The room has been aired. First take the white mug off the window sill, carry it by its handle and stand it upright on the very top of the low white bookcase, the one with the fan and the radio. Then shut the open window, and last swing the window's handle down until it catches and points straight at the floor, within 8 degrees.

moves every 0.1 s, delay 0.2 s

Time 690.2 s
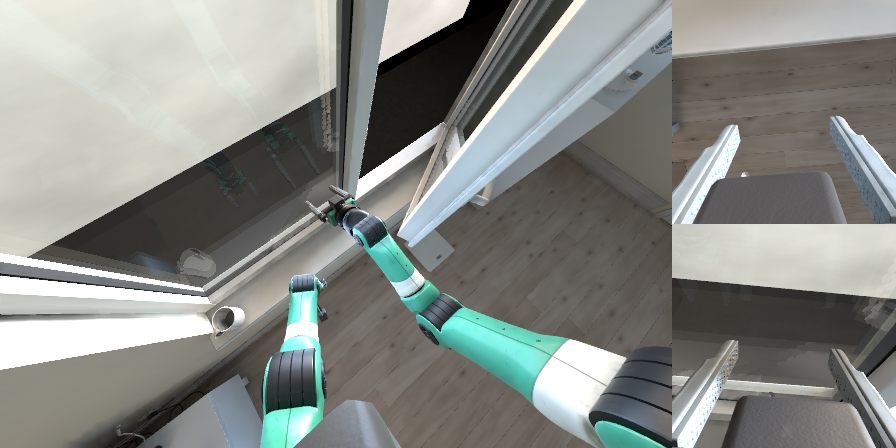C569 R485657335449554567580500561080e554627245 L478711263500600500580500561080e483603224 E462569

hold
R500502500 L500502500e500502500
R500508500e500508500 L500508500e500508500
R500517500e500517500 L500517500e500519498
R500527500e500524500 L500527500e501537488
R500533500e500528500 L500534501e502544485
R500533500e500529500 L500534500e501542488
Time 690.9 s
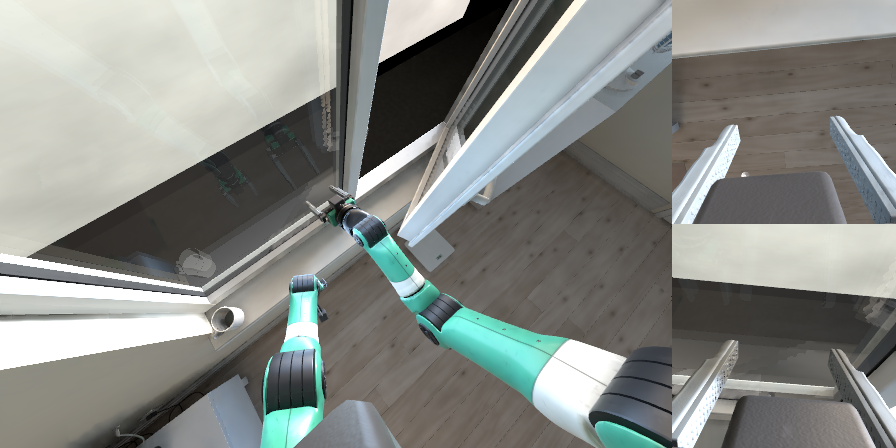C569 R485657335449554567579500561080e554628245 L478711263500600500580500561080e483605223 E462569

R500532500e500529500 L500533501e501534495
R500529500e500529500 L500530502e500529499
R500530500e500529500 L500531501e500529500
R500527500e500529500 L500528501e500528501
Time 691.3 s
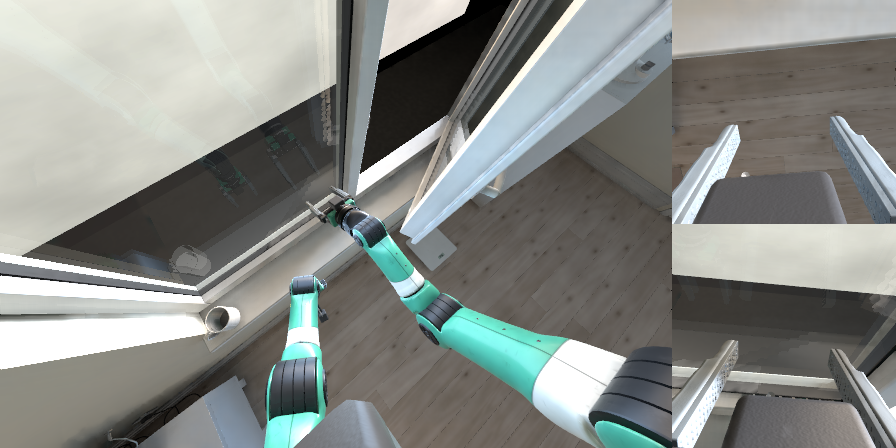C569 R485658335449554567579500561080e554627245 L478712263500600501580500561080e483607220 E462569

R500522500e500528500 L500523501e498511515
R500513500e500519500 L500514501e498502515
hold
hold
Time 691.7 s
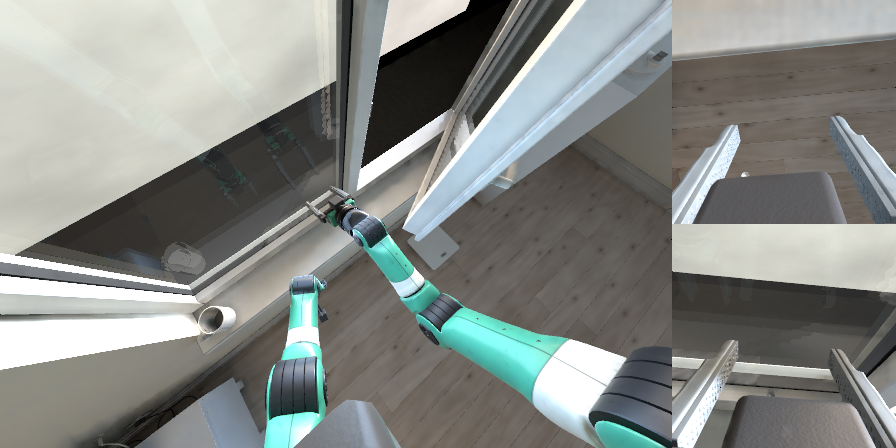C569 R485657335449554567580500561080e554627245 L478711264500600500580500561080e483603224 E462569

hold
hold
R505507490499500499500 L489508497502501504500
R511512481498499498500 L479516494504501507500e498521481
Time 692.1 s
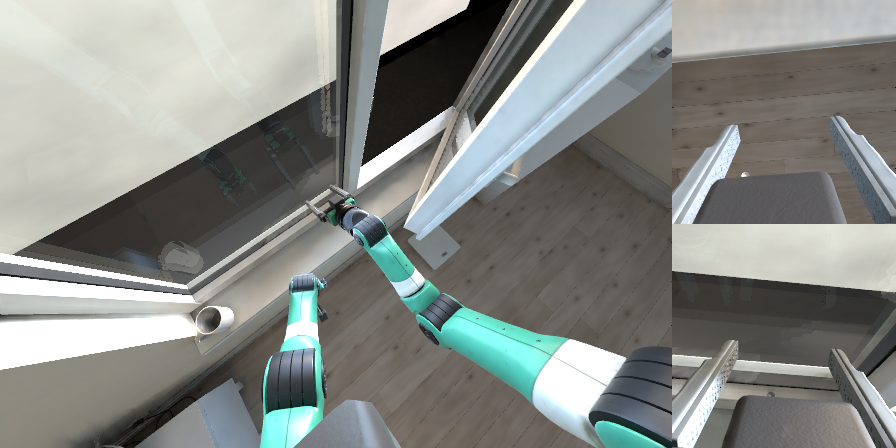C569 R485657335449554567579500561080e554627245 L478711264500600500580500561080e483603224 E462569

R514516474497499498500 L473520490505501509500e499538462
R515515475497498498500 L473518487506501509500e500542454
R514513477 L474513488506501509500e501536457
R514512478498499498500 L474512488506500509500
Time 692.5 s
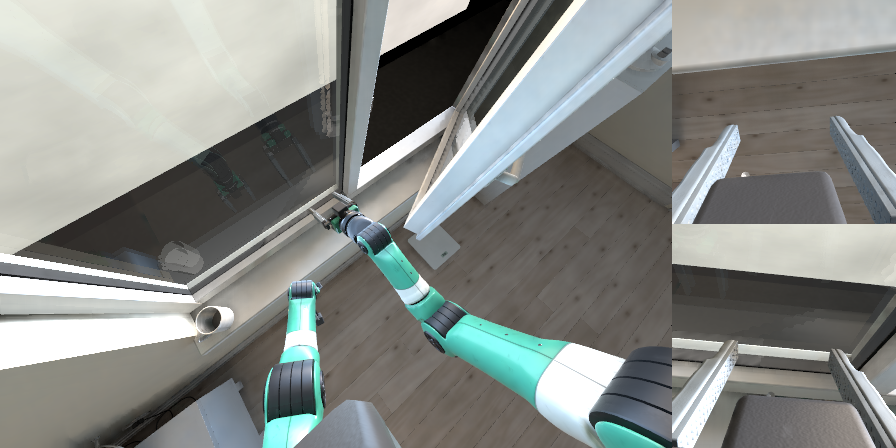C569 R489660328449557565579500562080e558629240 L471716261492600505580504560080e482612215 E462569

R516513474498499498500 L470511486507500510489
R522515464497498497500 L460508478511499513500
R529518453497497497500 L450501470514497515480
R534519446 L444490463516495517500
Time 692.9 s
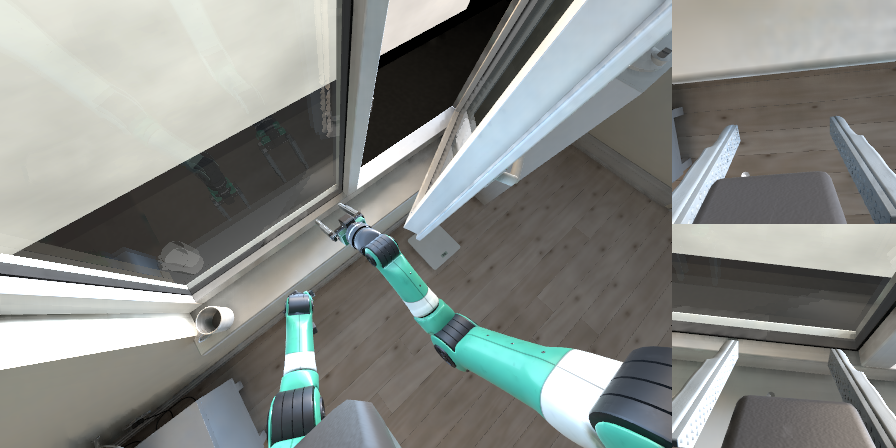C569 R494665319450559563578500563080e563630232 L461719257481597513580508560077e482621203 E462569

R536519445499498499500 L443480463517493518489
R535520447 L443471465516492518500
R534522449 L444466465516490517491
R529521453499499499500 L445461467516489517500
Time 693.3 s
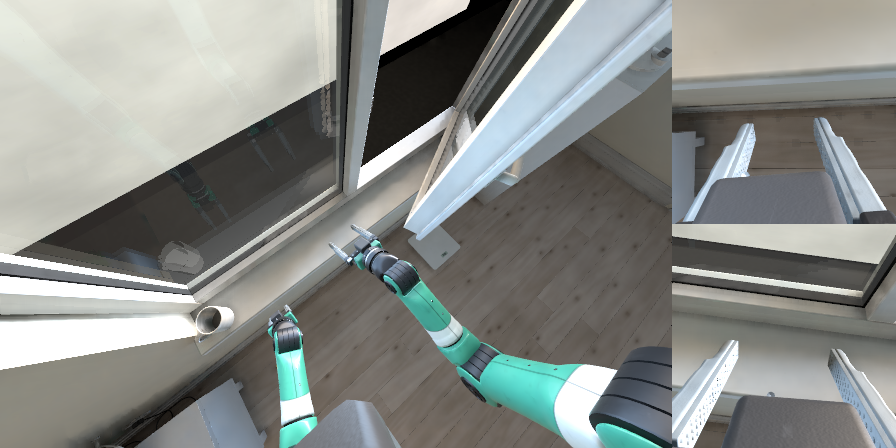C569 R507672299449562560576500565080e576629217 L440713243460587530573510568045e484629178 E462569

R524518459499498499500 L445459467516488516487
R518514466499497499500 L446457467516488515500
R513509476 L447459468515489513500
R507505486499499500500 L450463471515491511500
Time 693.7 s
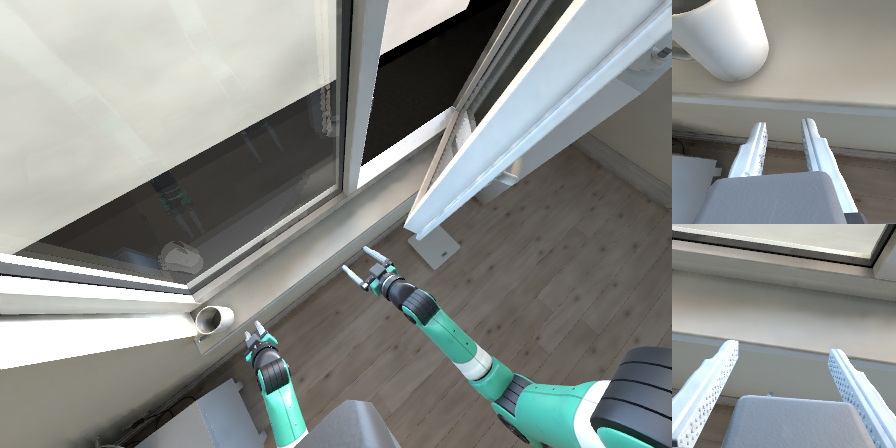C569 R515678285448563558575500567080e586625206 L422700233442572538562508578030e489630165 E462569

L454470476513492509500
L461479481511494507500
L471487486507495505500
L483494491
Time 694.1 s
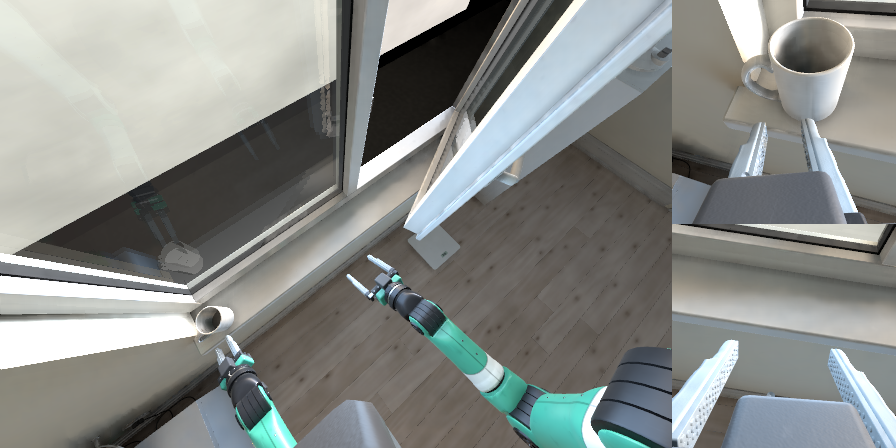C569 R516679282448563557574500567080e589624204 L408690225433561543555501584030e493630162 E462569

hold
hold
L499499500500500500500
hold
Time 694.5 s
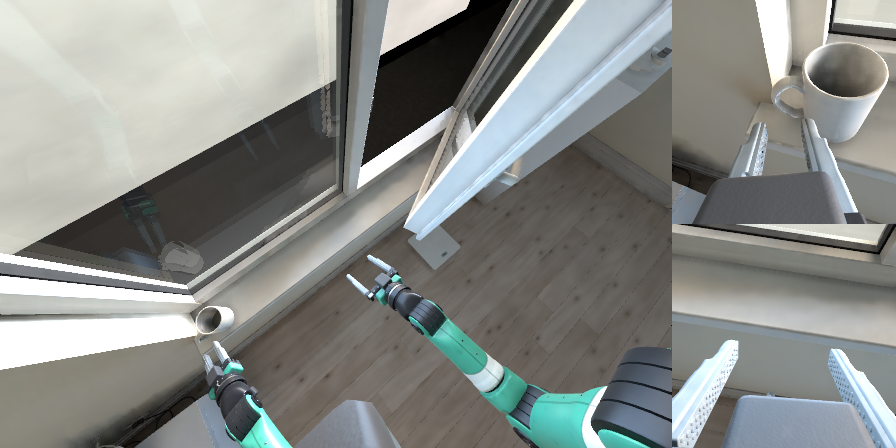C569 R516679282448563558574500567080e589624204 L405689223431559543553500585030e492630163 E462569

hold
L500500500
L497501501
L488503503
L479505506
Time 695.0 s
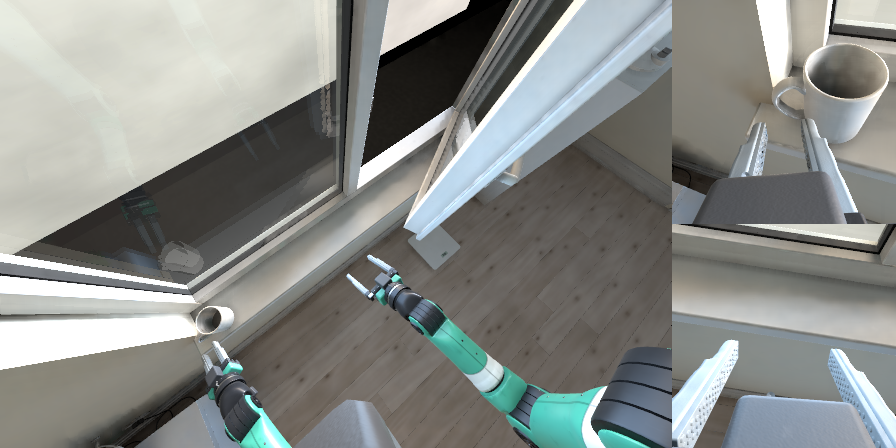C569 R516679283448563558574500567080e589624204 L404689223431559543553500585030e492630163 E462569

L474509509
L474512511
L476515512
L479515512
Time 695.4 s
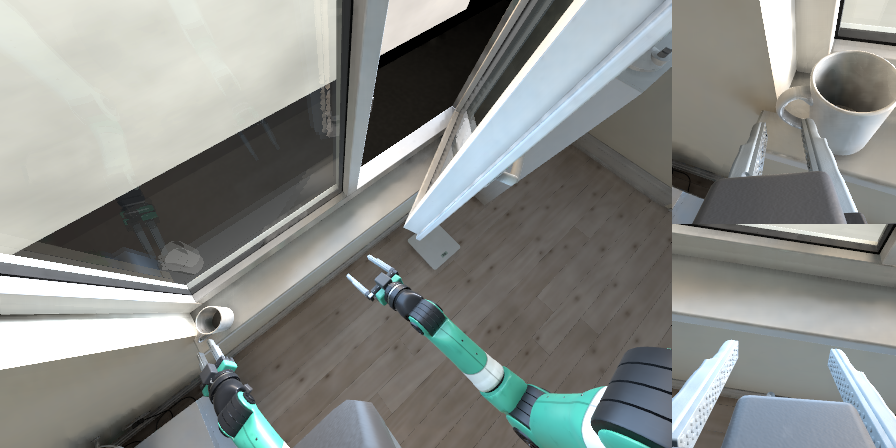C569 R516679283448563558574500567080e589624204 L398691226431559543553500585030e485630168 E462569

L483514511
L487511509
L492507505
hold
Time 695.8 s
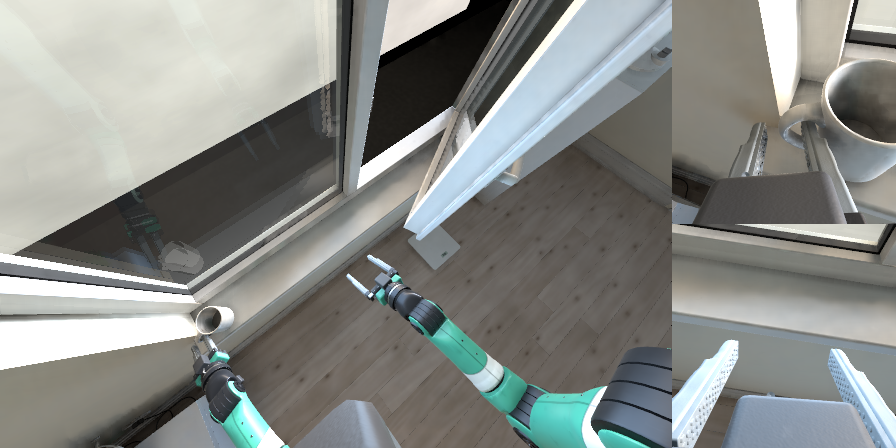C569 R516679283448563558574500567080e589624204 L391696230431559543553500585030e477629174 E462569

hold
L500500500501501500470
hold
hold
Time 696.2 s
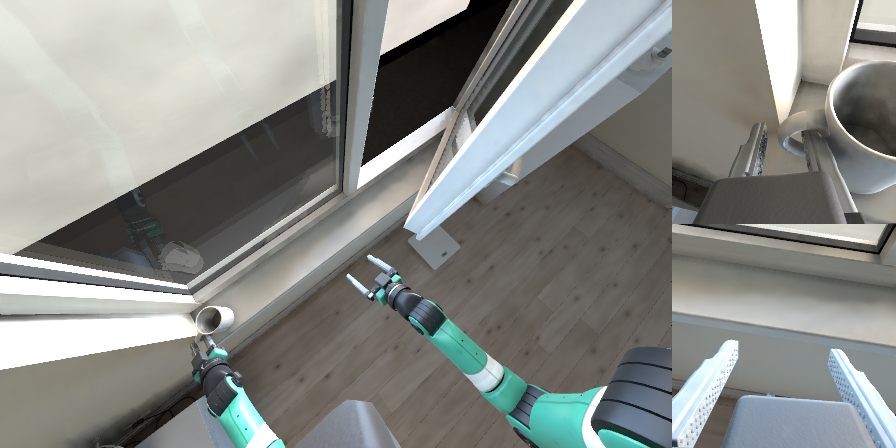C569 R516679283448563558574500567080e589624204 L390697230431559543553500585030e475629175 E462569

hold
hold
hold
hold
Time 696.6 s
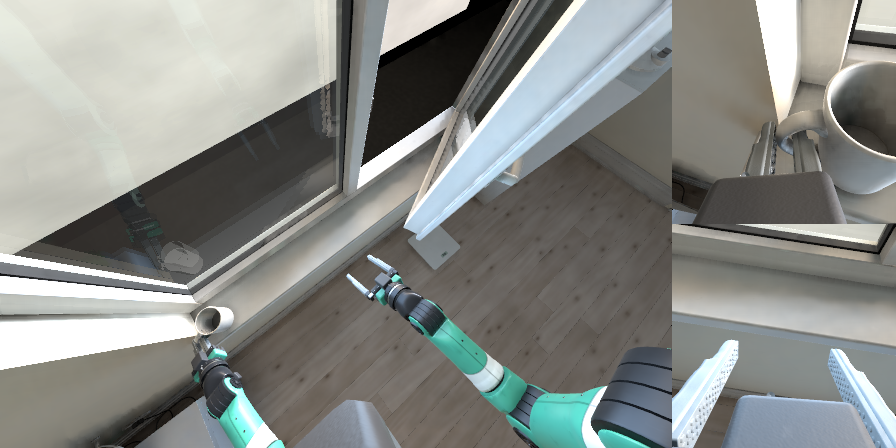C569 R516679283448563558574500567080e589624204 L390697231432558544554500584012e475629175 E462569

hold
L501488500
L505475501499501499500
L517462507500504500500
L533460513500509500500
L550466519501513500500
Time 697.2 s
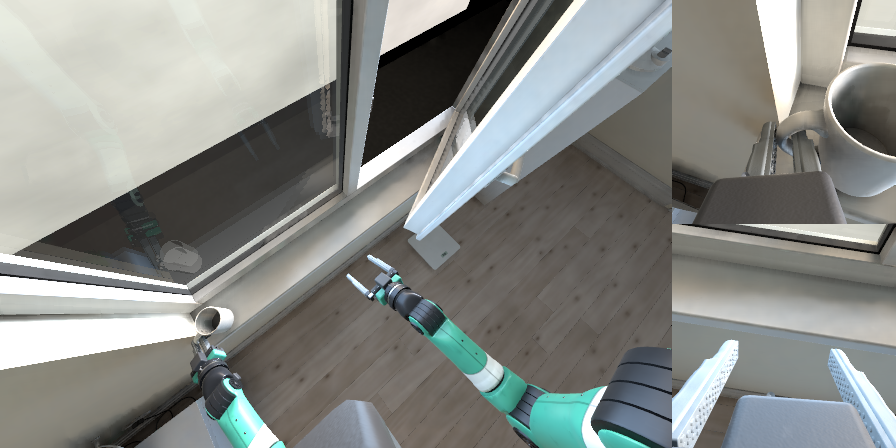C569 R516679283448563558574500567080e589624204 L391691231432559544555500584012e479630172 E462569

L560474522501516500500
L566480525501518500500
L568482526501519500500
L569483526501519500500
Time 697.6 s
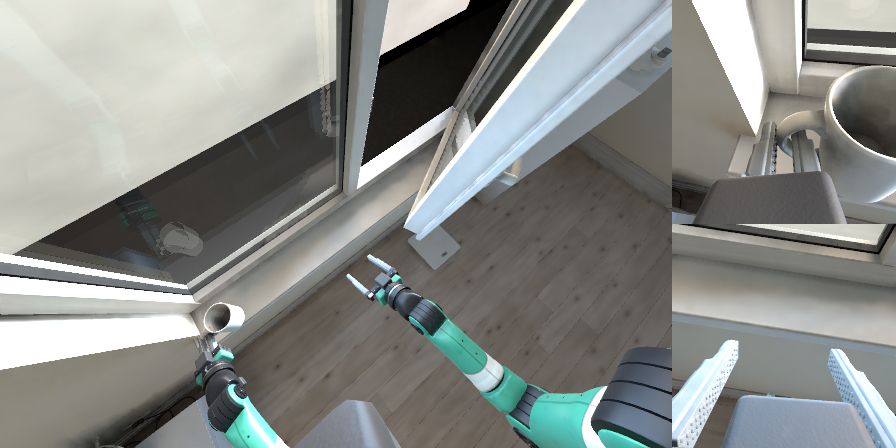C569 R517679283448563558574500567080e589624204 L409681237440559554567501574011e490630164 E462569

L569483525501519499500
L565484523501518499500
L558486521501516499500
L547489517501513499500
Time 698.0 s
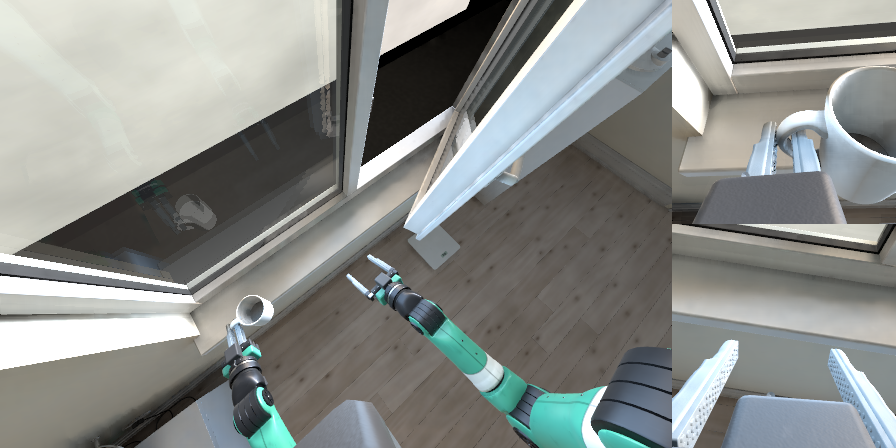C569 R517679283448563558574500567080e589624204 L429676244451559564580501560011e496629155 E462569

L535492513501510499500
L521495508
L510497504
hold
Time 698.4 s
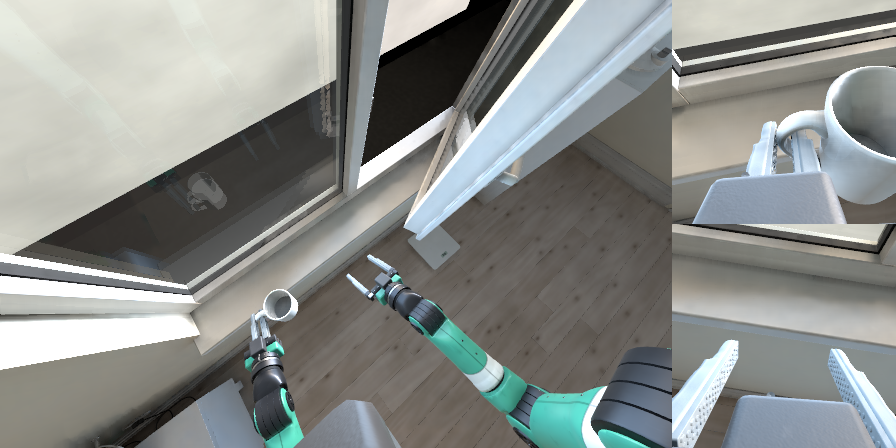C569 R517679283448563558574500567080e589624204 L445672249462560571588500547011e496629151 E462569

hold
hold
E494492
E477470
E457443
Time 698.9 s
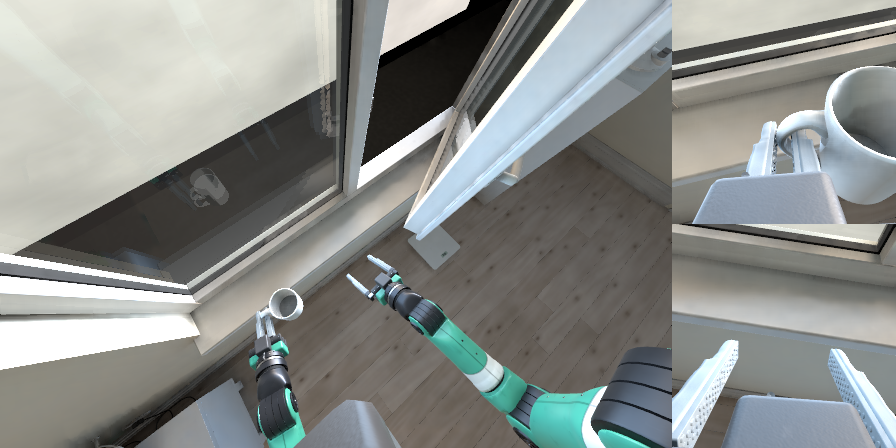C569 R516679282448563557574500567080e589624204 L446672249462559571588500547011e496629151 E462569

E443426
E447431
hold
hold
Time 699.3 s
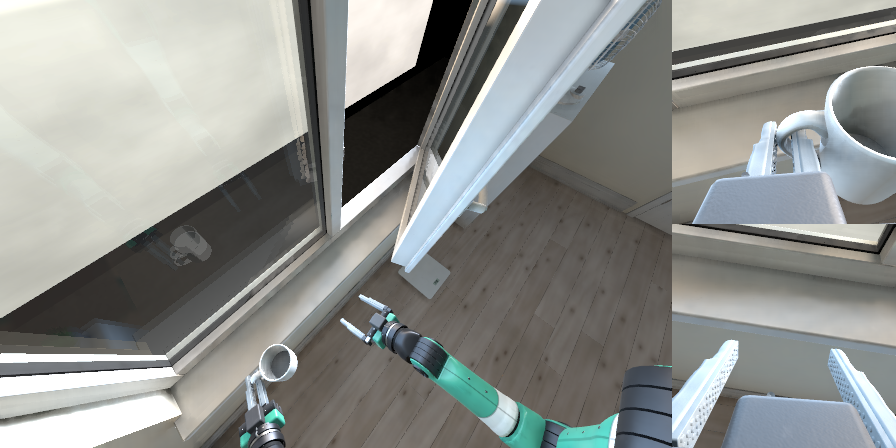C555 R507683281438563547561500580080e593628217 L444676236450559563578500562011e511633148 E452555

hold
hold
hold
hold
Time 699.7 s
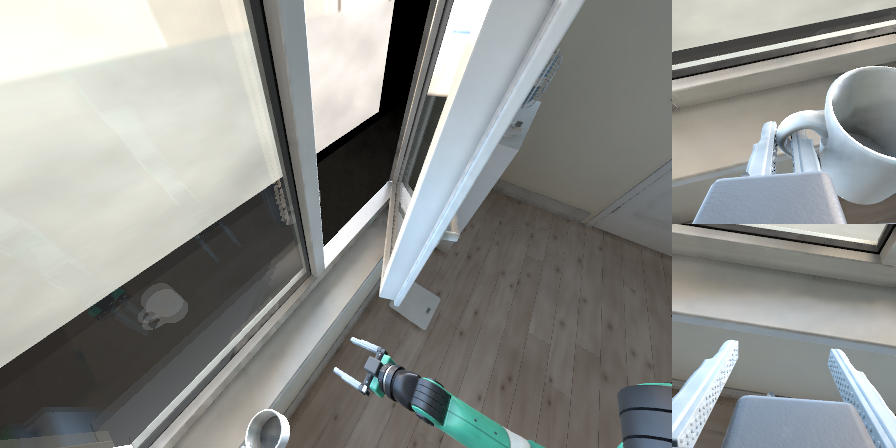C550 R504684281435563543556500583080e594630222 L444678231446559560574500567011e516634148 E448550

hold
R500499500 L500498501
R500494500e500493499 L500493501e500494500
R500485500e500485499 L500485501e500485500
R500476500e500477499 L501475500e501477499
R500469500e501473499 L501468500e501473499
R500468500e501472499 L501467500e501473499
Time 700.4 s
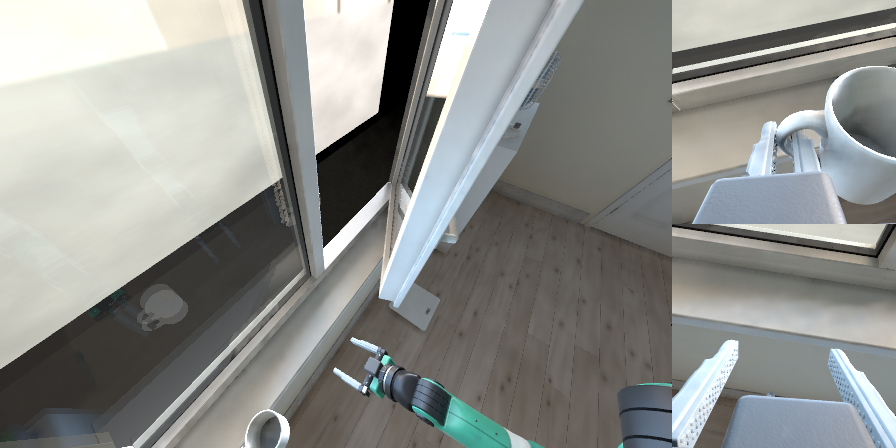C550 R504684281435563543556500583080e594631222 L444677231446559560574500567011e516636148 E448550

R500470500e500473499 L500469500e501473500
R500473500e500473499 L500473500e501473500
R500473500e500473499 L500473500e501473500
R500474500e500473500 L500474500e500473500
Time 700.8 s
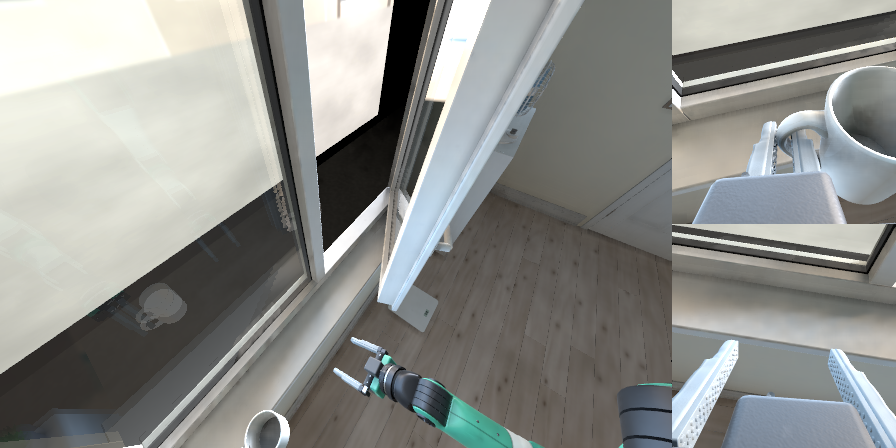C550 R504683281435563543556500583080e594631222 L444676231446559560574500567011e516636148 E448550

R500479500e499474500 L500479500e500473500
R500488500e498481500 L500487500e500481501
hold
hold
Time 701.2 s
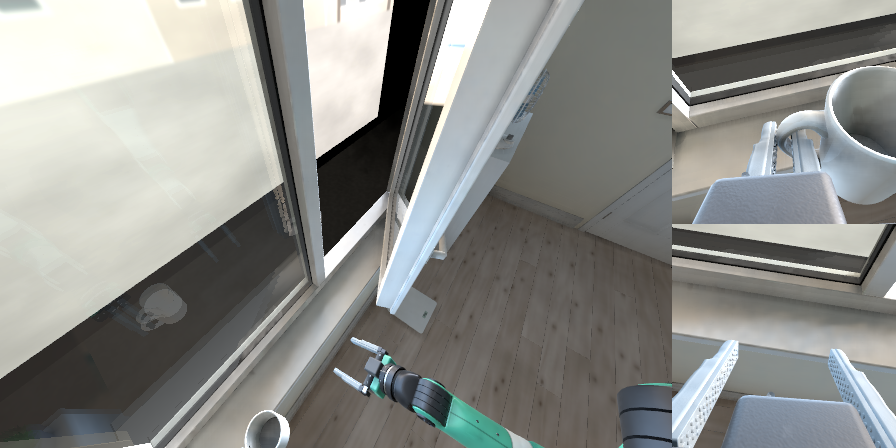C550 R504684281435563543555500583080e594630222 L444678231446559560574500567011e516635148 E448550

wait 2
R499499500 B499498501
B496494503
B492489505
B488484507
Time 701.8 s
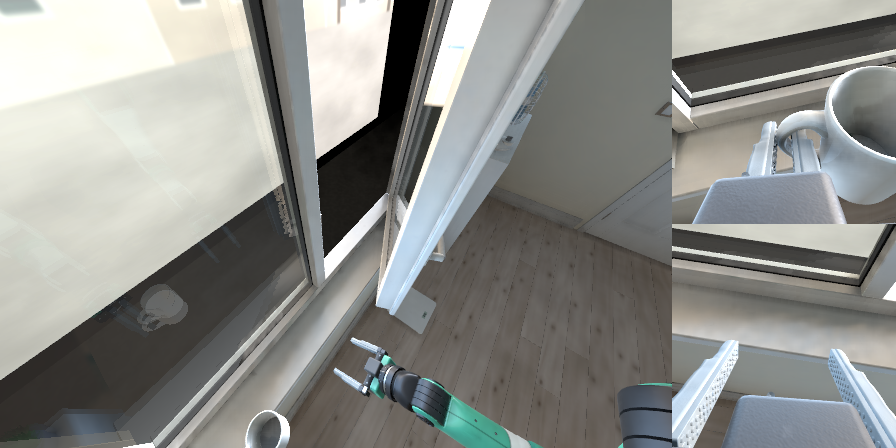C550 R504684280435563543556500583080e594630222 L444678231446559560574500567011e517634148 E448550

B484479510
B481473512
B478469514
B475464516
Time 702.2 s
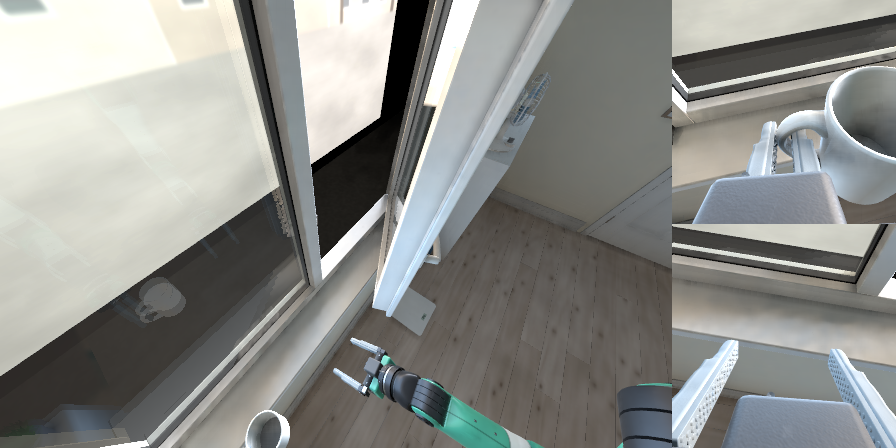C550 R504684280436563543556500583080e594630222 L444678231446559560574500567011e516634148 E448550

B472460518
B469456520
B466453522
B464449523
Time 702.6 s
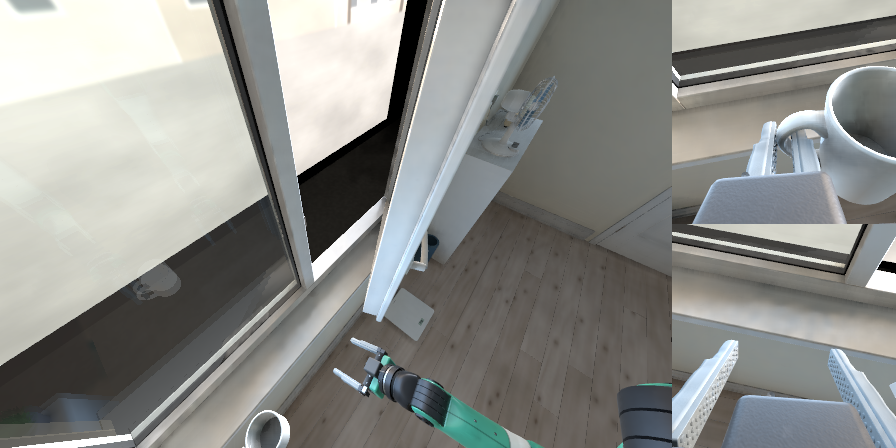C550 R504684281436563543556500583080e596630223 L444678231446559560574500567011e519634149 E448550

B462446524
B460443526
B458440527
B457438528
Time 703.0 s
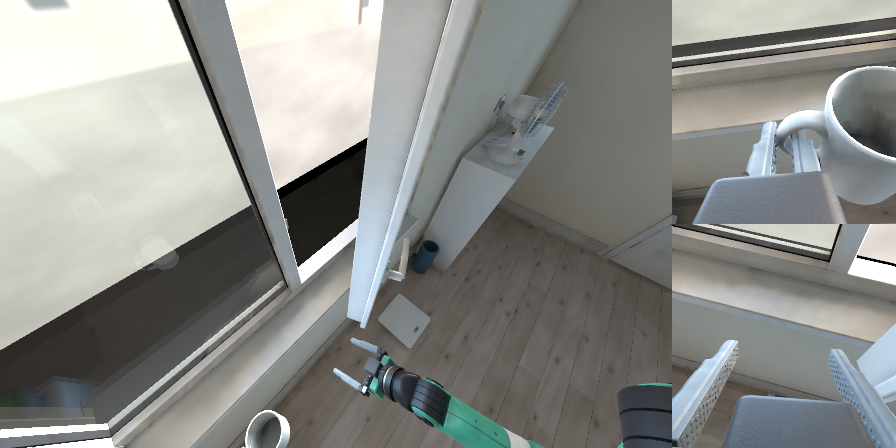C550 R504684281436563543556500583080e597630223 L444678231446559560574500567011e520634149 E448550

B456436529
B455435530
B454434530
B454433530
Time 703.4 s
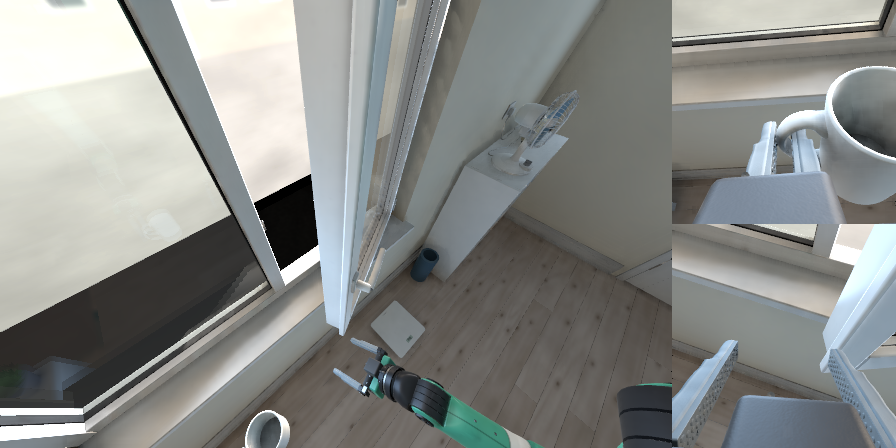C550 R504684281436563543556500583080e597630224 L444678231446559560574500567011e521634149 E448550

B454433530
B454433530
B454434530
B455435529
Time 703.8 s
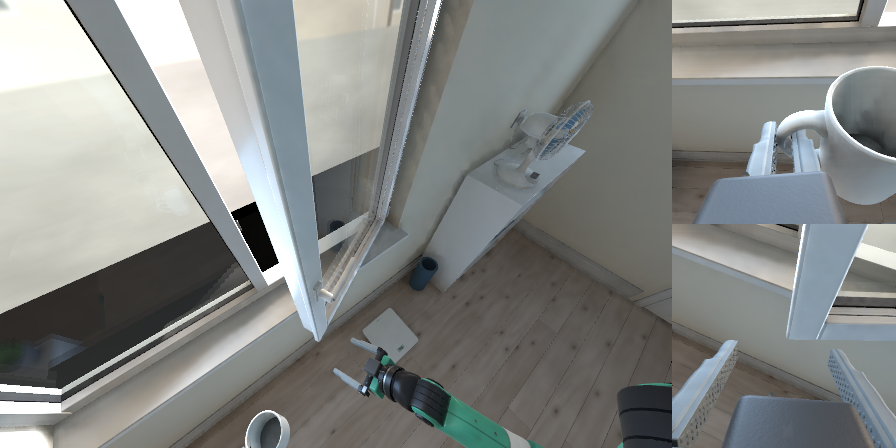C550 R504684281436563543556500583080e594630222 L444678231446559560574500567011e516634148 E448550

B456437529
B457439528
B459441527
R500500500 B461443525
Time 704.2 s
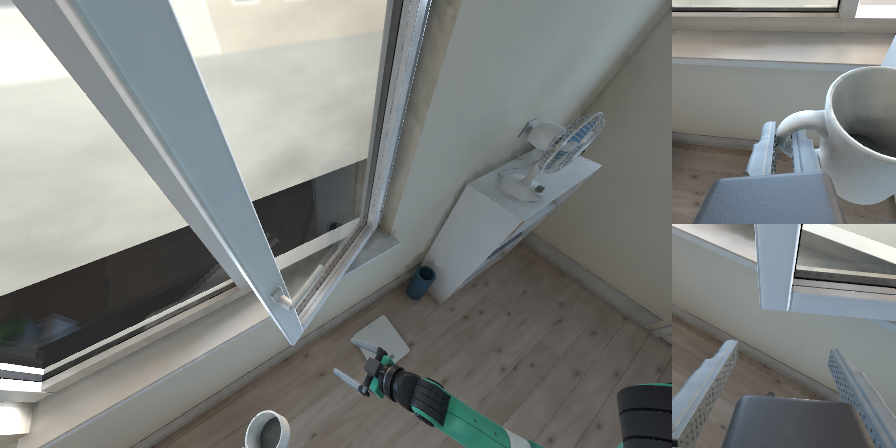C550 R504684281436563543556500583080e594630222 L444678231446559560574500567011e516634148 E448550

B463446524
B464450523
B466453522
B469457520
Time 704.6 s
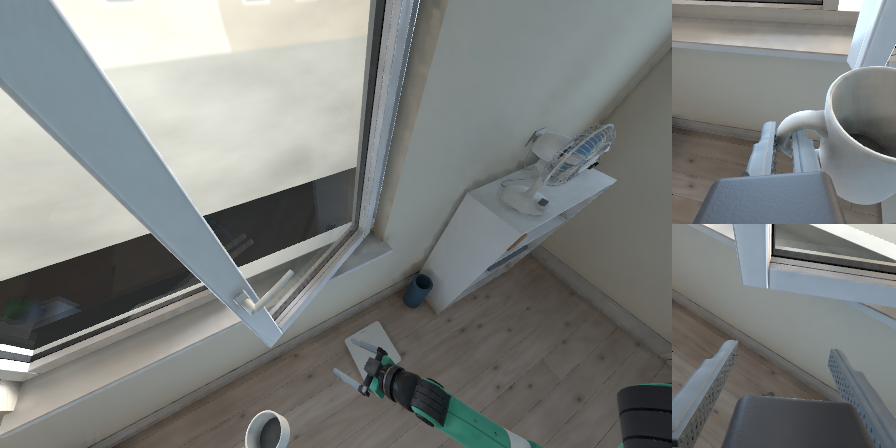C550 R504684281436563543556500583080e594630222 L444678231446559560574500567011e516634148 E448550

B473461518
B476466515
B479470513
B482475511
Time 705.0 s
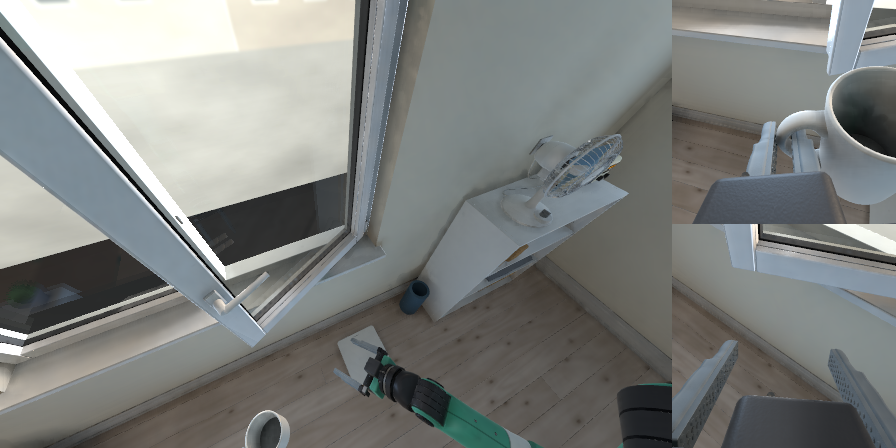C550 R504684281436563543556500583080e594630222 L444678231446559560574500567011e516634148 E448550

B485480510
B489485508
B492489505
hold
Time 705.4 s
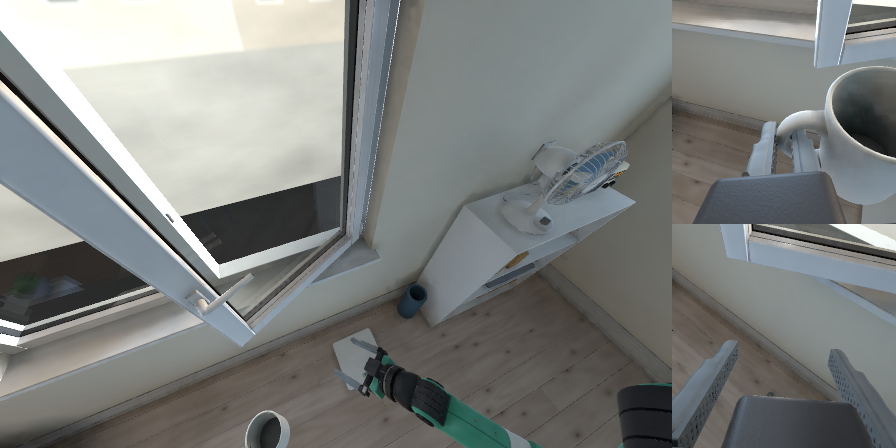C550 R504684281435563543556500583080e595630222 L444678231446559560574500567011e517634148 E448550

B497496500
B496492499
B491484498
B486475497
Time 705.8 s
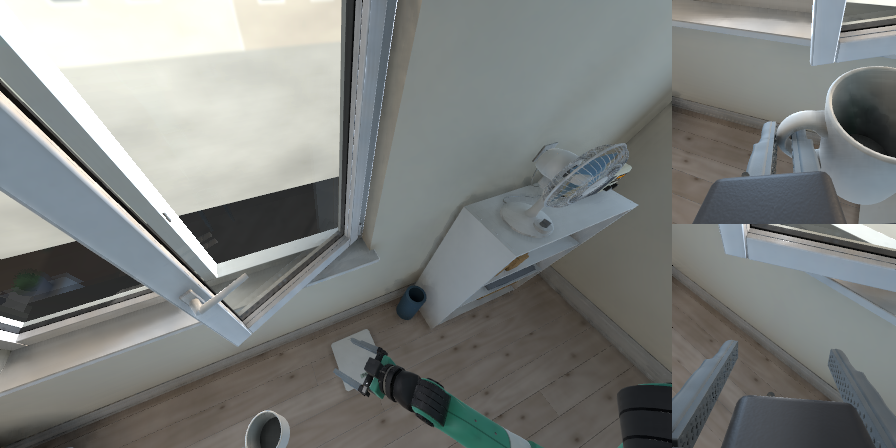C550 R504684280435563543556500583080e595630222 L444678231446559560574500567011e517634149 E448550

B482467496
B478459495
B474453494
B471447494
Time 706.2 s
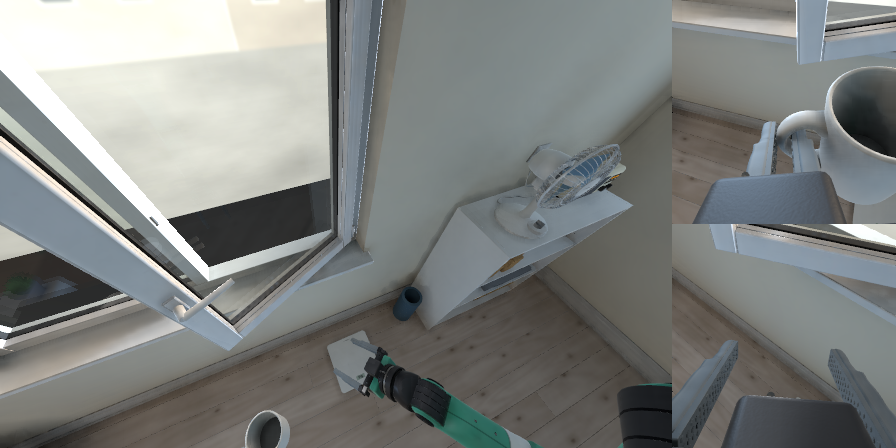C550 R504684281436563543556500583080e594630222 L444678231446559560574500567011e516634148 E448550

B469442493
B467438492
B465436492
B463434492
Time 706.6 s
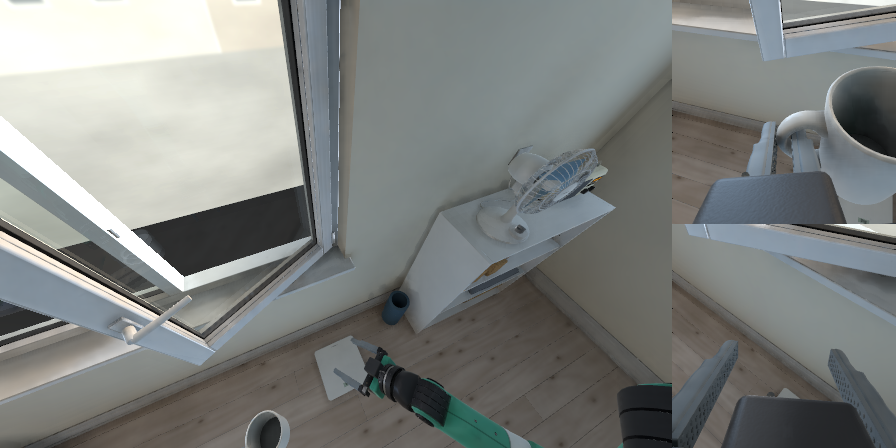C550 R504684281436563543556500583080e597630223 L444678231446559560574500567011e519634150 E448550

B463433492
B463433491
B464434492
B465436492
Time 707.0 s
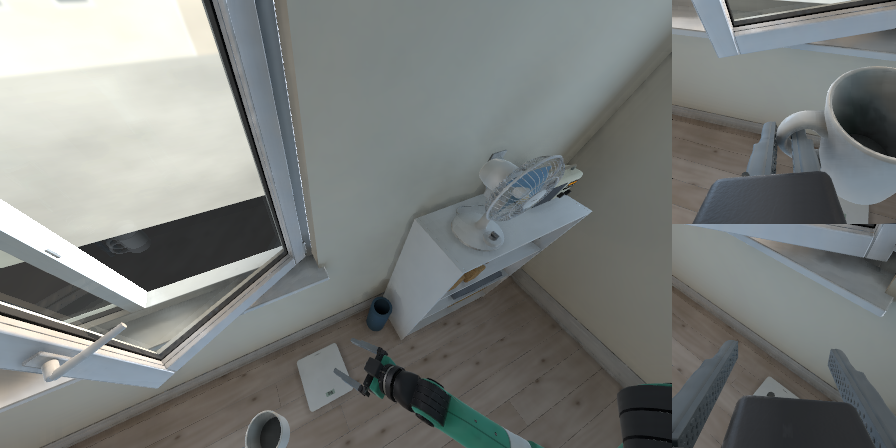C550 R504684281436563543556500583080e597630223 L444678231446560560574500567011e520634150 E448550

B467440493
B469444493
L500499500501501500500 B472449493
B475454494
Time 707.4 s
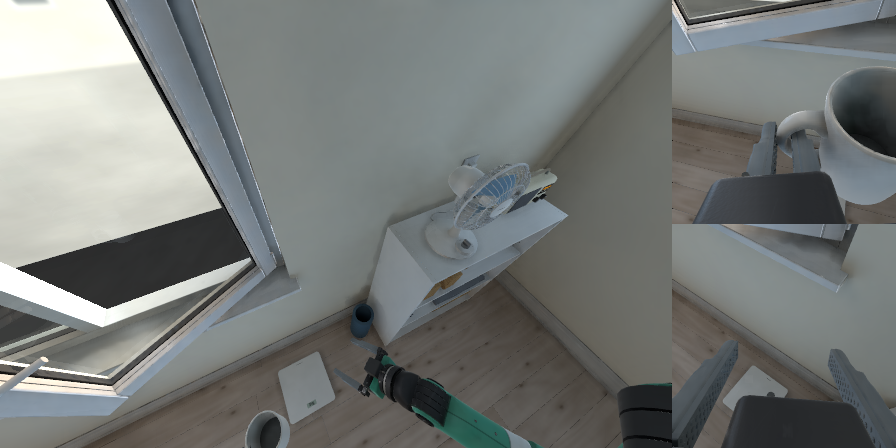C550 R504684281435563543556500583080e597630223 L444678231446559560574500567011e519634149 E448550

B479461495
B483469496
B487477497
B492485498
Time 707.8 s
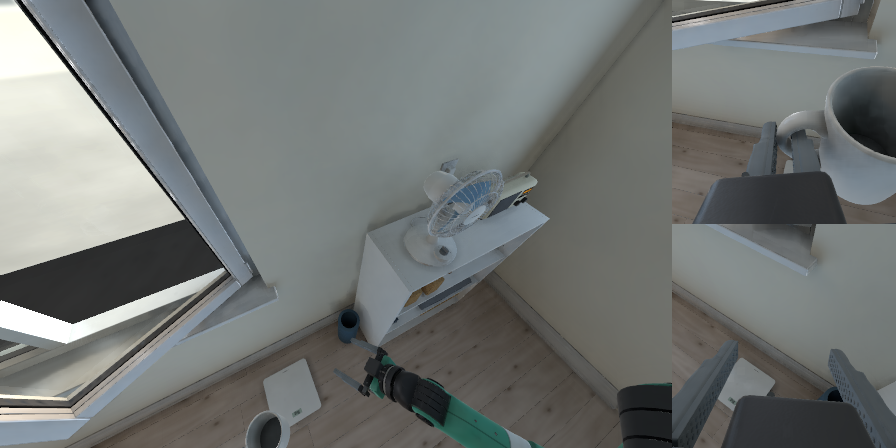C550 R504684281435563543556500583080e595630222 L444678231446559560575500567011e518634149 E448550

B496493499
B498496500
B497493499
B495485498
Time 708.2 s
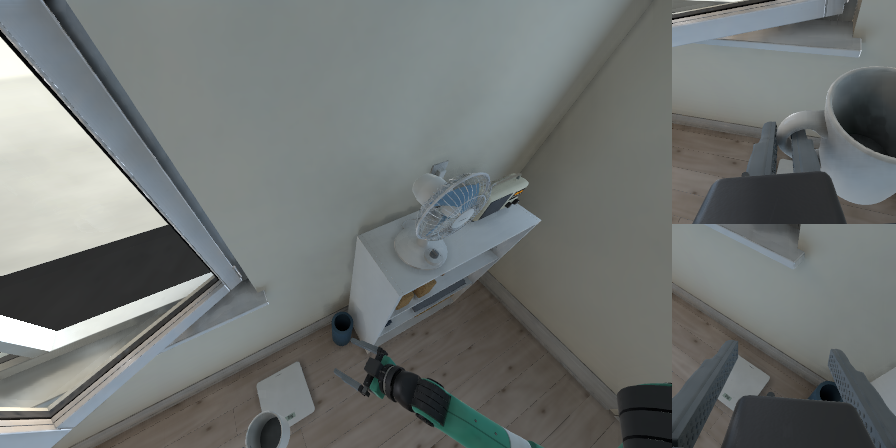C550 R504684281435563543555500583080e594630222 L444678231446559560575500567011e517634148 E448550

B493478496
B490471496
B488465495
B486459494
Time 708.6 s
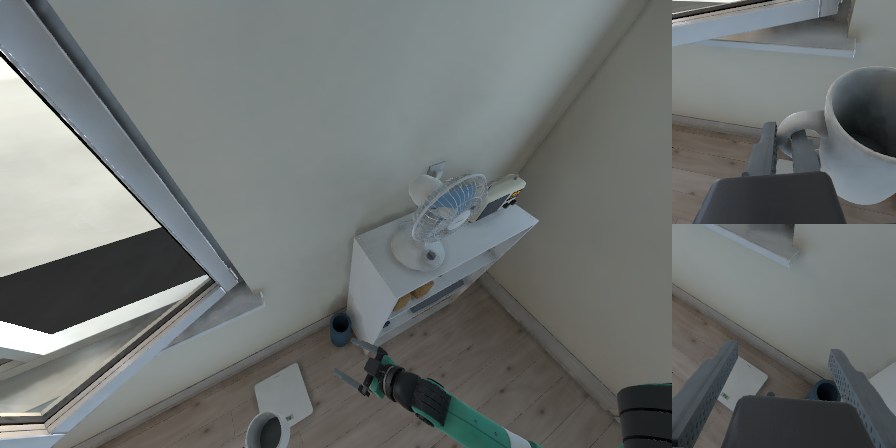C550 R504684281436563543556500583080e595630223 L444678231446559560575500566011e518634149 E448550

B484454493
B482449492
B481444491
B479440491
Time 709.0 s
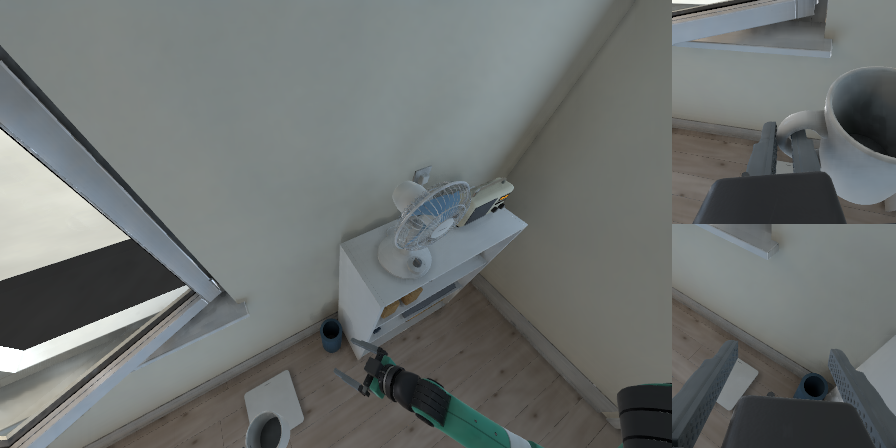C550 R504684281436563543556500583080e594630222 L444678231446559560575500566011e517634148 E448550

B478436490
B476432490
B476429489
B475427489
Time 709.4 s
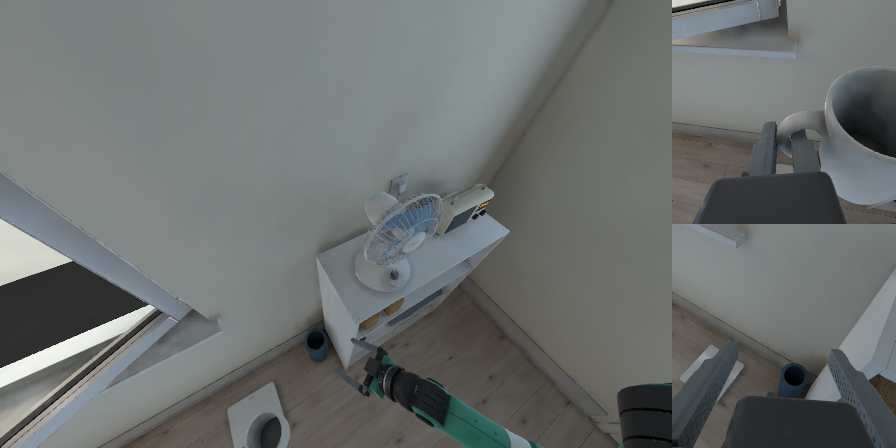C550 R504684281435563543556500583080e594630222 L444678231446559560575500566011e517634148 E448550

B474426488
B473425488
B473425488
B474425489
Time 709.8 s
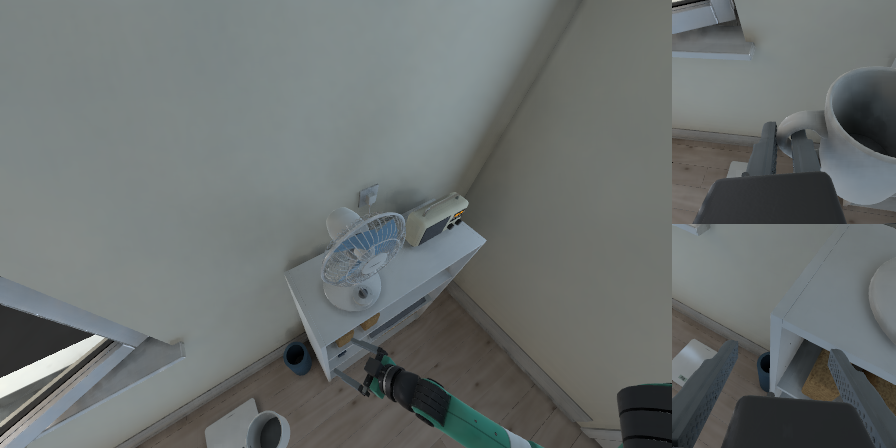C550 R504684281436563543556500583080e594630222 L444678231446559560575500567011e517634148 E448550

B474425489
B475426489
B475428489
B476431489
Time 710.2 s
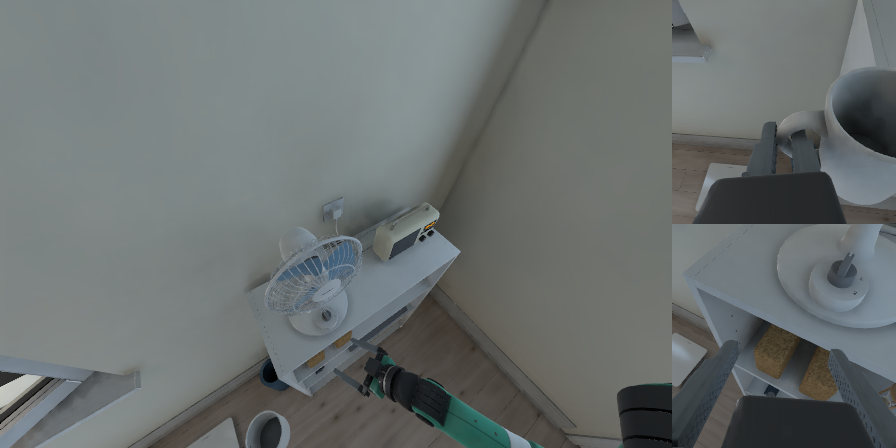C550 R504684281435563543556500583080e597630224 L444678231446559560575500567011e520634150 E448550

B477434490
B478438490
B480442491
B481447492
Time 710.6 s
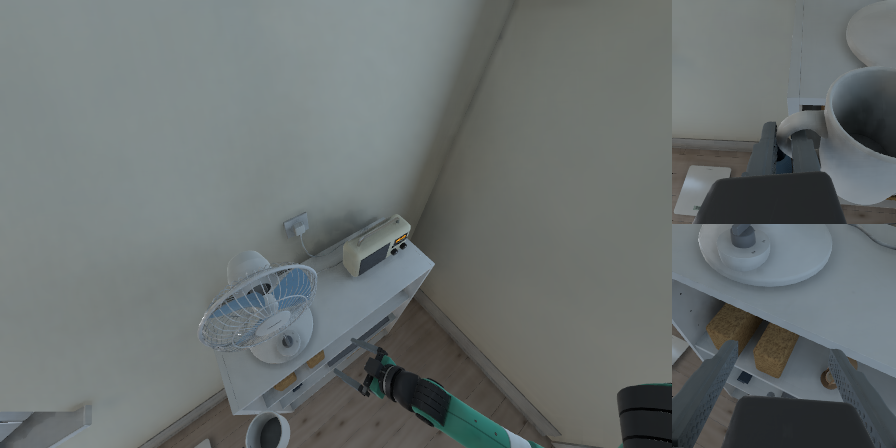C550 R504684281435563543556500583080e597630223 L444678231446559560575500567011e519634150 E448550

B483451493
B485457493
B487462494
B490469495
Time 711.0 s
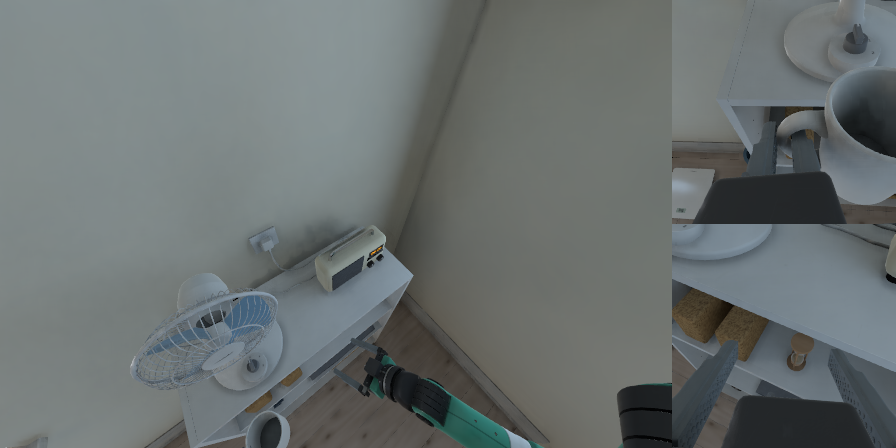C550 R504684281435563543556500583080e596630223 L444678231446559560575500567011e518634149 E448550

B492475496
L499499500 B494482497
B496488498
hold
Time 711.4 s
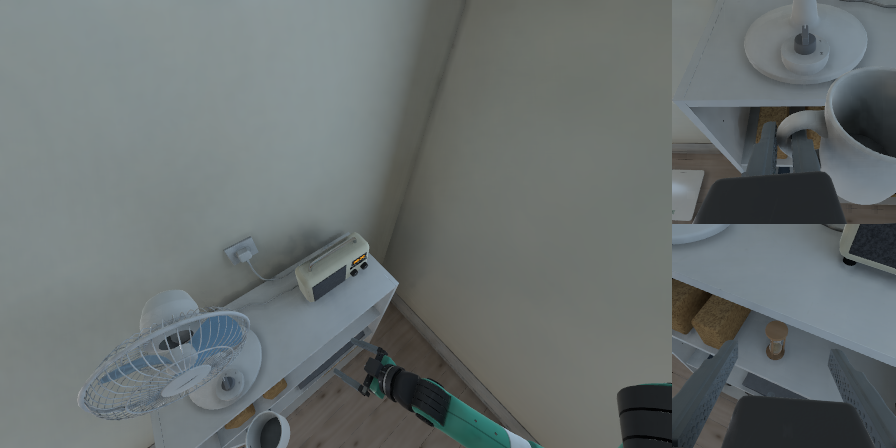C550 R504684281435563543556500583080e594630222 L444678231446559560575500567011e517634148 E448550

hold
hold
hold
hold
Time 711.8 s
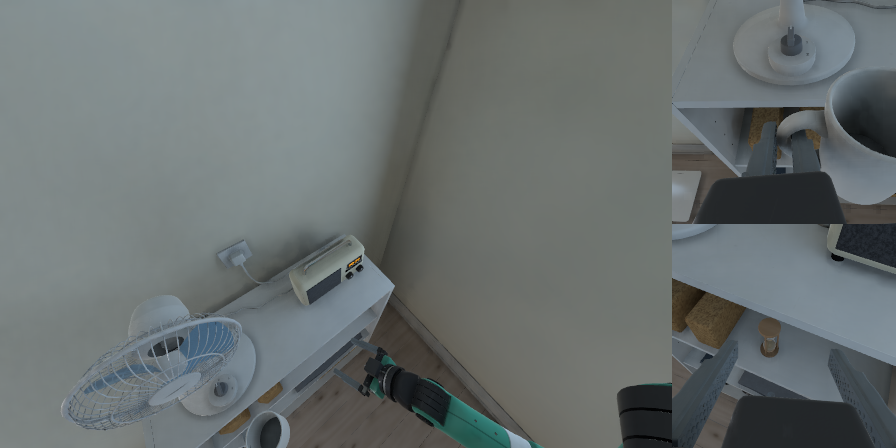C550 R504684281435563543556500583080e594630222 L444678231446559560575500567011e517634148 E448550

L502495512501504500500
L504490525502507500500
L507486543503510500500
L510485555504510500500
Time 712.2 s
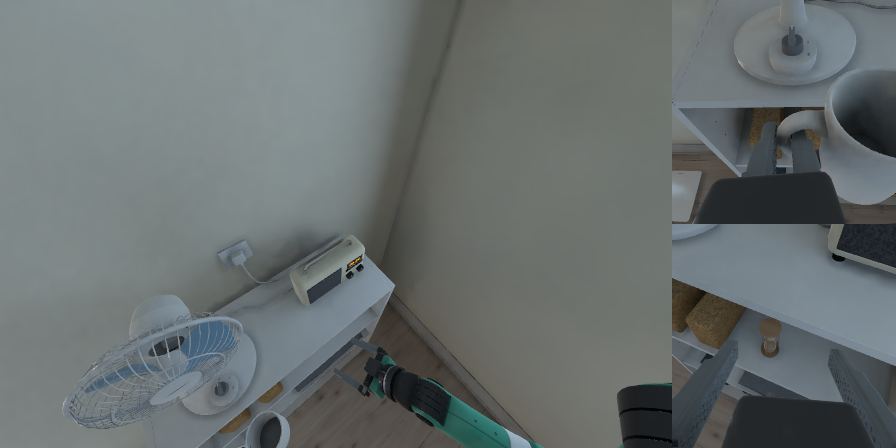C550 R504684280435563543556500583080e594630222 L444677233447559561576500565011e515635149 E448550

L512487563504508500500
L514491566504505500500
L514495567504503500500
L514499567504501499500
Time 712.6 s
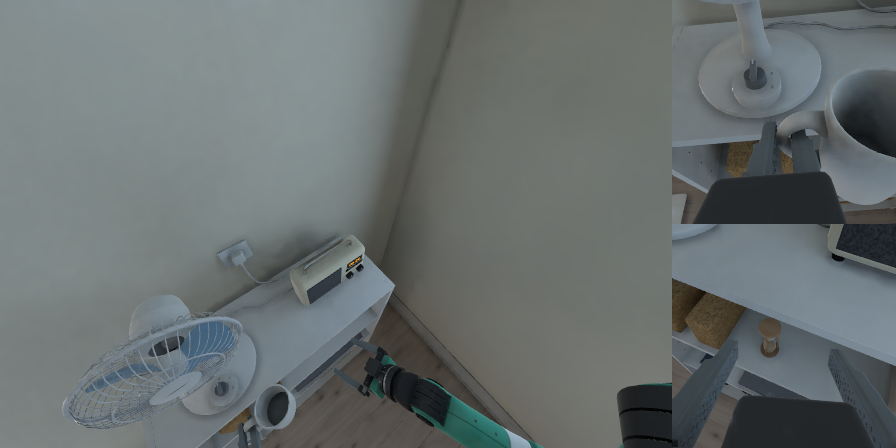C550 R504684281436563543556500583080e594630222 L447673251453556568582499557011e507636159 E448550

L513503566504499499500
L511508564504498499500
L508512557503498499500
L505514548502498499500
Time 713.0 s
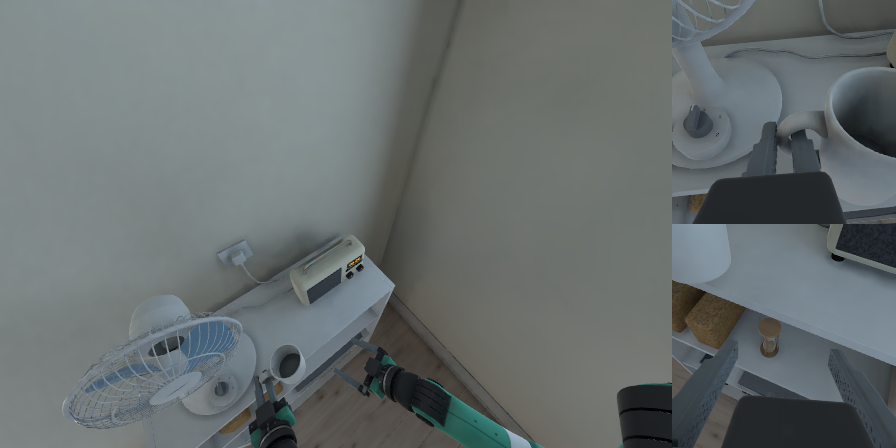C550 R504684281436563543556500583080e594630222 L452674276453553571582496558011e501634175 E448550

L502515537
L500515527501499499500
L498514517
L497512510
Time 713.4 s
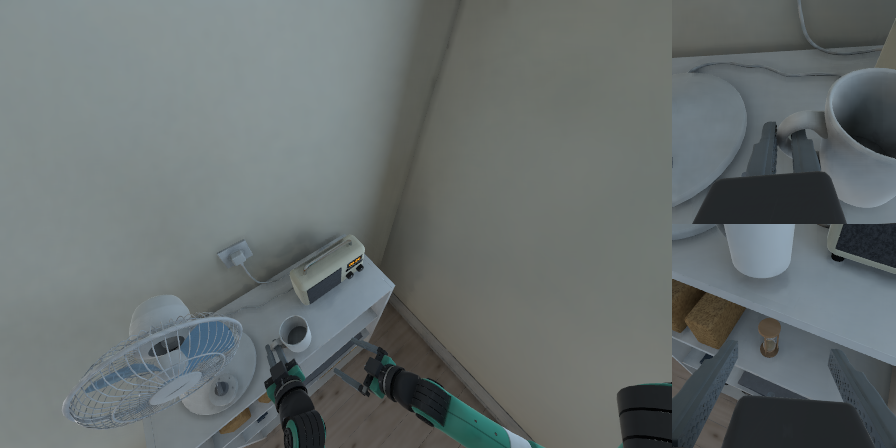C550 R504684281436563543556500583080e594630222 L453678289451552570581495559011e498630190 E448550

L498511505
L499510503
L501507501
L501504500
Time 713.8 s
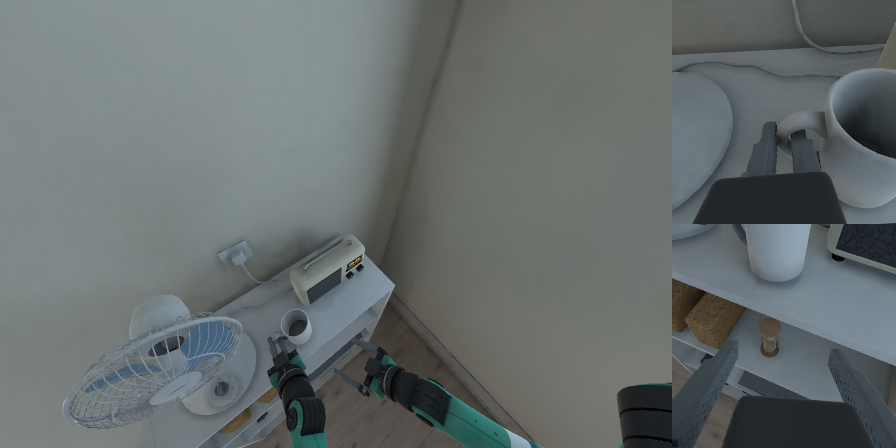C550 R504684281436563543556500583080e594630222 L452682293451552570580495559011e497627195 E448550

hold
hold
L501500500500500500500
hold
hold
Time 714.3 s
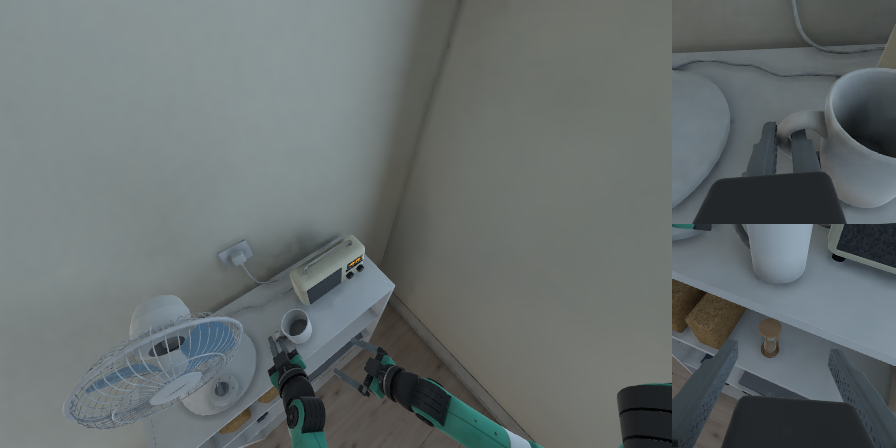C550 R504684281435563543556500583080e594630222 L452683293451551571580494559011e497627195 E448550

L500500500
hold
L500500500500500500519
hold
hold
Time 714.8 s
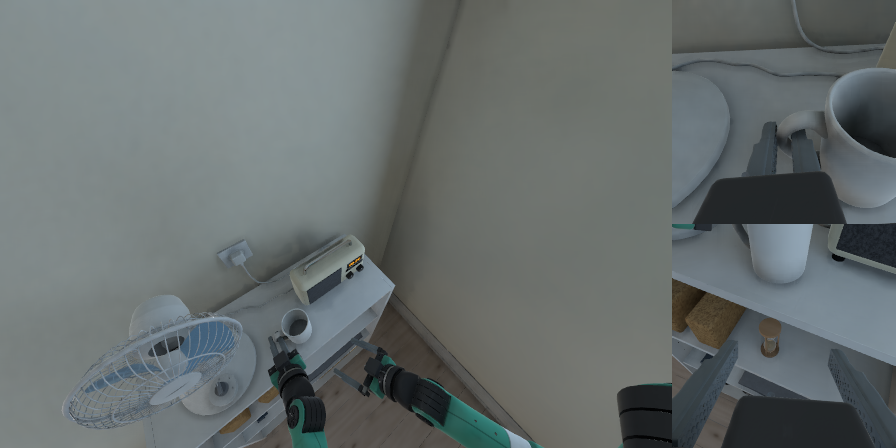C550 R504684281435563543556500583080e594630222 L452682293451551571580495559011e497627195 E448550

hold
hold
hold
L501500498
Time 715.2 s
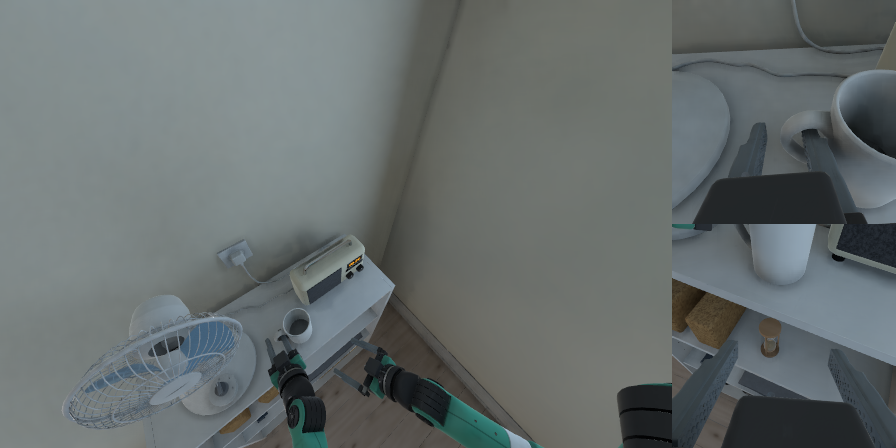C550 R504684281435563543556500583080e594630222 L452682293451551571580495559030e497627195 E448550

L505497491499500500500
L511492483
L516486476499500500500
L520483472
L523483466499501499500
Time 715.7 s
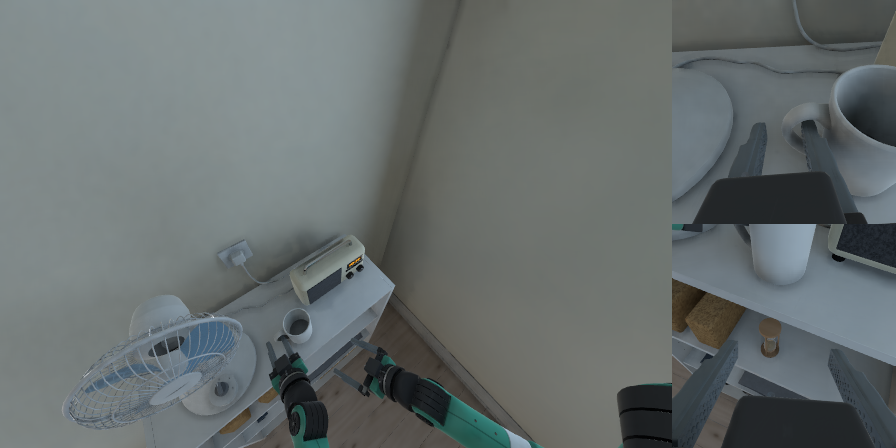C550 R504684281435563543555500583080e594630222 L455680289451551570580495559030e499630188 E448550

L526487460498503498500
L527500454496505497500
L523514451494506497500
L515530453493504497500
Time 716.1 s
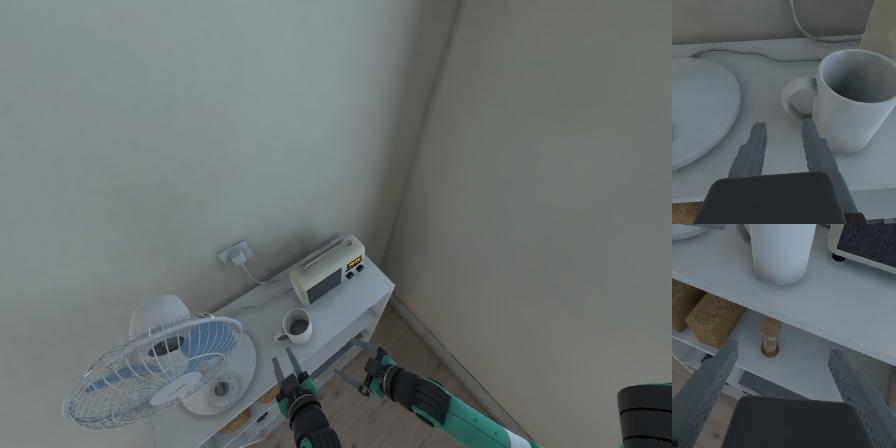C550 R504684280435563543555500583080e594630222 L463676276454554571582495557030e504635173 E448550

L507539456494501498500
L502541462494499499500
L502537467495498500500
L504526475496498501500
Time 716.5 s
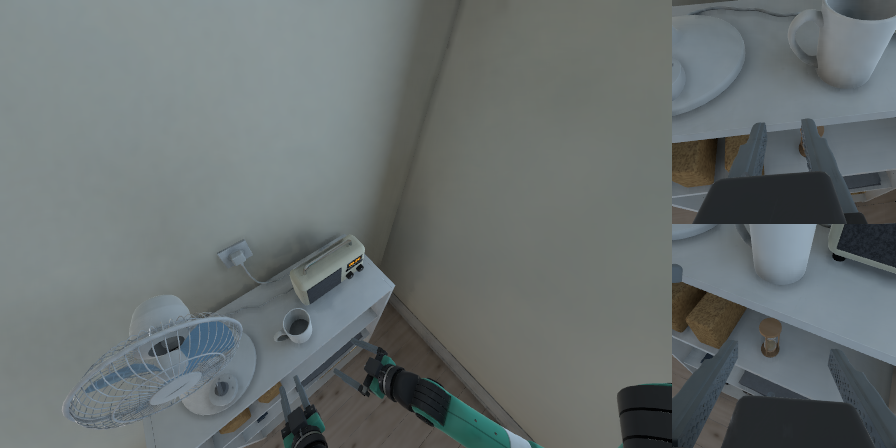C550 R504684281435563543555500583080e594630222 L467687261458560568583497555030e506636161 E448550

L506516482497498501500
L505507489
L503503495
hold
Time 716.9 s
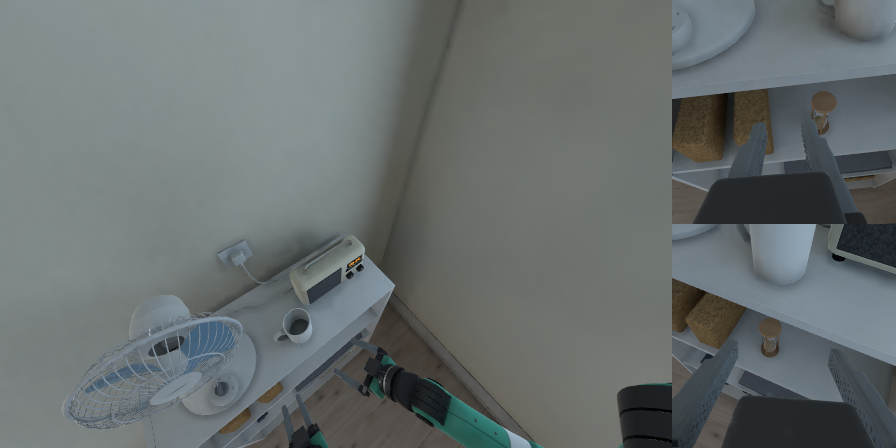C550 R504684281435563543556500583080e594630222 L469694253456563564582500557030e507636157 E448550

hold
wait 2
B501503500
B502508499
B504515498
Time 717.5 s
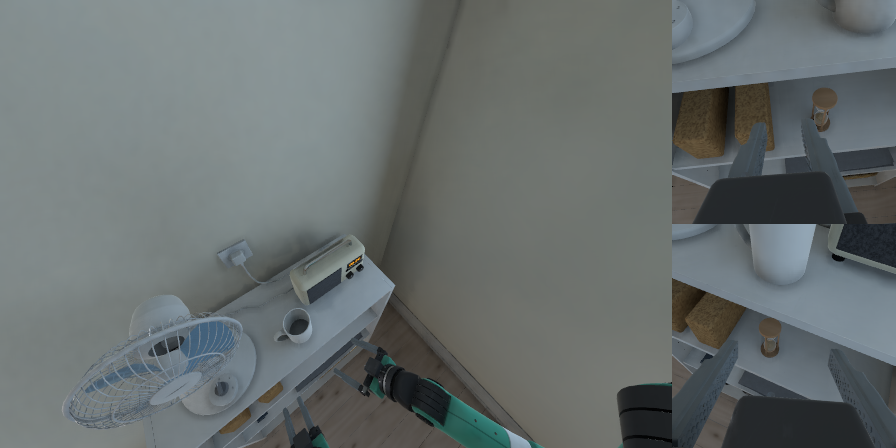C550 R504684281435563543556500583080e594630222 L469694253456563564582500557030e507636157 E448550

B505521498
B507527498
B508533497
B510538496
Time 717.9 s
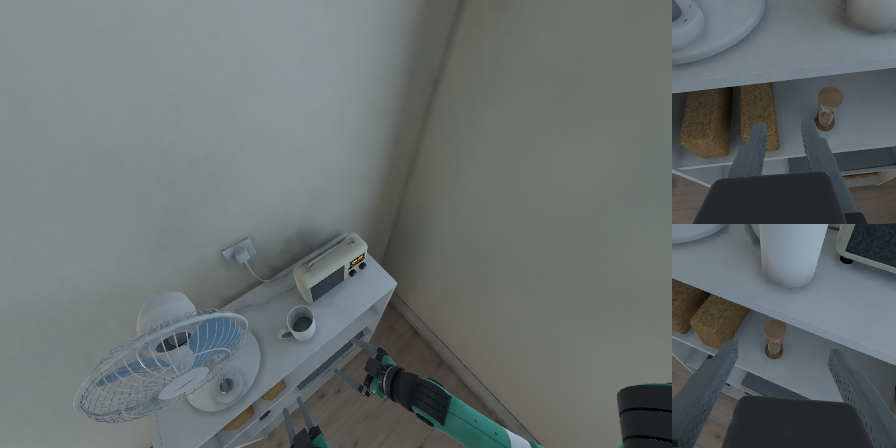C550 R504684281435563543556500583080e593630221 L469694253456563564582500557030e506636156 E448550

B511543495
B512548495
B513553495
B515558495
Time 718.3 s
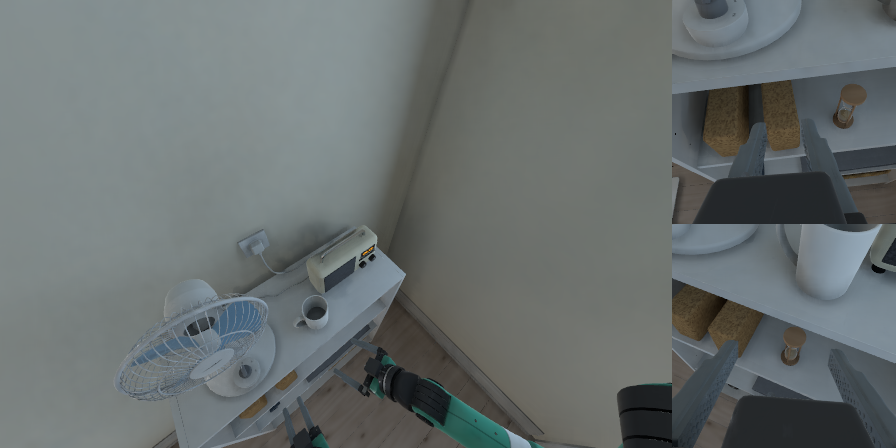C550 R504684281435563543555500583080e592630220 L469694253456563564582500557030e505636155 E448550

B516561494
B517565493
B517568493
B518571493
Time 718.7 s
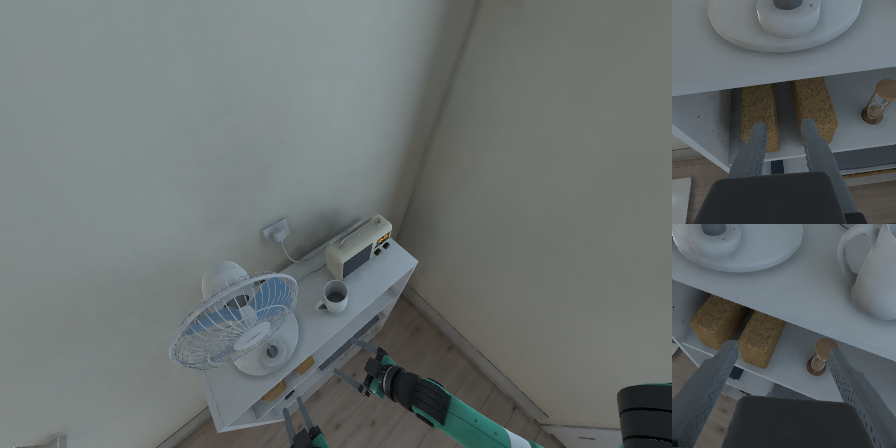C550 R504684281435563543556500583080e594630222 L469694253456563564582500557030e507636157 E448550

B519574493
B520576492
B520577492
B520578492
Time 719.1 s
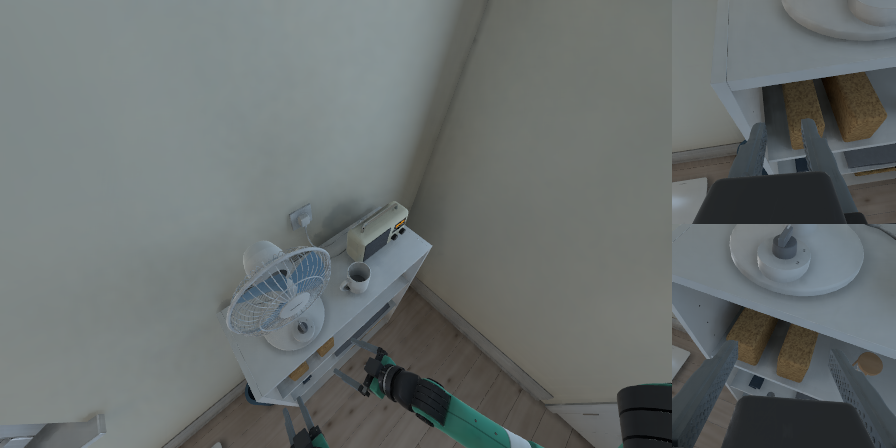C550 R504684281435563543555500583080e594630222 L469694253456563564582500557030e507636157 E448550

B520578492
B520579492
B520578492
B520578492
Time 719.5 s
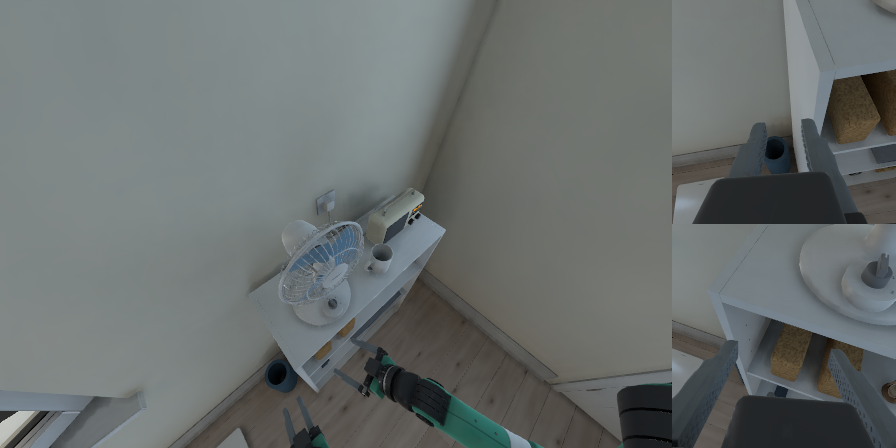C550 R504684281435563543556500583080e594630222 L469694253456563564582500557030e507636157 E448550

B520576492
B519574493
B518572493
B518569493
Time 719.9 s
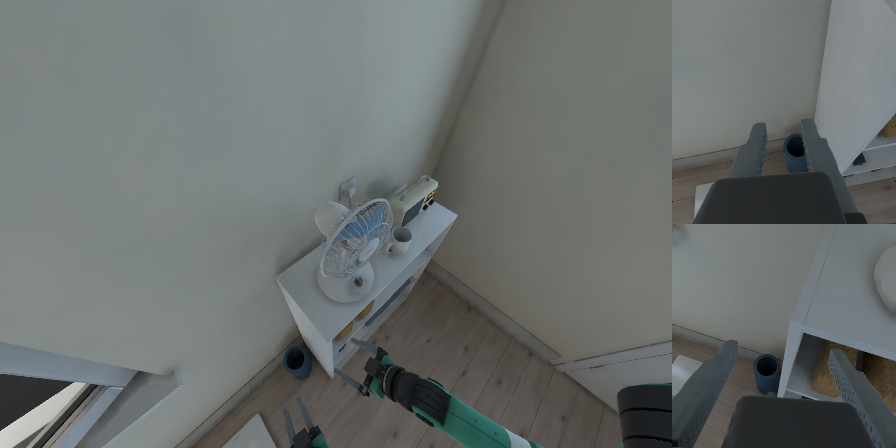C550 R504684280435563543556500583080e594630222 L469694253456563564582500557030e507636157 E448550

B517566493
B516562494
B515559494
B514555495
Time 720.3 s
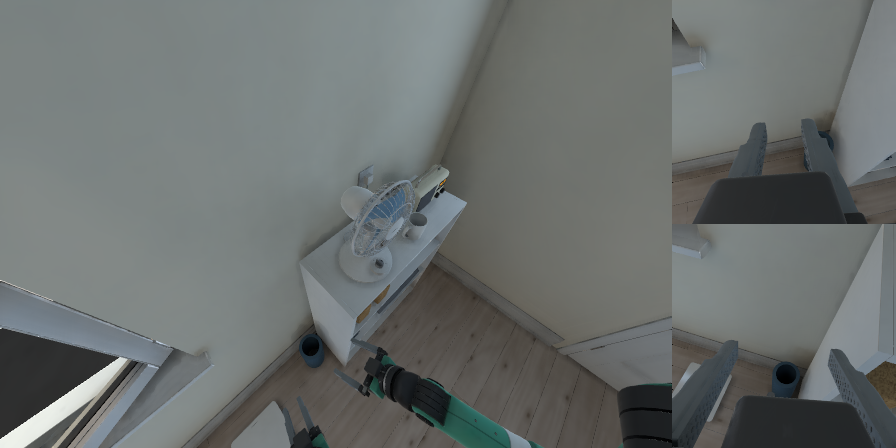C550 R504684281435563543556500583080e594630222 L469694253456563564582500557030e507636157 E448550

B513550495
B511544496
B510539496
B509534496
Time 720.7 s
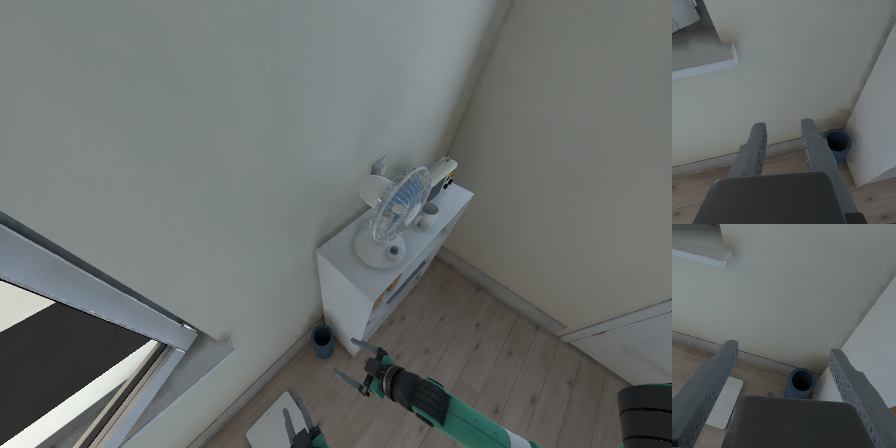C550 R504684281435563543556500583080e594630222 L469694253456563564582500557030e507636157 E448550

B507529497
B506523498
B504517499
B503510499
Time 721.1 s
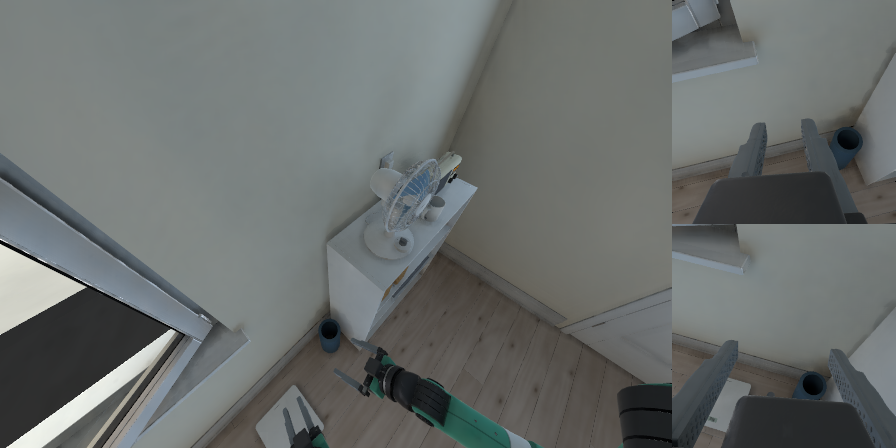C550 R504684281435563543556500583080e593630221 L469694253456563564582500557030e506636156 E448550

B501505499
B501504499
B501507499
B502514499
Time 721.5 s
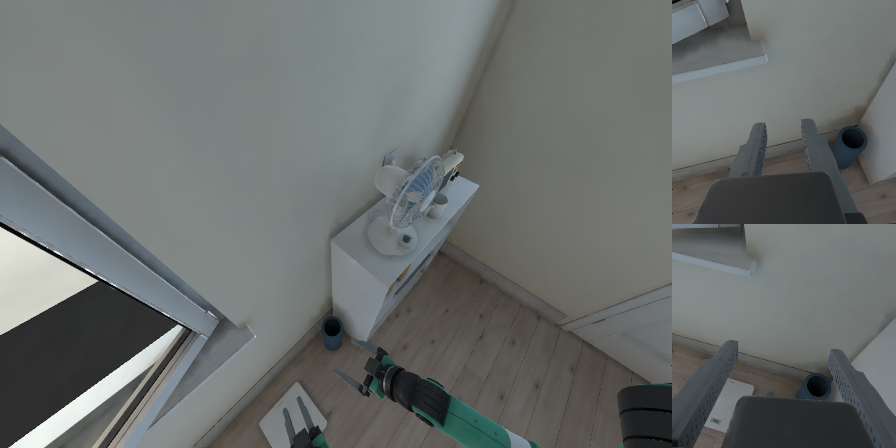C550 R504684281436563543556500583080e594630222 L469694253456563564582500557030e507636157 E448550

B503520498
B505527498
B506533497
B506538497
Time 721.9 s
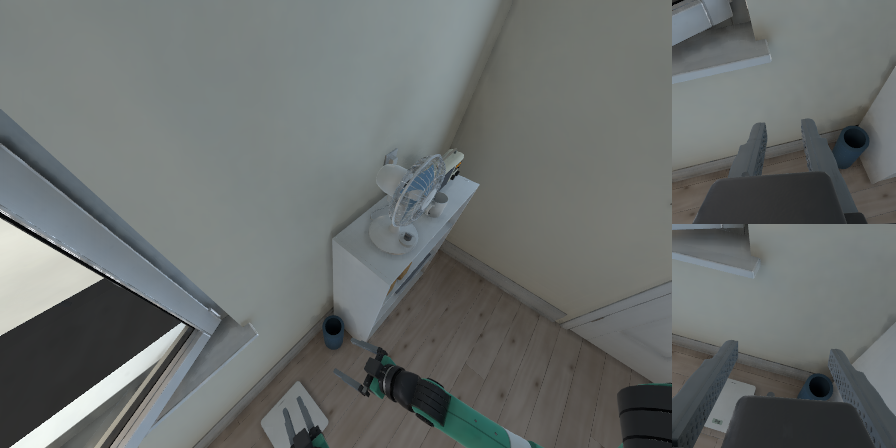C550 R504684281435563543556500583080e593630221 L469694253456563564582500557030e506636156 E448550

B507543496
B508548496
B509553495
B510558495
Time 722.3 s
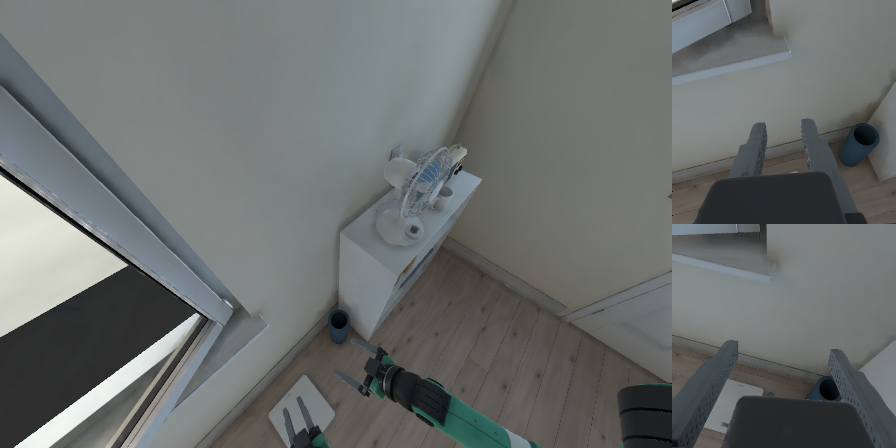C550 R504684281435563543555500583080e592630220 L469694253456563564582500557030e505636155 E448550

B510562494
B511566494
B512569494
B512571493
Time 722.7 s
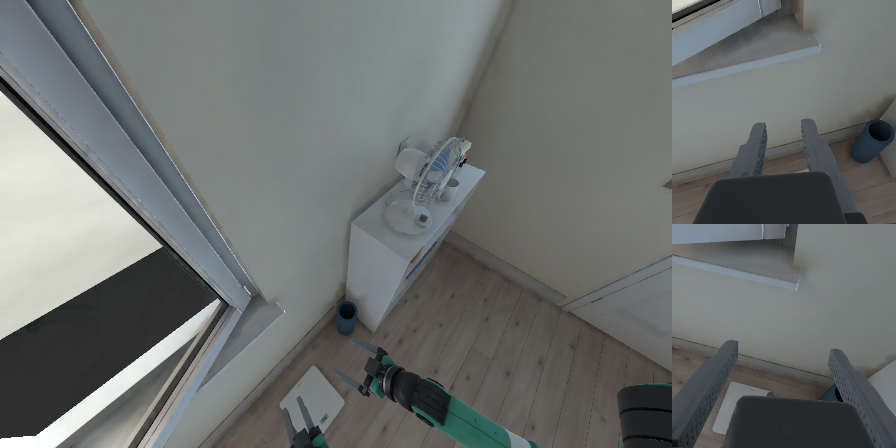C550 R504684281435563543555500583080e594630222 L469694253456563564582500557030e507636157 E448550

B513574493
B513576493
B513578493
B513579493
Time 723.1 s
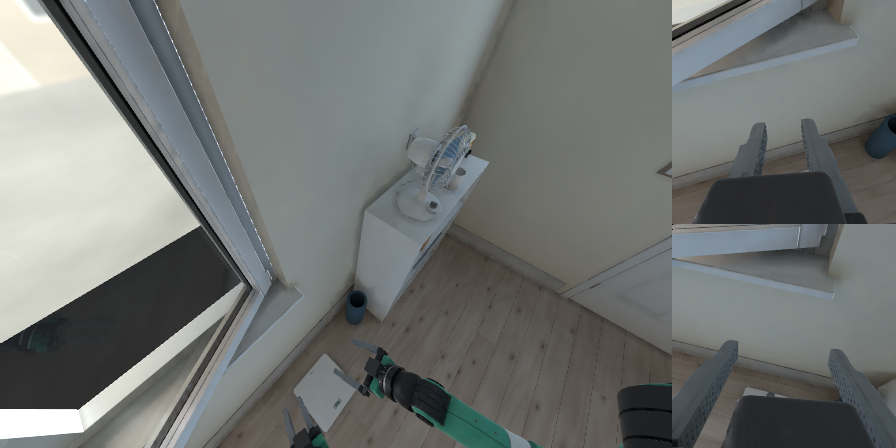C550 R504684281435563543555500583080e591630219 L469694253456563564582500557030e504636154 E448550

B514580493
B514581493
B514580492
B513579492
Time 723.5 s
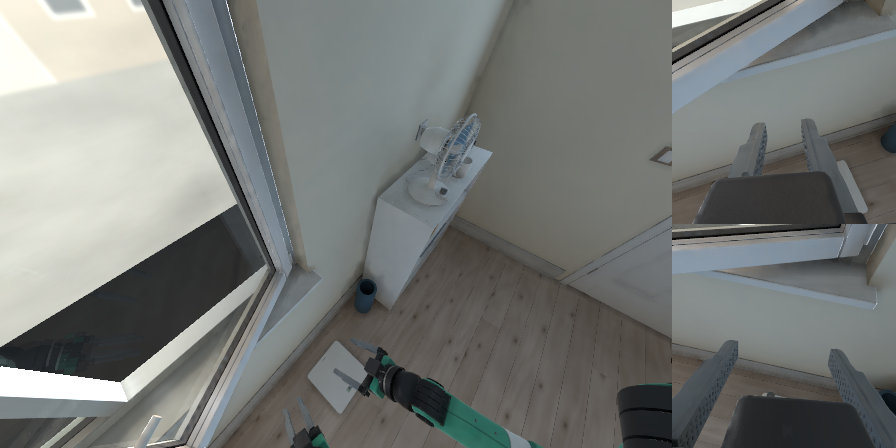C550 R504684281435563543555500583080e594630222 L469694253456563564582500557030e507636157 E448550

B513578493
B513577494
B513574494
B512571493
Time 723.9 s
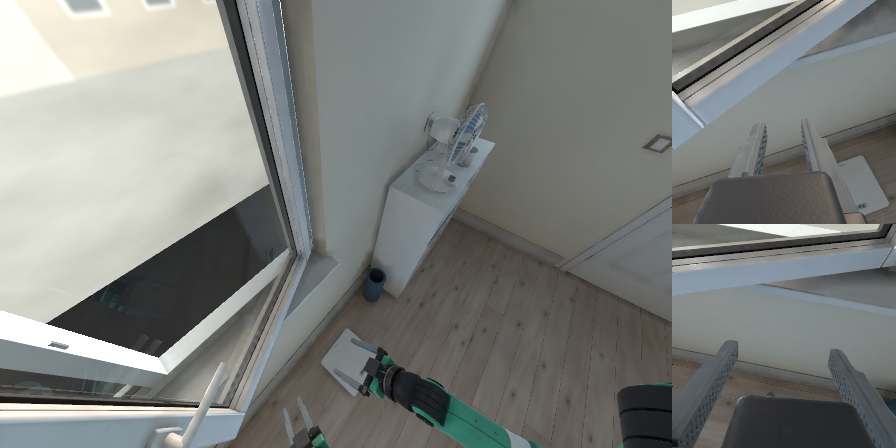C550 R504684280435563543555500583080e594630222 L469694253456563564582500557030e507636157 E448550

B512568493
B511565494
B510562495
B509557495
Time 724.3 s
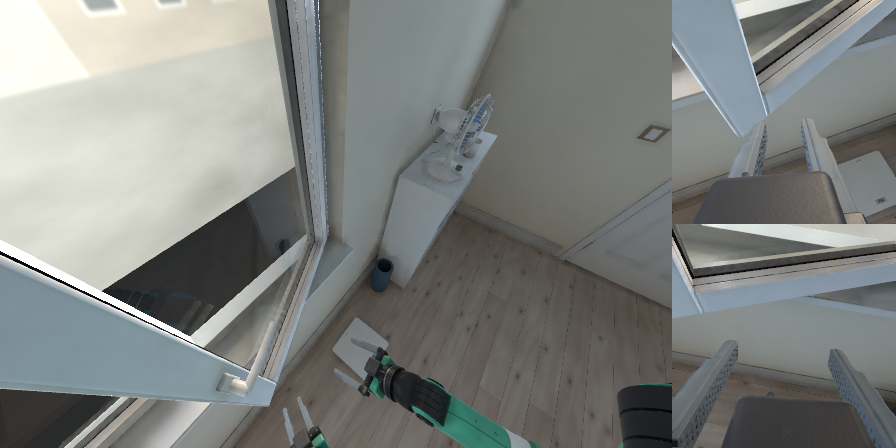C550 R504684280435563543556500583080e594630222 L469694253456563564582500557030e507636157 E448550

B509553495
B508548495
B507543496
B506537497
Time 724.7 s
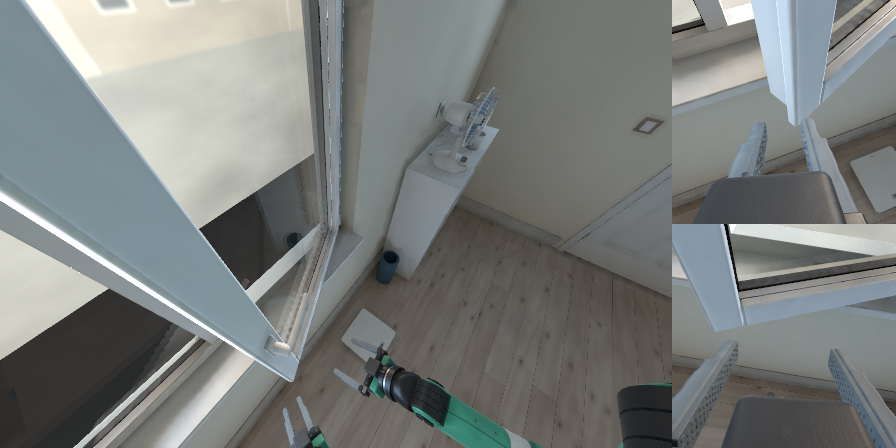C550 R504684281435563543556500583080e594630222 L469694253456563564582500557030e507636157 E448550

B506531497
B505526498
B503520498
B502514499
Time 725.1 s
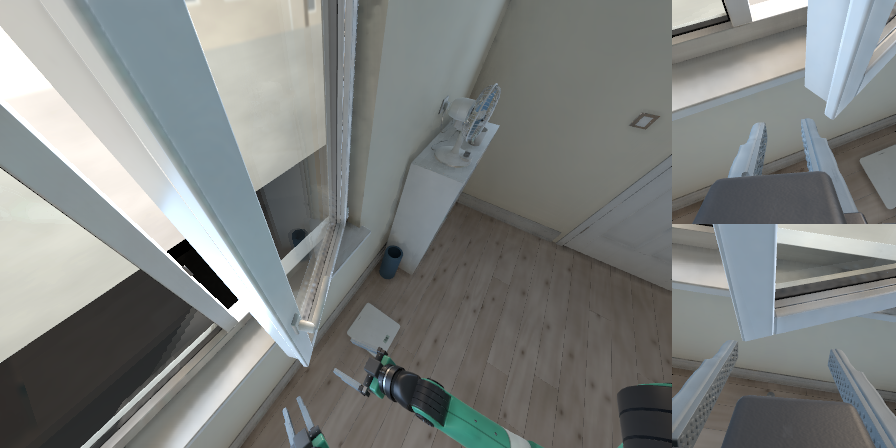C550 R504684280435563543556500583080e593630221 L469694253456563564582500557030e506636156 E448550

B501507499
hold
hold
hold
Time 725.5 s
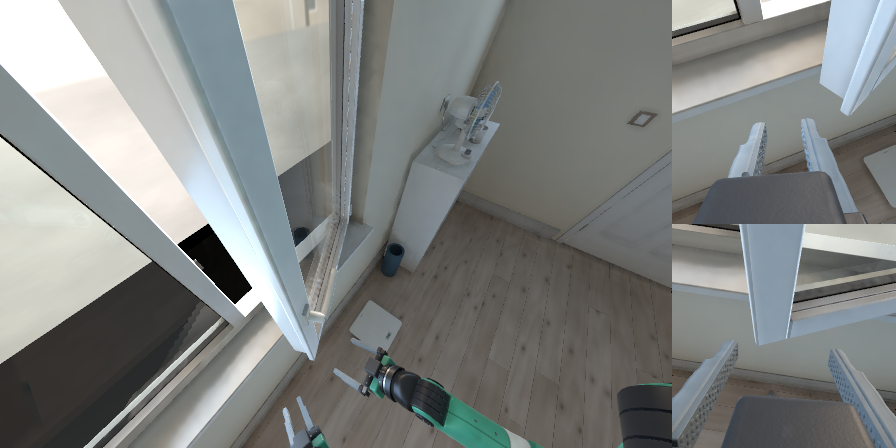C550 R504684281435563543556500583080e594630222 L469694253456563564582500557030e507636157 E448550

hold
R502492503504498499494
R504483507508495497480
R511475512514493495500
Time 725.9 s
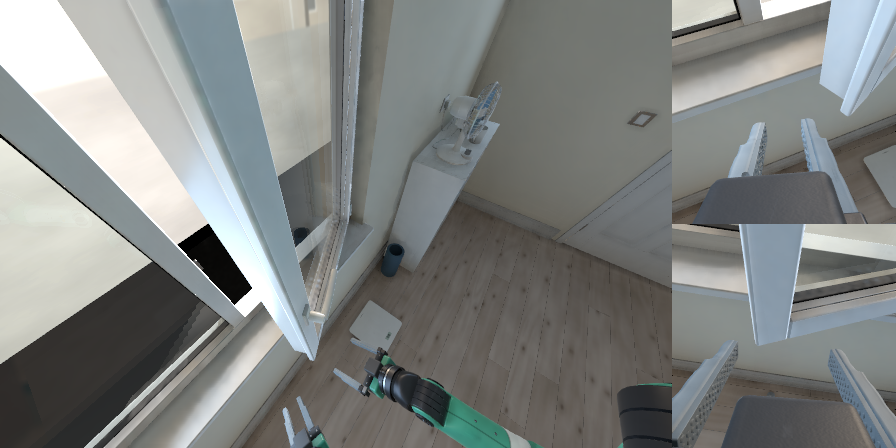C550 R505683281435563544555498584079e594630222 L469694253456563564582500557030e507636157 E448550

R517473515518491494479
R519473516520490493500
R516474517521489493495
R509474517521489494500
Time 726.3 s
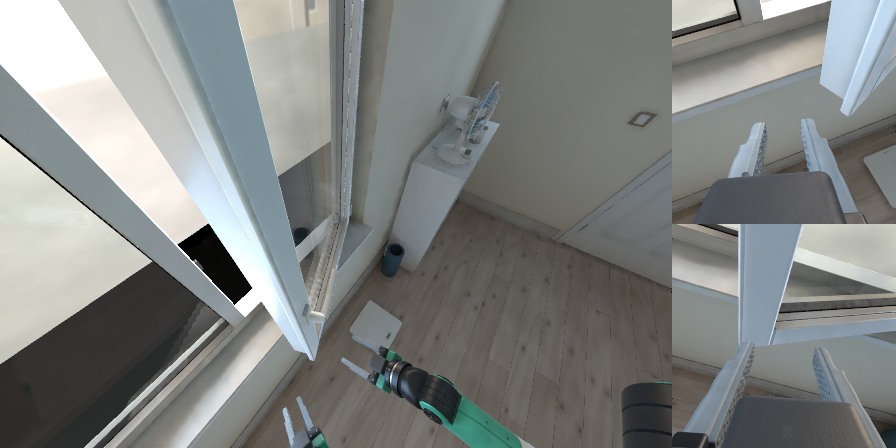C550 R509676285435559548546481586052e594628215 L469694253456563564582500557030e507636157 E448550

R505474516521488494500
R501473515522488494500
R499473514522488494500
R498472514522488495500
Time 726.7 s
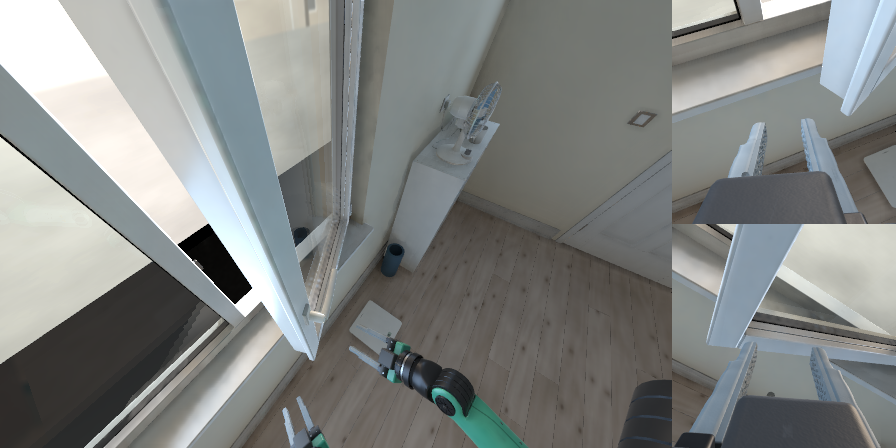C550 R512667290432552552532457584047e590627209 L469694253456563564582500557030e507636157 E448550

R497472513522489495500
R497470513522489495500
R496470512522490495500
R496470512522490496500
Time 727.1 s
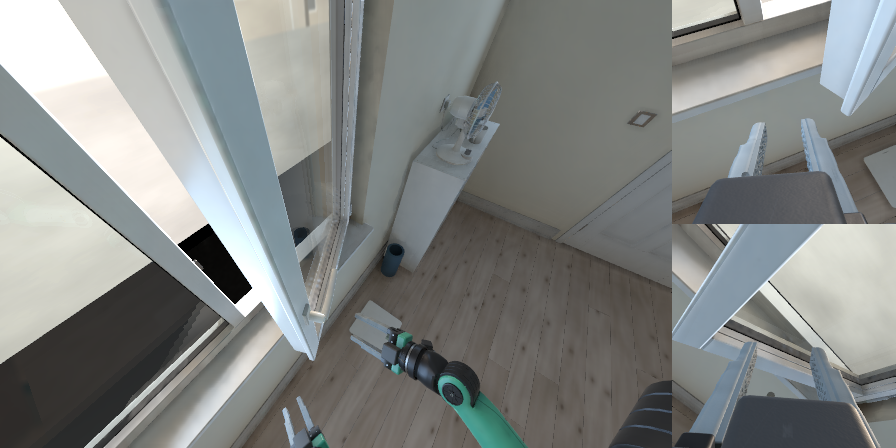C550 R511656295428542555517433572047e585627208 L469694253456563564582500557030e507636157 E448550

R496470511523490496500
R497470510523491496500
R498469509523492495500
R498469509523493495500
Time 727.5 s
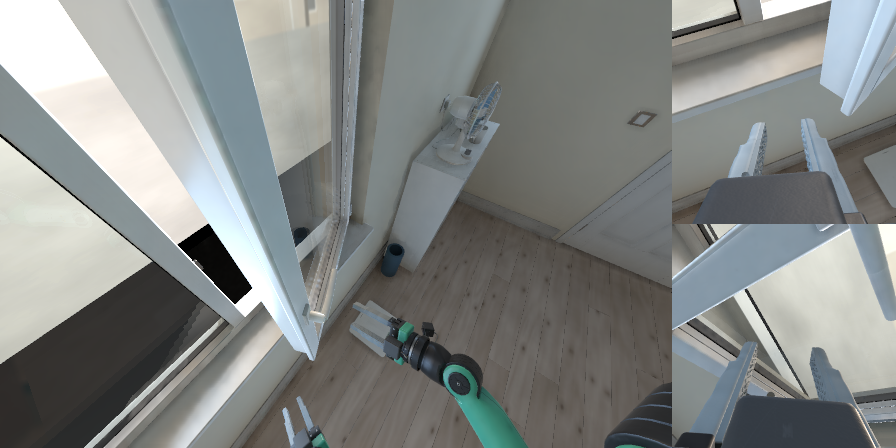C550 R510646299424531557505416554047e581628208 L469694253456563564582500557030e507636157 E448550

R498469508523493495500
R499470508524493495500
R500471507523494495500
R500473506522494495500
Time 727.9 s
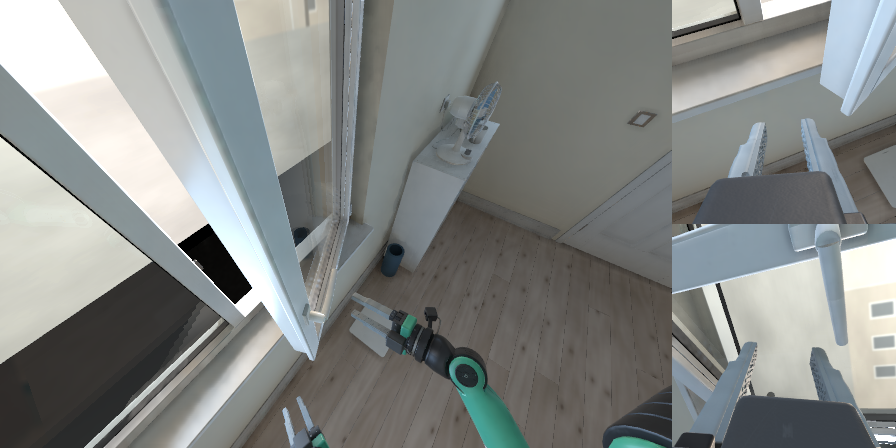C550 R509637301421522557497405533047e578629209 L469694253456563564582500557030e507636157 E448550

R500475504520495496500
R500480503516496497500
R500485502512498498500
R500491501507499499500
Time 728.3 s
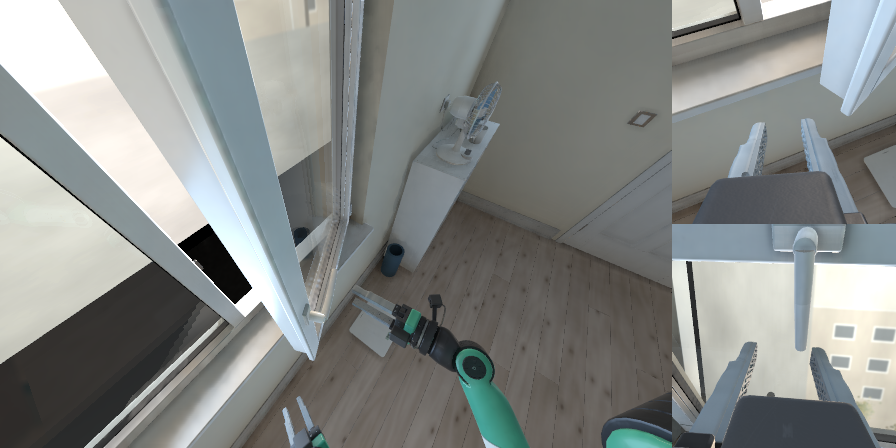C550 R509628303418512556490401507047e575630210 L469694253456563564582500557030e507636157 E448550

R500495501
hold
hold
hold
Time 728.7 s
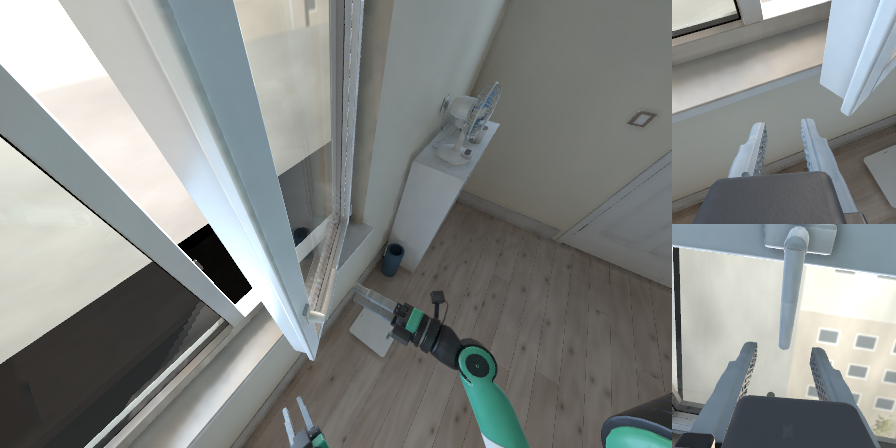C550 R509626303418510556489401503047e575630211 L469694253456563564582500557030e507636157 E448550

R493501506
R485502513
R477503519
R474504521
R474503520
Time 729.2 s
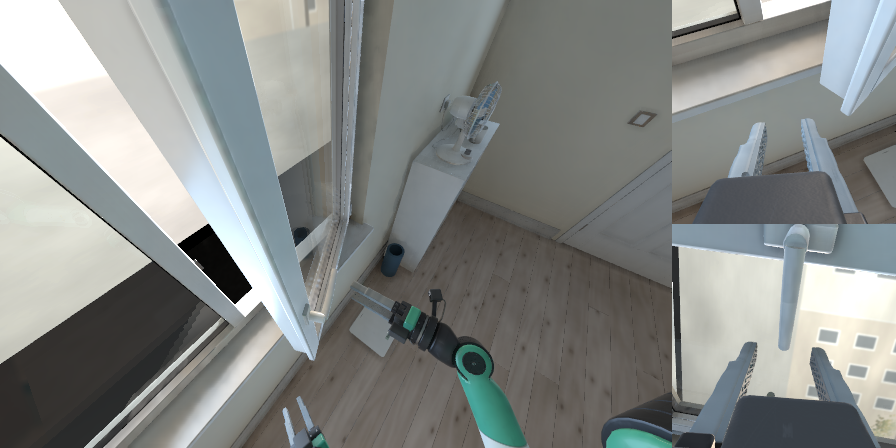C550 R505626307418510556490401503047e576632216 L469694253456563564582500557030e507636157 E448550

R475503518
R478502515
R482502512
R488501508
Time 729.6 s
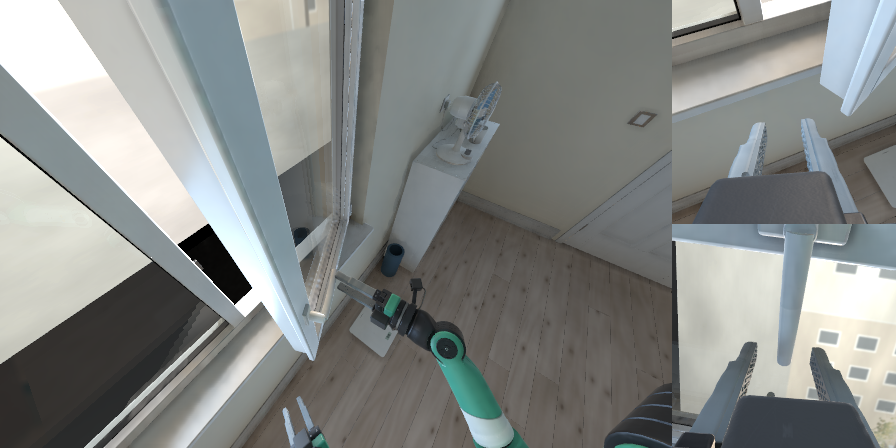C550 R497627313418510556490401503047e575635225 L469694253456563564582500557030e507636157 E448550

hold
hold
R500500500500500500460
R501500500500500500460
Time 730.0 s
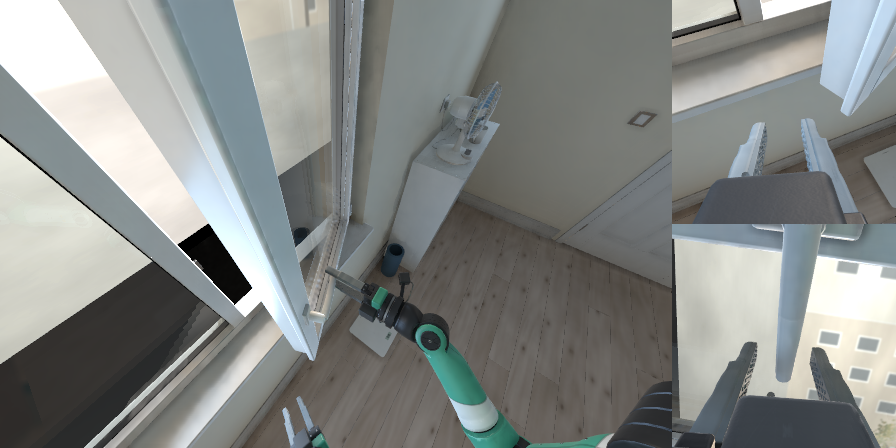C550 R494628315418510556490401503047e574635229 L469694253456563564582500557030e507636157 E448550

R500500500500500500460
R500500500500500500462
R500500500
hold
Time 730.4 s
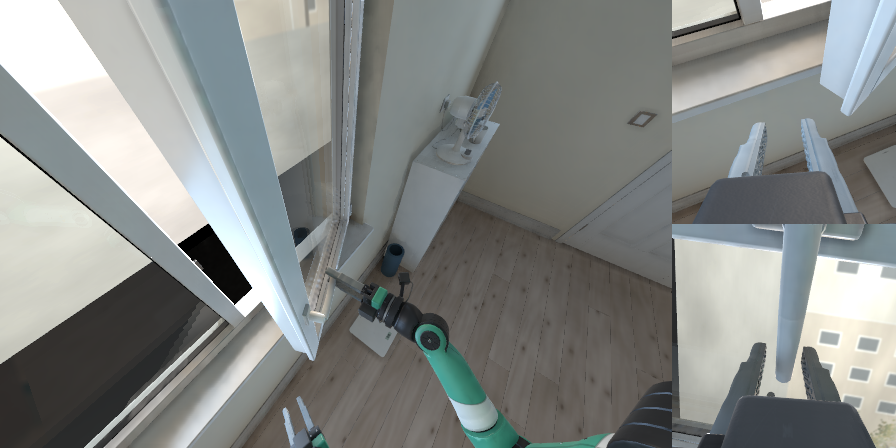C550 R494628315418510556490401503018e574635229 L469694253456563564582500557030e507636157 E448550

hold
hold
R489502503500503499500
R476503506500505499500
R460503510500509499500
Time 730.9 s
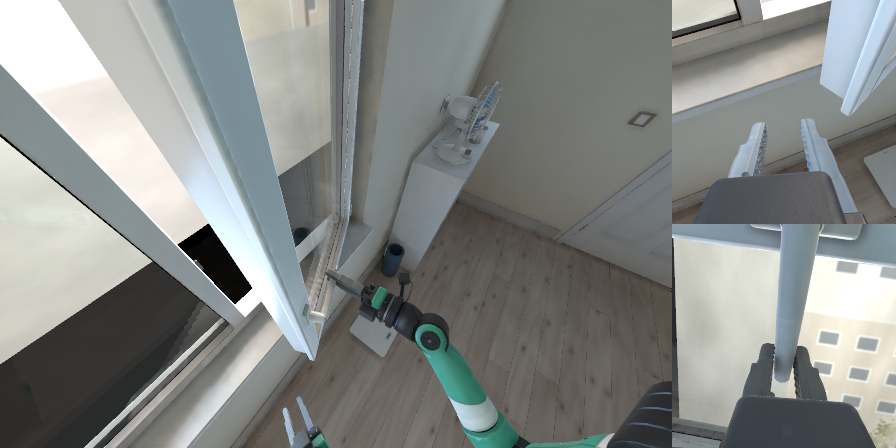C550 R493627316419510557490401503016e573635229 L469694253456563564582500557030e507636157 E448550

R451503513500510499500
R448503516500510499500
R448503517500510499500
R450503519500511499500
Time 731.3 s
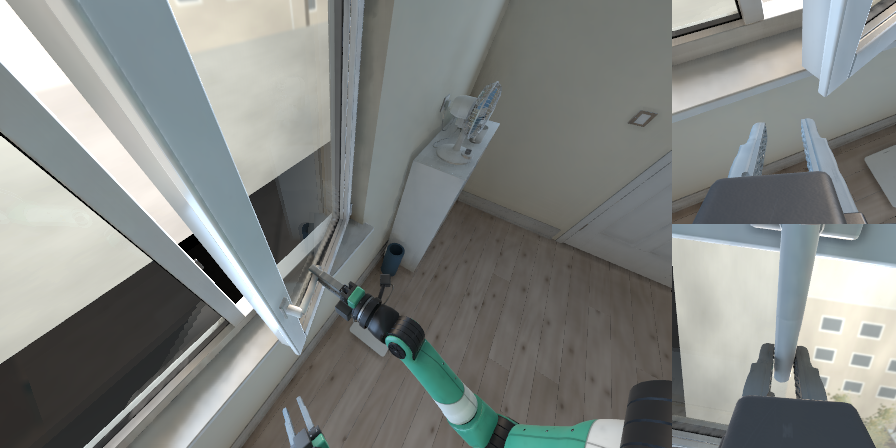C550 R477627320427510567490401504016e569636238 L469694253455563564582500557030e507636157 E448550

R451502521499511499500
R452502523499511499500
R453502525499511499500
R456502526499511500500
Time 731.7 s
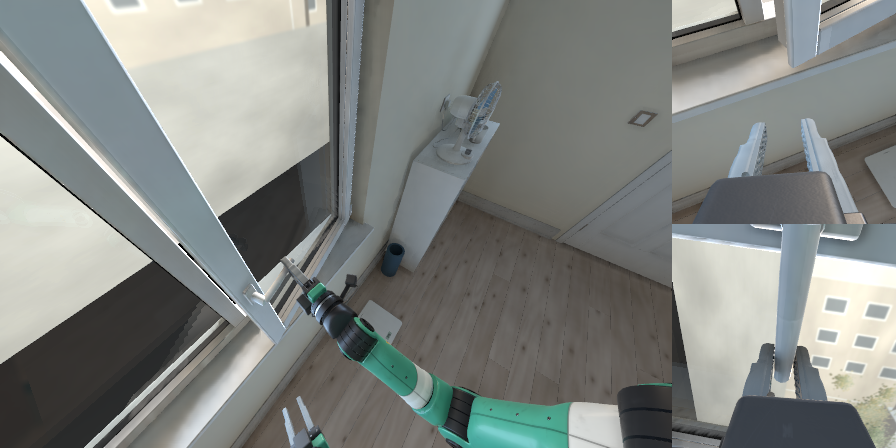C550 R461627326435510575491401505016e553634248 L469694253455563564582500557030e507636157 E448550

R460502526500510500500
R469502522500508500500
R477502518499506499500
R486502513499505499500
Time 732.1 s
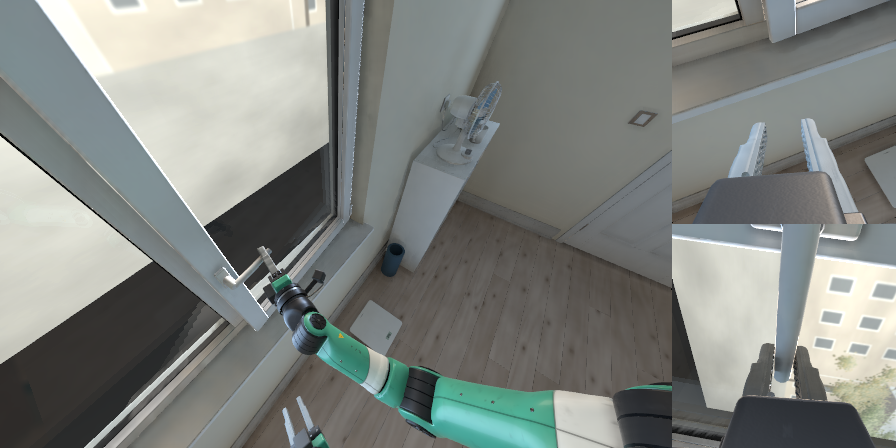C550 R445627334445509583492400505016e535626255 L469694253455563564582500557030e507636157 E448550

R491502509
R494501508499503499500
R496501507
R497501506499502499500
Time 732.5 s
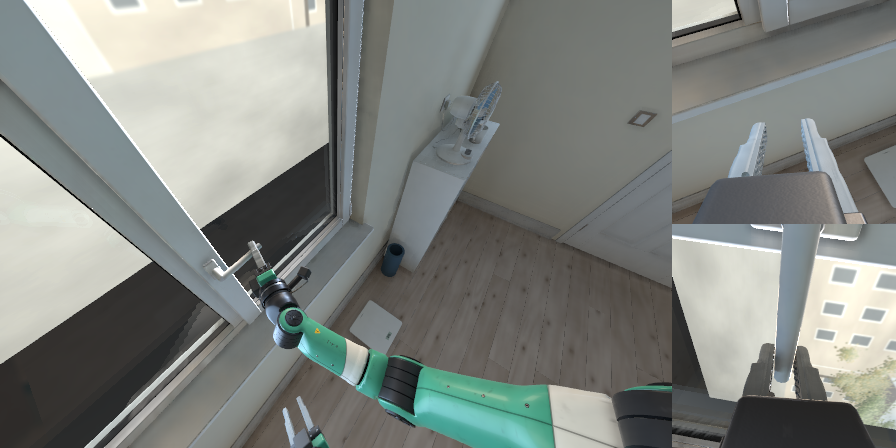C550 R441627337448509585492401506016e528622257 L469694253456563564582500557030e507636157 E448550

hold
hold
hold
R499505502496501503500
R498510501492500506500
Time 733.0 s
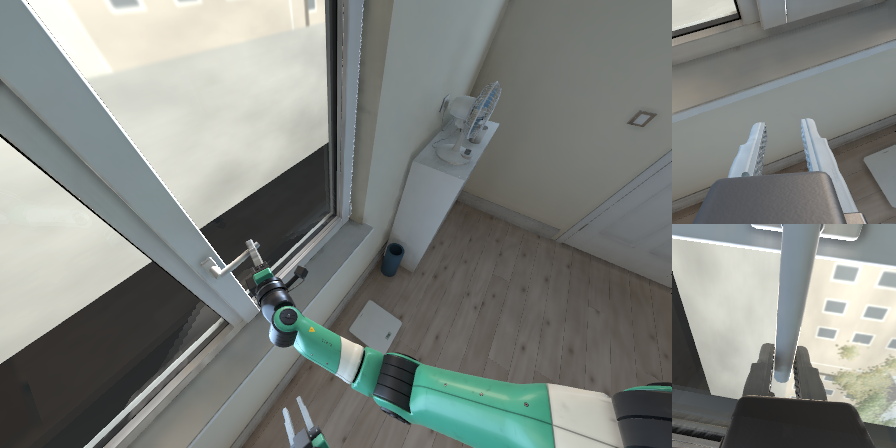C550 R441627337449510585491401506016e527621258 L469694253456563564582500557030e507636157 E448550

R497516500486500510500
R496523499481500513500
R496529498477500515500
R494531496476500516500
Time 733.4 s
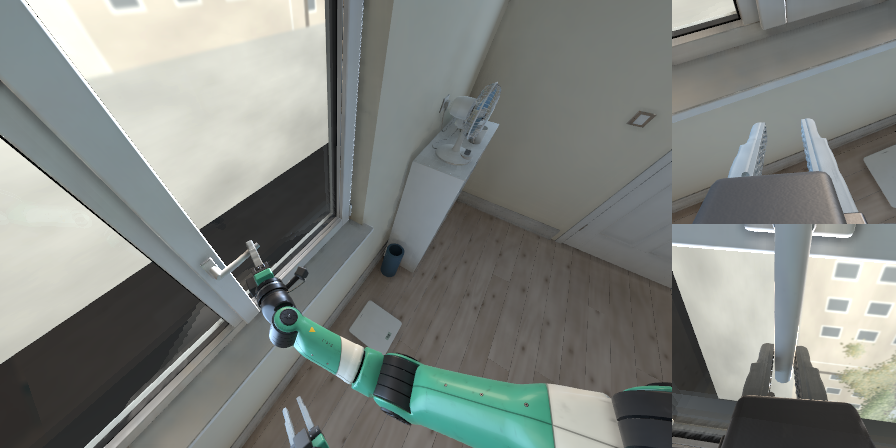C550 R440629337448512585499401514017e527621258 L469694253456563564582500557030e507636157 E448550

R493530494476500516500
R492530493476499515500
R491529491477499515500
R489528490476499515500
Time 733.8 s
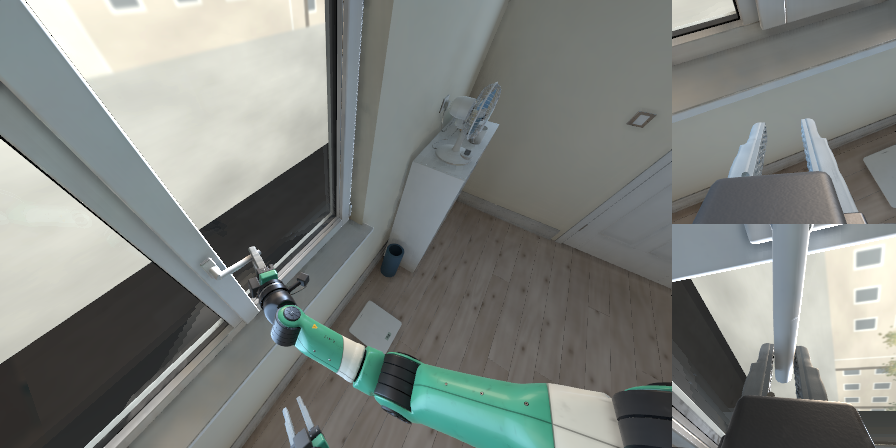C550 R439637336445522580518409537017e527621258 L469694253456563564582500557030e507636157 E448550

R488527488476499515500
R487526487476499515500
R486524485477499515500
R485523484477499516500
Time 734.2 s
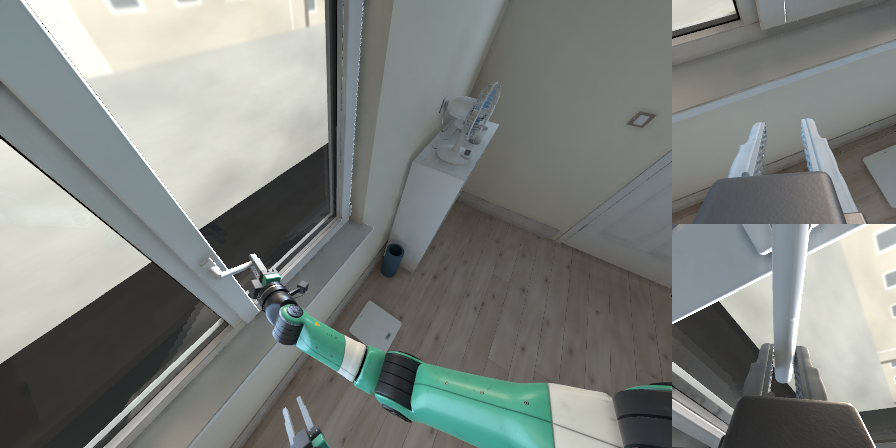C550 R437643333440530575532423556017e528621258 L469694253456563564582500557030e507636157 E448550

R484522483477498516500
R483520481477498516500
R482518480477498516500
R481516479477498516500
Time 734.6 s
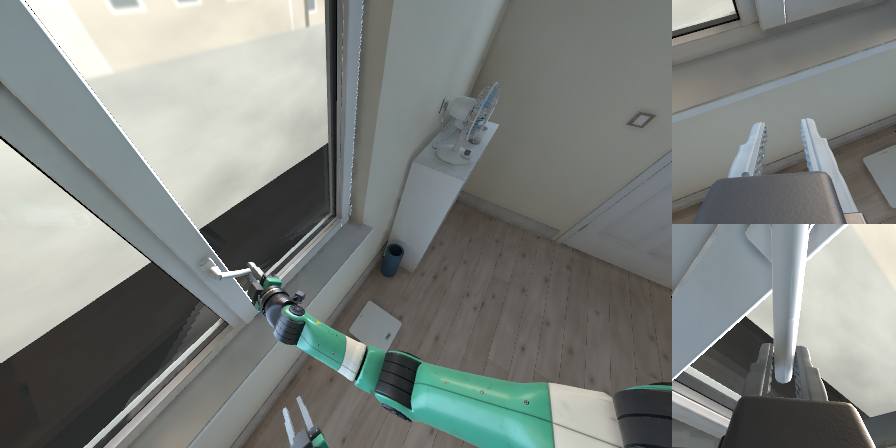C550 R434648329436534569542441569017e528621259 L469694253456563564582500557030e507636157 E448550

R481514478477498516500
R480512478477498516500
R480510477477498516500
R479508477477498516500
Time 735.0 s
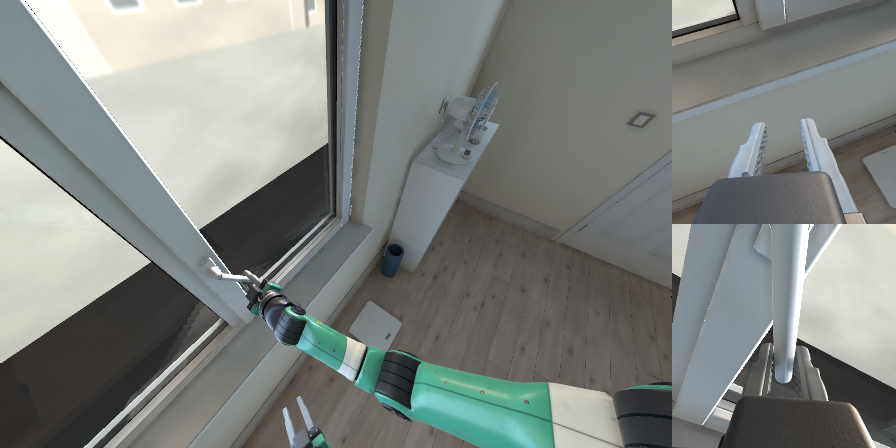C550 R430651324430536561550465579017e528621259 L469694254456563564582500557030e507636157 E448550

R479506477478498516500
R480504478480498515500
R482503480482498514500
R483501482485498512500
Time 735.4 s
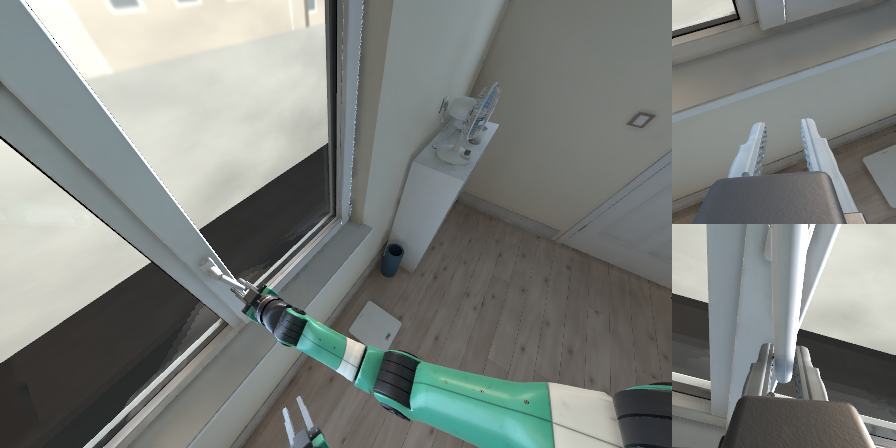C550 R426653319424537553554490584017e527621259 L469694253456563564582500557030e507636157 E448550

R484500483487498510500
R485500485488498509500
hold
hold
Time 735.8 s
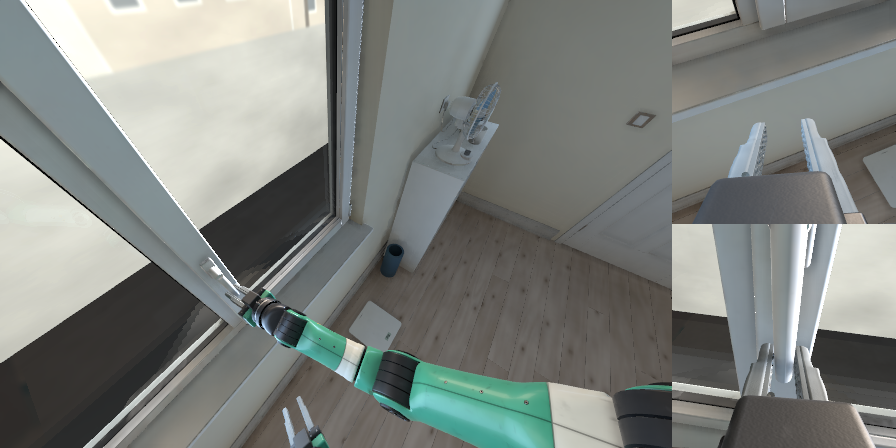C550 R424653316420535549554505584017e527621259 L469694253456563564582500557030e507636157 E448550

hold
hold
R494500496501498500500
R497501500505498496518
R498501501506498495500
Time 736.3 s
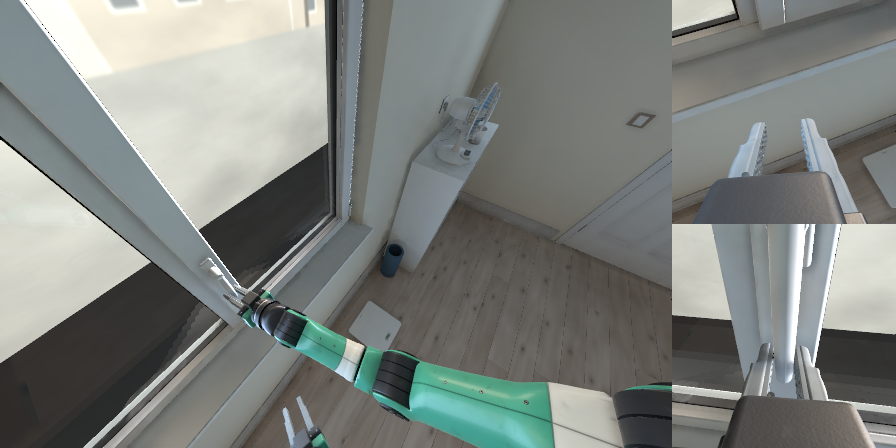C550 R424653316420535549554507584017e527621259 L469694254456563564582500557030e507636157 E448550

hold
hold
hold
hold
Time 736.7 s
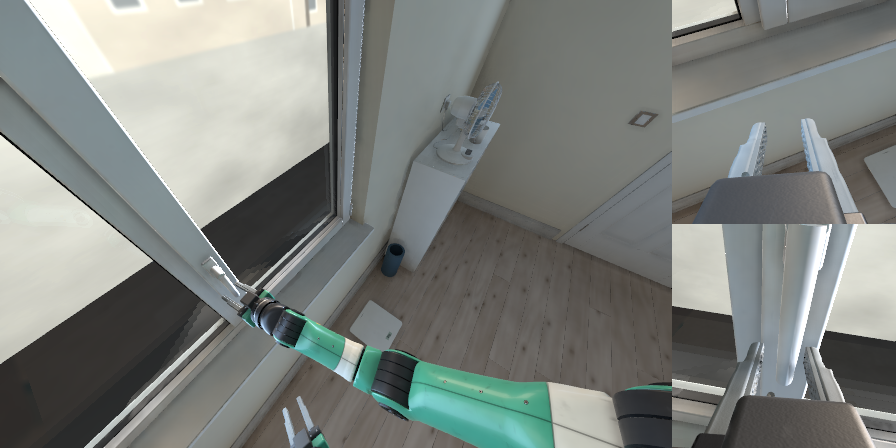C550 R424654316421536549553500585035e526620259 L469694253456563564582500557030e507636157 E448550

R501499499
R508496495
R517493489
R528491481
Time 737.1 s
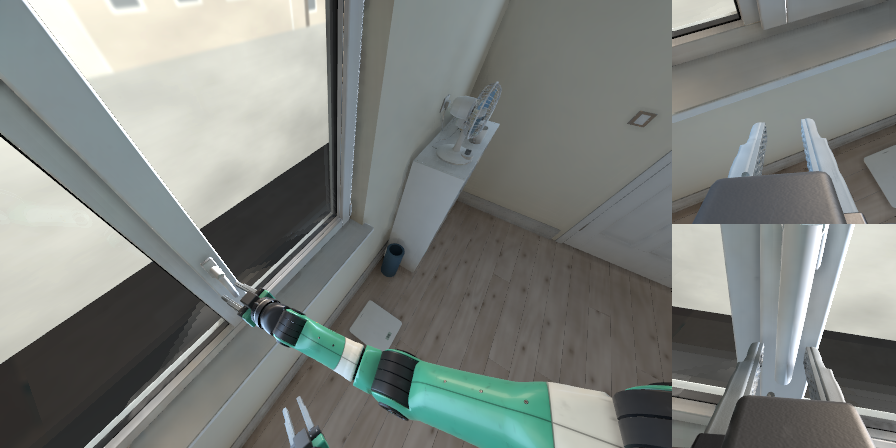C550 R425653316421536549553500585035e527621259 L469694253456563564582500557030e507636157 E448550

R536491476
R538493474
R536497475
R529499479
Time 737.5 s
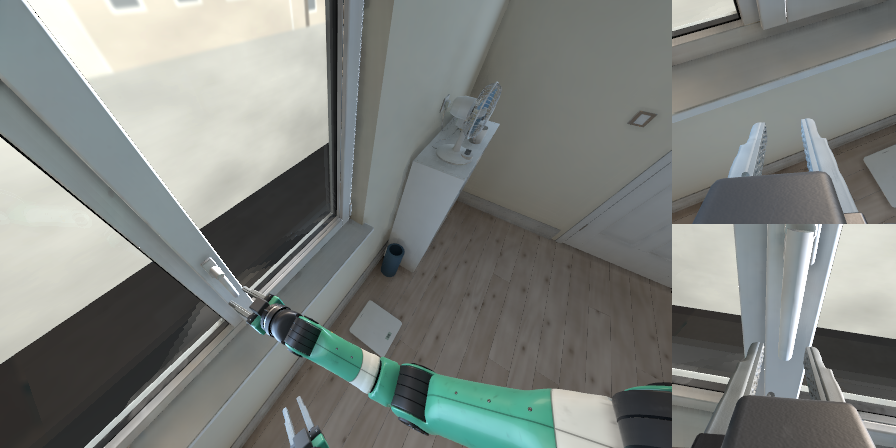C550 R434650309421537549553500585035e539629252 L469694253456563564582500557030e507636157 E448550

R522500483
R513500490
hold
hold
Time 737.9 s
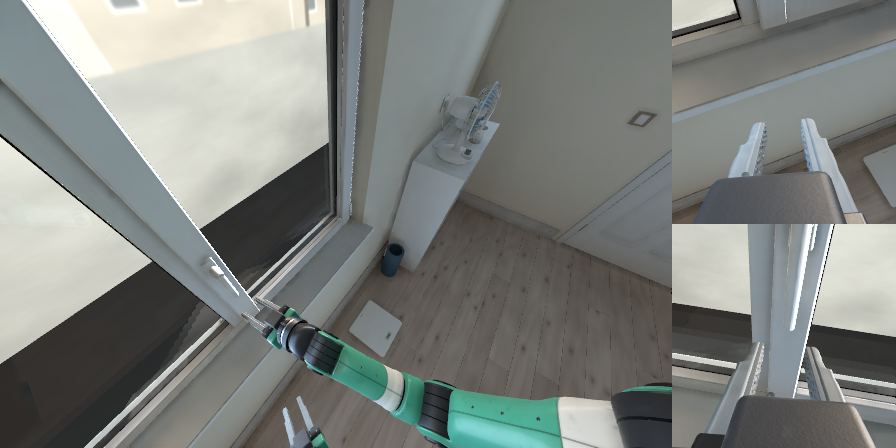C550 R443650302421536549553500585035e547633248 L469694253456563564582500557030e507636157 E448550

hold
hold
hold
hold
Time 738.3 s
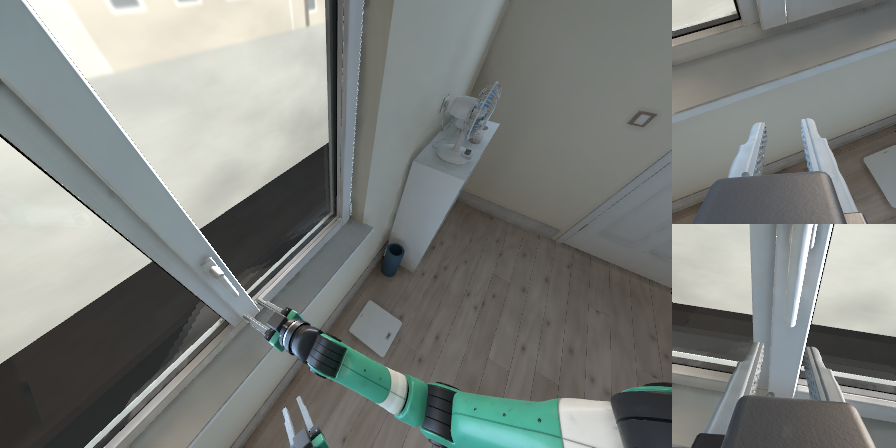C550 R443650302421536549553500585035e548633247 L469694253456563564582500557030e507636157 E448550

hold
hold
hold
hold
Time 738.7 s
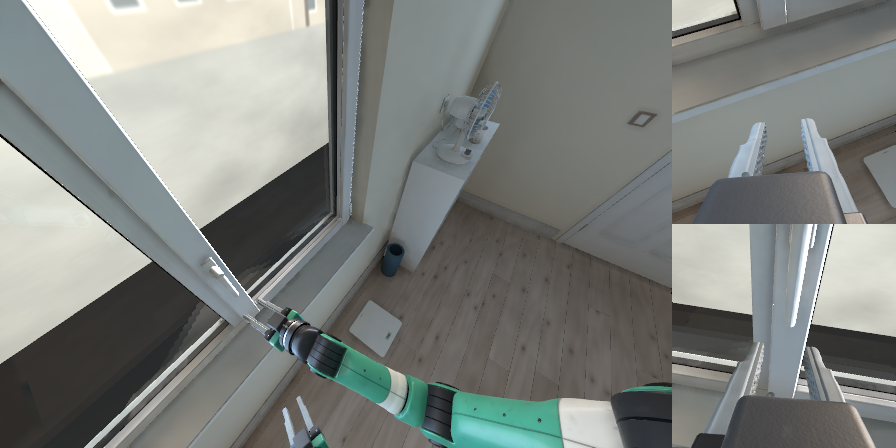C550 R443650302421536549553500585035e548633247 L469694253456563564582500557030e507636157 E448550

done
